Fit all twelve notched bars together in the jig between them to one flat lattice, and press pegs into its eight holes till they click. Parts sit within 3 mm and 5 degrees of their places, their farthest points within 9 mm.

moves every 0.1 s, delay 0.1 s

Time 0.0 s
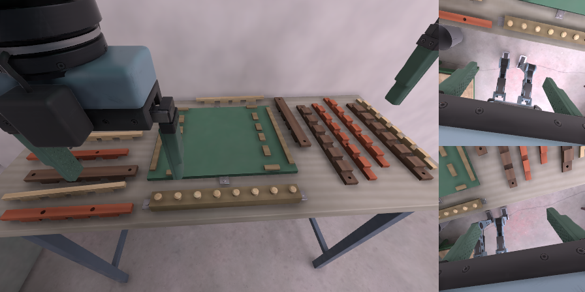C545 R580537311500600499600500501110e620487245 L474544285500600501600500501110e399504278 E499545

hold
R500497500 L500497500e502506506
R500489499e498488497 L500490499e505512513
R500482500e497480496 L500483500501500500500e507511515
R500480500e497478497 L500481500e508507513
R500486500e498483499 L500485501500500500500e508506510
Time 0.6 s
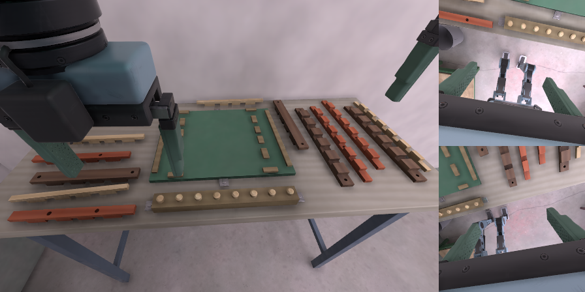C545 R580536312500600500600500501110e619487245 L474543286500600502600500501110e401513284 E499545

R500495501e499492500 Le507510509
hold
hold
hold
hold
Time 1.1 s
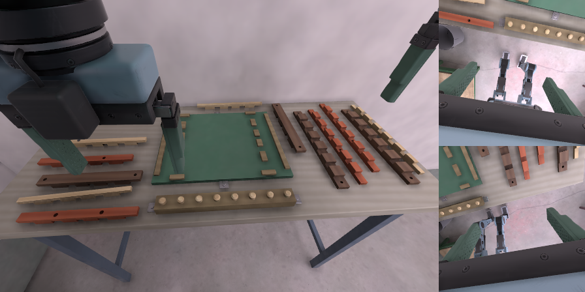C545 R580537313500600499600500501110e618486246 L474544287500600501600500501110e403519288 E499545

hold
B505496501
B514489503
B525482505
B535475507
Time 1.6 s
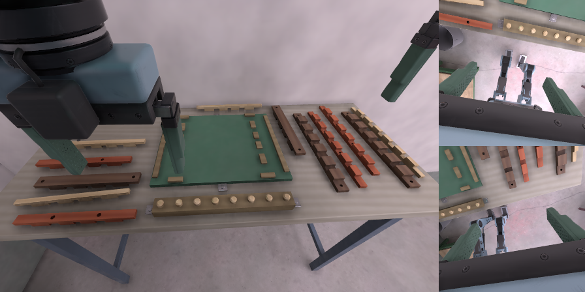C545 R580537313500600500600500501110e618486245 L475544287500600502600500501110e403519288 E499545

B541470508
L501500502499500500500 B543468508
B542469508
B539472508
B532478507
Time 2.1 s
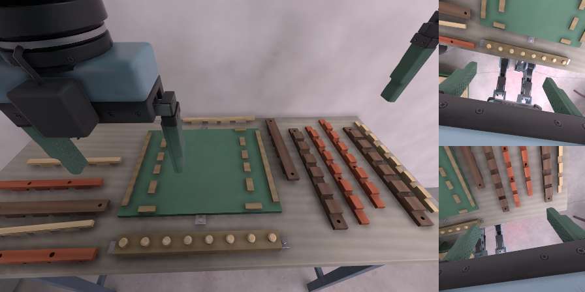C545 R580537313500600499600500501110e616486243 L475544287500600501600500501110e401519286 E499545

B522484505
B511492502
hold
hold
hold
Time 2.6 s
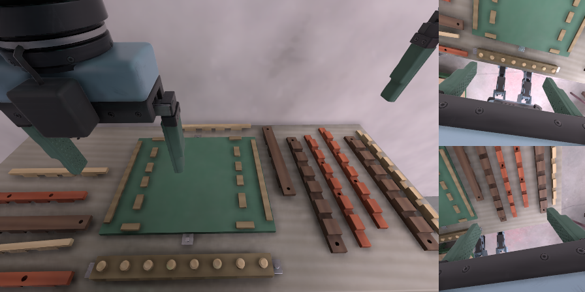C545 R580537313500600499600500501110e618486246 L475544287500600501600500501110e403519288 E499545

hold
hold
hold
hold
hold
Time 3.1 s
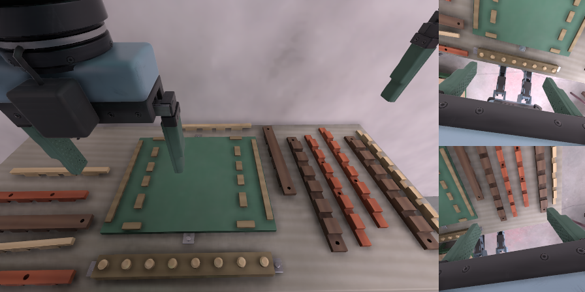C545 R580537313500600499600500501110e618486246 L475544287500600501600500501110e403519288 E499545

R502500500
R507500498500502500500
R514500496501504499500
R520501494501505499500
R526502491501506499500e513506484
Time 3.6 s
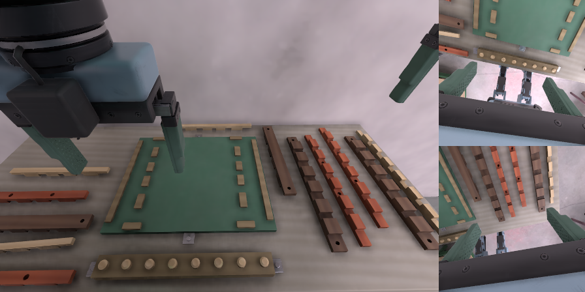C545 R584537312501600500600499497110e620486244 L475544287500600501600500501110e403519288 E499545

R531503489501507499500e515507480
R534505486501508500500e517511478
R536508483500509500500e520516477
R537512481500509500500e521520476
R536516480499509501500e521523476
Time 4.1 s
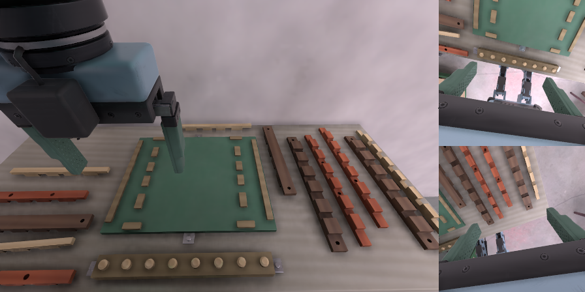C545 R602540304501600501598499482110e629492234 L475544287500600501600500501110e403519288 E499545

R533521479499509502500e521527477
R529525480498508502500
R523529481498506503500
R516533483498505503500
R509535486498503503500
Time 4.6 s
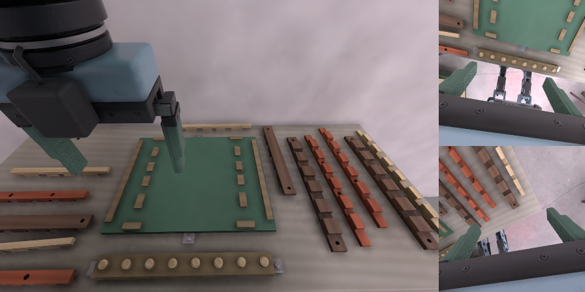C545 R617553293496600499595503469110e640509222 L475544287500600501600500501110e403519288 E499545

R502535489497501503500e512539497
R495535493497499503500e510541503
R488534497498497503500e507542510
R482531501499495502500e505541514
R478527504499494501500
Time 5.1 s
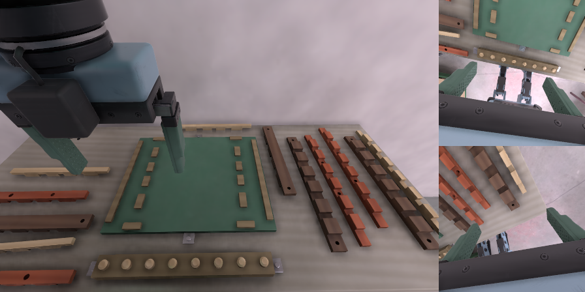C545 R615572289491599495595507470110e647531221 L475544287500600501600500501110e403519288 E499545

R474523506500493500500e499534523
R472520507501491499500e497529524
R472516508501491499500e494524527
R472512509502491498500e494521526
R473508509503491497500e492516527
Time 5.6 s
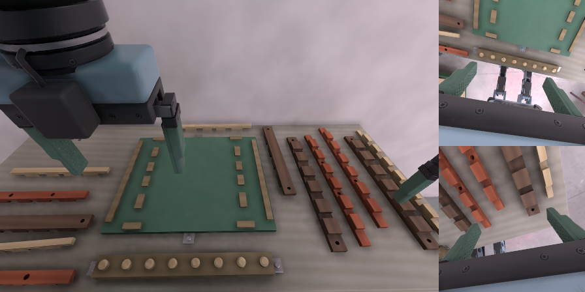C545 R600583293492600494599507484110e646549233 L475544287500600501600500501110e403519288 E499545

R475506508503492497500e492512524
R478504506502493498500e493508520
R482502505502494498500e493505518
R485501505502495498500e494504516
R488500504502496498500e495503512
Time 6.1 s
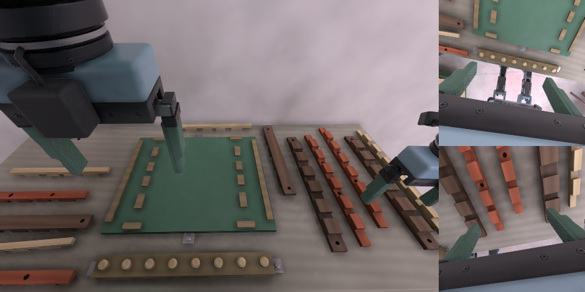C545 R588585297498600498600502498110e642555245 L475544287500600501600500501110e403519288 E499545

R492500502502497499500
hold
hold
hold
R498501506500500500460 L495503503500500500460
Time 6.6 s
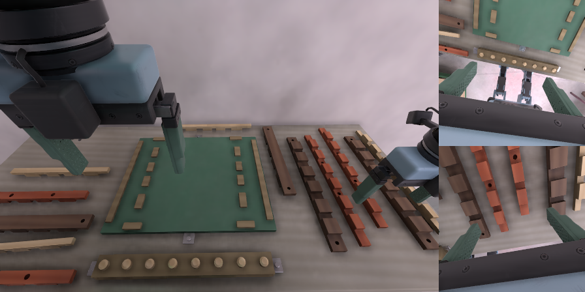C545 R585586298500600500600500502110e640556249 L475544287500600501600500501110e403519288 E499545

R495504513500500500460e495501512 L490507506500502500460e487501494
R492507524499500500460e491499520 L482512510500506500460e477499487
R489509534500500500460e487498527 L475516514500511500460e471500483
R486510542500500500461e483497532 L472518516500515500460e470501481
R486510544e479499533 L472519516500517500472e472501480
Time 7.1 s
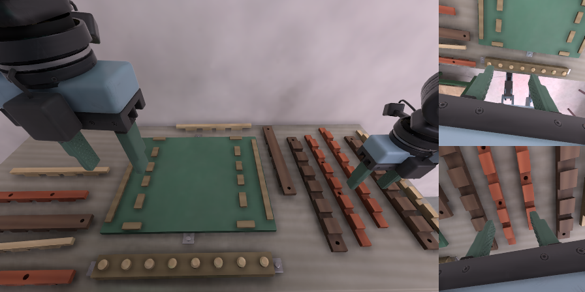C545 R582589309500600500600500502051e637556257 L466550292500600501599500489051e394519283 E499545

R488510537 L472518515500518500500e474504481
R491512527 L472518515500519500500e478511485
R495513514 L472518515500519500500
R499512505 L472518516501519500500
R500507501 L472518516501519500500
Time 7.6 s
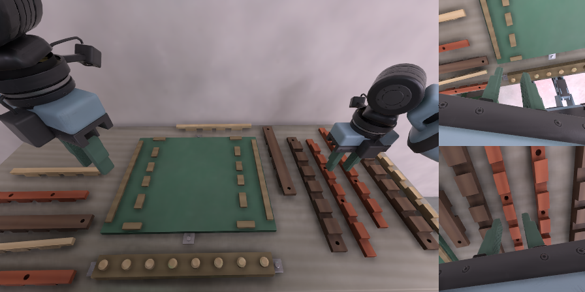C545 R577595324500600499600500502034e628557269 L451560301500600500590500456030e381524275 E499545

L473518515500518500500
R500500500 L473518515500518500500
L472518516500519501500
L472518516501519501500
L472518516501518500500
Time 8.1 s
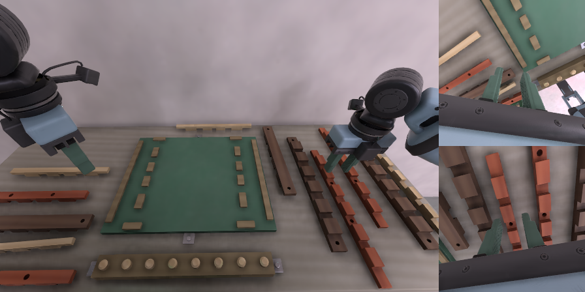C545 R577596324500600500600500502034e628558269 L435570309500600501570501428030e373533268 E499545

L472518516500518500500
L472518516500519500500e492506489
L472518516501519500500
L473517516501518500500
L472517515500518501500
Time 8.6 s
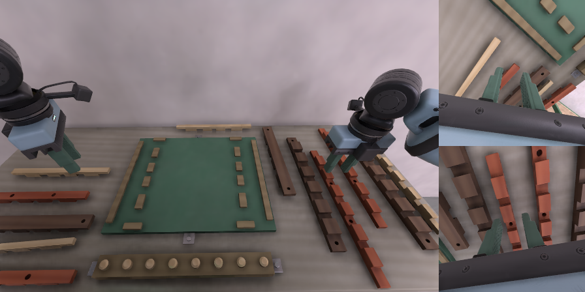C545 R577597324500600500600500502034e628558269 L420580318500600501541501409030e369539262 E499545

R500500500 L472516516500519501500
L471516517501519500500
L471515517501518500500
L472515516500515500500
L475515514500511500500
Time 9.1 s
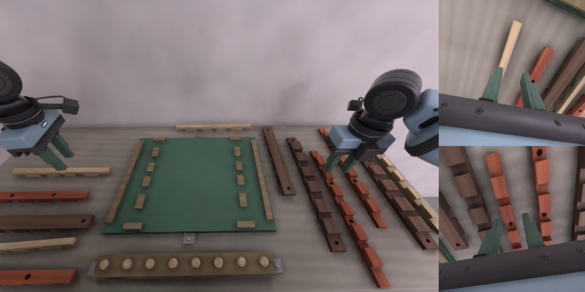C545 R577597324500600500600500502034e628558269 L405589327500600501509501400030e367543260 E499545

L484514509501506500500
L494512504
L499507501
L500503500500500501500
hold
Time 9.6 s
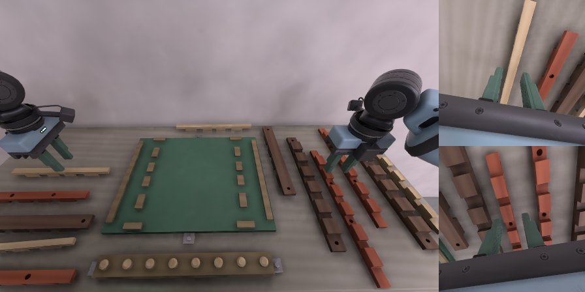C545 R577597324500600500600500502034e628558269 L399595330500600501501501400030e367545259 E499545

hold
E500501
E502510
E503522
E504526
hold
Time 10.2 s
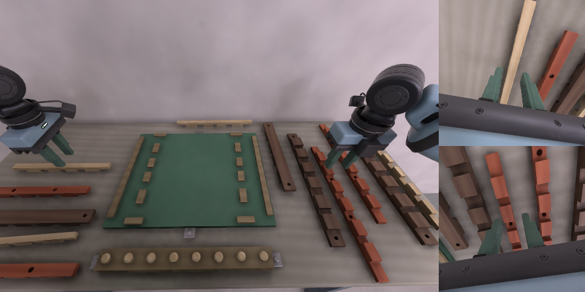C547 R577596324500600500600500501034e628558269 L400594331499600501501501400030e367544261 E499547

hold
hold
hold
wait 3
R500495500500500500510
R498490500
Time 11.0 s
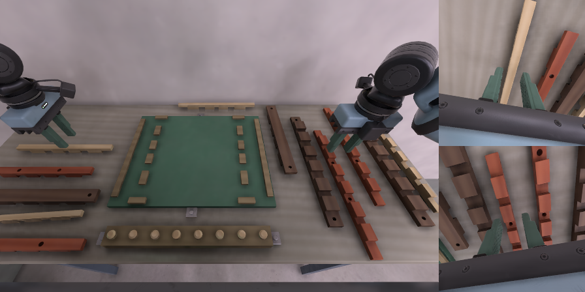C551 R578595324500600500600500500034e629557268 L401593333499600501500501400030e367543263 E500551

R492490499e497492507
R485492497e496491509 Le501497500
R475495495e490495513
R469498494499501499500e487495516
R472504495e490493513
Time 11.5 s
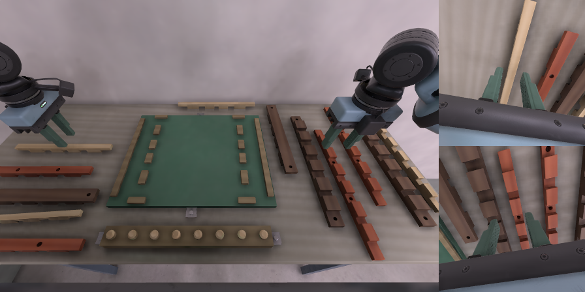C551 R572590323500600500600500500044e627553272 L401592333499600501500501400030e367542263 E500551

R481507497500500500500
R491510498
R497511499
R500507500
hold
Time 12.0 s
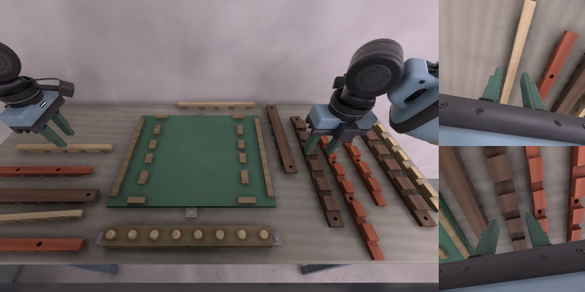C551 R563593321501600499600499500044e623552276 L401592333499600501500501400030e367542263 E500551

hold
hold
R500505500
R500510500
R500515500
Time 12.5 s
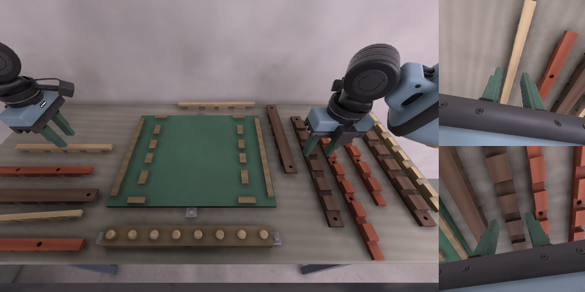C551 R563596321501600499600499500044e623553275 L401592333499600501500501400030e367542263 E500551

R500517501
R500516500
R499511500500500501500
R500505500
hold
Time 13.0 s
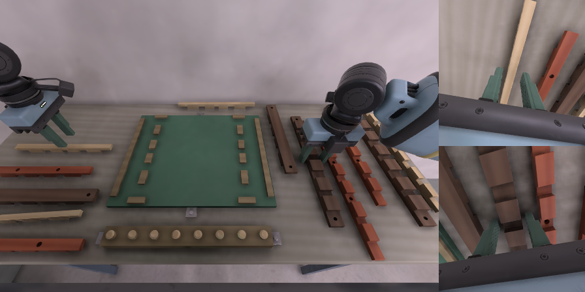C551 R563603321500600499600500500044e623556274 L401592333499600501500501400030e367542263 E500551

R500500500
R500500500500500500460
R500500500500500500460
R500500500500500500463
hold
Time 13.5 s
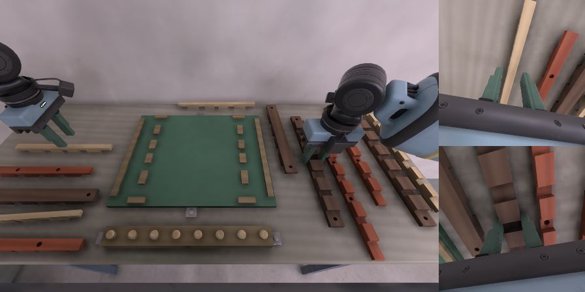C551 R563603321500600499600500500030e624557274 L401592333499600501500501400030e367542263 E500551

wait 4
R500494500
R500486500
R499475500500498500500
R496469499500495500500
R489473497500491500500
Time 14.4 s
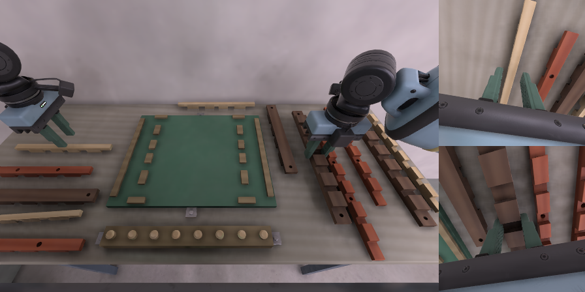C551 R563596321500600499600500502030e623554275 L401592333499600501500501400030e367542263 E500551

R480483494500487499500e489491512
R473492492500484499500e486494514 L500500500
R469497491500482500500e485493514
R469500490499482501500e486491513
R468499491500482501500e483493514
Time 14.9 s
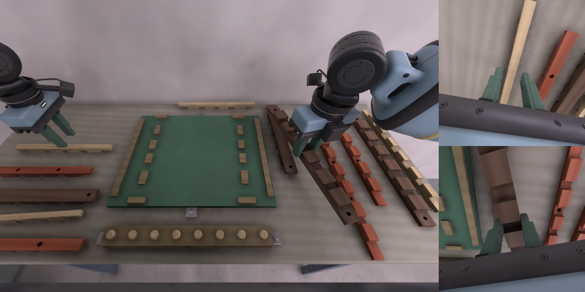C551 R550590318500600499596500529030e617550281 L401592333499600501500501400030e367542263 E500551

R468500490500482500500e480498515
R468500490500482500500
R468500490500481500500
R468499491500481500500
R468499491500482500500
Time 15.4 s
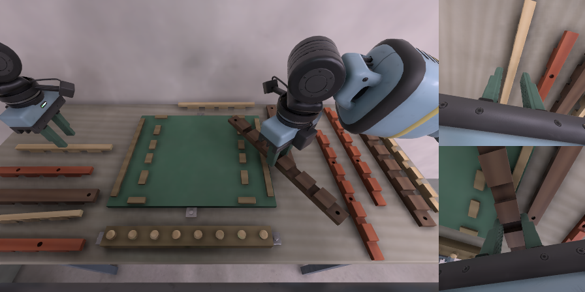C551 R533590313500600499580500560030e606549289 L401592333499600501500501400030e367542263 E500551

R469500490500482501500
R469500490500482501500e476495511
R468500490500482500500e475485511
R468499491500482500500e472486511
R468499491500481500500e472494509
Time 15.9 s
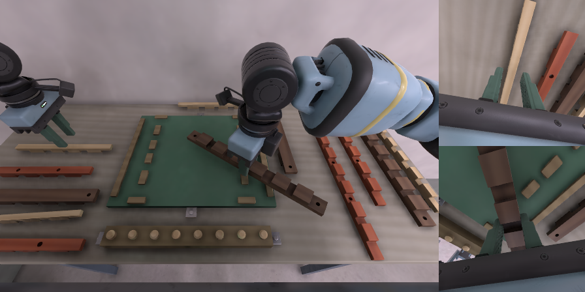C551 R516590308501600499555501583030e593546296 L401592333499600501500501400030e367542263 E500551

R468500490500482501500e470499508
R468499490500482501500
R469500490500482500500
R468499491500482500500
R469501491500482500500
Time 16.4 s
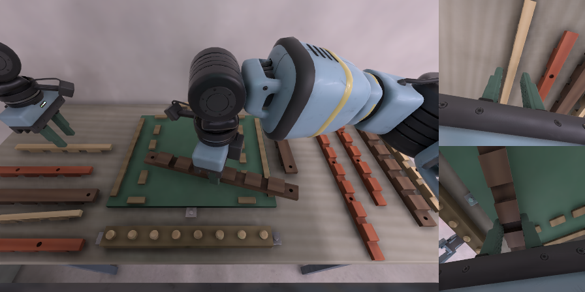C551 R498589302500600499523501597030e577544300 L401592333499600501500501400030e367542263 E500551

R471503491500484501500
R477508493500488501500
R484514495500492500500
R492515497
R497513499
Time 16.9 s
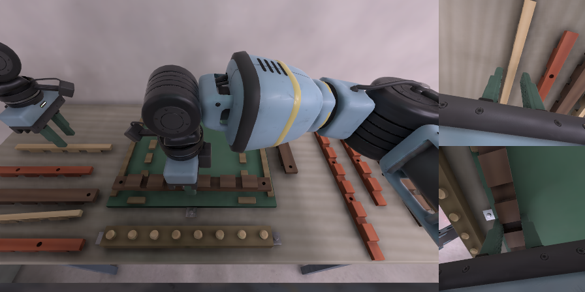C551 R486594299501600498500502600030e563546301 L401592333499600501500501400030e367542263 E500551

R500508500
hold
R500500500
R500500500
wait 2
R500502500
R500505500
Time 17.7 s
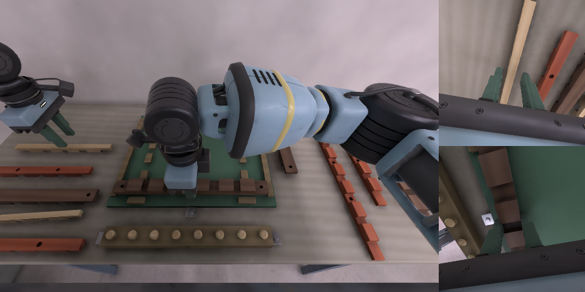C551 R486597299500600499501501600030e563548301 L401592333499600501500501400030e367542263 E500551

R500506500
R500506500
R500506500
R500505500
R499503501
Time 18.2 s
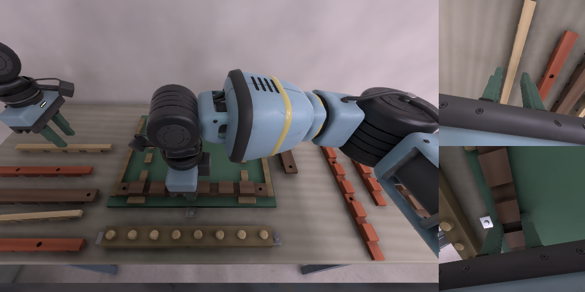C551 R486600299500600499501501600030e563550301 L401592333499600501500501400030e367542263 E500551

R498501501
R498501502
R499501502500500500500
hold
R500501502
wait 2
R500501502501500500512
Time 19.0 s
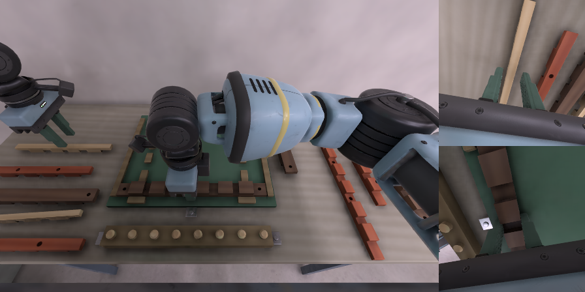C551 R486600299501600498500502600030e562550301 L401592333499600501500501400030e367542263 E500551

hold
hold
hold
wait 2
R500497501
R500491500
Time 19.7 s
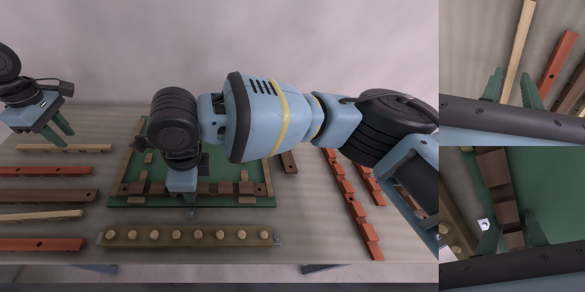C551 R486600299501600499500501600042e562550301 L401592333499600501500501400030e367542263 E500551

R501483500e501487501
R503477501500501500500
R512478504500504500492
R524487508500508500500
R535494512500513500500
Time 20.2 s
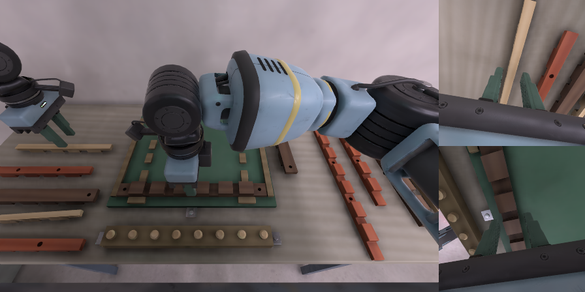C551 R488592300500600499503501600035e565545301 L401592333499600501500501400030e367542263 E500551

R540498513500517500500
R542500513500518500500
R542501513500518500500
R543500514499519499500e539498490
R542500514499519499500
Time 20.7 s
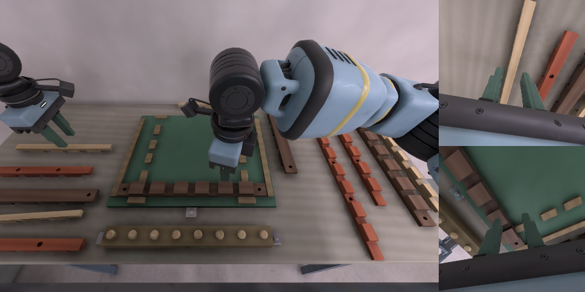C551 R506590306500600500529500596034e585546299 L401592333499600501500501400030e367542263 E500551

R542500514500519500500
R542501513500518500500
R543500513500518500500
R542500513500519500500
R542500514500519499500
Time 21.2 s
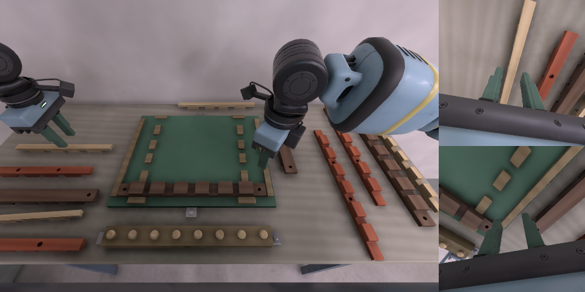C551 R532591314500600499563501578034e605546291 L401592333499600501500501400030e367542263 E500551

R542500514500519499500e527496482
R543500514500519500500e526495481
R543500514500519500500
R542500513500518500500
R542500514501518500500
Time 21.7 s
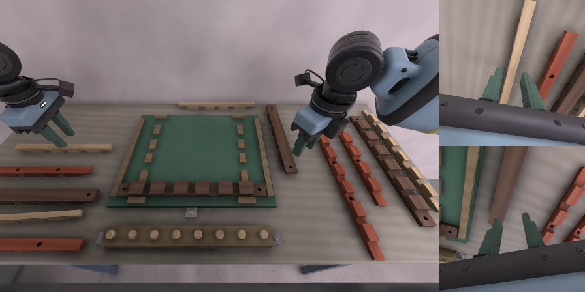C551 R555590321500600499586501551034e619545280 L401592333499600501500501400030e367542263 E500551

R542500514501519500500
R542500514500519499500
R543500514500518499500
R543501514500518500500e511496487
R540502512500516500500
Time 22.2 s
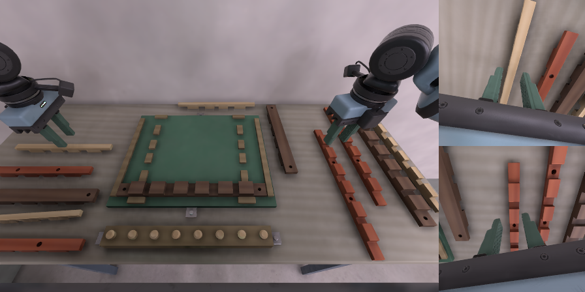C551 R575590328500600499598500522034e628545271 L401592333499600501500501400030e367542263 E500551

R535504511500511500500
R525508508500506500500
R512511504
R503510501
hold
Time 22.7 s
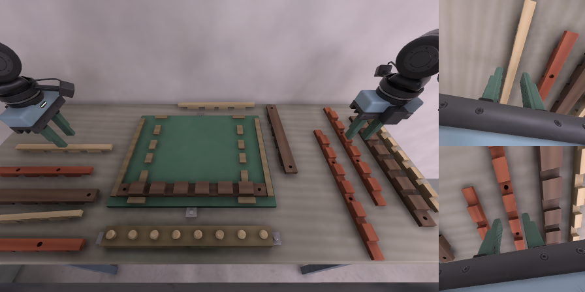C551 R593594333500600499600500500034e631545267 L401592333499600501500501400030e367542263 E500551

hold
hold
hold
R499504500500501500500
R499509499
R499515499500501499500
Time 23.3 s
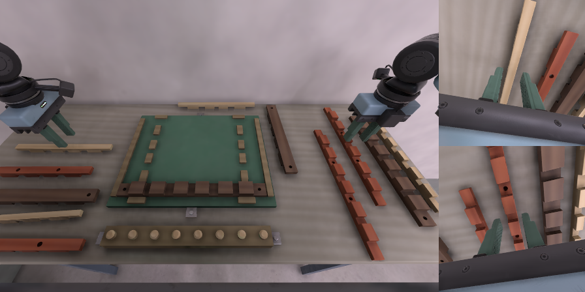C551 R593596333500600499600500500034e632546267 L401592333499600501500501400030e367542263 E500551

R500518499
R499516499
R500511499
R500505500
hold
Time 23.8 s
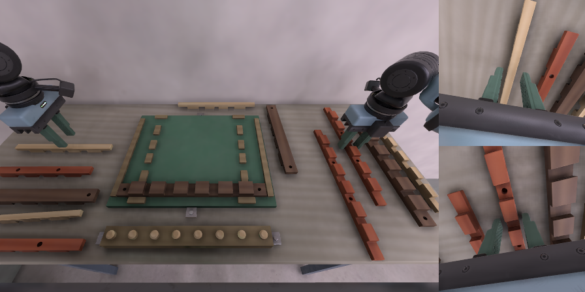C551 R593603333501600499600499499034e631549266 L401592333499600501500501400030e367542263 E500551

hold
R500500500500500500466
hold
hold
hold
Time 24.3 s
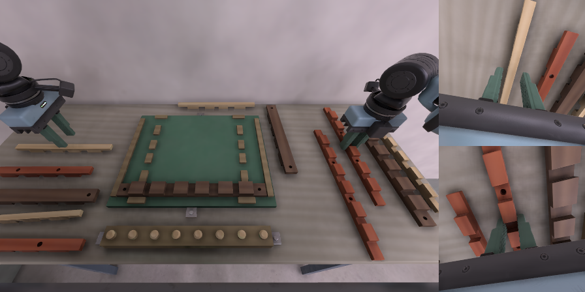C551 R593604333501600499600499499020e631549266 L401592333499600501500501400030e367542263 E500551

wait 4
R500494500
R500486500
R499474500500498500500
R495468499500496500500e499486503
R485473498500493500500
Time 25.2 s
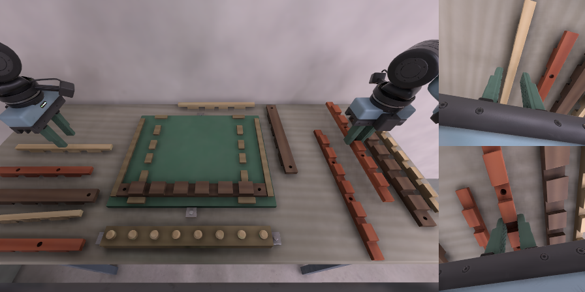C551 R593596333501600499600499501019e631547267 L401592333499600501500501400030e367542263 E500551

R475483496500490500500
R465493494500486500500
R458498493500483500500
R456500492500481500500
R455500492500481500500e483500518
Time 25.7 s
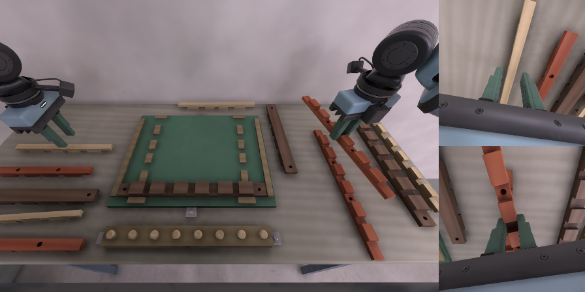C551 R576590330501600500597499525019e627544272 L401592333499600501500501400030e367542263 E500551

R455500493500481500500e481498519
R455500493500481500500e480499519
R455500492499481501500e477501520
R455500492499481500500e475501520
R456500493500481500500e472500520
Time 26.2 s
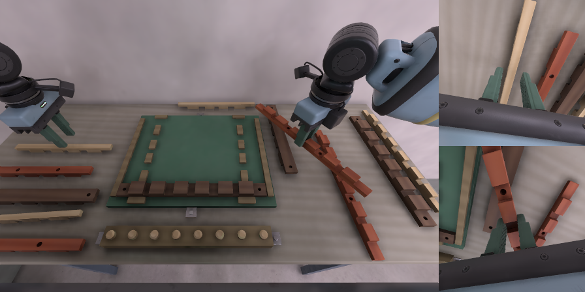C551 R551589326501600499582500558019e616544283 L401592333499600501500501400030e367542263 E500551

R456500493500481500500e471500519
R456500493500481500500e469500518
R456500493500481500500e467501517
R455500493500481501500e465499516
R455500492500481501500
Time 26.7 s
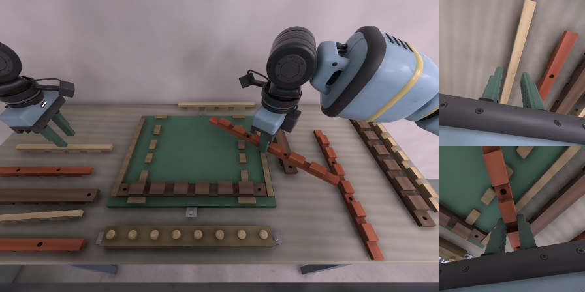C551 R527590322501600499556500583019e600545293 L401592333499600501500501400030e367542263 E500551

R455499492501481500500
R456500493501482500500
R456500493500481500500
R456500492500481500500
R455500492500482500500
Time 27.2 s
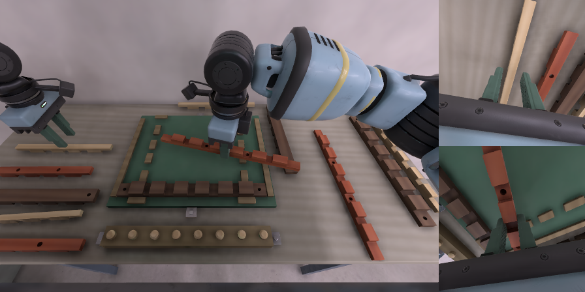C551 R503590319501600500523500597019e579544300 L401592333499600501500501400030e367542263 E500551

R457502493500484501500e461497503
R467508495500488501500
R479514496500493501500
R491516498
R497514500
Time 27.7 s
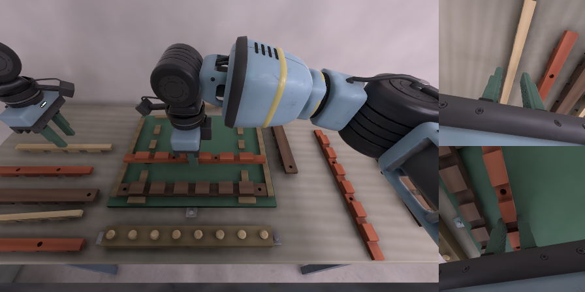C551 R486594316500600500501500600019e562545301 L401592333499600501500501400030e367542263 E500551

R500508500
R500504500
hold
hold
hold
R501502498500499499500
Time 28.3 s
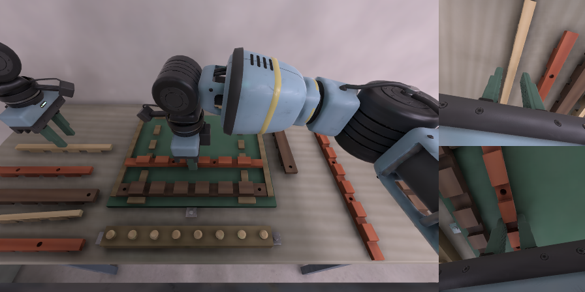C551 R486597316500600500501500600019e561547301 L401592333499600501500501400030e367542263 E500551

R501504497
R501505498
R500505499
R500505500
R500505500
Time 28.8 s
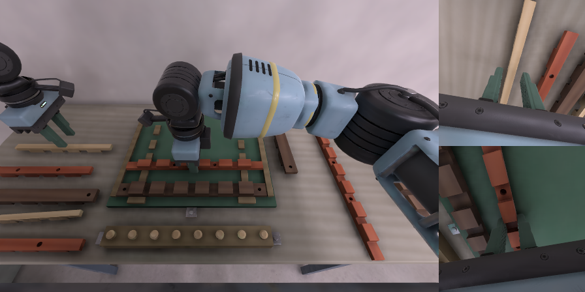C551 R486599315501600500500500600019e561548301 L401592333499600501500501400030e367542263 E500551

R499503501
R498501501
R499501502
R500501502
hold
hold
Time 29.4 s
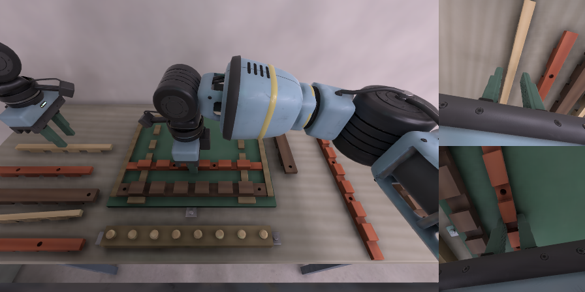C551 R486600315501600500500500600019e561549301 L401592333499600501500501400030e367542263 E500551

R500501502500500500513
hold
hold
hold
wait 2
R500496500
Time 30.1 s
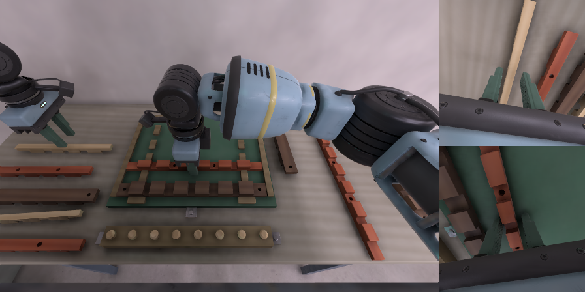C551 R486601316501600499500501600032e561549301 L401592333499600501500501400030e367542263 E500551

R500491500
R501484500
R503477499500502500500
R510478499500505500500
R521486498500509500500e519489501
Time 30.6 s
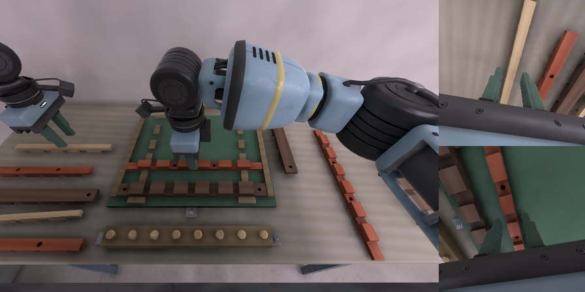C551 R487593315501600500503500600032e561546301 L401592333499600501500501400030e367542263 E500551

R529493498500513500500e528494500
R534497497500516500500
R535500496500518500500
R536500497500519500500
R536500497500518500500
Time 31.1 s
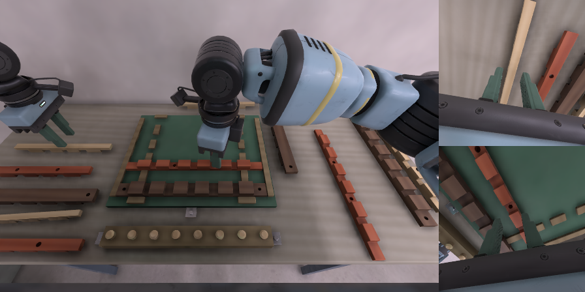C551 R501590314501600500526500596032e577544300 L401592333499600501500501400030e367542262 E500551

R536500496500518500500
R536500496499518499500
R536500497499518499500e531498489
R535500497500519500500
R535500497500519500500
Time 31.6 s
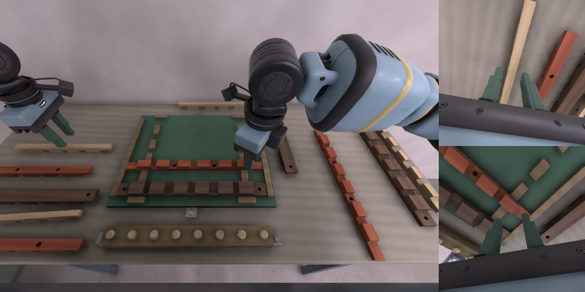C551 R523590312501600500560500580032e595545295 L401592333499600501500501400030e367542262 E500551

R536500497500518500500
R536500497500518500500
R536500496500518500500
R536500496500518500500
R535499497500518500500
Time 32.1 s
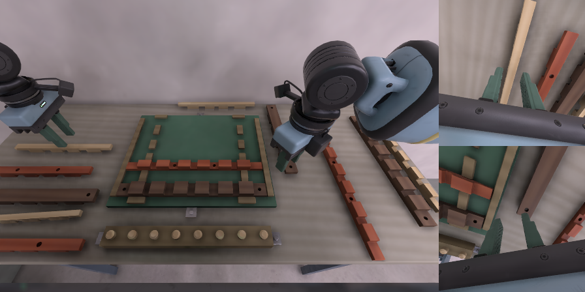C551 R540590310501600500582500557032e612546286 L401592333499600501500501400030e367542262 E500551

R535500497499518500500e527496477
R536500497499518500500
R536500497500518499500
R535500497500518499500
R535500497500518500500
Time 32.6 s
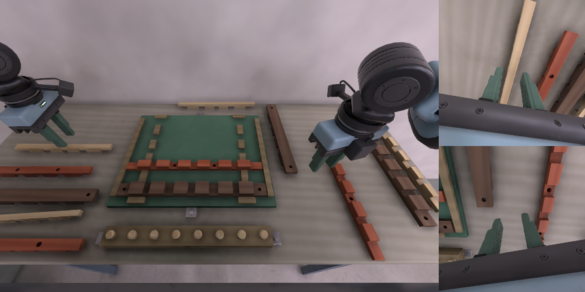C551 R561590308501600500597499523032e627545273 L401592333499600501500501400030e367542263 E500551

R534501497500516500500
R531504497500512500500
R523508498500507500500
R511511499
R502509500500501499500
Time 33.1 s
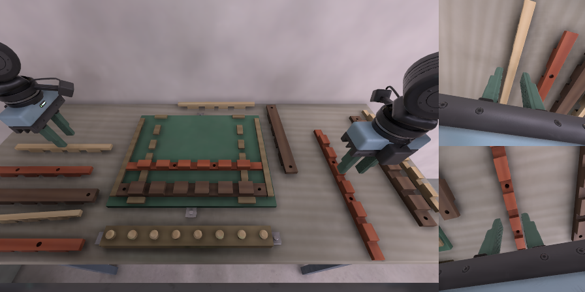C551 R577592307500600499600500501032e636545260 L401592333499600501500501400030e367542263 E500551

R500505500
R500501500500500500500
hold
hold
R499505500
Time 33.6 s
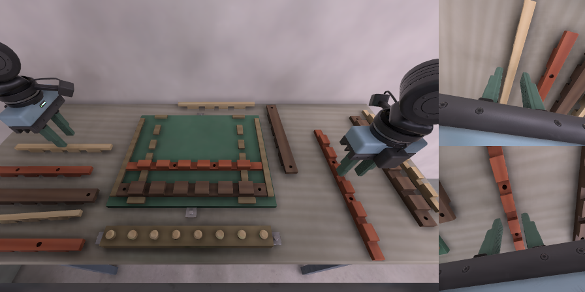C551 R577594306501600499600499501032e637546259 L401592333499600501500501400030e367542263 E500551

R499510500
R499516500
R500519500500500501500e500504498
R500517500e501501498
R500512500
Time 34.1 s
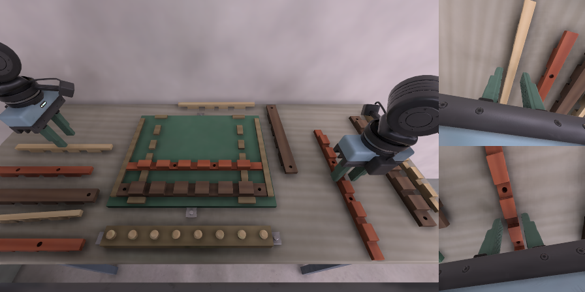C551 R577601307500600499600500501032e637548259 L401592333499600501500501400030e367542263 E500551

R500506500
hold
hold
R500500500500500500468
hold
hold
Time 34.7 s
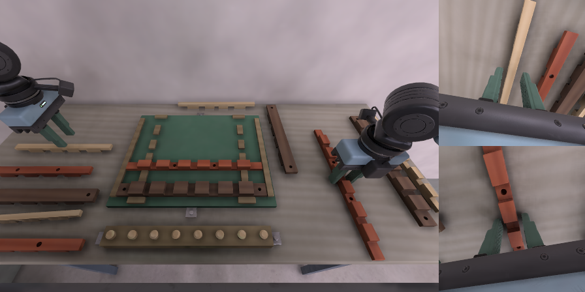C551 R576603306500600499600500501027e637548258 L401592333499600501500501400030e367542263 E500551

hold
hold
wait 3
R500494500
R500486500
R499475500500498500500
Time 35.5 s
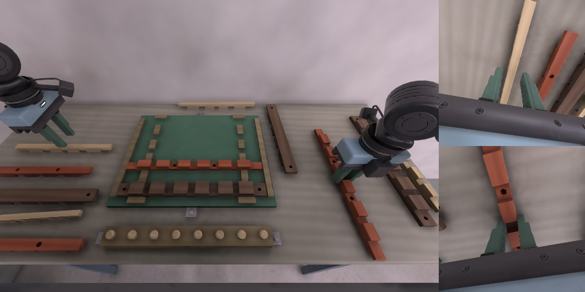C551 R576601306500600499600500501019e637548258 L401592333499600501500501400030e367542262 E500551

R496468501500496500500
R488473504500493500500
R479484508500489500500
R471492511500485499500
R465497513500483500500
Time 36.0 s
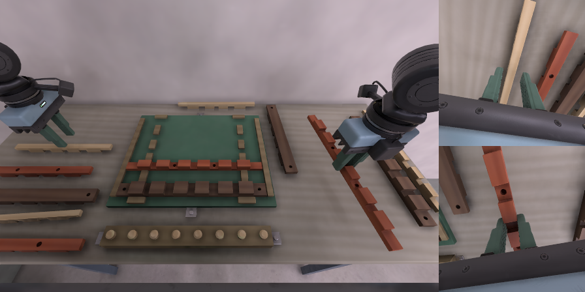C551 R570589309500600499599500514019e634544264 L401592333499600501500501400030e367542263 E500551

R462500514500482500500
R462500514500481500500e472499530
R462500514500481500500e471497528
R462500514500481500500
R462500513500481500500
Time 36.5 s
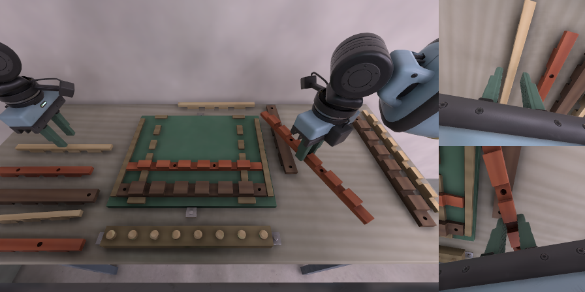C551 R550590317501600499588500547019e619545280 L401592333499600501500501400030e367542263 E500551

R463499513501482500500
R462500514501482501500
R462500514500481501500
R463500513500481500500
R462499514500481500500
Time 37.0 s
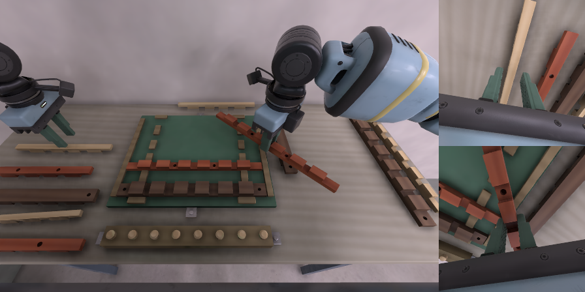C551 R529589324500600499566501575019e601545292 L401592333499600501500501400030e367542263 E500551

R462500514500482500500e462495514
R462500514501481500500e464494511
R462499513501481501500e464495509
R462499513500482501500
R462500514500482500500
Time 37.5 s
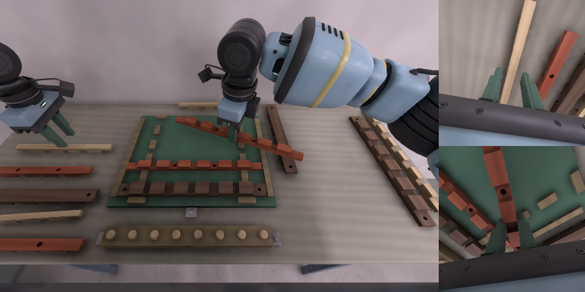C551 R509589331500600499536501593019e581543300 L401592333499600501500501400030e367542263 E500551

R462500514501481500500
R463500514501481500500
R464502513501483500500
R472508510501488500500
R482514507501493501500
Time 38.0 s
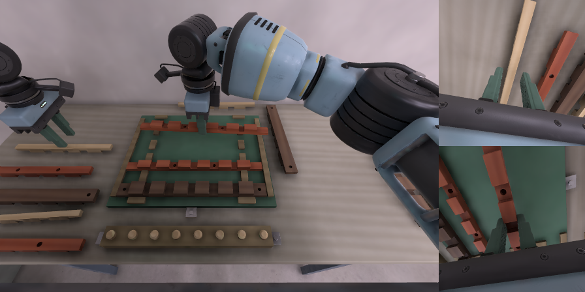C551 R489590338501600499504501600019e558542301 L401592333499600501500501400030e367542263 E500551

R492516504
R498514501
R500509500
hold
hold
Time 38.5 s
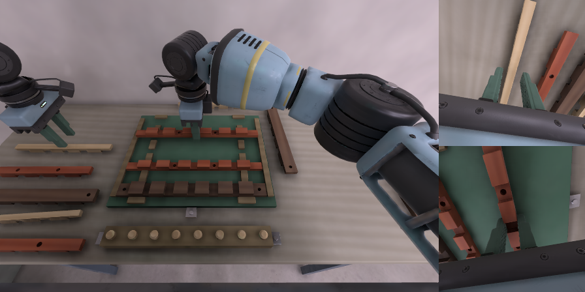C551 R486597340500600500500500600019e552545300 L401592333499600501500501400030e367542263 E500551

R500500500
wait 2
R500502499499500499500
R500505499
R500506499
R500506500
R500506500
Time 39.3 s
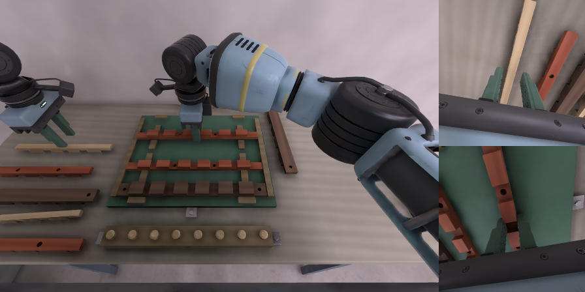C551 R486599340501600499500501600019e552546300 L401592333499600501500501400030e367542263 E500551

R500505500
R499503500
R498501501
hold
R500500502
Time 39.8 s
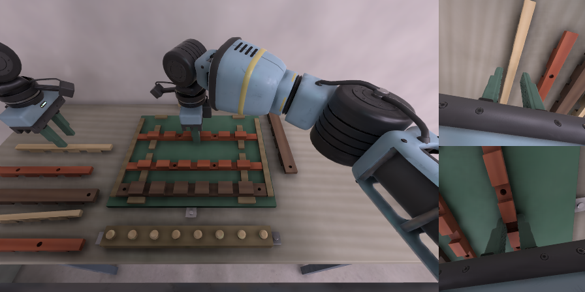C551 R486601340501600499500501600019e551548300 L401592333499600501500501400030e367542263 E500551

hold
hold
hold
R500500502500500500513
hold
hold
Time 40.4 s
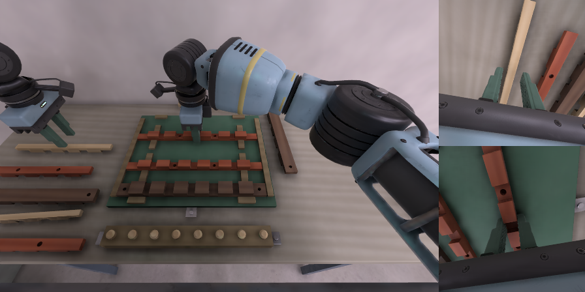C551 R486601340501600499500501600020e551548300 L401592333499600501500501400030e367542263 E500551

hold
R500500499
hold
R500497500
R500491501e501491500
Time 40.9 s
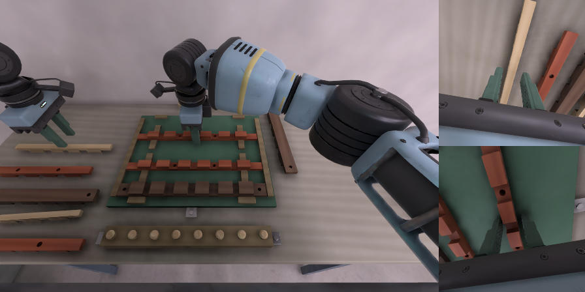C551 R486601340501600499500501600032e551548300 L401592333499600501500501400030e367542263 E500551

R502483500
R505476499500501500500
R514478497500504500512
R528487495500508500500
R540495493500512500500
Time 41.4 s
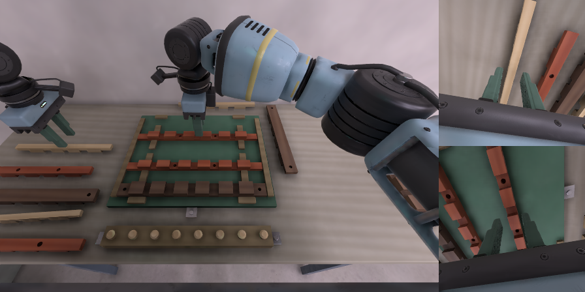C551 R490591340501600499504501600041e554542301 L401592333499600501500501400030e367542263 E500551

R547499491500516500500
R549499491500519500500e550501497
R550500491499519499500e550500493
R551500490499519499500e549501490
R551501490499519500500e548503487
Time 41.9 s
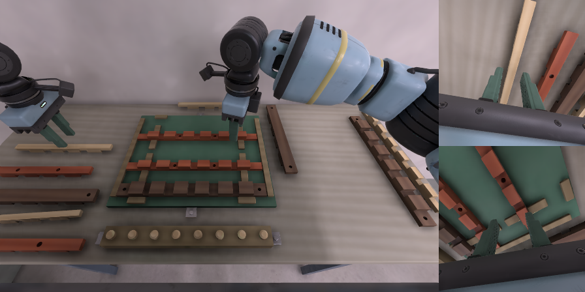C551 R515590335501600499535501594044e580543300 L401592333499600501500501400030e367542263 E500551

R550500490500519500500
R549500490500519500500
R550500491499519500500
R550499491499519499500
R550500490500519499500e538498475
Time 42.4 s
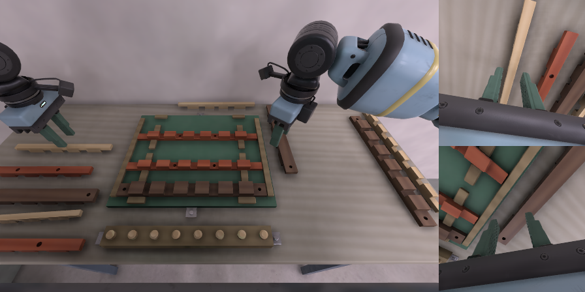C551 R543590329500600499566501575044e605545290 L401592333499600501500501400030e367542263 E500551

R550500490500519500500e539497471
R551500490500519500500
R550500491499519499500
R550500491499519499500
R550499491500519500500
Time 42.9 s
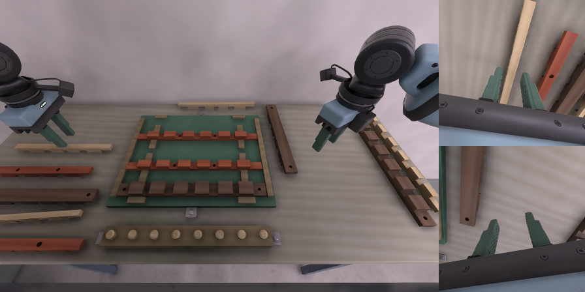C551 R570590324501600498588500547044e625545275 L401592333499600501500501400030e367542263 E500551

R550499490500519500500
R550500490500519500500e522495467
R550500490500519499500
R550500491500518499500
R547502491500515500500
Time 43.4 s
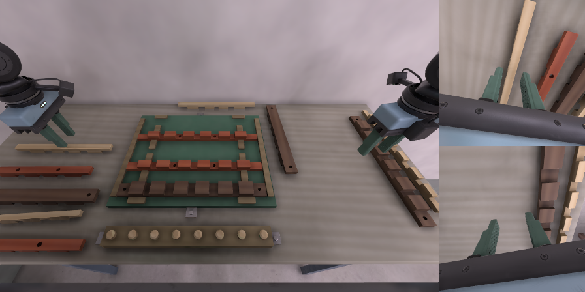C551 R597590318501600499599499513044e638543257 L401592333499600501500501400030e367542263 E500551

R540504493500510500500
R527507495500505500500
R512511498500502500500
R503510499
R500505500
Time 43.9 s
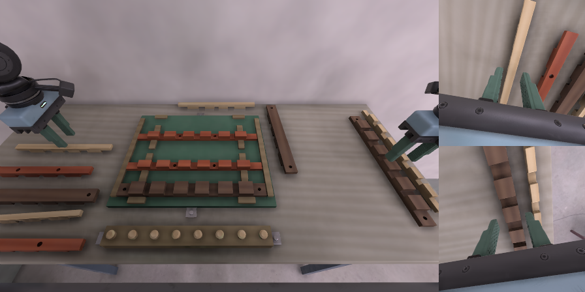C551 R612594316500600498600500500044e643544246 L401592333499600501500501400030e367542263 E500551

hold
hold
R499504500
R499510500
R500517500501500500500
R500519500
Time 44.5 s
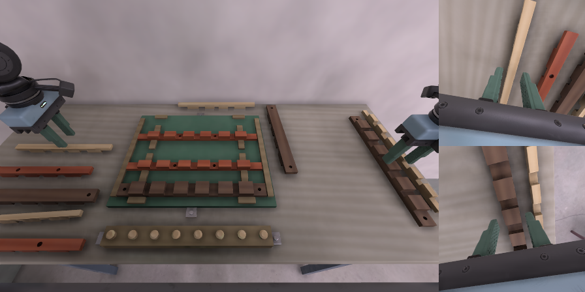C551 R612596315500600498600500500044e643544246 L401592333499600501500501400030e367542263 E500551

R500517500
R500512500
R500506501
hold
hold
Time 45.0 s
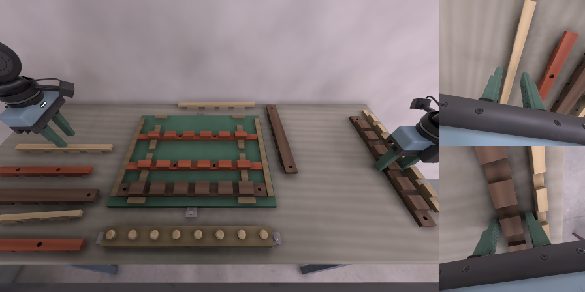C551 R612604315500600499600500500044e643546245 L401592333499600501500501400030e367542263 E500551

R500500500500500500460
R500500500500500500460
R500500500500500500461
hold
hold
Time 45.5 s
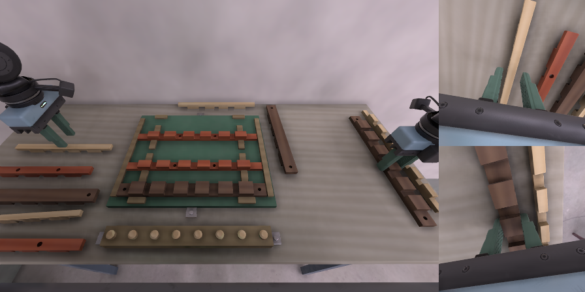C551 R612604316500600499600500500029e643546245 L401592333499600501500501400030e367542263 E500551

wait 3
R500493500
R499485500
R498474500500499500500
R495468501500497499500e499491504
R484473506500494499500e495492514
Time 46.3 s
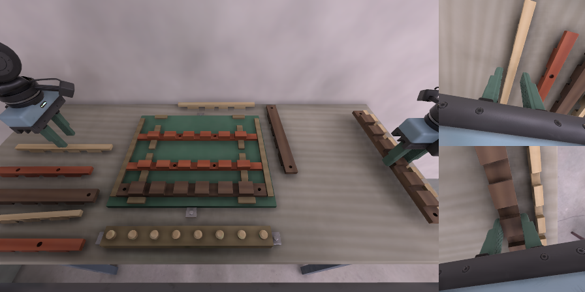C551 R611596316500600499600500501029e643545245 L401592333499600501500501400030e367542263 E500551

R472484510500491500500
R461494513500486500500
R453498516500482500500
R450500517500481500500
R450500517500481500500e477500536
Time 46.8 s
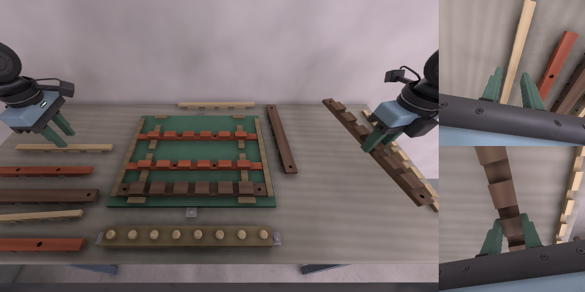C551 R592590322501600499597499525029e637544258 L401592333499600501500501400030e367542263 E500551

R450500517500481500500e474499536
R450500517500481501500e471501535
R450500517500480501500e468502534
R450500516501480500500e466501532
R450500516501481500500e465499530
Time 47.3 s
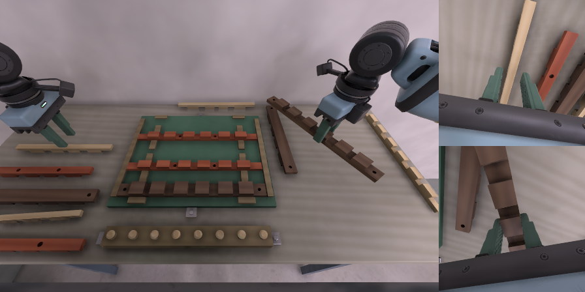C551 R568590331501600499584500555029e622545277 L401592333499600501500501400030e367542263 E500551

R450499517500481500500e461499529
R450499517500481500500e460498526
R450500517501481500500
R451500517501481500500
R450500517500480500500
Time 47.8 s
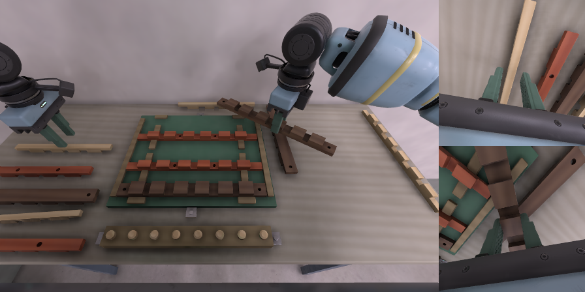C551 R541590340501600499559500581029e601544293 L401592333499600501500501400030e367542263 E500551

R450500516500480501500
R450500516501481501500
R450499517501481500500e445493510
R450500517501481500500e441492507
R452500517501483500500e440493502
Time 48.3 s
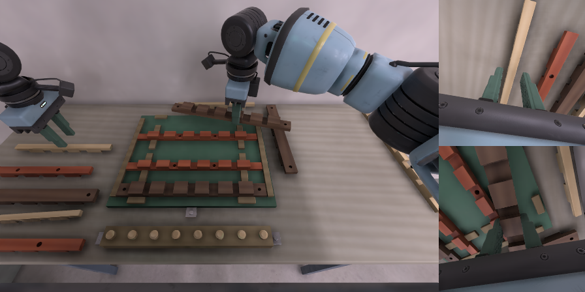C551 R511590350501600499522500598029e573542301 L401592333499600501500501400030e367542263 E500551

R455501516501485500500e440495496
R465506512501489500500e449499494
R476513508501493500500e464503493
R489517505
R496515502500500501500
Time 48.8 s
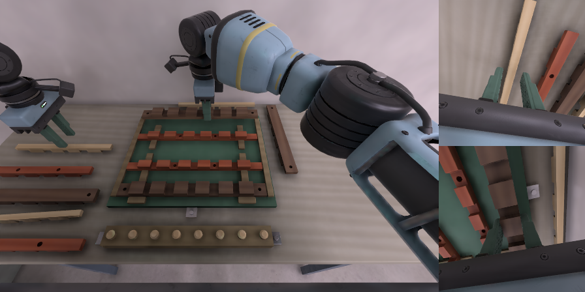C551 R493594356502600500500500600029e545541299 L401592333499600501500501400030e367542263 E500551

R500510501
hold
R500500500
hold
hold
R500502499500499500500
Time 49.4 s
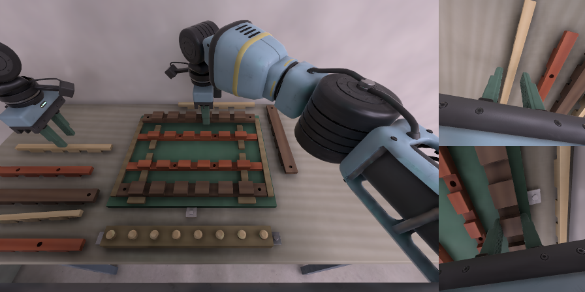C551 R492597356501600500501500600029e543543299 L401592333499600501500501400030e367542263 E500551

R500504498
R500505498
R500505499499500501500
R500505500
R500505500
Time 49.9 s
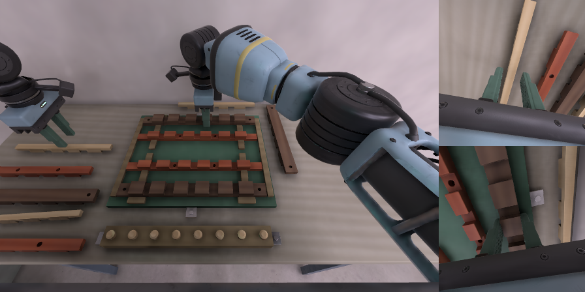C551 R492600356500600499500501600029e544545299 L401592333499600501500501400030e367542263 E500551

R499503501
R498501501
R498501501
R500501502
hold
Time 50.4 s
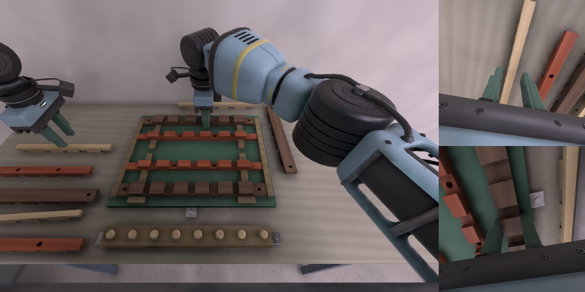C551 R492601356500600499500501600029e543545299 L401592333499600501500501400030e367542263 E500551

hold
hold
R500501502501500500513
hold
hold
hold
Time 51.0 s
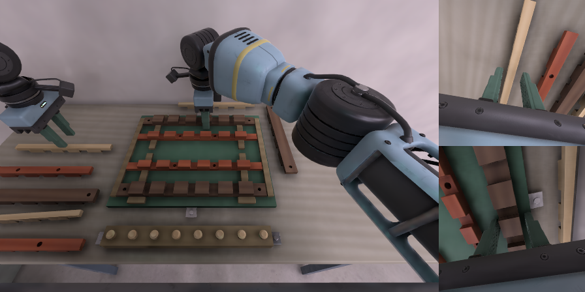C551 R492601357500600500500500600042e543545298 L401592333499600501500501400030e367542263 E500551

hold
hold
R500496500
R500490500
R502483500
R505477499500501500500
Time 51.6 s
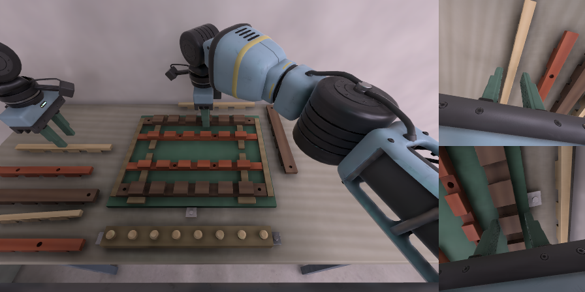C551 R492598357500600500500500600042e543544299 L401592333499600501500501400030e367542263 E500551

R514478497500504500485
R528486494499507500500
R541495492499512500500e553500507
R549499490500516500500e560501504
R552500489500518500500
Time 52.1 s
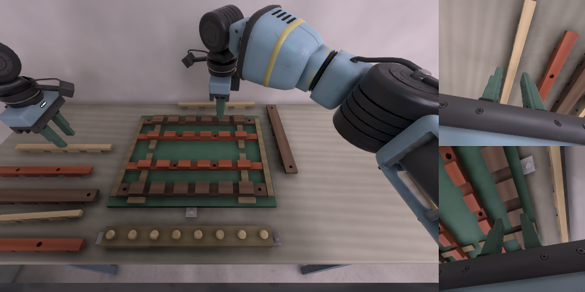C551 R506590354500600500514500599027e558541301 L401592333499600501500501400030e367542262 E500551

R553500489499519500500
R553501489499520500500
R553500489499519500500
R553500489499519500500e548500485
R552500490500519500500
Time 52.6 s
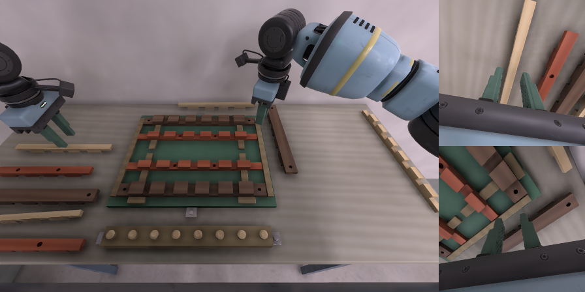C551 R534591348500600500548500588027e589544298 L401592333499600501500501400030e367542263 E500551

R553500490500519500500
R553501489499519500500
R553500489499519500500
R552500489499519499500e535499475
R553500490500519499500e534497473
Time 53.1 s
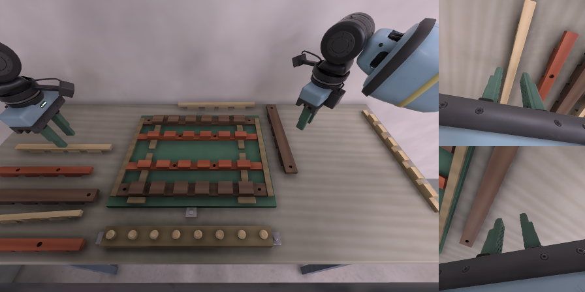C551 R560590343500600500573500568027e612545286 L401592333499600501500501400030e367542263 E500551

R553500490500519500500e531498473
R552500489499519500500e527500474
R553500490500519500500e526499472
R553500490500519500500e524500471
R552500489500519500500e521499472
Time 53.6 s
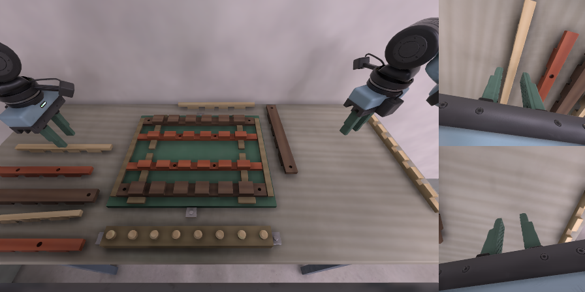C551 R591590336500600499594500535027e628544271 L401592333499600501500501400030e367542263 E500551

R553500489500519500500e518496475
R553500490500518499500
R549501491500515499500
R541504491500510500500
R528508494500506500500
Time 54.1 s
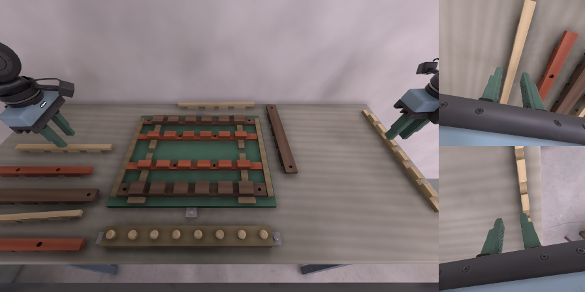C551 R616590331501600499600499505027e637543257 L401592333499600501500501400030e367542263 E500551

R513511498
R503510500
R500505500
hold
hold
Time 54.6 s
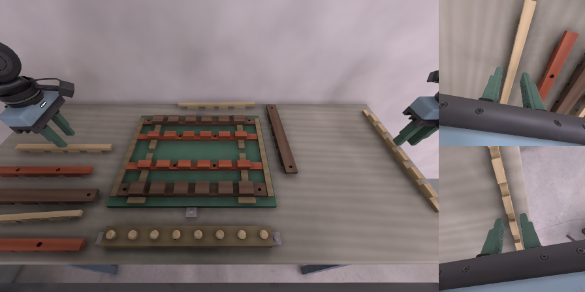C551 R624595329501600499600499500027e639544254 L401592333499600501500501400030e367542263 E500551

R499505499
R499510499
R499515499
R499518499
R500516499
R500512499
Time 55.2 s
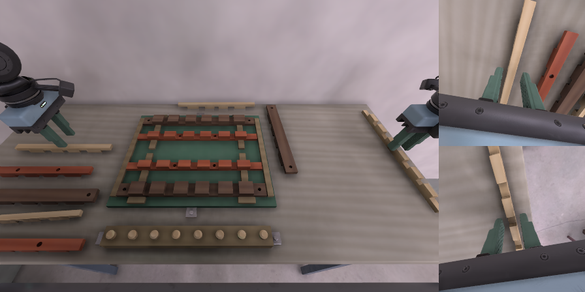C551 R623600329501600499600499500027e639546254 L401592333499600501500501400030e367542263 E500551

R500506500
hold
hold
R500500500499501500473
hold
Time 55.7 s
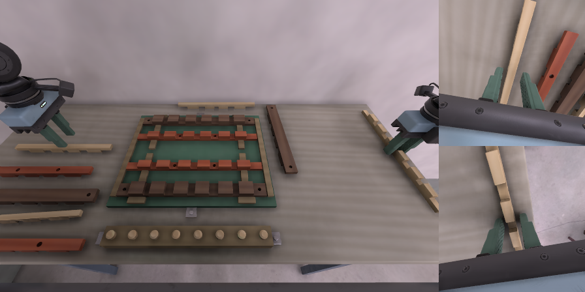C551 R623604329501600499600499500027e639547253 L401592333499600501500501400030e367542263 E500551

R500500500500500500500
hold
hold
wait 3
R500494501
R500486501
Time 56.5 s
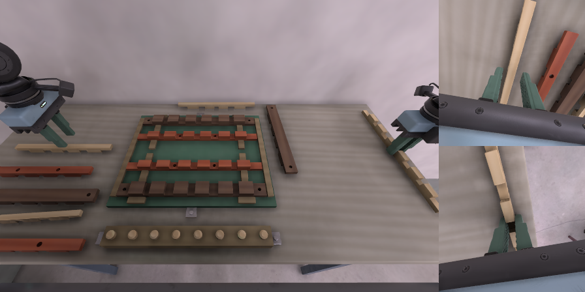C551 R623604328501600498600499500012e639547254 L401592333499600501500501400030e367542263 E500551

R499475500500499500500
R496468499500498500500
R485474499500496500500
R473484500500493500500e497494506
R460493500500488500500e494496512
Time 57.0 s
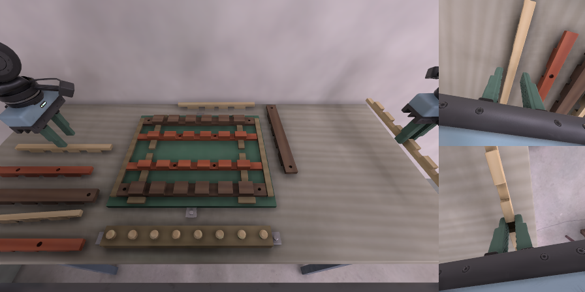C551 R619591329501600499600499504012e639544254 L401592333499600501500501400030e367542263 E500551

R451497500500484500500e492499515
R447500499499482500500e489501519
R446500499500481501500e487501521
R446500499500482501500
R446501499500482500500
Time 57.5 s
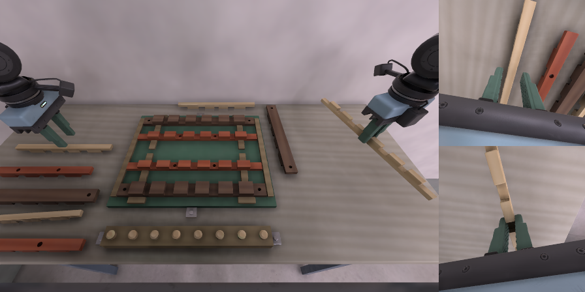C551 R592590329501600499594500534012e634544263 L401592333499600501500501400030e367542263 E500551

R446500499500482500500
R446499499500482500500
R447499499500481500500e475499527
R447500499500481500500e472498527
R447500499500482501500e470499526
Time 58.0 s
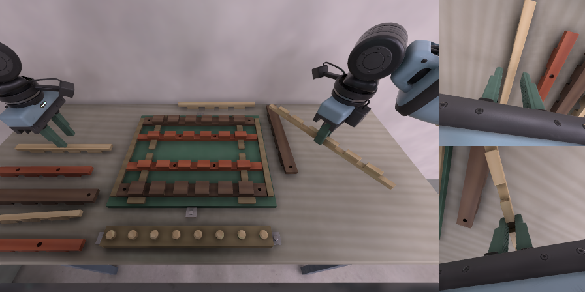C551 R563590328501600499576499564012e623545277 L401592333499600501500501400030e367542263 E500551

R446500499500482501500e466500526
R447500499500482500500e464500525
R446500499500482500500e461500524
R447500499500482500500e458501522
R447499499500482500500e458498519
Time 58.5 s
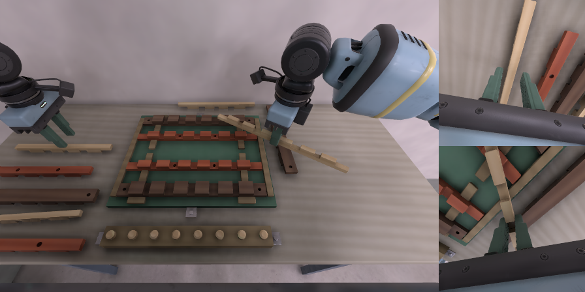C551 R534590328501600499551500586012e604544291 L401592333499600501500501400030e367542263 E500551

R446499499500482500500
R446500499500482500500
R446500499501482501500
R447500500501482501500
R448501500500483500500
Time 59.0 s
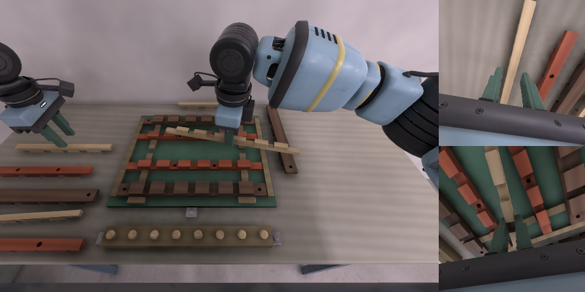C551 R505590327501600500519500598012e579544300 L401592333499600501500501400030e367542263 E500551

R452503499500486500500e454496502
R465509499501491500500
R479514500501496501500
R492516500
R498513500
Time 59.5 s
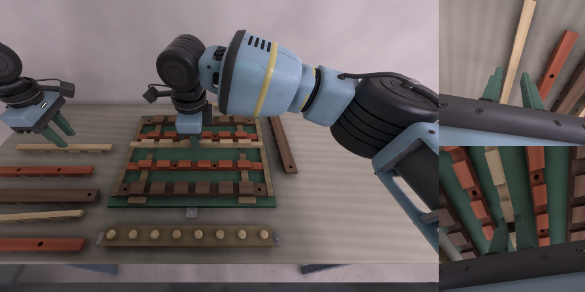C551 R486595327501600500501500600012e559545301 L401592333499600501500501400030e367542263 E500551

R500508500500500500500
hold
hold
hold
R500502500 L499504500
R500505500 L498509499
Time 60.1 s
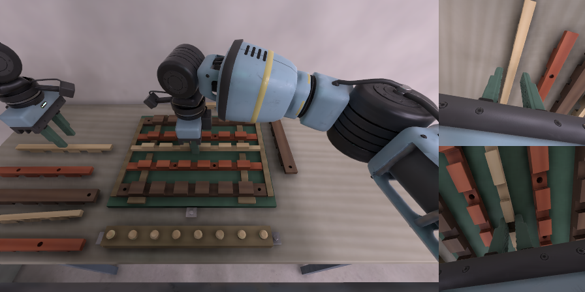C551 R486598327501600500501500600012e558547301 L401592333499600501500501400030e367542263 E500551

R500506500 L498516499
R500506500 L499519499
R500506500 L500516500
R500505500 L500511500500501499470
R499502501
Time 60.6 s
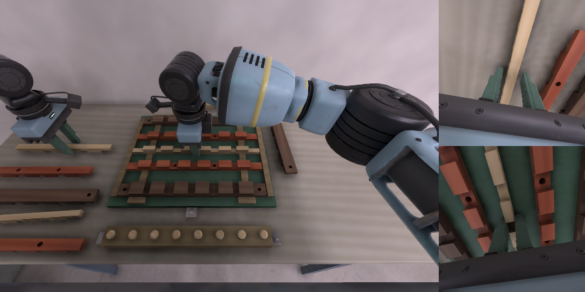C551 R486601327501600500501500600012e558548301 L400600333500600501499501400030e367544262 E500551

R498501501 L500502500500500500500
R499501502
hold
R500501502500500500500
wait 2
R499501502500500500513 L499494500
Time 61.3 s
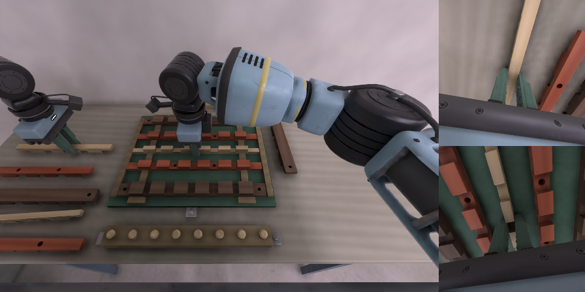C551 R486601328501600499500501600012e558549301 L400601333500600501499501400015e367545262 E500551

L499486500
L501475501500498500500
R500500500 L504469500500495500500
R500494499 L512473500500491500500
R501487499 L520482501500487500500
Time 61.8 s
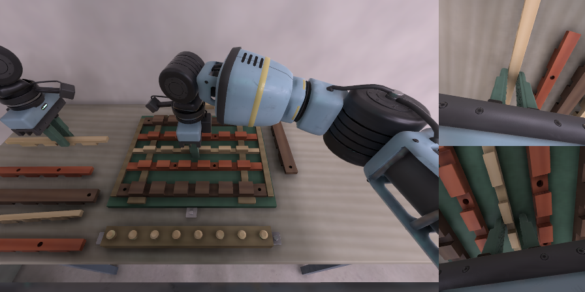C551 R486601328501600499500501600025e557549301 L401592333500600501502501400015e367542262 E500551

R503478499 L528491501499484500500
R507475498 L534497501500483500500e510497515
R519481493e521488502 L536499501500482500500e512496516
R533490488 L535500500500481500500e513498517
R544493484 L536499501500481500500e513499516
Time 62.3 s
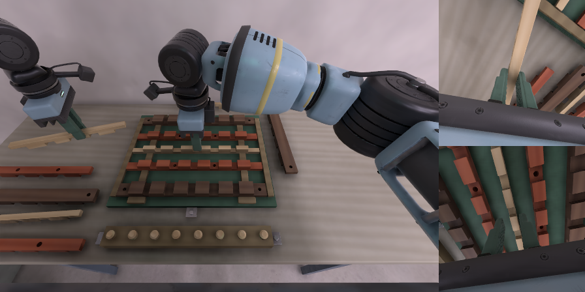C551 R490591326501600500500500600025e562543301 L416587333500600501531501405015e372540269 E500551

R549494482 L536500501500482499500e514500516
R551493481 L535500501500482499500e515501517
R551491480 L535500501500481500500e517499518
R551490480 L535501500500481500500
R551487481 L535498501500481500500
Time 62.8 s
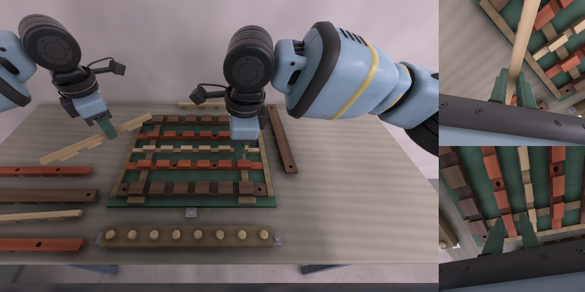C551 R515587317501600500501500600025e589543297 L435586333500600501562501421015e380540278 E500551

R551489481 L534501501499482500500
R551491481 L535500501500482499500
R551492481e547497469 L535500501500481499500
R550494480e543495466 L535499501500481500500
R544497483 L535500501500482500500
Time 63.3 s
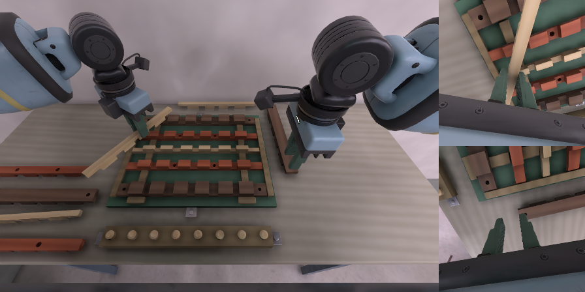C551 R542582306500600500501500600025e615542284 L454586333500600501585500447015e391540287 E500551

R536501486 L535501500500482500500
R522504492 L535500500500481500500
R510506497 L534499501500481500500
R503505499 L535500501500482499500e528497512
L534501501500484499500
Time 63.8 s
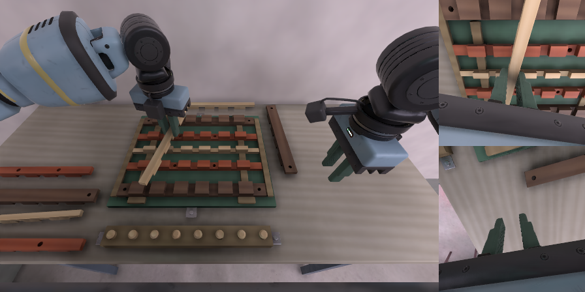C551 R558583300500600499500501600025e628542271 L473587334500600501598501480015e406540296 E500551

L529504501501488500500
L522508501500493500500
L512511500500497500500
L504510500
L500507500
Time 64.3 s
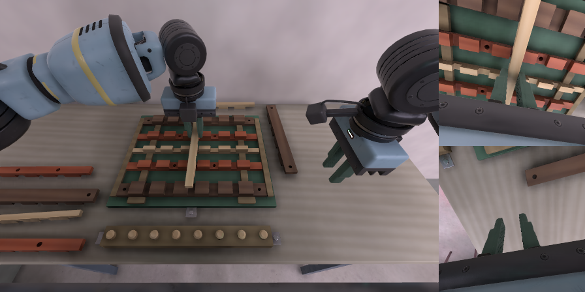C551 R559583300501600499500501600025e628543271 L486590334500600501600500499015e417541299 E500551

hold
L500501500
hold
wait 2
L499502500
L498505500500499500500
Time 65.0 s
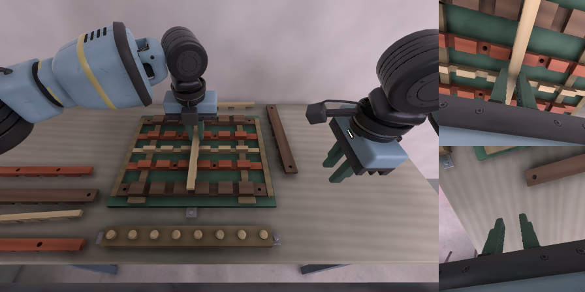C551 R559583300501600499500501600025e628543271 L486592334500600502600500499015e417542299 E500551

L498507500
L499507500
L500508500
L500509500
L500509500
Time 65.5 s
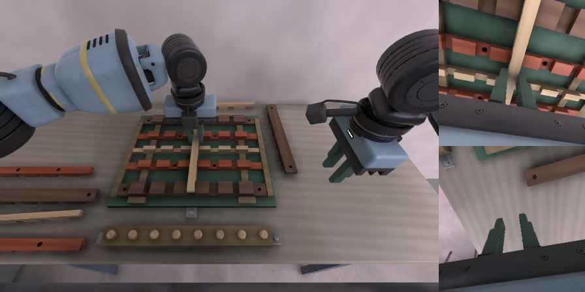C551 R559583300501600499500501600025e628543271 L486595334500600502600500499015e416543299 E500551

L500508500
L500507501
L500506502
L500505502
hold
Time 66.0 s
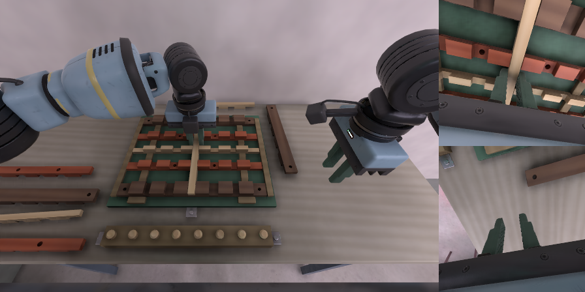C551 R559583300501600499500501600025e628543271 L486598334500600501600500499015e417545299 E500551

hold
R496501506 L500503501500500500513
R491501513501500500500 L500501500
R483502524502500500500
R476502532504500500500 L500497500
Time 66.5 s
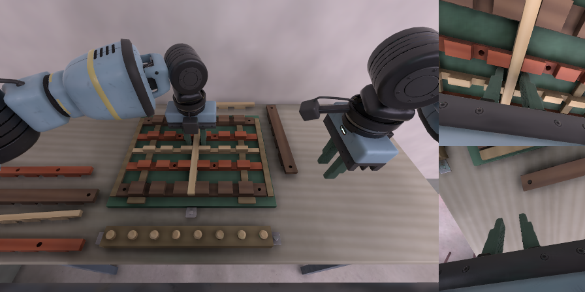C551 R556583304501600500500500600025e626543273 L486598334500600501600500499028e417546299 E500551

R471503539505500500500e472499526 L500493500
R468504544506500500500e469498526 L499487500
R467504545507500500500e467499525 L497482499500501500500
R467504545508500500500 L493480498500503500506e492487498
R468503545508500500500 L483484496500507500500
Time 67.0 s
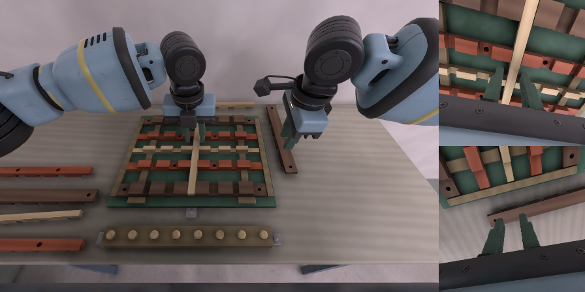C551 R540585326501600510501490600025e611543287 L485592334500600501600500498028e416543299 E500551

R467502545507499500500 L474491494500511500500
R467503545507499500500 L468498493500514500500
R466503546508500501500 L465500492500517500500
R467503546508500501500 L465500492500518500500
R467503546507500500500 L465500491500519500500
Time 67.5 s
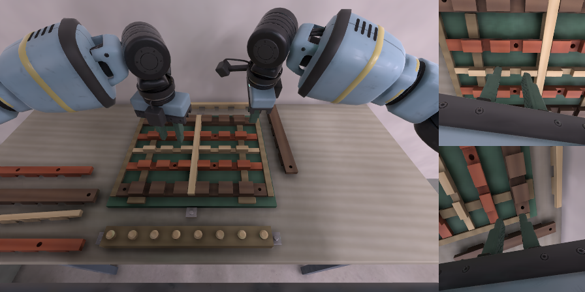C551 R522587350501597522500478597025e590543297 L470589330500600502597500474034e403541294 E500551

R468503545507500500500e453495509 L465501491499519500500e471498483
R469503543508500500500 L464501492499518501500
R474504537506500500500 L465500492500518501500
R480508528504500500500 L465499492500519500500
R489511516 L465500492500518500500
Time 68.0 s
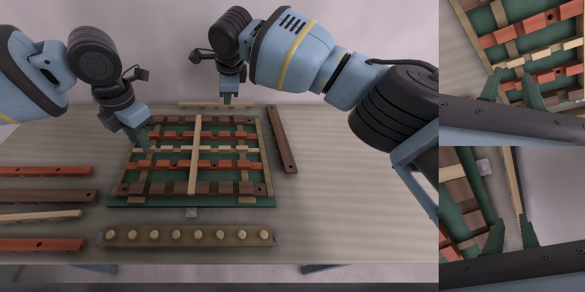C551 R507589372501595532500468595025e565542301 L451589326500600501582501442034e387541285 E500551

R496511507 L465500492500518501500
R500507503 L465500492500519501500
L465500492500519500500e479497476
L465500491500518500500
L464499492500518500500
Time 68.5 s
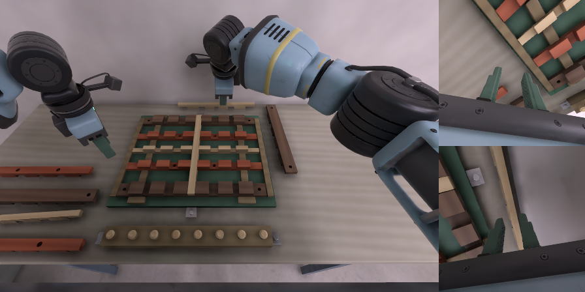C551 R505593375501594534500466594025e559544301 L432589322500600501557501418034e374541272 E500551

L464501492499518500500
L465500492500519501500
L465500492500519501500
L465500492500518500500
L465500492500518500500
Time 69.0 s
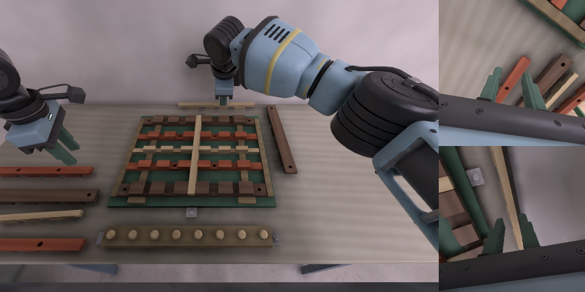C551 R505593375501594534500466594025e559544301 L412589318500600501526501403034e365542258 E500551

L465500492500518500500
L467502492500514501500
L471504493500510501500
L482507496500505500500
L493510499
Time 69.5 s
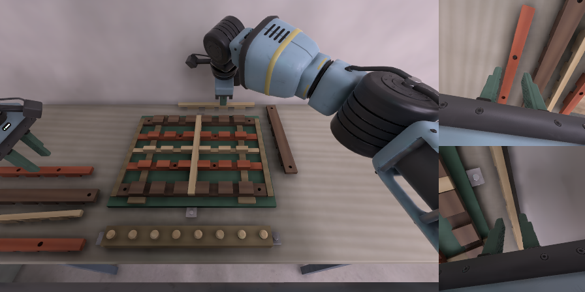C551 R505593375501594534500466594025e559544301 L396590314499600501502501400034e359542246 E500551

L499507500
hold
hold
L501505500500501500500
L501510501
L500515501
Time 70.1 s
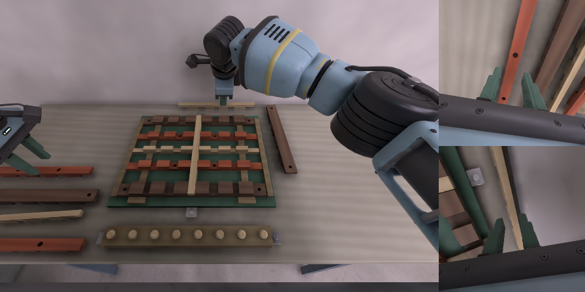C551 R505593375501594534500466594025e559544301 L394593313500600501500501400034e359543244 E500551

L500518501
L500516500
L500511500
L500505500500500501500
L500502500
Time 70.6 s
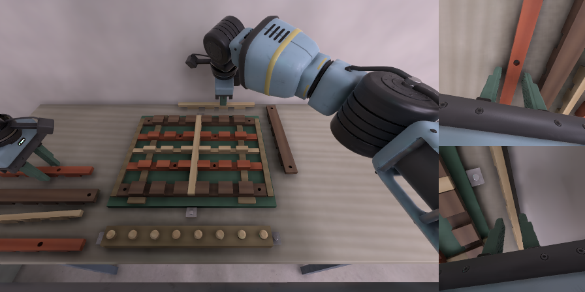C551 R505593375501594534500466594025e559544301 L394601314500600501500501400034e359544245 E500551

hold
L500500500500500500466
hold
hold
hold
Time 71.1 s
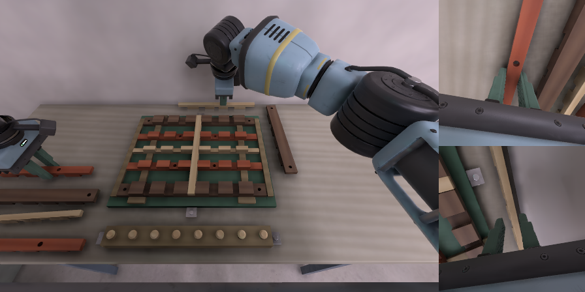C551 R505593375501594534500466594025e559544301 L394602314499600501499501400020e359544245 E500551

hold
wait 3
L500494500
L500486500
L501476500500498500500e500490502
L503469501500495500500e501490503
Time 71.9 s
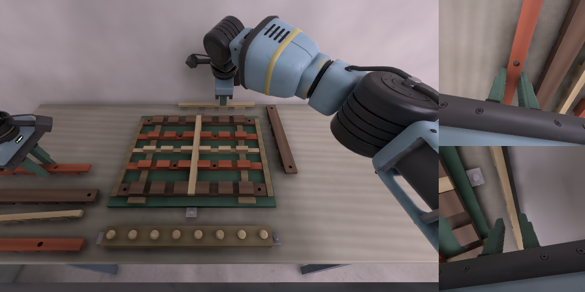C551 R505593375501594534500466594025e559544301 L395598314499600501500501400019e359544245 E500551

L511472503500491500500
L520483505499487500500
L527493507499484500500
L531497508500482500500
L532499508500482500500
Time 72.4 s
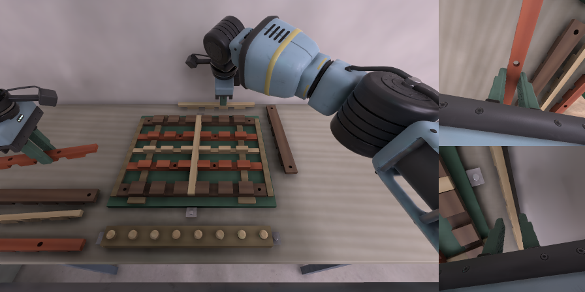C551 R505593375501594534500466594025e559544301 L404588316499600500522500402019e361541251 E500551

L532500509500482500500
L532500509500481500500e513497524
L532500509500481500500
L532500508501482500500
L532500508500482499500
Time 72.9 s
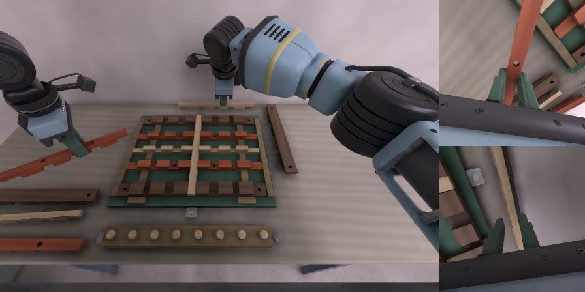C551 R505593375501594534500466594025e559544301 L421587321499600500554501416019e368540264 E500551

L532500508500482499500
L532500509500482500500
L532500509500482500500
L532500508500481500500e521497522
L531501508500481500500e522496521
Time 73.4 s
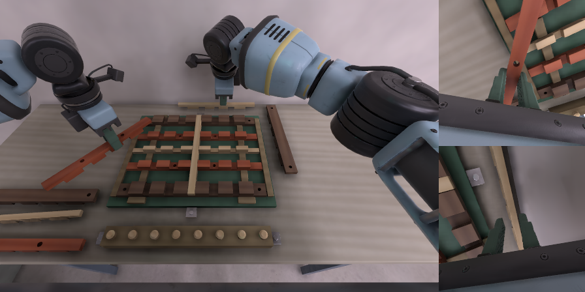C551 R505593375501594534500466594025e559544301 L439587325499600500579501439019e378541276 E500551

L531500509501482500500
L532500509501482500500
L532500508500482500500
L532500508500482500500
L532500508500482500500
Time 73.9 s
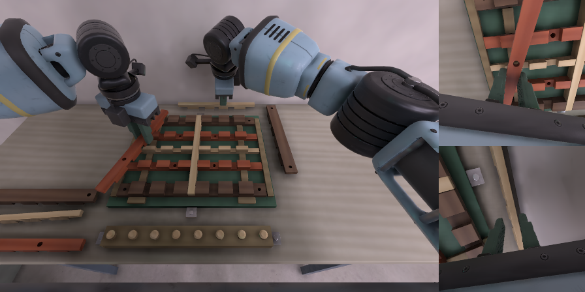C551 R505593375501594534500466594025e559544301 L454588329499600500594501466019e390540287 E500551

L532500509500482500500
L531501509500483500500e528497515
L527504507501488500500
L521507505501493500500
L511510503
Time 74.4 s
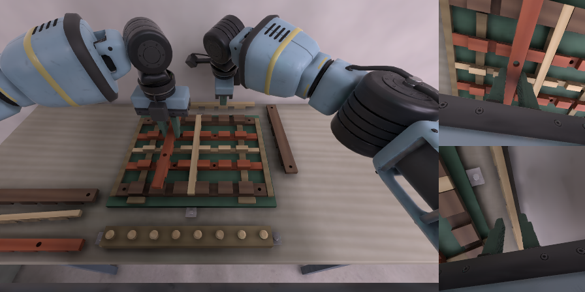C551 R505593375501594534500466594025e559544301 L471588333499600500600501495019e404539295 E500551

L503511501500499500500
L500507500
L500503500
L500501500
hold
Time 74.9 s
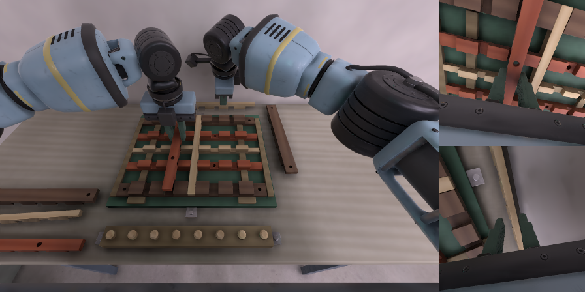C551 R505593375501594534500466594025e559544301 L474592334499600501600501498019e407541296 E500551

hold
L499501500
L498503500500499499500
L499505500
L499507500
L500508500
L500509500
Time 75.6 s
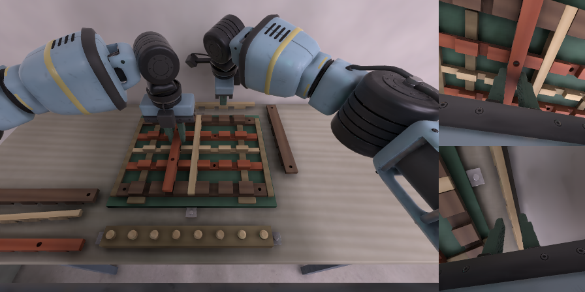C551 R505593375501594534500466594025e559544301 L474594334500600500600500499019e406543296 E500551

L500509500
L500509500500500500500
L500509501
L500506502
hold
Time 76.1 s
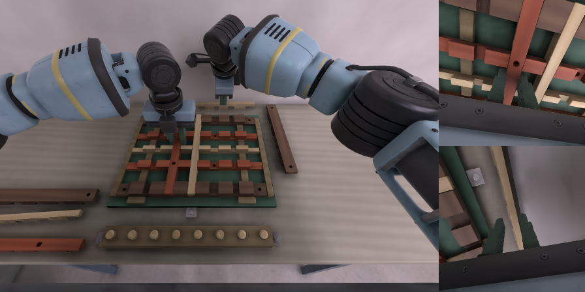C551 R505593375501594534500466594025e559544301 L474598334499600501600501499019e406545296 E500551

hold
hold
hold
L500502501500500500513
L500501500
L500500500
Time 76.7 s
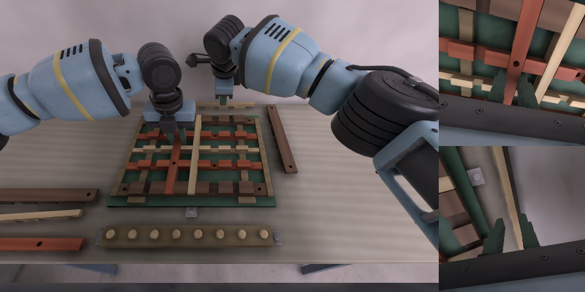C551 R505593375501594534500466594025e559544301 L473598334499600500600501499025e407545296 E500551

L500497500
L500492500
L500487500
L498482499500501500500
L495479497500503500512e495486498
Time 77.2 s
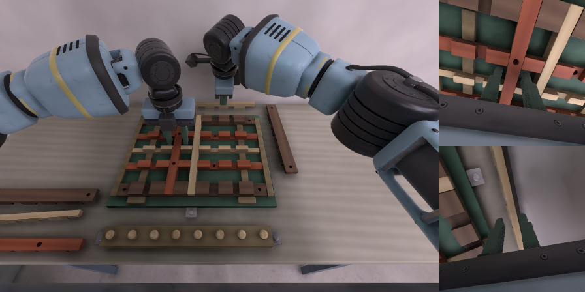C551 R505593375501594534500466594025e559544301 L474595334500600500600500499032e406544296 E500551

L488484493500508500500
L481491490500512500500
L476498487499515500500
L474499486500517500500
L474500486500518500500
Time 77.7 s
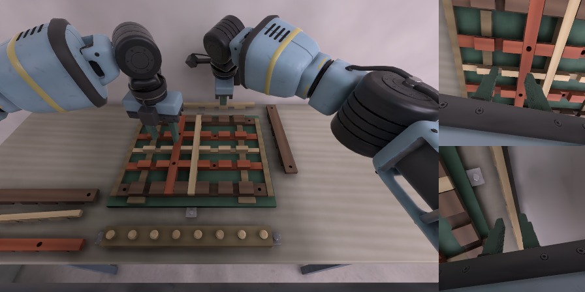C551 R505593375501594534500466594025e559544301 L467589331500600501599501486044e399540292 E500551

L474500486500518500500
L474501485500518500500
L474501485500518500500
L474500485499518500500
L473499486499518500500e478497480
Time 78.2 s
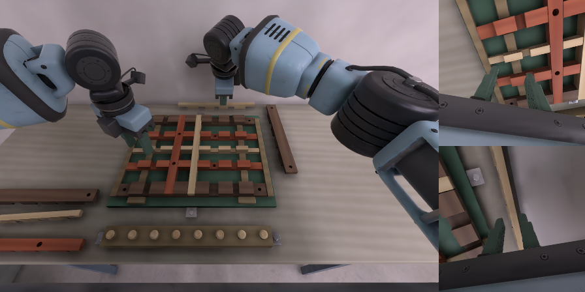C551 R505593375501594534500466594025e559544301 L452589322500600501587501451044e385541283 E500551

L474500486500518500500e479496479
L474500485500518500500
L474501485500518500500
L474500486500518500500
L474500486500518500500
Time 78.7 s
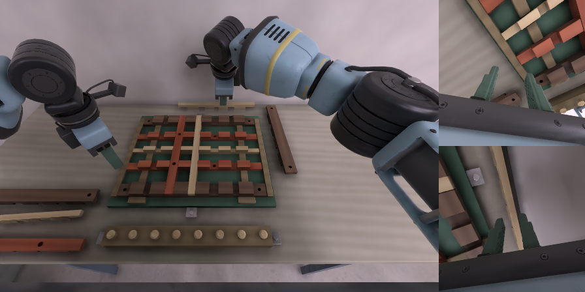C551 R505594375501594534500466594025e559544301 L439590316500600501568501427044e373541271 E500551

L474500485500518500500
L473500485500518501500
L474500486500518501500
L474500486499518500500
L474500485499518500500
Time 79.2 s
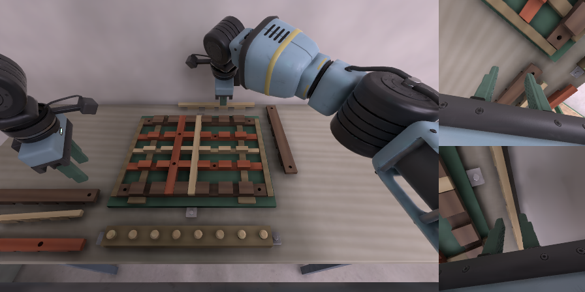C551 R505594375501594534500466594025e559544301 L423590307499600501537501407044e364542257 E500551

L474500486500518500500
L474500486500518500500
L474501486500515500500
L476503487500511500500
L485506491500506500500
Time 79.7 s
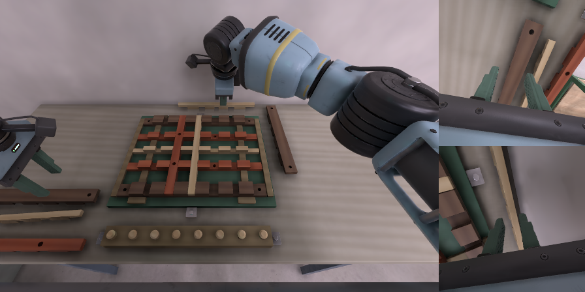C551 R505594375501594534500466594025e559544301 L409590299500600500505501400044e358541241 E500551

L494507496
L498505500
hold
hold
hold
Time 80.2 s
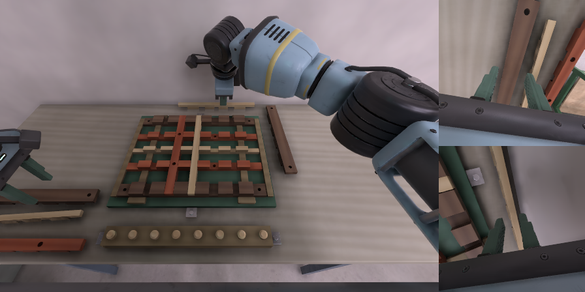C551 R505594375501594534500466594025e559544301 L404592297500600501500501400044e356542236 E500551

L500504500
L500510500
L500516500500500501500
L500518500
L500515500
L500510500
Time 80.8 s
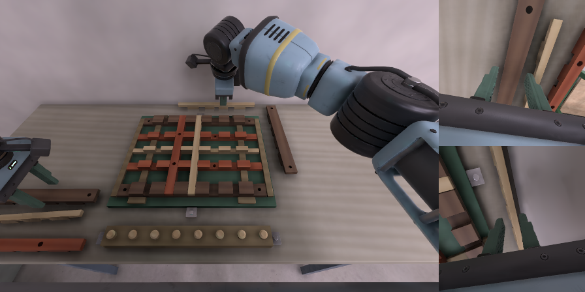C551 R505594375501594534500466594025e559544301 L404598297499600500500500400044e356543236 E500551

L499505500
hold
L500500500
L501500500500500500460
L500500500500500500460
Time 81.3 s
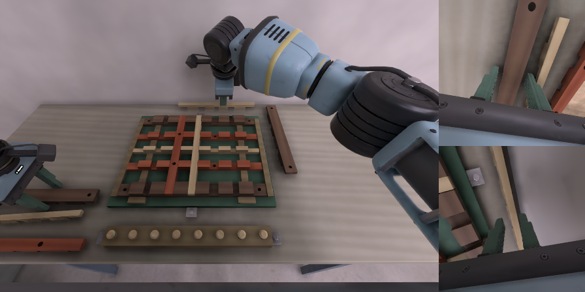C551 R505594375501594534500466594025e559544301 L404601297499600500500500400044e356543236 E500551

L500500500500500500463
hold
hold
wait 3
L500494500
L500486500
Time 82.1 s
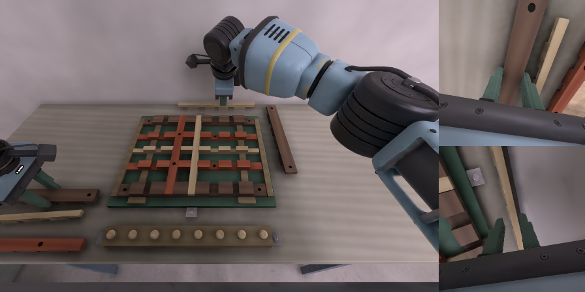C551 R505594375501594534500466594025e559544301 L404601297499600500500500400029e356543236 E500551

L501475501500496500500
L503469502500491500500
L508474507500486500500
L513484512500482500500e504495520
L516492515500481500500
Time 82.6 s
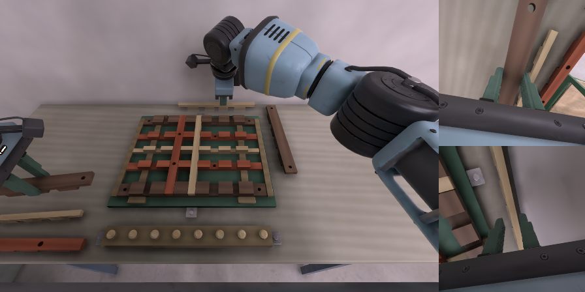C551 R505593375501594534500466594025e559544301 L406589298499600501512501401029e357542239 E500551

L518496516500481500500
L519499516500481500500
L519501516500481500500
L518500517500481500500
L518500517500481500500
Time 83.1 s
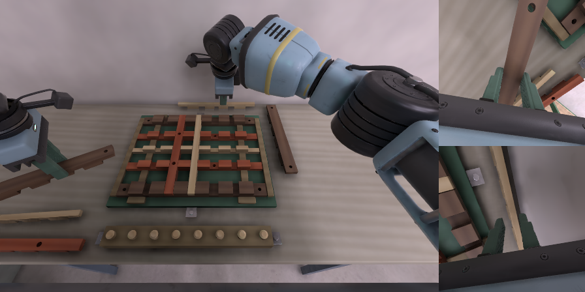C551 R505593375501594534500466594025e559544301 L417586307499600500549501413029e361540252 E500551

L519500516501481500500
L519500516501481500500
L519500516500481500500
L518500517500481500500
L518500517500481500500
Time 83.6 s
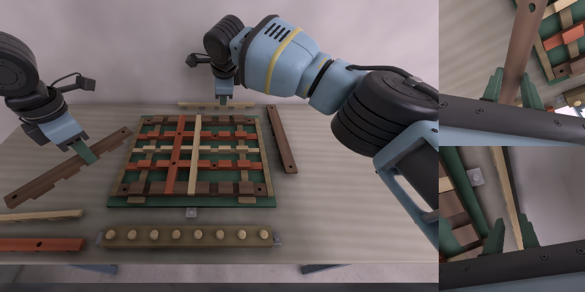C551 R505593375501594534500466594025e559544301 L427586316499600500577501436029e368540264 E500551

L518500516500481500500e514497519
L519500516500481500500
L519499516500481500500
R500499500 L519499517501481500500
L518500516501481500500
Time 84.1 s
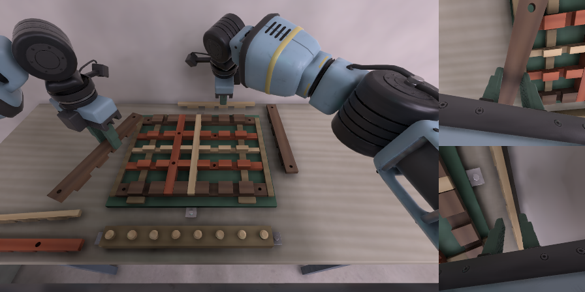C551 R505592374501594534500466594025e559543301 L437586325499600500594501467029e377539275 E500551

L518501516500482500500
L518501516500483500500
L516504514500486500500
L513507511500490500500
L507510506
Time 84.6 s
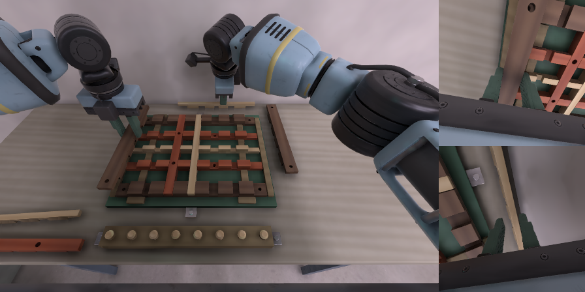C551 R505592374501594534500466594025e559543301 L446587332499600500600501495029e386540284 E500551

L502511502
L500508500
L500503500
hold
hold
hold
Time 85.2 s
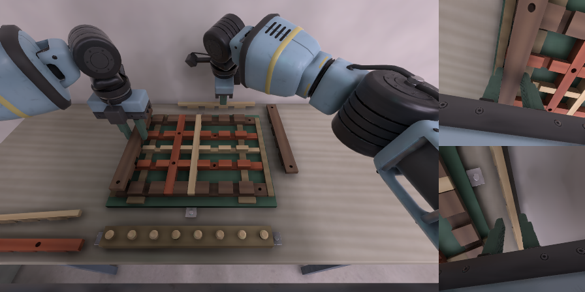C551 R505592374501594534500466594025e559543301 L448591334499600500600501499029e388542285 E500551

R500504502 L499501500500499499500
R501509504 L498502499
R501515505 L499505499
R500517506 L500507500e499499499
R500515506 L500508500
R500510504500500501475 L500507501
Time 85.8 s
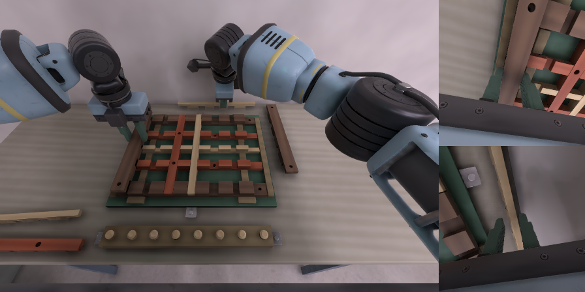C551 R505597376501594534500466594025e557546301 L447593334500600500600500500029e387542285 E500551

R500506502 L500508500
L500507500
L500507501
L499507501
hold
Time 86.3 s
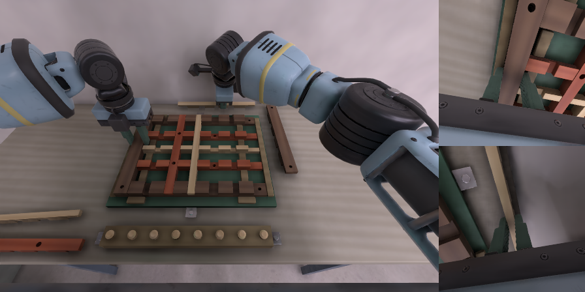C551 R505601378500594533500467594012e555548301 L447597334500600500600500500029e387544285 E500551

L499504501
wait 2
R500494498 L500502500500500500513
R500488496 L500501500
R500481496500502500500 L500500499
R500478496499504501500 L500498499
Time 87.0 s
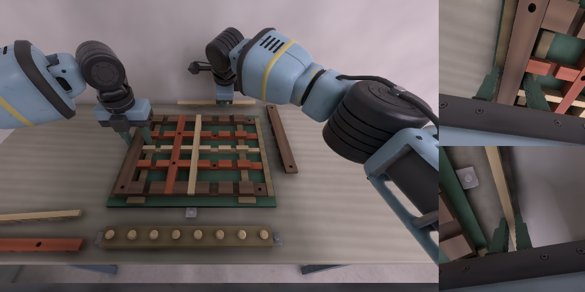C551 R505599377500594534500466594012e557547301 L447597334500600500600500500041e387544285 E500551

R500477494498509503500e502486500 L500493500
R501480492497513505500e505487500 L499487500
R502486486496516506500 L498482498501501500500
R503492481495517506500 L496482494500503500492
R502496478496517505500 L491486488500507500500
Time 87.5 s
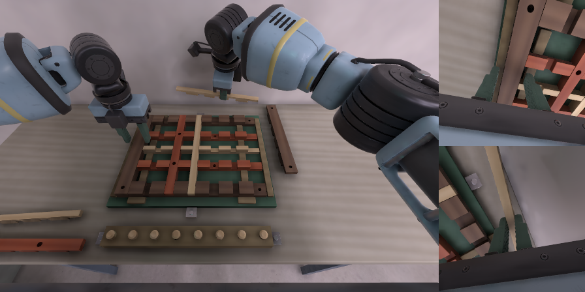C551 R506588373500595530520471594012e560542301 L447593334500600501600500499042e387542284 E500551

R502499477496517505500 L486493482500511500500
R502501477496518505500 L482498478500515500500
R503500477495518505500 L481500476500517500500
R503501477495518505500 L481500476500518500500
R502501477495518504500 L481500476500519500500
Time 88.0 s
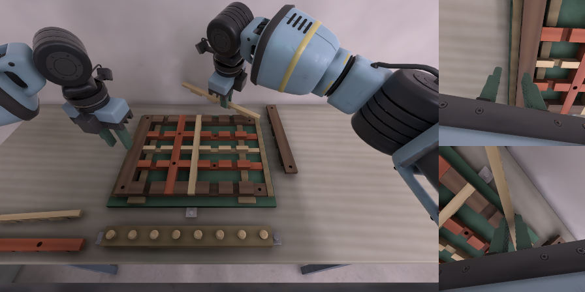C551 R507587361500597523552480583012e568544301 L439589324500600501597500477034e378541277 E500551

R503501477495518504500 L481500476500519500500
R502500477496517504500e512502499 L480500476499518500500
R503500477496518503500 L481500475499518500500
R503500477495518503500 L481500475500518500500
R503501477495518503500 L481500476500518500500
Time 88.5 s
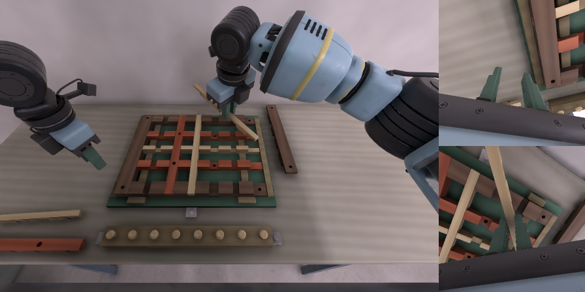C551 R508587348499599516578491562012e574546301 L429589311500600501584500445034e368542263 E500551

R502500477495518503500 L481500476500518501500
R502500477495518502500 L481500476500518501500
R503500478496518502500 L481500476500519500500
R503501477496518502500e510501498 L481500476500519500500
R502500477495518502500e512493498 L481500476500518500500
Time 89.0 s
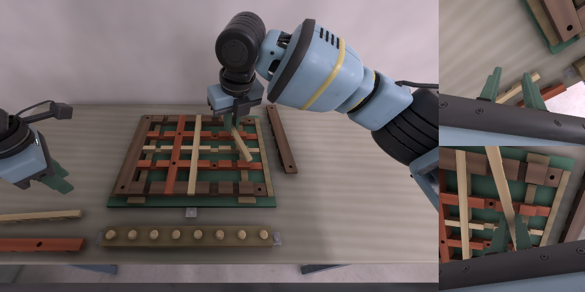C551 R510588336499600508594499533012e579550300 L418589298500600501560501420034e360541247 E500551

R502500478495517501500e508493499 L481500476499518500500
R502501479495516501500 L481501476499518500500
R503505481496513501500 L481500476500518500500
R502508484498509500500 L481500476500519500500
R501510491499504500500 L481500476500519500500
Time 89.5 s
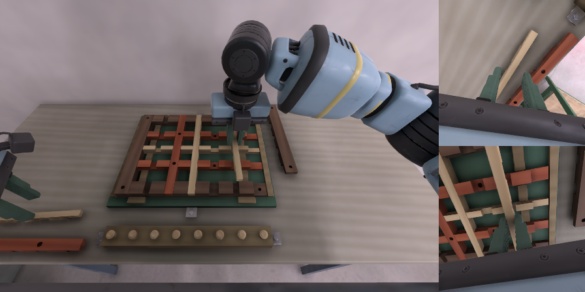C551 R511589324497600501600503504012e584549299 L408589285500600501530501405034e355540228 E500551

R500510497 L481501477500517500500
R500508500 L482502478500514501500e501501465
L484504479500511501500
L490507487500506500500
L496509495
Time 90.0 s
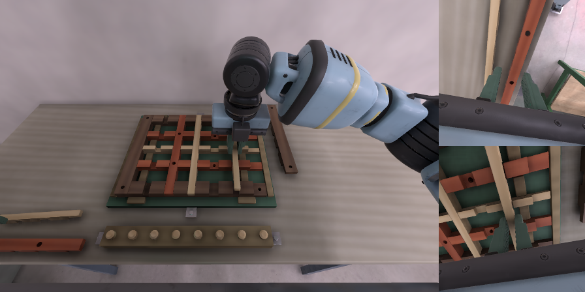C551 R511593322497600500600503500012e585552298 L399590274500600501503501400034e355540208 E500551

L499507499
hold
R500500500 L500500500
hold
R500500500500501500500
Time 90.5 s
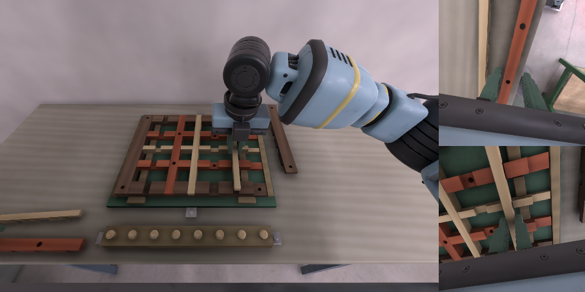C551 R511593322497600500600503500012e585552298 L397593272500600501500501400034e355539206 E500551

R500501499500501499500 L500504501
R499502499500500498500 L499509501500501500500
R499505499 L499515500
R499507500 L500518500
R500508500 L500515500
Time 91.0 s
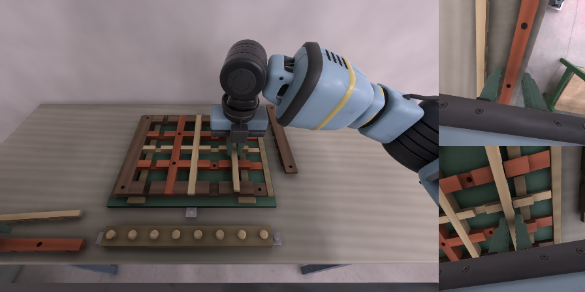C551 R511594321499600500600501500012e584552298 L396597272500600501499501400034e355539206 E500551

R500508500 L500511500500500501466
R500509500
R500509500
R500510500
R500509500
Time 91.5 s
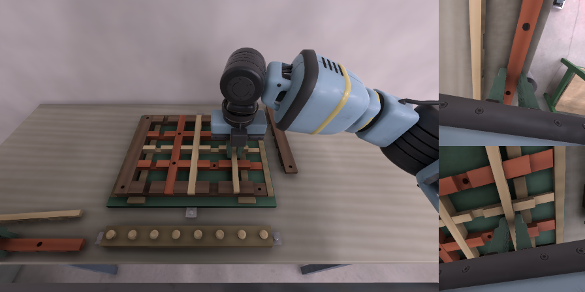C551 R511597322499600500600501500012e584554298 L397601272499600501499501400019e355539207 E500551

R500506500
hold
hold
R500502500499500500513 L500494501
R500500499 L500486501
L501475501500498500500
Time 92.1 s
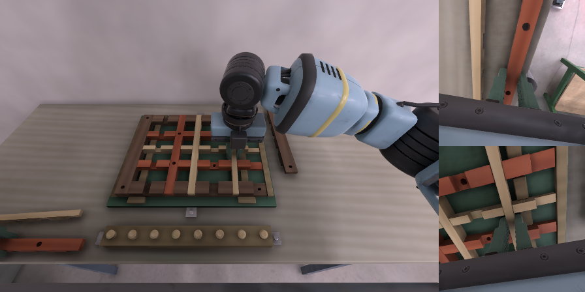C551 R511598322499600501600501500012e584555298 L397601272499600501499501400019e355539207 E500551

R500498500 L504468502500496500500
R500492500 L513473506500494500500
R501486500 L523484511500490500500
R503483503 L532493517499486500500
R508483507500500500519 L539498520500483499500
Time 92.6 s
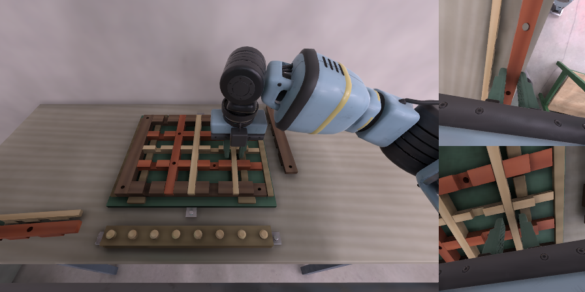C551 R511595321499600500600501500025e584553298 L402588275499600501509501400019e355539214 E500551

R519488515 L541500521500481499500
R530494523500500499500e518492496 L542500521500480500500e511500559
R539499529e522493494 L543500522500481500500
R543500533500499500500e522495493 L542500522500481500500
R544500535500499500500e520496493 L542501521500480499500
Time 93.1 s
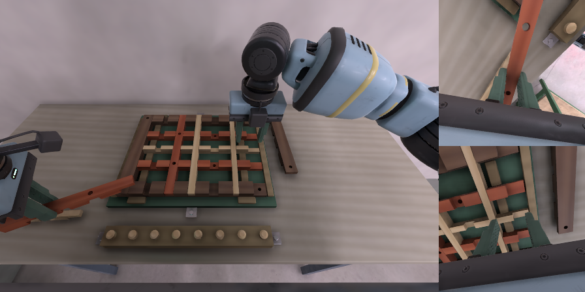C551 R523590331500600500600500500044e591549297 L424587286499600501542501409019e359540245 E500551

R543500534500499499500 L542500521501480500500
R537501529 L541500521500481500500
R530502523 L541500521500481499500
R518505514 L541500520500481499500
R507508505 L541500520501481500500
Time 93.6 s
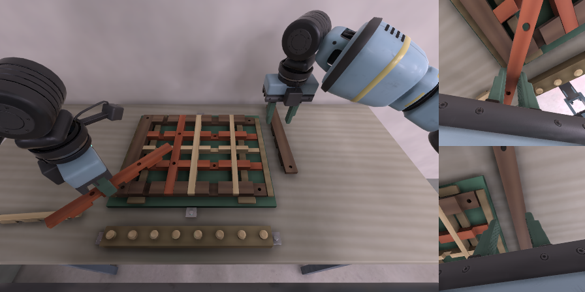C551 R544591347501600499600499501044e598548294 L447587297499600500571501430019e374540272 E500551

R501506501 L542500521501481500500
L542500522500481500500e537497530
L542500521500480500500e539495527
L541500521501480500500e538496523
L541500521501481499500
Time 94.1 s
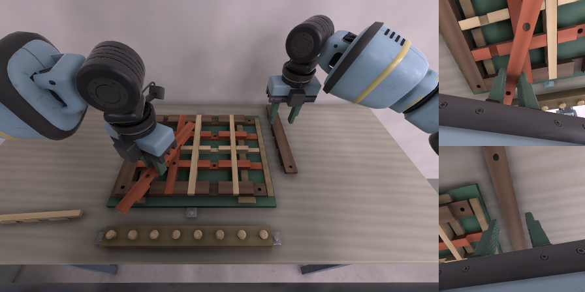C551 R546593348501600499600499501044e599549293 L467587307499600500590501456019e395539290 E500551

L541500521500482499500
L542500521500482500500
L542501521501483500500
L535504518501488500500
L525507513500493500500
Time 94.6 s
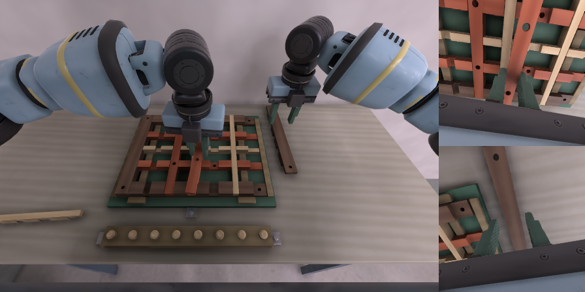C551 R546593348501600499600499501044e598549293 L492588319499600500600501493019e418539299 E500551

L512510507
R500500500 L504511502e501502500
L500508500
hold
hold
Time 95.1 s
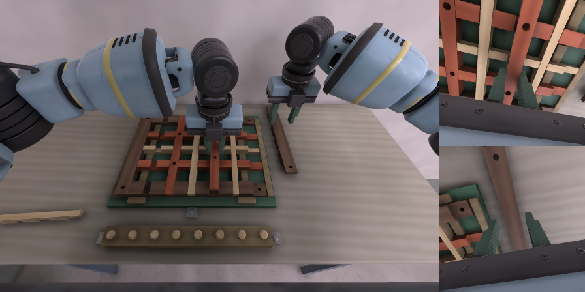C551 R546593348501600499600499501044e599549293 L499592323499600500600501499019e425541301 E500551

hold
R500504500500499500500 L499502500501500500500
R500510500 L498503500
R499516500500499500500 L499505500
R499518501 L500507500
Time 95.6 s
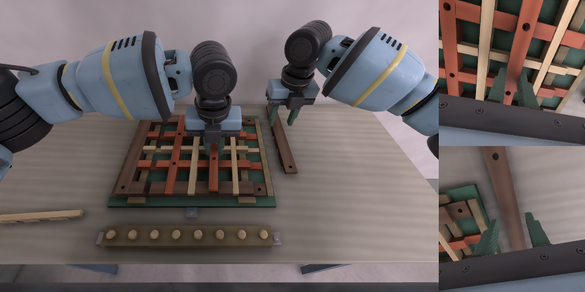C551 R546596348501600500600499502044e599550293 L498593323499600501600501499019e424541301 E500551

R500516501 L500508500
R500511500500500500460 L500508500
R500506499500500500460 L500508500
R500501500500500500465 L500509499
L500510500
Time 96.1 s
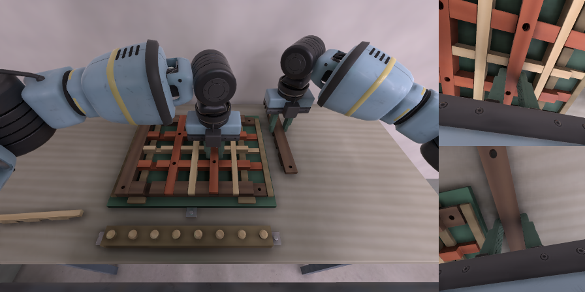C551 R546602348501600500600499503029e598553293 L499597323499600502600501499019e424543301 E500551

L500508501
hold
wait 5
R500501502
hold
hold
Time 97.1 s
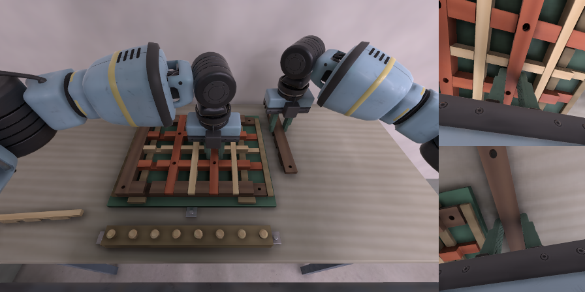C551 R546602349501600500600499503029e598553293 L499597323499600502600501499019e424544301 E500551

hold
L500504501
L500501500
L500500499
hold
L500501499
L500503499
L500504500
hold
L500506501
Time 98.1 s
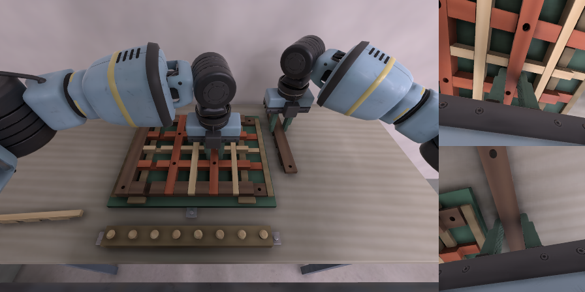C551 R546602349501600500600499503029e598553293 L499597323499600502600501499019e424544301 E500551

L500508502
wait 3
L499507501
L500506501
L499507501499500500500
L499508502498500500500
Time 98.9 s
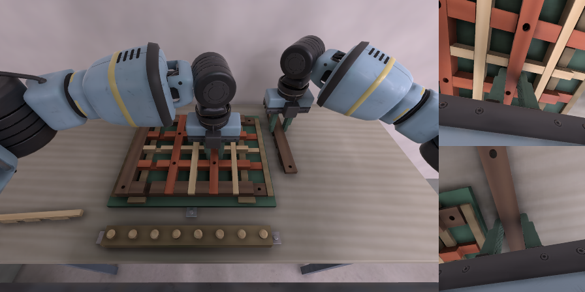C551 R546602349501600500600499503029e598553293 L499597323499600501600501499019e424544301 E500551

L499509502
hold
hold
L499504501500500500500
L499501500501500500500
L499500500
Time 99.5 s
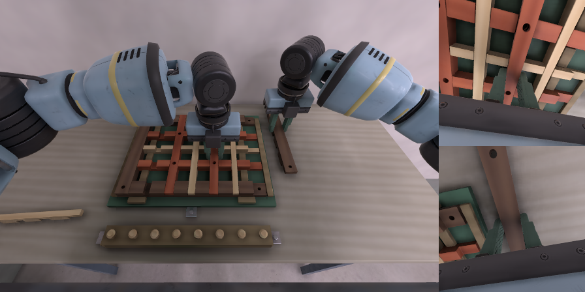C551 R546602349501600500600499503029e598553293 L499597323500600500600500499019e424544301 E500551

L499500499
L499501499
L499503500
L499504500
L500504501
L500506501
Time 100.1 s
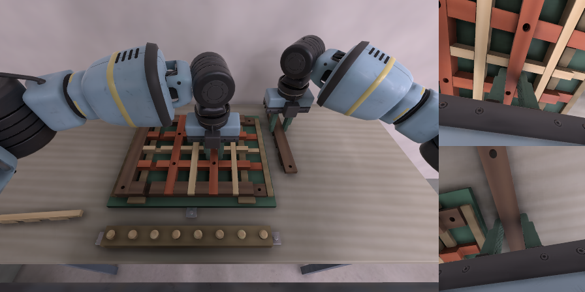C551 R546602349501600500600499503029e598553293 L498597323500600501600500499019e424544301 E500551

L500508502
hold
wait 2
L500504501
L500501501
L501500500
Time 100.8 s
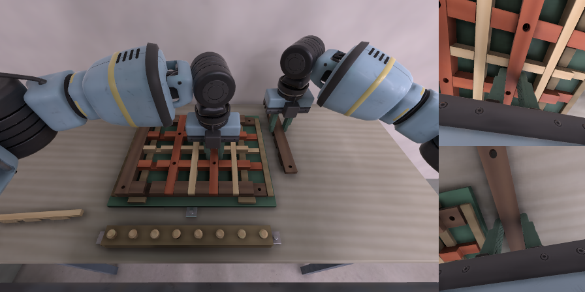C551 R546602349501600500600499503029e598553293 L499597323500600501600500499019e424544301 E500551

hold
L501501500
L501503500
L501504500
L500504501
L500506501
L500508502
hold
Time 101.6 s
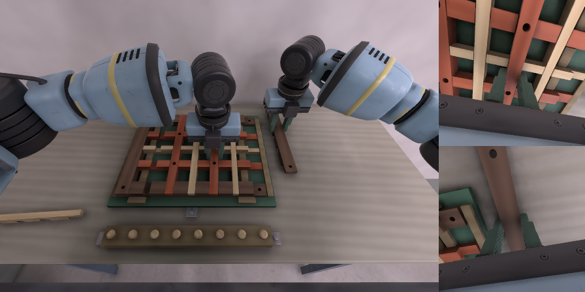C551 R546602349501600500600499503029e598553293 L499598323500600501600500499019e424544301 E500551

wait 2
L500505503
L500503503
L499503503e499497500
L498503502
L498503501
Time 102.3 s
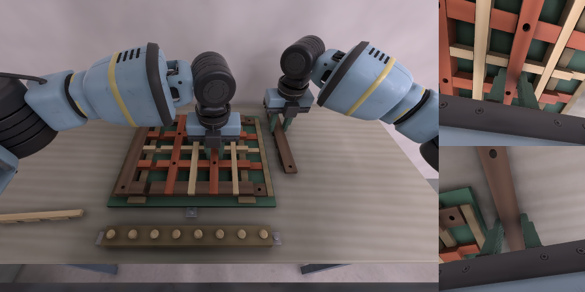C551 R546602349501600500600499503029e598553293 L499597323500600501600500499019e424544301 E500551

L498503500
L499504500
L500504499
L500504500
L501504500
R500500500 L501504501
L501504502
L500505502
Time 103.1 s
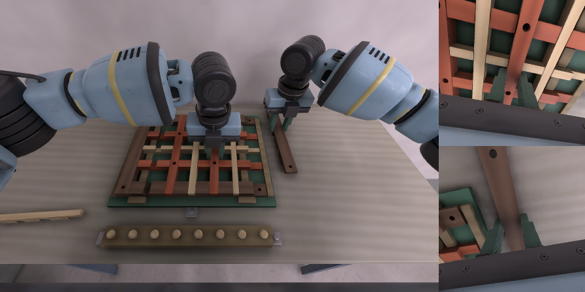C551 R546602349501600500600499503029e598553293 L499597323500600501600500499019e425543301 E500551

hold
L499505502
L499506501
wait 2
L500503501500500500515
L500501500
L500497500
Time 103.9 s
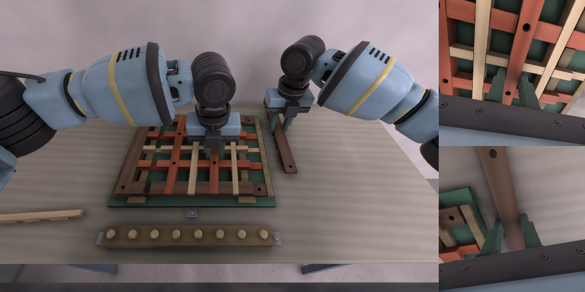C551 R546602349501600500600499503029e598553293 L499598323500600501600500499029e424544301 E500551

L500495500
L500491501
L500488503
L500489511
L500493520
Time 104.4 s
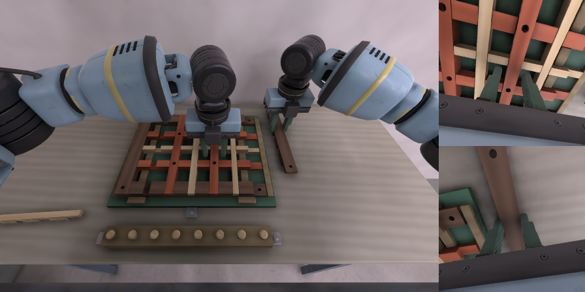C551 R546602349501600500600499503029e598553293 L499594323500600501600500499034e424542301 E500551

L500496530
L500498538
L500500539e518496502
L500501535
L500502526
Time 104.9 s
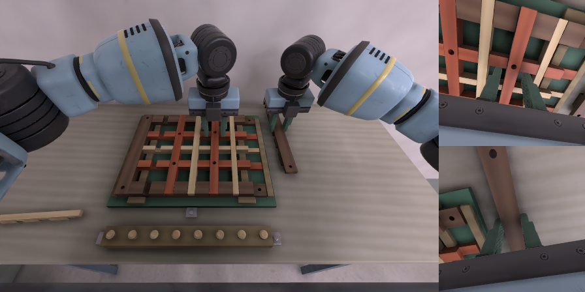C551 R546602349501600500600499503029e598553293 L499592339500600500600500499034e431541302 E500551

L500503518
L500502510501500500500
hold
hold
hold
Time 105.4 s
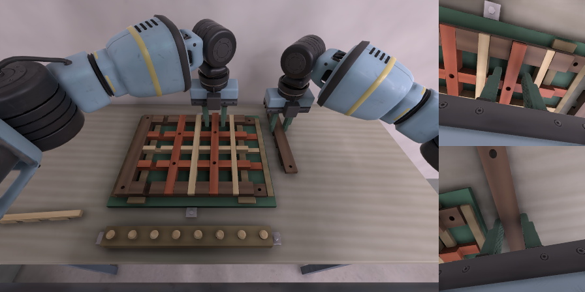C551 R546602349501600500600499503029e598553293 L499593348499600501600501499034e436541302 E500551

L500505500500500500497
L500509500500500500494
L500509500
L500506500
hold
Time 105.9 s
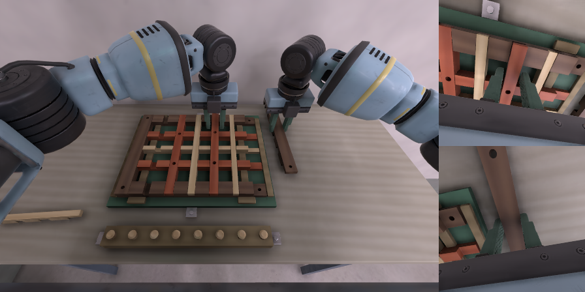C551 R546602349501600500600499503029e598553293 L499596348499600501600501499028e436542302 E500551

hold
L500500500500500500472
hold
hold
hold
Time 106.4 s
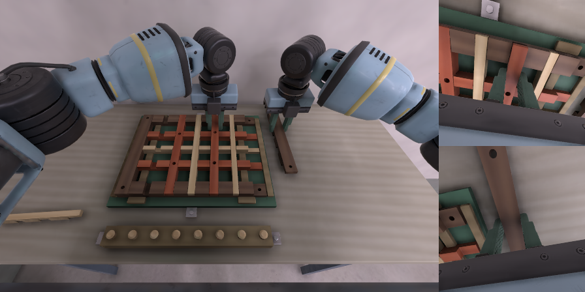C551 R546602349501600500600499503029e598553293 L499596348499600501600501499019e436543302 E500551

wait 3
L500502500
L500503500
L500505500
L500507500
L500509501
L500509501
hold
L500504501
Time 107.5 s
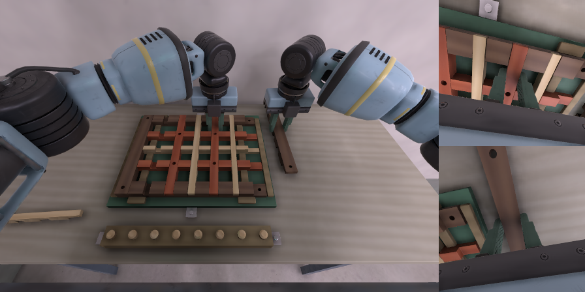C551 R546602349501600500600499503029e598553293 L499598348500600500600500499019e437544302 E500551

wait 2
L500502501501500500513
L500500500
L500499500
L500497500
R500495500 L500493500
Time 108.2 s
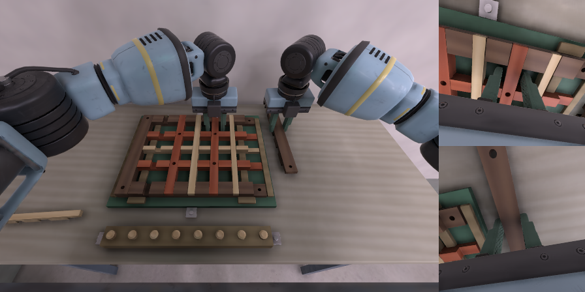C551 R546602349501600500600499503029e598553293 L499598348499600501600501499032e436544302 E500551

R500488500 L500488500
R500477500 L497482499
R498471499e500483502 L493478496500502500495
R493472495 L484483489500505500500e479489499
R487480489500501500500 L474492482500509500500e466493497
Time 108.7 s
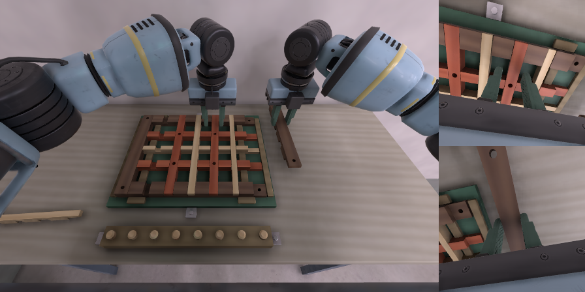C551 R545593349501600500600499503029e598549294 L497591347500600501600500498028e434540302 E500551

R477490482 L466498479500513500500e458498494
R468497477 L463501476499517500500
R464499474500501500500 L462500475499518500500
R467501475 L462500475500518500500
R476504481 L462500475500518500500
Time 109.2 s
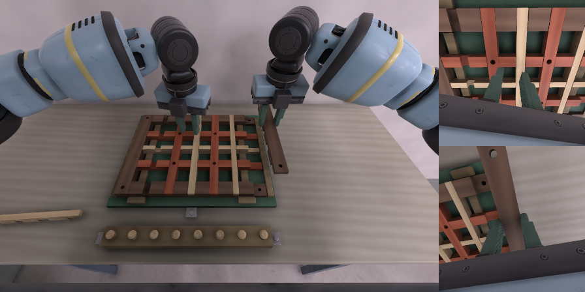C551 R532588339501600500600499501029e594547295 L480589336500600501596501473027e412539298 E500551

R485508489 L462501475499518500500e460500481
R493511495 L462501475499518501500e462498479
R498511498 L461500476500519501500
R500507500 L461500475500519500500
L461501475499518500500
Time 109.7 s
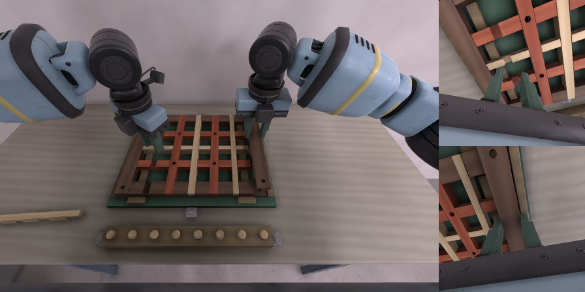C551 R525592333501600500600499501029e591550296 L459589323500600502581501442027e390540287 E500551

R500501500 L462500475499518500500
L462500475500518500500
L462500475500518501500
L462501475500518501500e472497462
L462500476499518500500
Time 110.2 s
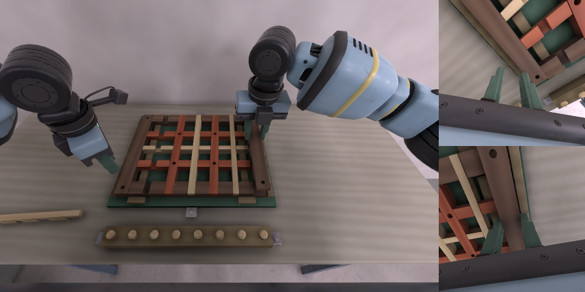C551 R525593333501600500600499501029e591550296 L438589309500600502557502418027e372541269 E500551

L462500475499518500500
L461500475500518500500
L461500475500518500500
L462500475500518501500
L462501476500518501500
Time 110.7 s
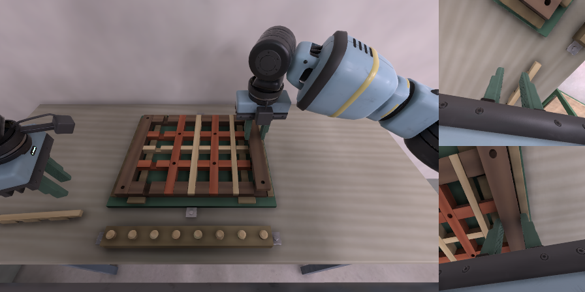C551 R525593333501600500600499501029e591550296 L419589297500600502530501405027e359541245 E500551

L465501478500513500500
L471502481500508500500
L483506488
L493508496
L498506500
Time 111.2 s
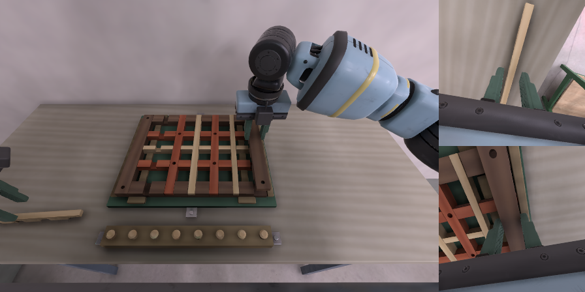C551 R525593333501600500600499501029e591550296 L401591286500600502506502400027e355540223 E500551

hold
hold
hold
L500500500500501500500
hold
hold
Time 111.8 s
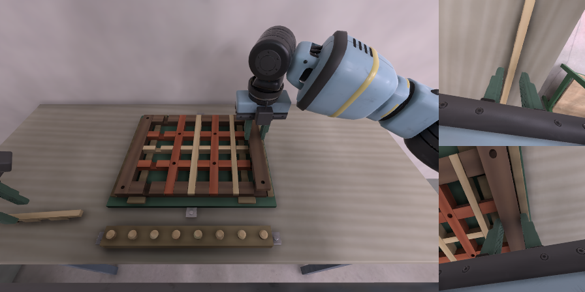C551 R525593333501600500600499501029e591550296 L400592285500600502506502400027e354540222 E500551

R500500499
hold
hold
hold
R500501500500501500500 L500504500499500500500
R500502500 L500509499
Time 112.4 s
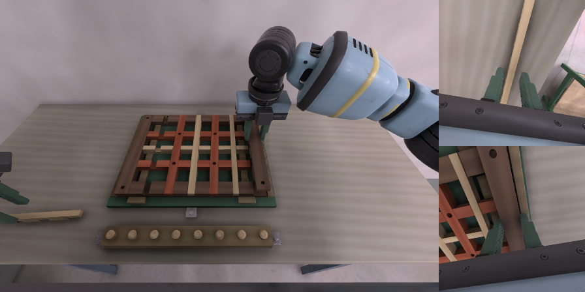C551 R525593333501600500600499501029e591550296 L400592285500600502506502400027e354540222 E500551

R500505500 L500514499
R500507500 L500516499500499500500
R500507500 L500514500
R500507500 L499510500500500500473
R500507500 L500505500
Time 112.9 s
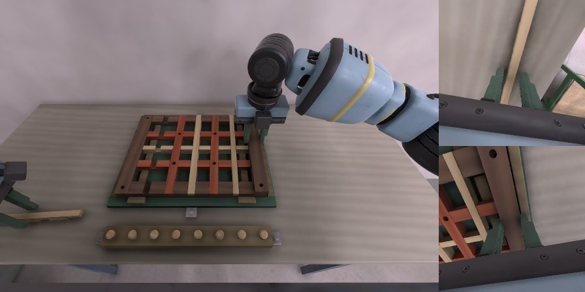C551 R525596333501600500600499500029e591552296 L400600285500600501506501400027e355541222 E500551

R500508500
R500508501
R500507501
hold
hold
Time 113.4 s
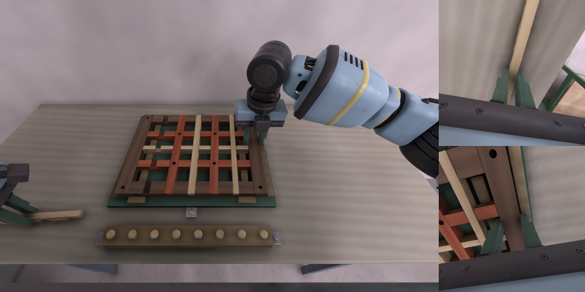C551 R525599333501600500600499500029e591554296 L400600285500600501506501400012e355541223 E500551

hold
R500502500500501500513 L500494501
R500500500 L500486501
R500500500500500500500 L501474501500497501500
R500498500 L503467503500493501500
R500493500 L510473509500489500500
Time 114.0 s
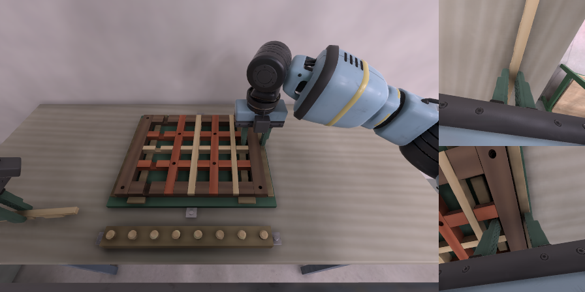C551 R525599333501600500600499499042e591554296 L400594285499600501508501400012e355540223 E500551

R500488500 L518484515499485500500
R502483498 L523494519499483500500
R505482495500500500488 L526498521500482500500e506499537
R513486488 L527500521501481500500e508497536
R521492480e525493491 L527500522501481500500
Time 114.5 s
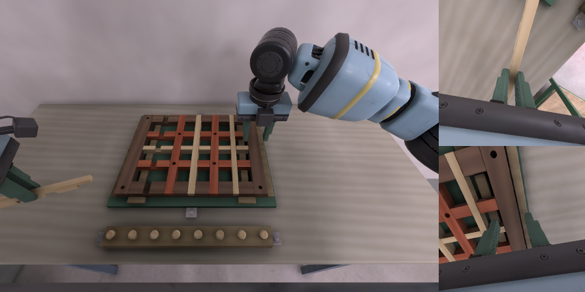C551 R526592332501600500600499500038e592551296 L410586293499600500535500406012e357540238 E500551

R530494472e537486485 L527500522500481500500
R534490467e539486481 L527500522500481499500
R534484466e539489478 L526500522500481500500
R533479467499500500500 L526500522500481500500
R534482467 L526500522500481500500
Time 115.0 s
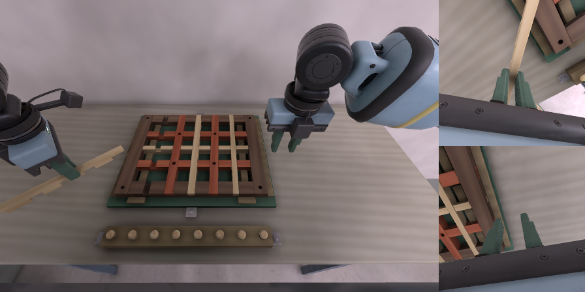C551 R541586317501600500600499500030e610545287 L425586305500600500565501424012e364540257 E500551

R535489467 L526500521501481500500
R531496471 L527500521501481500500e521495528
R523501477 L527500521500481500500
R513504486 L526500522500481499500
R506507494 L526501522500481499500
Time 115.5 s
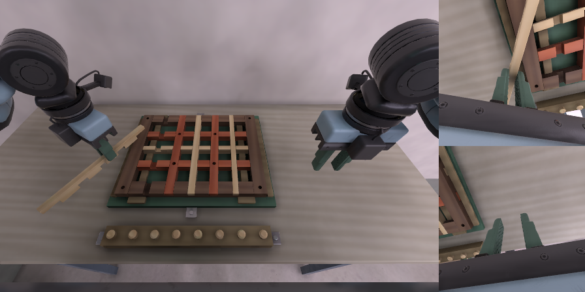C551 R557581302500600500600500499030e626543273 L439586317499600501588501452012e375539274 E500551

L526500522501481500500
L526500522500481500500
R500500500 L526500522500481500500
L525501521500483500500
L522504518501487500500
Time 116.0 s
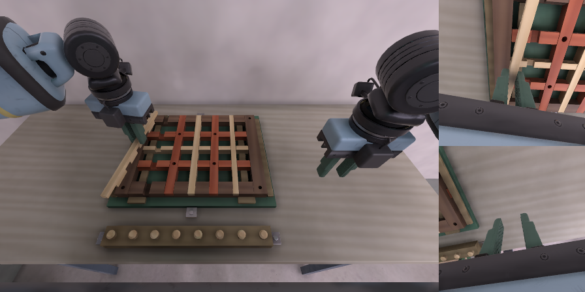C551 R558583300500600499600500500030e628544271 L453586328500600500599500486012e389539286 E500551

L518508514501492500500
L510510508500496500500
L503511503
L500507500
L500503500
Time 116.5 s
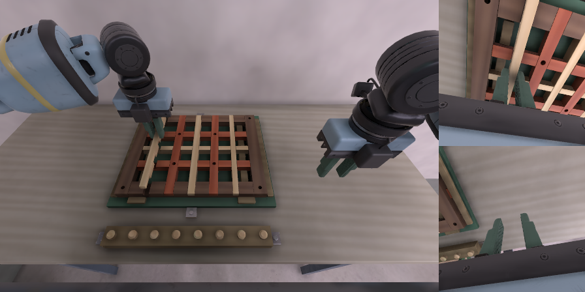C551 R558583300500600499600500500030e628544271 L461591335499600500600501500012e397541291 E500551

L500501500
hold
hold
hold
L500501499501500499500e498497499
L500502498
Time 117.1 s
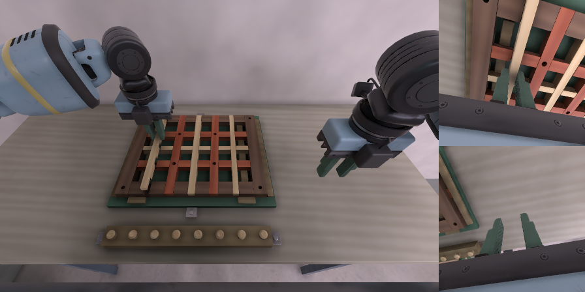C551 R558583300500600499600500500030e628544271 L461592334500600500600500500012e397542291 E500551

L499504498
L500507499500501500500
L500508500
L500509500500500500500
L500509500
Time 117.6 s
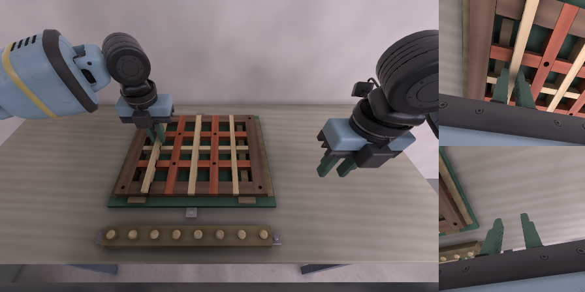C551 R558583300500600499600500500030e628544271 L461594334500600501600500499012e396542291 E500551

L500510501
L500511501
L500511501
hold
hold
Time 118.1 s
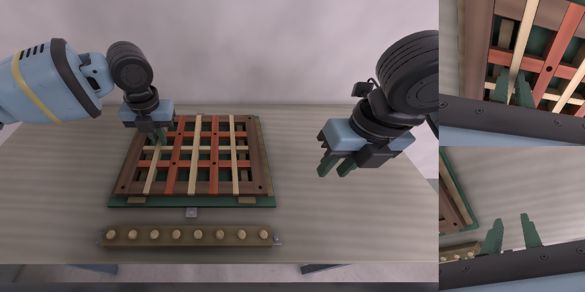C551 R558583300500600499600500500030e628544272 L461597334500600502600500500012e396544291 E500551

hold
R506499501 L500502500499500500513
R514498501 L500500499
R527497500
R537496500 L500498499
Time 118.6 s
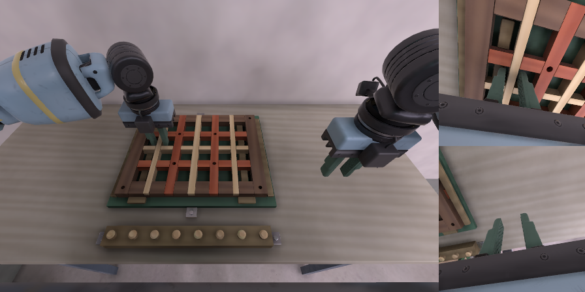C551 R561583300500600499600500499030e630544269 L461598334500600501600500500025e396544291 E500551

R538497500 L500493500
R531500500 L500486499
R519504500 L502482497
R508506501500500500500 L505482492500500500503
R502505500 L512488480
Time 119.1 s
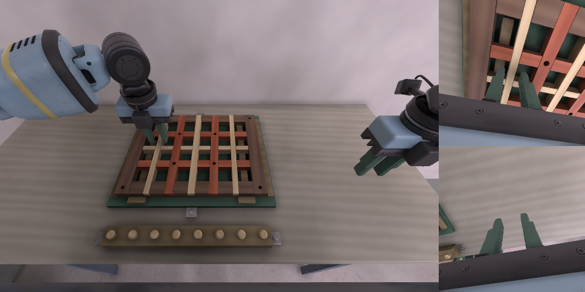C551 R577582300500600499600500500030e638543256 L461593333501600501600499500025e396542291 E500551

R500502500 L519495468e502494501
L525498459
L528498455
L529498452
L530497451
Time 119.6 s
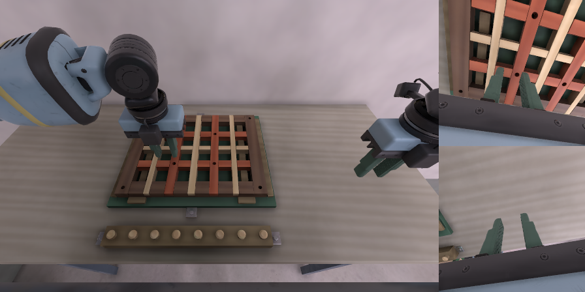C551 R578583300500600499600500500030e639544255 L472589316501600502600499500028e398540292 E500551

L530497452e523496511
Re500498500 L529498454e525493511
L525500459e526496510
L520501467
L512505480
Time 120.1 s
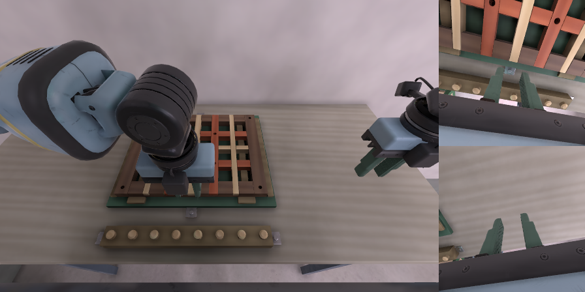C551 R578583300500600499600500500030e639543255 L487588291501600502600499499028e410537297 E500551

L505506492
L501505498
hold
hold
B499501500
L500500500500500501500 B494505500
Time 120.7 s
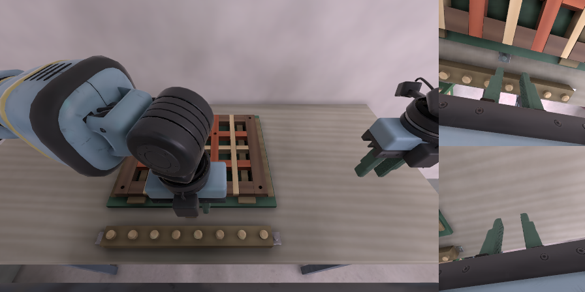C551 R578583300500600499600500500030e639543255 L491590285501600501600499499028e414538298 E500551

B485513500
L499499498500500500500 B478520500
B476521500
B480517500
B490508500
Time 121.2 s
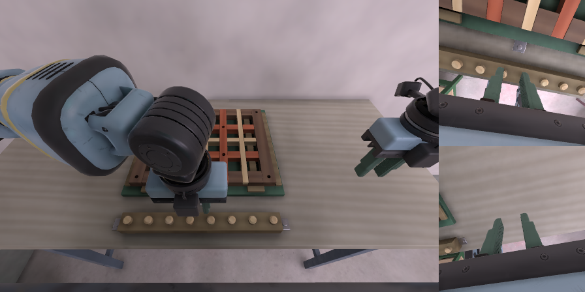C551 R578583300500600499600500500030e639543255 L491589285500600501600500500028e415538299 E500551

hold
hold
hold
L499500499
hold
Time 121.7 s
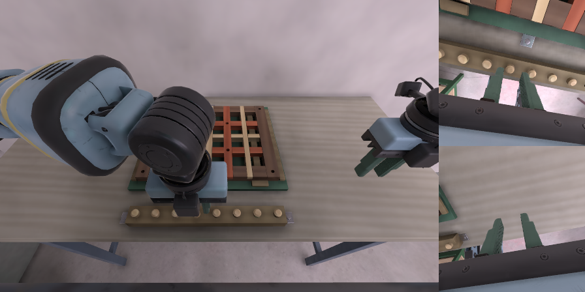C551 R578583300500600499600500500030e638543255 L491589285500600501600500500028e414538298 E500551

hold
hold
L499503500
L499507500
L499512500
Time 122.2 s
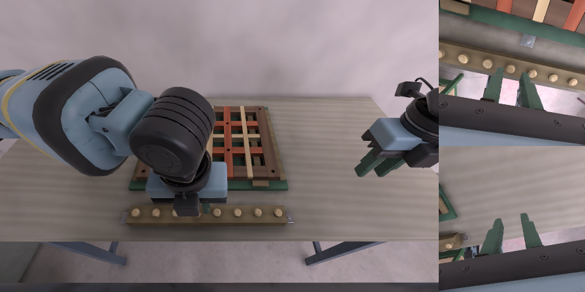C551 R578583300500600499600500500030e639543255 L491590285500600501600500500028e414539298 E500551

L500515500
L500513500
L500509500
L500504500
hold
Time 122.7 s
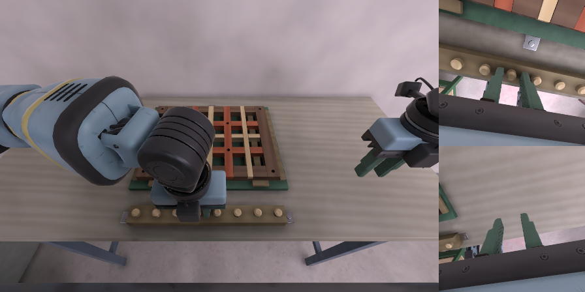C551 R578583300500600499600500500030e639543255 L490596285500600501600500499028e414542298 E500551

hold
L500500500500500500472
hold
hold
hold
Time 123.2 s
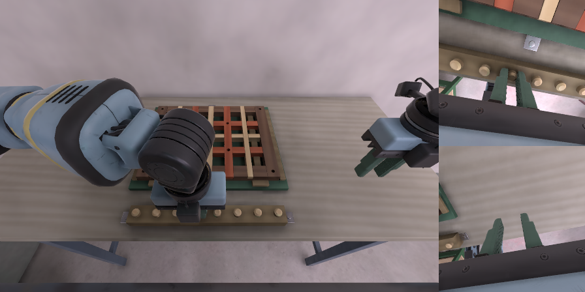C551 R578583300500600499600500500030e639543255 L490597285500600501600500499015e414543298 E500551

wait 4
R495501498500500500497 L500495500
R489502496 L500488500
R478503493 L500478501
R468504489 L500473502
R460505486 L498477509
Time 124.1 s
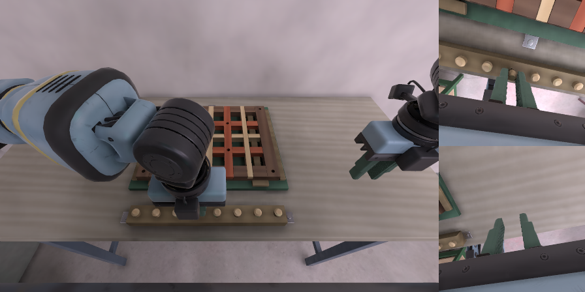C551 R575583299500600499600500499027e637544258 L490593285500600501600500499014e414540298 E500551

R456506485 L496486518
R453507485 L494494531
R453507484e468502536 L492498542e491498497
R454506484 L491500548e492498497
R457504485 L491500550
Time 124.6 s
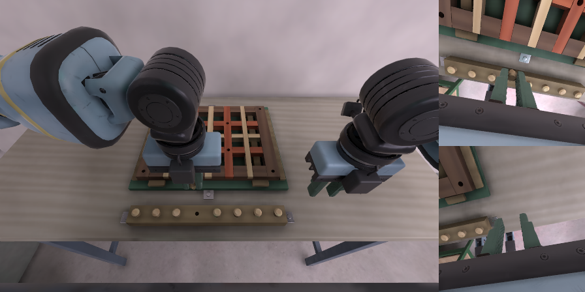C551 R549587290501600499600499500027e624546276 L488584298500600501600500500014e411536297 E500551

R463504488 L491501550
R472504491 L491502547
R484505494 L493504538
R493507497 L496507526
L499510513
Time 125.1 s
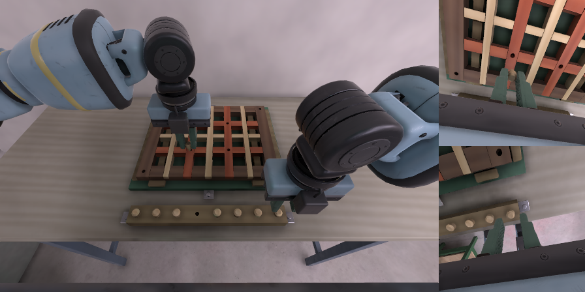C551 R532589285501600500600499500027e608547289 L484585321500600500600500500014e410538297 E500551

L500511505
L500507500
hold
L500500500
hold
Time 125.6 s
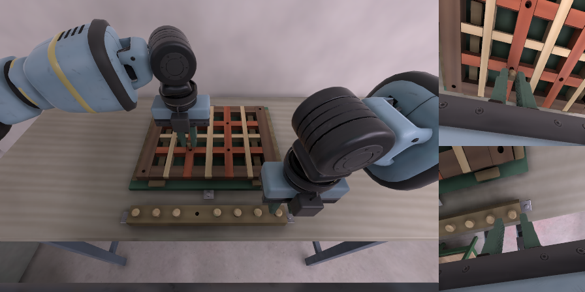C551 R532590284500600500600500500027e608548289 L483589326500600501600500499014e411540297 E500551

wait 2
R500504501 L500502500
R500508501 L500504500
R500512500 L499507500
R500514500 L499509500
R500512500 L500510499
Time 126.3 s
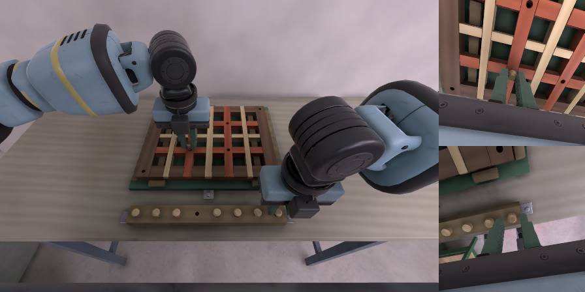C551 R532594284500600499600500500027e608550288 L483591327500600501600500499014e411541297 E500551

R501509500500500500473 L500510500e500501500
L500509500
L500508500
R500500501
hold
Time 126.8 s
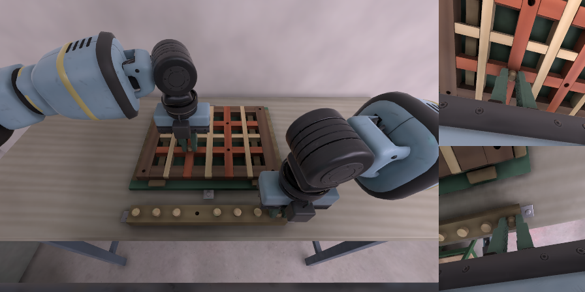C551 R532598285500600499600500500014e608552288 L483594327500600501600500499014e411541298 E500551

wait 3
L500505500
R500500501
hold
hold
R500495501 L500504500500500500512
R500489501 L500502500
R500480501
R500474502 L500499500
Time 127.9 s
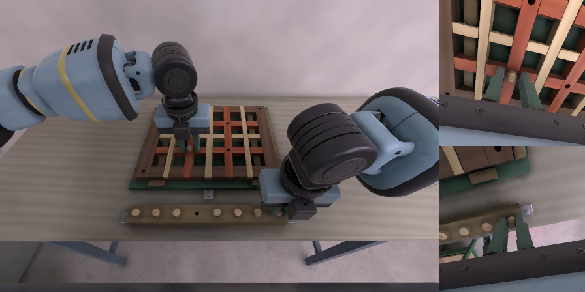C551 R532596285500600499600500500014e608551288 L483595326500600501600500499026e411542297 E500551

R500476506 L500494500
R501484512 L500489499
R502492524 L500487495
R503498535 L499488488
R503500541e500497500 L498492476
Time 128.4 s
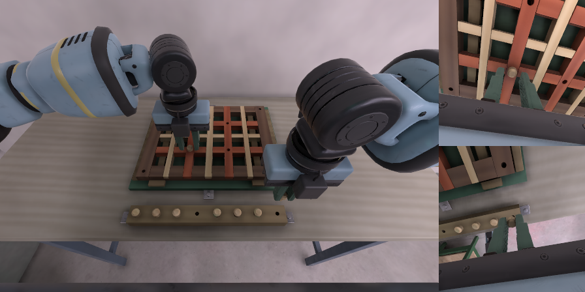C551 R532585291500600499600500500014e608546289 L483591325500600501600500500026e410540297 E500551

R503501541 L497496464
R502504532 L496497455
R501509521 L496497450
R500511510 L497497449e491496496
R500511503 L497498450e494495497
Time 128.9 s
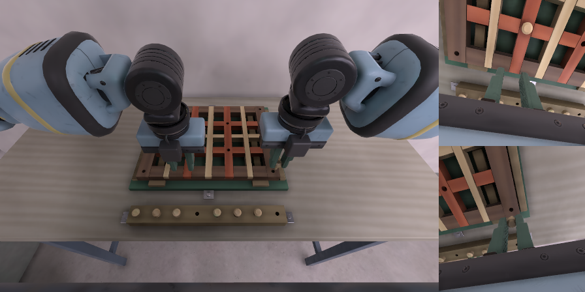C551 R534587309500600499600500500014e607546289 L481588306500600502600500500026e404540295 E500551

R500507500 L497500458e496497498
L498501467
L499504480
L499506491
L500505498
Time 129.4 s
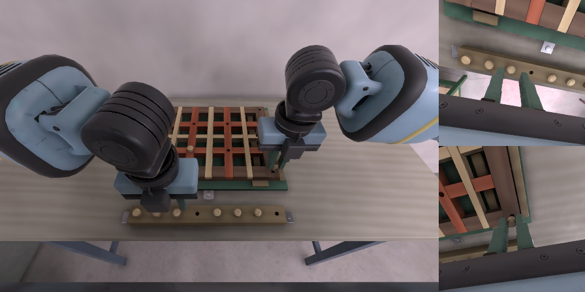C551 R534591310500600499600500500014e607548289 L480589287500600502600500500026e403539294 E500551

hold
hold
hold
hold
R500501500 L500503500499501500500
R501503500 L500508500
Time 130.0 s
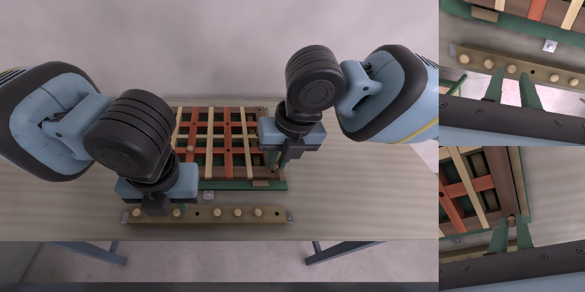C551 R534591310500600499600500500014e607548289 L480590286500600501600500499026e403540294 E500551

R501507500 L500512501
R500510499 L500514500500500501500
R499510499 L500513500
R500509499 L500509500500500500474
R501510499 L500505500
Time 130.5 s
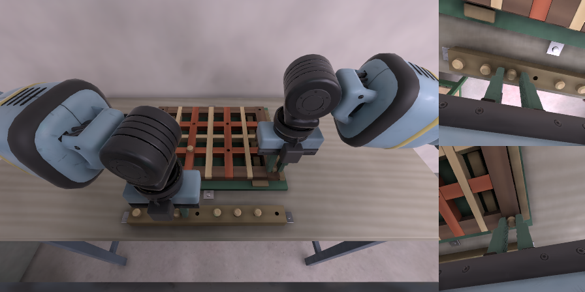C551 R534595310500600500600500500014e607550289 L480597286499600501600501499025e403543295 E500551

R501509500
hold
hold
hold
R501504499499500499510
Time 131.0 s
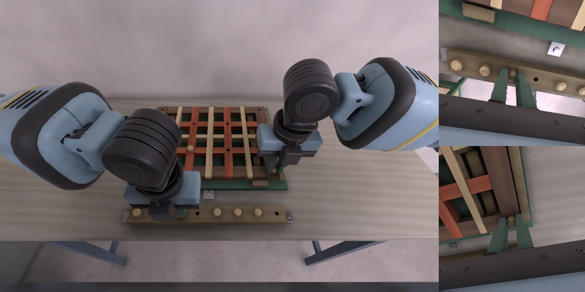C551 R534596310500600500600500500014e608551289 L480597286500600501600500499014e403544295 E500551

R501500500499500499508
R500490500
R499483500
R499488500
R500496500500500500478
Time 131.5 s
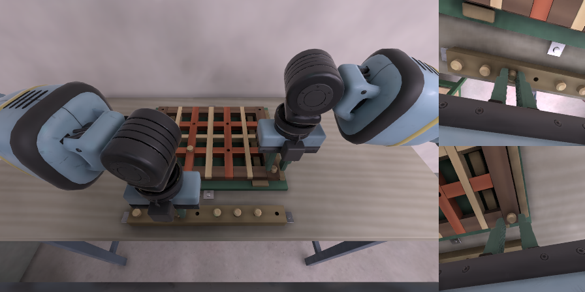C551 R534592309501600499600499500022e607549289 L480597286500600501600500499014e403544294 E500551

hold
R500501501
R500504501
R500507500
R501508500
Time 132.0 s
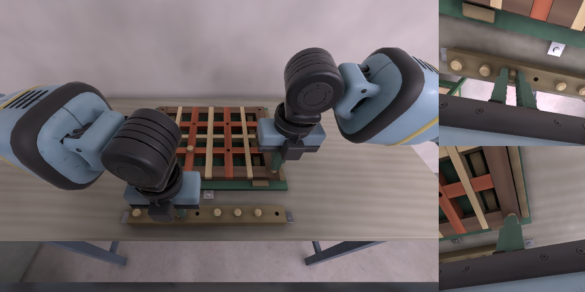C551 R534592310501600499600499500000e607549289 L480597286500600501600500499014e403544294 E500551

R500509500
R500511500
R501514500
hold
R501510501
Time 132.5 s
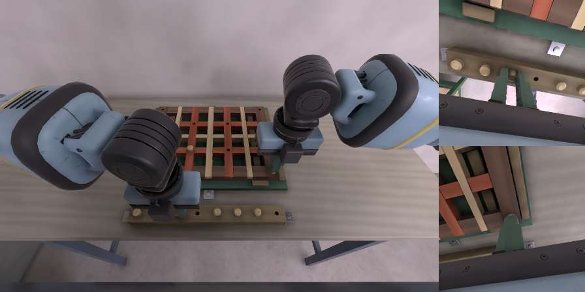C551 R534594310500600500600500500000e607550289 L480597286500600501600500499014e403544295 E500551

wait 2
R501500501 L500495501
R500491500 L500487501
R495489496 L500477501
R490492489 L499472501
R483497480 L492478508
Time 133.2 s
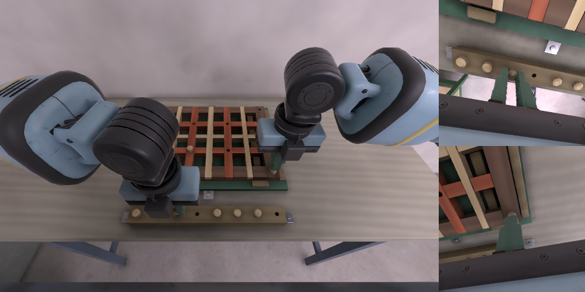C551 R533591309501600499600499500000e606549289 L480592286500600500600500499014e403541294 E500551

R477499475500500500527e483497510 L484487517
R475498474 L475494527e476498487
R476496475 L468498534e472498483
R475497474e478494510 L465500537
R474499472e475486510 L466501537
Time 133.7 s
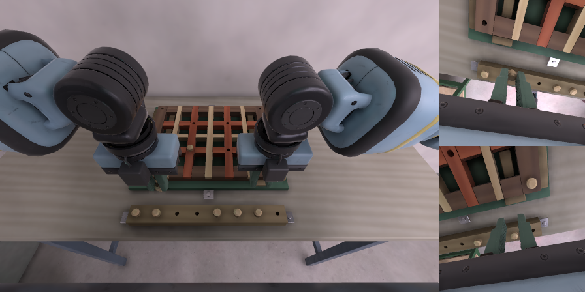C551 R523589297501600499600499500021e597547294 L472584295500600500600500499014e393537289 E500551

R477500475500500500500e476487509 L472504531
R482502480e480495507 L480507522
R490505488 L490511511
R496505496 L497511504
R499504499 L500508500
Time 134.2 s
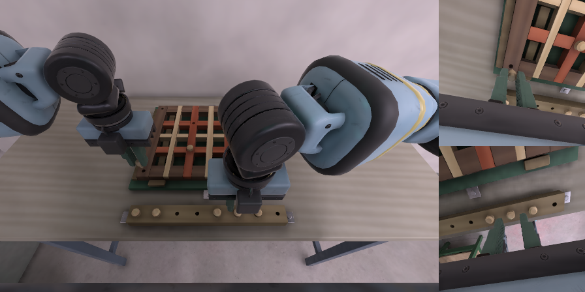C551 R511589285501600500600499500027e586543298 L457587311499600500600501499014e385539283 E500551

hold
hold
R500504500 L500502499
R500508500 L499504499
R500513500 L499507500
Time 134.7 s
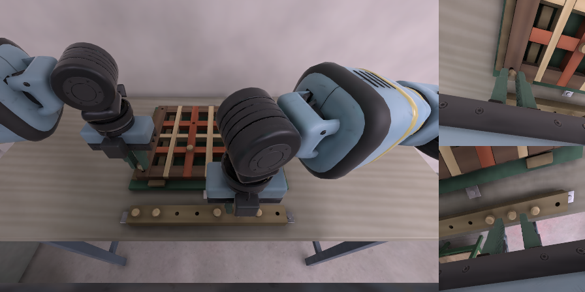C551 R511591285501600500600499500027e586544298 L456589310499600500600501499014e385540283 E500551

R500515500 L500509500
R500513500 L500510500
R500509500500500500473 L500509500
L500507500
R499501501 L500505500500500500510
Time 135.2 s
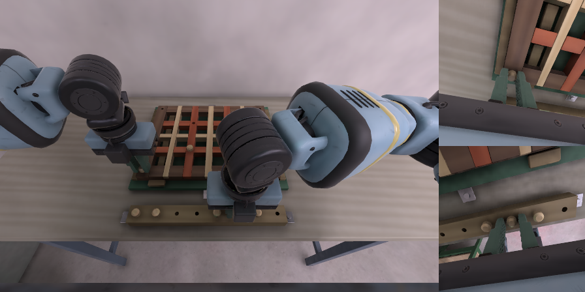C551 R511597284501600499600499500016e586548298 L456593311499600501600501499014e384542283 E500551

L500504500500500500508
L500499500
L500490500
L500486500
L500490500
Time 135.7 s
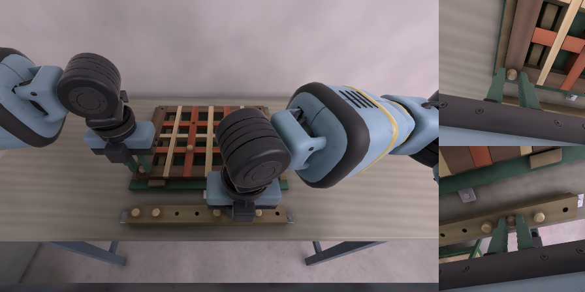C551 R511597284501600499600499500014e586548298 L456591310499600501600501499022e384542282 E500551

L500496500500500500478
L500500500
L500502500
L500505500
L500507500
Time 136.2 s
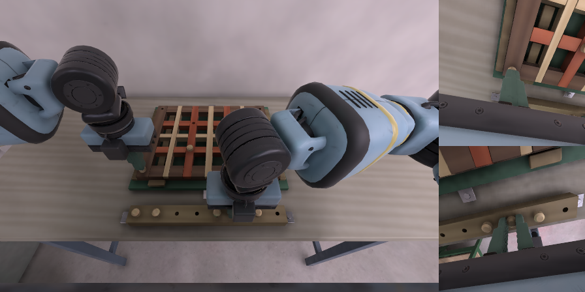C551 R511597284501600499600499500014e586548298 L456590310499600501600501499000e384541282 E500551

L500508500
L500510500
L499512500
L500512500
hold
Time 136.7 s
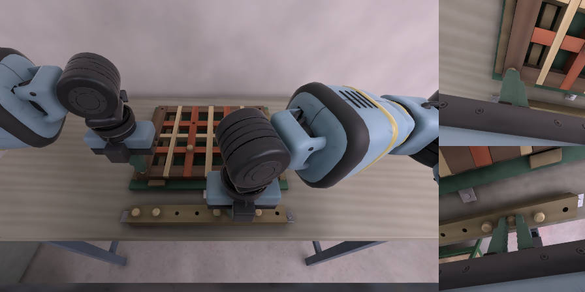C551 R510597285501600500600499500014e586548298 L456592311499600501600501499000e384542283 E500551

hold
hold
hold
R500495501 L500501500
R500488501 L500492499e500493500
R500478501 L500490493e498490498
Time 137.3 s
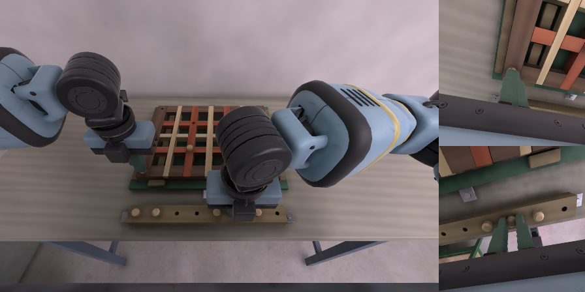C551 R510597285501600499600499500014e586548298 L456592310499600501600501499000e384542283 E500551

R500473502 L501492484500500500527e497493497
R500477508 L503496474
R499486518500500500500 L503497469
R497494531 L503497468501499500500
R496498542 L503497469
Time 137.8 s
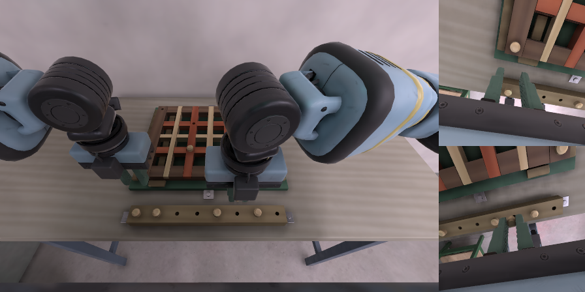C551 R510586290501600499600499500014e586542298 L457589299499600501600501499027e383540281 E500551

R496499549 L503498471
R496500550 L502501474
R496501550 L501504483
R496502547e488496503 L501506492499500499500
R497504538 L501505498
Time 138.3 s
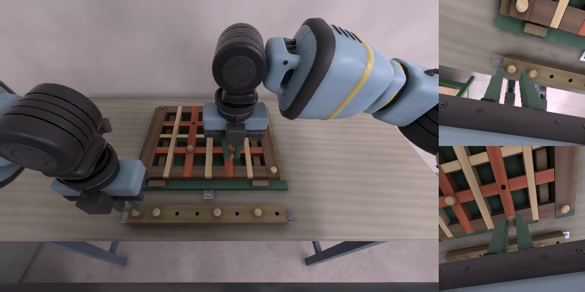C551 R508586316501600499600499500014e583542299 L459589286500600502600500500027e382540280 E500551

R498507527
R499510514
R499512504 L500500500
R499508500
hold
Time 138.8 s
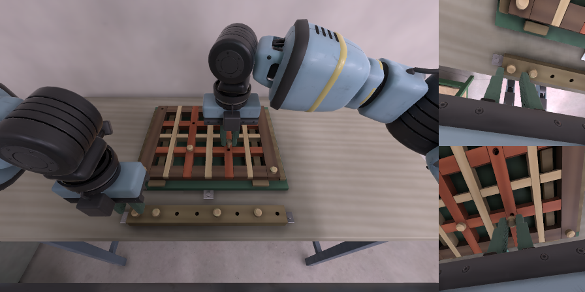C551 R508590326501600499600499500014e579542300 L459590286500600501600500500027e381541280 E500551

hold
hold
R501502500 L500504500
R501504500 L500508500
R500507500 L500512500
R500509500 L499514501e500504499
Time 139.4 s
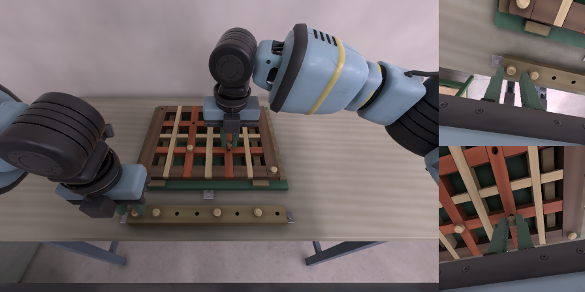C551 R508591326501600500600499500014e580543300 L459592286500600501600500500027e381542280 E500551

R500510499 L499512500
R500509499 L500508500501500500473
R500508500
R500505500500500500510
R500504500500500500508 L500501501
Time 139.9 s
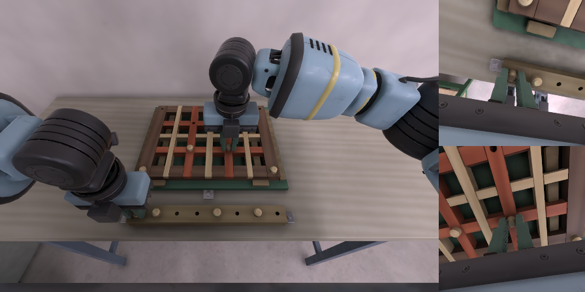C551 R508594326501600500600499500014e580545300 L458596286500600502600500499015e381544280 E500551

R500500500
R500489500
R500483500
R500488500
R500496500500500500478
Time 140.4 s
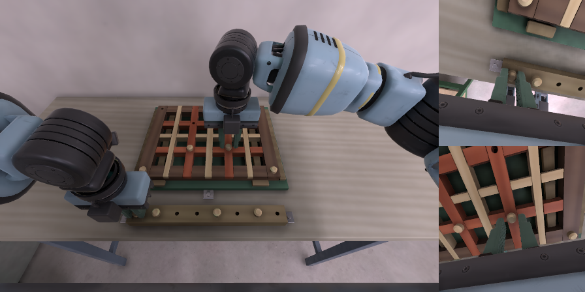C551 R508591325501600500600499500022e580544300 L458596286500600502600500499014e381544280 E500551

hold
R500502501
R500505501
R500507500
R500508500
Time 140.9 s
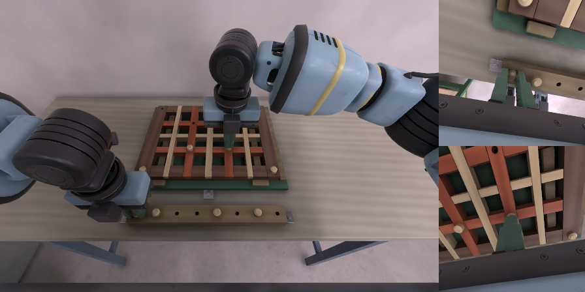C551 R508592325501600500600499500000e580544300 L458596286500600502600500499014e381544280 E500551

R500509500
R500512500
R500514501
hold
R500510501
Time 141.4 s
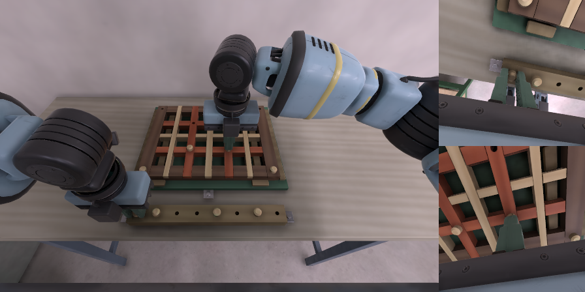C551 R507593326500600500600500500000e580545300 L458596286500600502600500499014e381544280 E500551

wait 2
R500500501e500496500 L500494501
R501491499e501491500 L500487501
R502489493 L500477501
R505493484500500500527 L501472502
R510497472 L504477511
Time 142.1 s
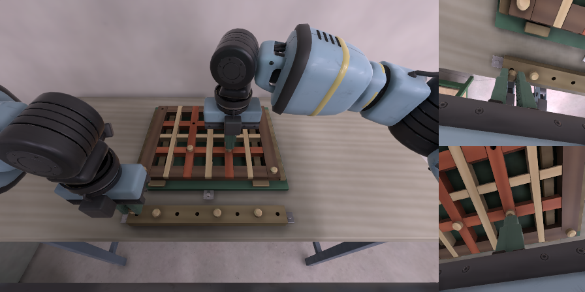C551 R508591323501600500600499500000e581543300 L459589286500600502600500499014e381541280 E500551

R514499462 L508487522
R516498456 L513495535
R516497453e521498494 L517498544
R517497452 L518500549e525498518
R517499452 L518500551
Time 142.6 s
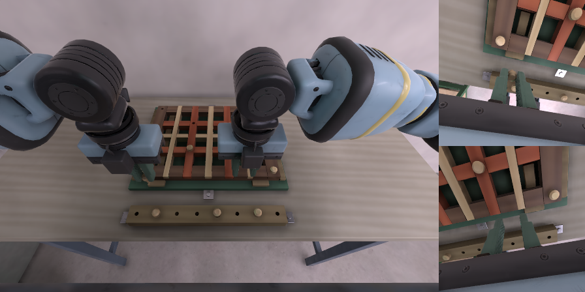C551 R516589301501600500600499500027e591543297 L465584302500600501600500500014e388538285 E500551

R514500459 L519500551
R510502469 L519502551
R506504482 L519501551
R503506493 L518500551e534496515
R501505498 L518500551
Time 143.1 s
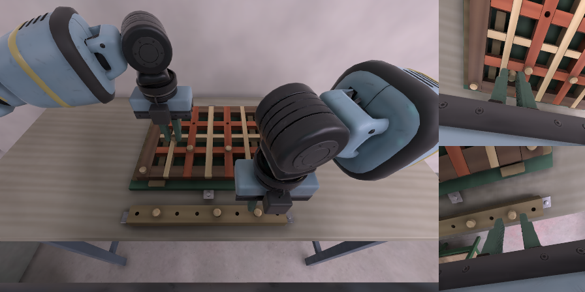C551 R521590285501600500600499500027e597544295 L475584330500600501600500500014e404538295 E500551

L518501549
R499500500 L515504541
L511507531
L506511518
L502512506
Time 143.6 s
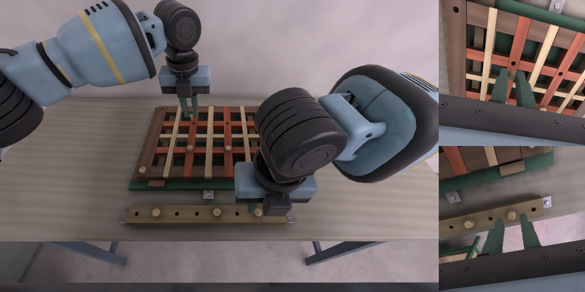C551 R521591285501600500600499500027e597544294 L483586351500600501600500500014e423538300 E500551

L500508500
hold
hold
hold
R500503500 L500502501
R500507500500500501500 L499504501
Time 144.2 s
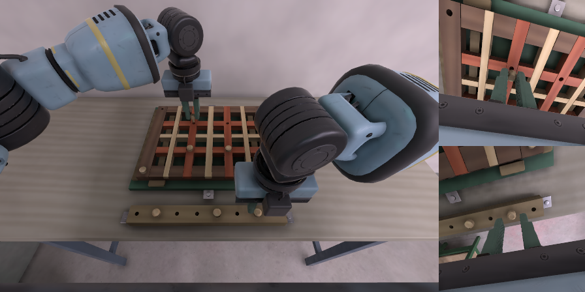C551 R521591285501600500600499500027e597544294 L483589351500600502600500499014e424540301 E500551

R500512500 L500507500
R500514500 L500509500
R499513500 L500510500
R499509500500500500473 L499509499
L500507499
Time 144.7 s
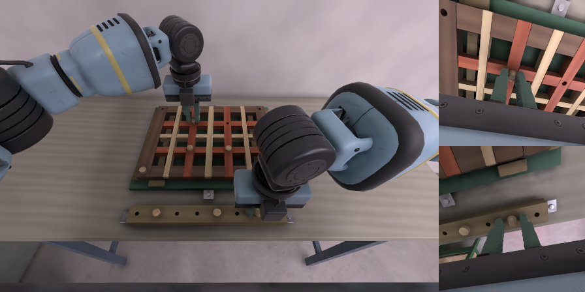C551 R521597285500600500600500500027e598548294 L483593352500600502600500499014e424542301 E500551

R500501500 L500505500499500501510
L500503500499500501508
L500500500
L500491500e498492499
L500485500
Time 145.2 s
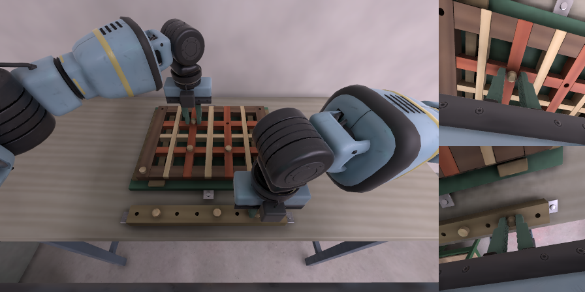C551 R521597285500600500600500500014e598549294 L483594351499600501600501499022e424542301 E500551

L500489500
L500495500500500500478
L500500500
L500502500
L500505500
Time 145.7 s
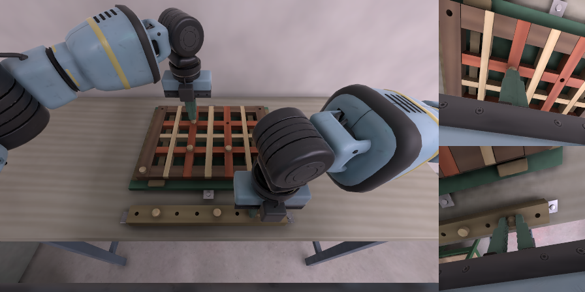C551 R521597284500600500600500500014e598549294 L483589351499600501600501500000e424539301 E500551

L500507500
L500508500
L500510500
L499512500
L499513501
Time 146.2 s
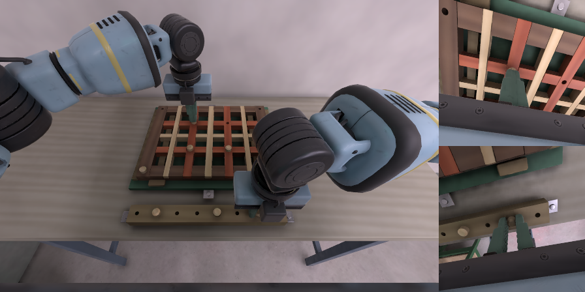C551 R521597285500600500600500500014e598549294 L483592351499600501600501499000e424540301 E500551

hold
hold
R500494501 L499501500
R500487501 L499492499
R500477501 L498489492
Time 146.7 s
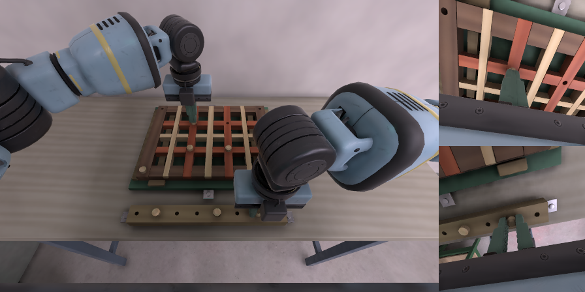C551 R521595285500600500600500500014e598548294 L483591351499600501600501500000e424541301 E500551

R501472503 L497492482500500500527
R502477512 L494497469e474497493
R503488524 L491499460e470497492
R506495538 L490499453e468499490
R508499548 L490499450e469501489
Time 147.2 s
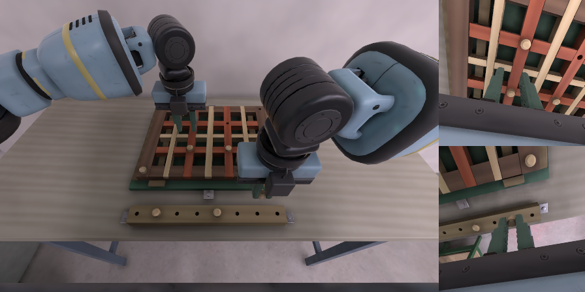C551 R522585292500600499600500500014e598542294 L480589337499600502600501500027e414539299 E500551

R508500552 L490498449e472501489
R508501554 L489498448e475501489
R508500554 L489497448e478498489
R508500554 L489498449
R508501555 L489499449
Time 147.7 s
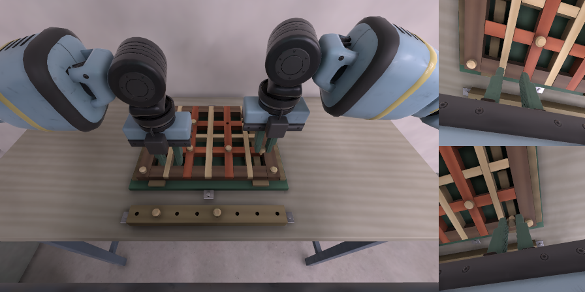C551 R526585317500600499600500500014e599542294 L475588312499600502600501500027e400539293 E500551

R508501555e484495507 L490499450
R508500554 L491500457
R507499554 L493501465
R507500553 L496504479499501500500
R507501551 L498506491
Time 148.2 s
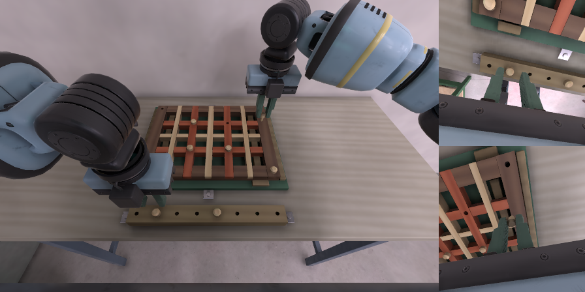C551 R531585346500600499600500500014e590540297 L469587288500600502600500500027e392539289 E500551

R506504543 L499505498499500500500
R504507534
R502510520
R500512508
R499509501
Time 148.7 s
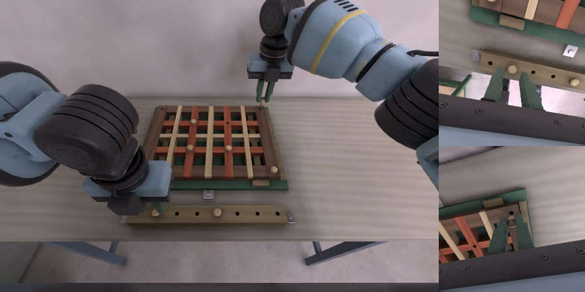C551 R534589366500600499600500500014e574540301 L469589286500600501600500499027e392540288 E500551

hold
hold
R500502500 L501503500
R500504501 L501508500
R500508501 L501513499
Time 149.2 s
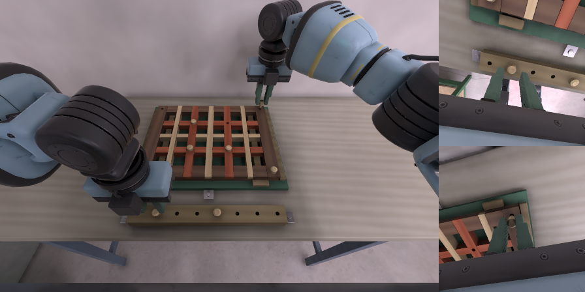C551 R534591367500600500600500500014e574541301 L469590286500600501600500499027e392540288 E500551

R499510500 L501515499500500499500e499505499
R500509499 L500513500
R500508500 L500509501501500500473
R500508500 L500505500
R500506500500500500510
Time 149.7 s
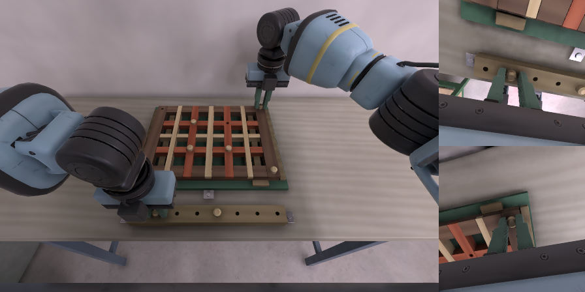C551 R534594367500600500600500500014e574543301 L469596286500600501600500499016e392543288 E500551

R500504500500500500508
R500501500e499497501
R500490500e500491501
R500484500500500500500
R500489500
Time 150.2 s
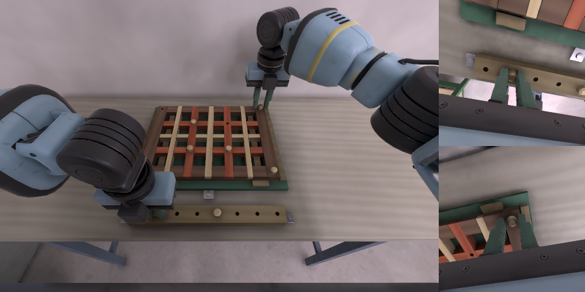C551 R534594367500600500600500500022e574542301 L469597286500600501600500499014e392544288 E500551

R500495500500500500478
R500500500
R500501500
R500504500
R500507500
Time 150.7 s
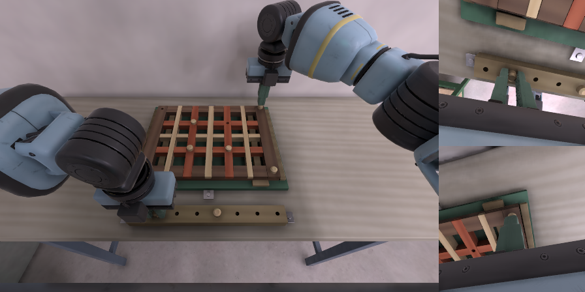C551 R534591366500600500600500500000e574541301 L469596286500600501600500499014e392544288 E500551

R501508500
R500509500
R500512500
R500514501
hold
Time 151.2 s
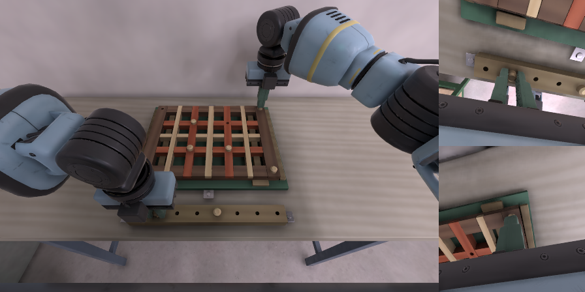C551 R534593367500600500600500500000e574542301 L469596286500600502600500499014e392544288 E500551

hold
R500501500 L501494501
R500492499 L501486501
R497489493 L500476501
R494492483500500500527 L500471503
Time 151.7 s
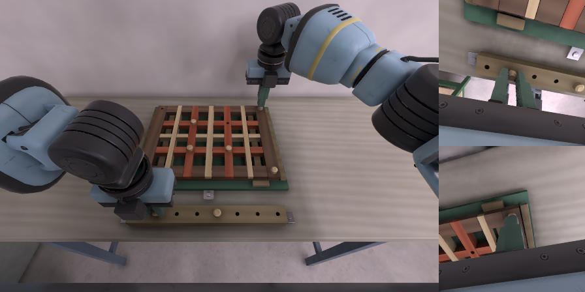C551 R534591366500600499600500500000e574541300 L469592285500600501600500499015e392542288 E500551

R489497472 L498477512
R484499463e522501496 L496487524
R482500457e522501495 L494495538
R481499453e519502495 L493499548
R480500452e512503497 L492501552
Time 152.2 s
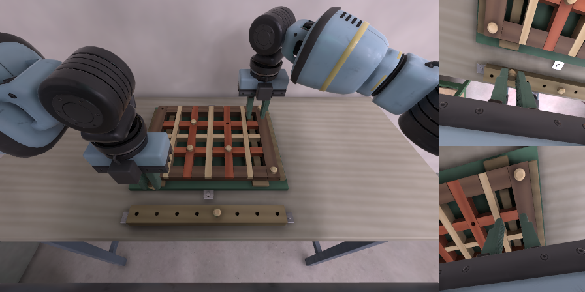C551 R526590348501600500600499500027e584542299 L467584298500600501600500499014e391538287 E500551

R480499451e508502498 L491500554
R481499452 L491500554
R480498452 L492500555
R479498452 L492501555e515498509
R480499452 L492501554e519496511
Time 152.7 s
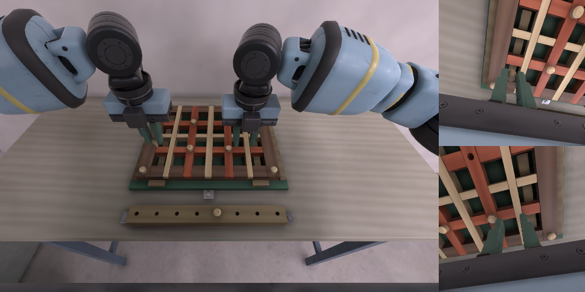C551 R516589322501600500600499500027e588543298 L463584327500600500600500499014e394539290 E500551

R480499452 L492500554e521497511
R481499452 L492500554e526498513
R481499453 L492500554e530498513
R481501454 L492501552e534498514
R483500460 L494504544
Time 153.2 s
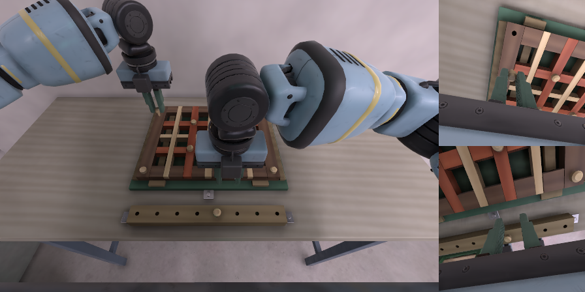C551 R505589297500600500600500500027e582544299 L458584356500600500600500499014e407538296 E500551

R487501468 L496508533
R492503481 L498509519
R497507491 L500512507
R499505498 L500508501
L501503500
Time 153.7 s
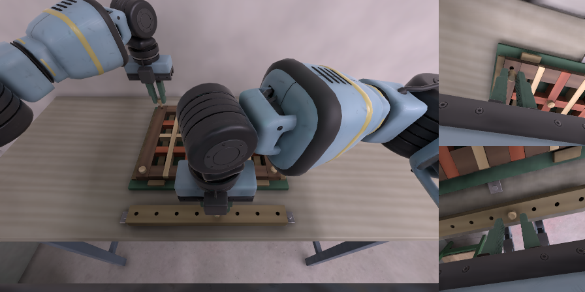C551 R500589285501600500600499500027e575545301 L456587367499600501600501499014e419538300 E500551

hold
R500500500
hold
R500503500 L500502500
R500507500 L500504500
R501512500e501503499 L499507500
R501514500 L499509500
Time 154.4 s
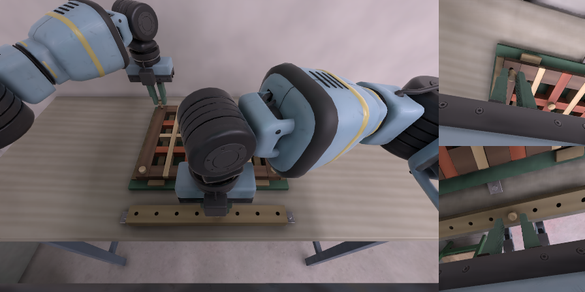C551 R500591285500600500600500500027e575546300 L457589367499600501600501499014e419539300 E500551

R500513500 L500509500
R500509499500500500473 L500509500
R500505500 L500507500
L500505500500500500510
L500503500499500500508
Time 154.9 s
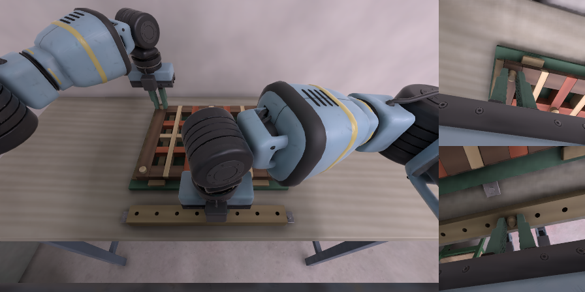C551 R500597285500600500600500500015e575548300 L457593368499600501600501499014e419541300 E500551

L500500500
L500490501
L500485500
L501489500
L501496500500500500478
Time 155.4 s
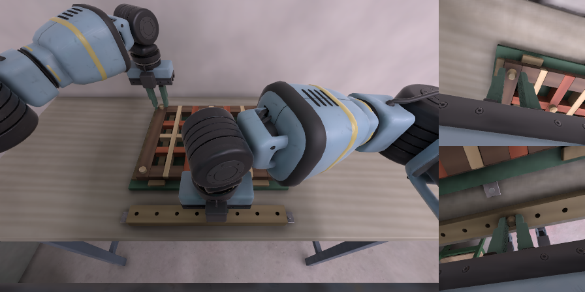C551 R500597285500600500600500500014e575548300 L456591368499600500600501499022e419540300 E500551

hold
L500501500
L500504500
L500507500
L500508500
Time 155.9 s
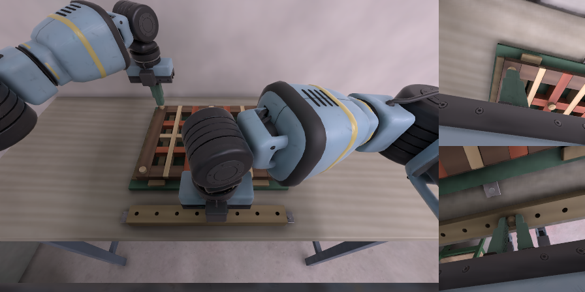C551 R500597285500600500600500500014e575548300 L457590367499600500600501499000e419540300 E500551

L500509500
L499512500
L499514500
hold
hold
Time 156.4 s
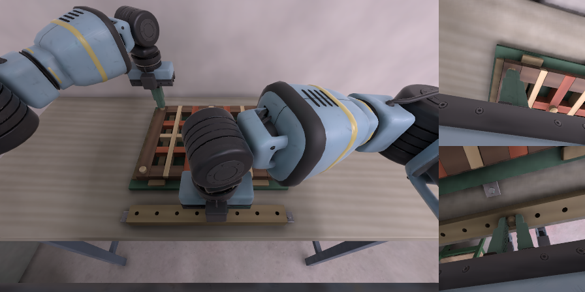C551 R500597285500600500600500500014e575548300 L457592368500600501600500499000e419541300 E500551

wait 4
R499501502
hold
hold
hold
R500495501 L500501500
R500488501 L499492499
R500478501 L496489493e489492497
R500472502 L492491485501500500530e477493494
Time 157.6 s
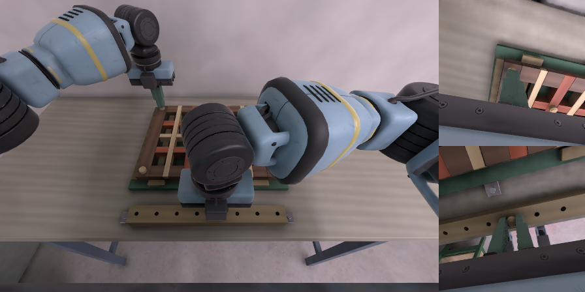C551 R500595285500600500600500500014e575547300 L457591367499600500600501499000e419540300 E500551

R501477510 L486496474
R502487520 L482499465
R504495534 L479497459
R505498545 L478494456
R506500550 L478491455e458497474
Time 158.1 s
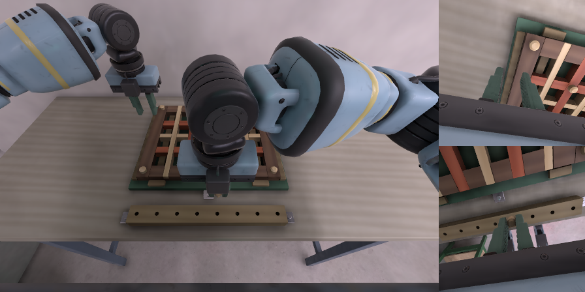C551 R501585291500600499600500500014e577542300 L450588355499600502600501499030e400539293 E500551

R506500551e503496499 L478490455e461495473
R506500552 L477489454e466495472
R505499553 L477488455e467497470
R505502552 L477490455e470497469
R506501552 L477491455e472497467
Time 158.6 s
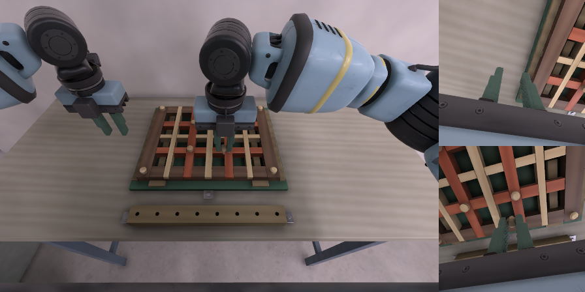C551 R504585321500600499600500500014e578541300 L437583329499600502600501499030e379538278 E500551

R505498552 L478491456
R505503548 L478497456498500500500
R504505539 L481499463
R503507529 L485500471
R501511516 L492504482
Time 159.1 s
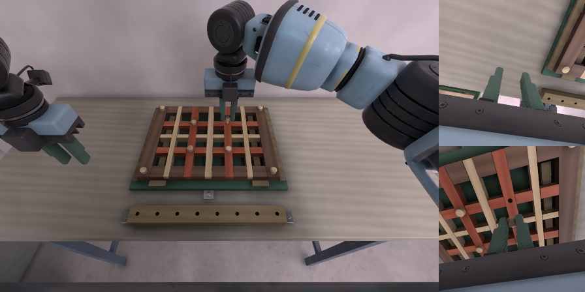C551 R508587347501600499600499500014e569540301 L425580306500600501600500499030e365538259 E500551

R500512505 L497506492
R500508501
L499501500
hold
hold
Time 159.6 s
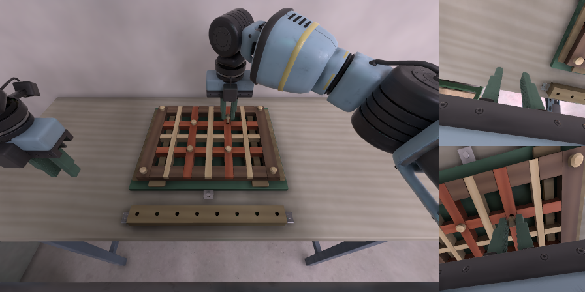C551 R508591351501600500600499500014e566542301 L423582301500600501600500499030e363539254 E500551

hold
hold
R500500499
hold
R500500499
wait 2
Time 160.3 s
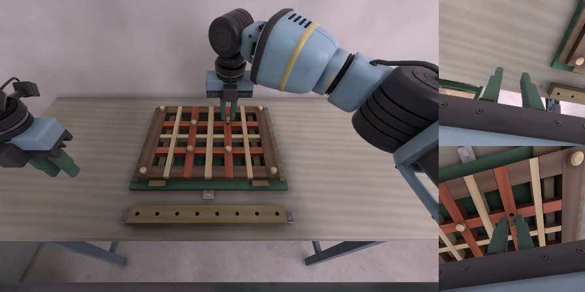C551 R508591351501600500600499500014e567542301 L423582301499600500600501499030e363539254 E500551

hold
R500501501
R500503501
R499506500
R500509500
R500509500
R500508500
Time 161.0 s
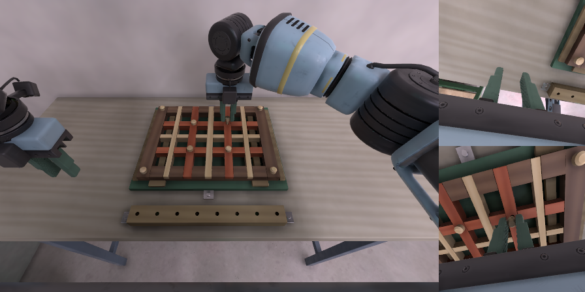C551 R508593351501600500600499500014e566543301 L423582301499600500600501499030e363539254 E500551

R500509499
R500507499500500500510
R500503499500500500508
R500500500
R500490500
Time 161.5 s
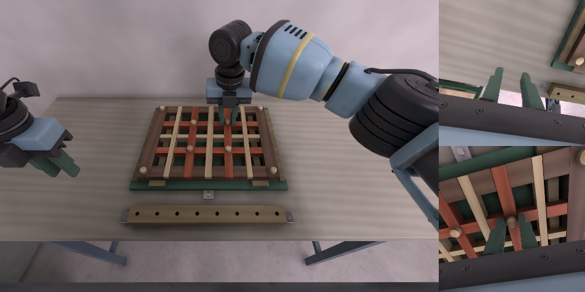C551 R508596350501600500600499500022e567545301 L423582301500600500600501499030e363539254 E500551

R500485500 L500500500
R500488500
R500496500500500500478
hold
R500502500
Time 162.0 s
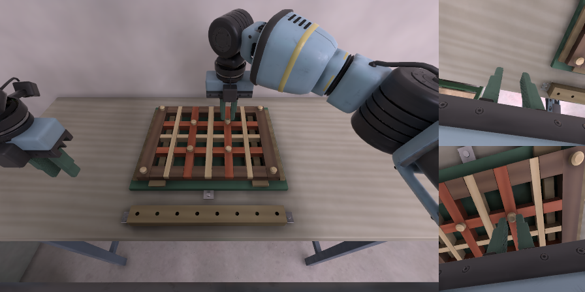C551 R508591351501600500600499500008e567543301 L423582302500600500600500499030e363539254 E500551

R500504500
R500507500
R500508500
R500509500
R500512500
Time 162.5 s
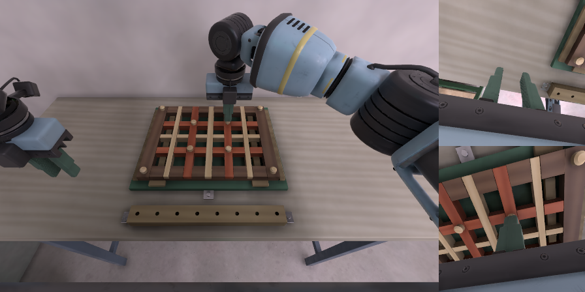C551 R508593351501600500600499500000e567544301 L423582302499600500600501499030e363539254 E500551

R500514501e501504500
R500513501e501503500
hold
hold
hold
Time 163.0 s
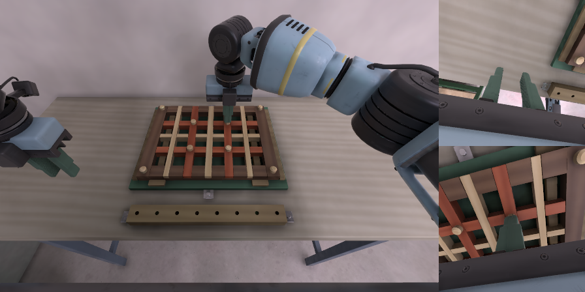C551 R508594351501600500600499500000e567543302 L423581301499600501600501499030e363539255 E500551

R501499500 L497495499500500500540
R502490499 L494490496
R508488494 L490488491
R517492486500500500540 L487489487501499500500
R528497476500500500540 L490496489
R536496470500500500540e548501492 L496504496
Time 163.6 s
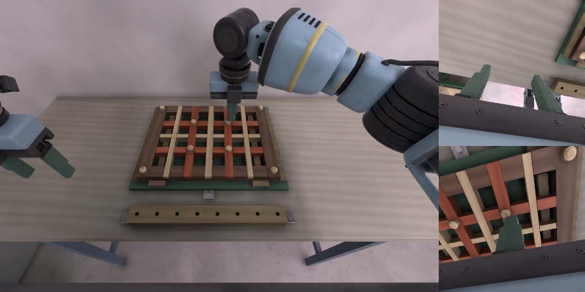C551 R511590347501600500600499500000e573542301 L419577298500600501600500500070e360538249 E500551

R541494467499501500540e551499488
R542491465499501500540e551497484 L500502500
R542488464499500500528e549496481
R541486464e545495479
R542486464e545496475
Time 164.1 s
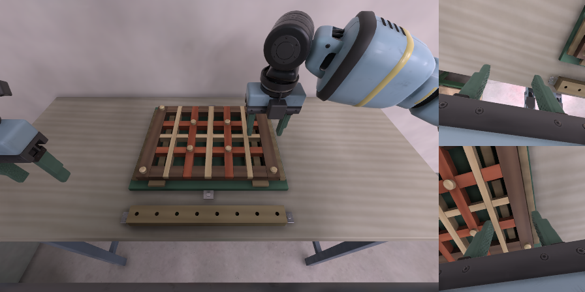C551 R532586330501600500600499499070e599542294 L418578297500600501600500500070e359538247 E500551

R542486464e543495472
R542487464
R542488464
R542490465
R541492465
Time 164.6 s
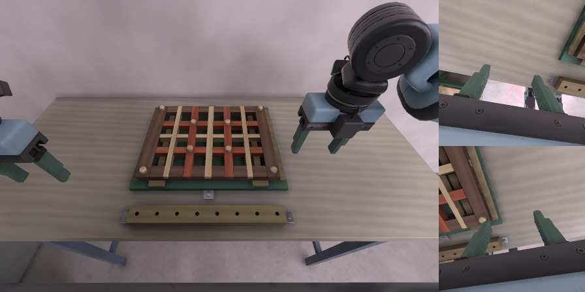C551 R554579310500600500600500499070e622540278 L418578297500600501600500500070e360538247 E500551

R537496468
R531500474
R519504484
R509506493
R503504498
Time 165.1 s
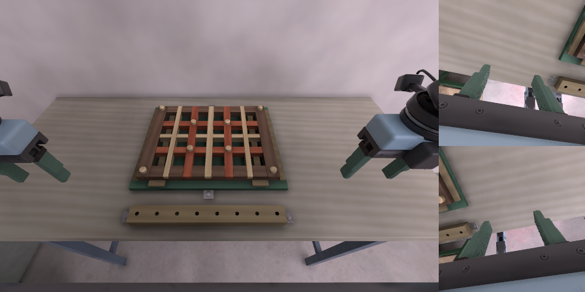C551 R572578296500600500600500499070e637540259 L418578297500600501600500500070e359538247 E500551

hold
R500500500
hold
L501501500500500500460
L506501503500500500460
L514502506500500500460
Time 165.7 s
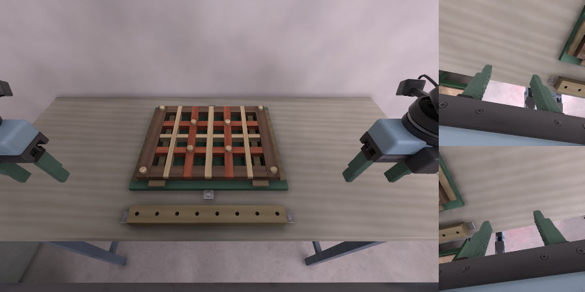C551 R572579295500600499600500499070e638540257 L418578297500600501600500500057e360538247 E500551

L526504512500500500460e512497528
L538506518500500500464e521496541
L546506522e526497547
L550507523
L550507523
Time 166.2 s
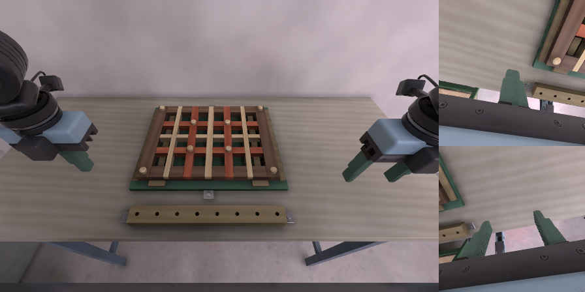C551 R572579295501600499600499499070e637540257 L436581305499600501600501500000e368537264 E500551

L551506523
L551507523500501500500
L551507523e545500536
L551506524e545498531
L550506523
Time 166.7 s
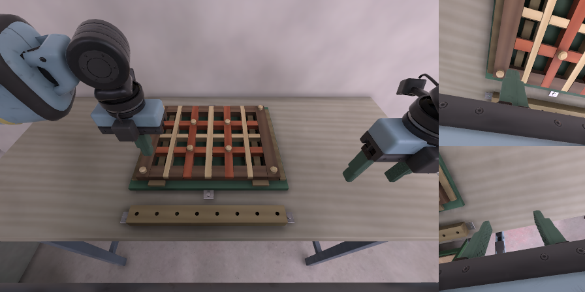C551 R572578295501600499600499499070e637540258 L461584316499600501600501499000e390538287 E500551

L544506520
L536505517
L522505511
L510507505
L502505502500500499500
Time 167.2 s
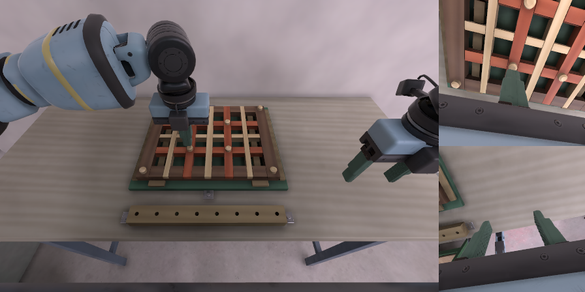C551 R572579295500600499600500499070e637540258 L483588326499600501600501499000e411539297 E500551

hold
hold
hold
L499502500
L498504501
L499507501
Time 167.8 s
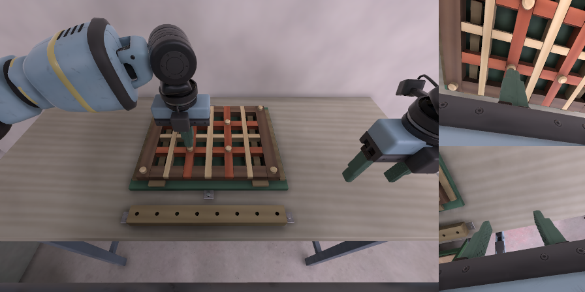C551 R572579295500600499600500499070e637540258 L483588326500600501600500499000e411540298 E500551

L500508500
L500508500
L500508500
L500508500
L500510500
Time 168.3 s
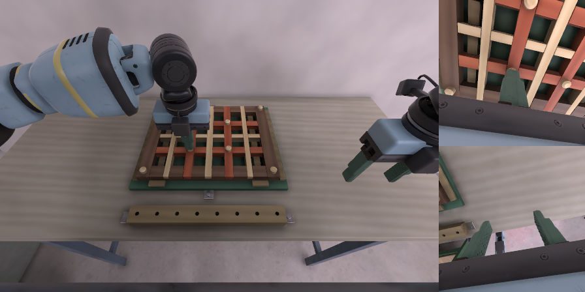C551 R572579295500600499600500499070e637540258 L483592326500600501600500499000e411542297 E500551

L499511500
L499513500
hold
hold
L499501500e499496500
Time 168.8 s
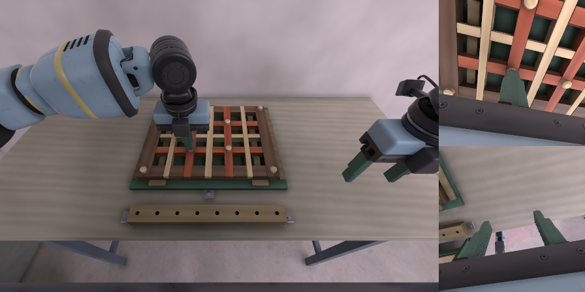C551 R572579295500600499600500499070e637540258 L483592327500600502600500499000e411542298 E500551

L497491499
L490488496
L481491491500500500540
L469497484500500500540
L459496480500500500540
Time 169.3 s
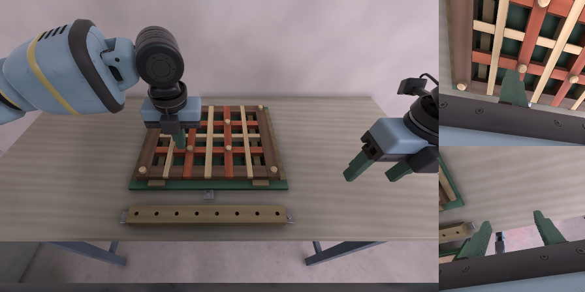C551 R572578295500600499600500499070e637540258 L477588324500600501600500499005e406539296 E500551

L453492478500500500540
L452487478500500500540e455494470
L452484478500500500529e458491467
L453483478e460492464
L452483478e464494462
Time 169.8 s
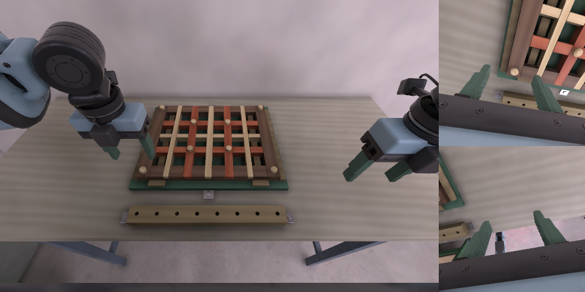C551 R572578295500600499600500499070e637540257 L451583312500600502600500499070e383537282 E500551

L452485477e466497459
L451488477e468497455
L452491478
L458495480
L466500484
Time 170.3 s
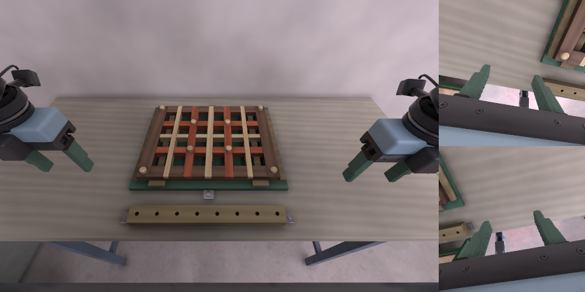C551 R572579295500600499600500499070e638540257 L428576301500600502600500499070e365536258 E500551

L478504490
L490506496
L497505499
hold
hold
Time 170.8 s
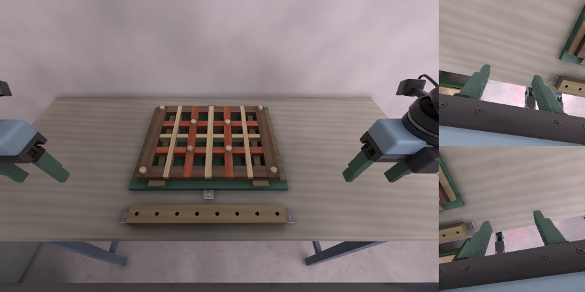C551 R572579295500600499600500499070e637540257 L417578296500600501600500499070e359538246 E500551

hold
hold
hold
hold
hold
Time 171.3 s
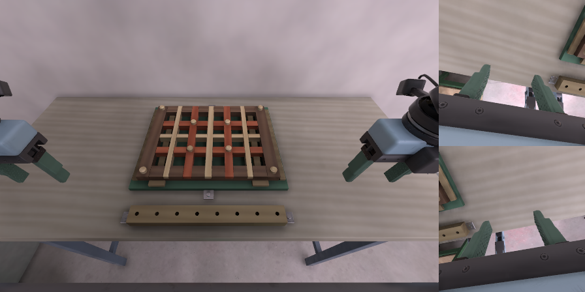C551 R572579295500600499600500499070e637540257 L417578296500600501600500499070e359538247 E500551

hold
hold
hold
hold
hold
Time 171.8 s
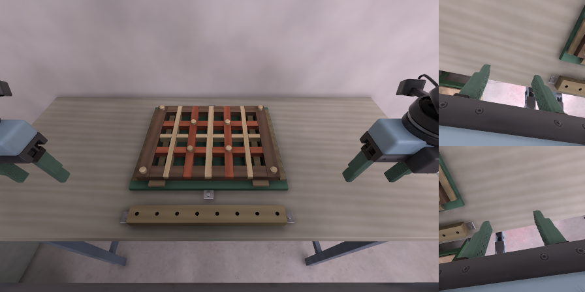C551 R572579295500600499600500499070e637540258 L417578296500600501600500499070e359538247 E500551

done
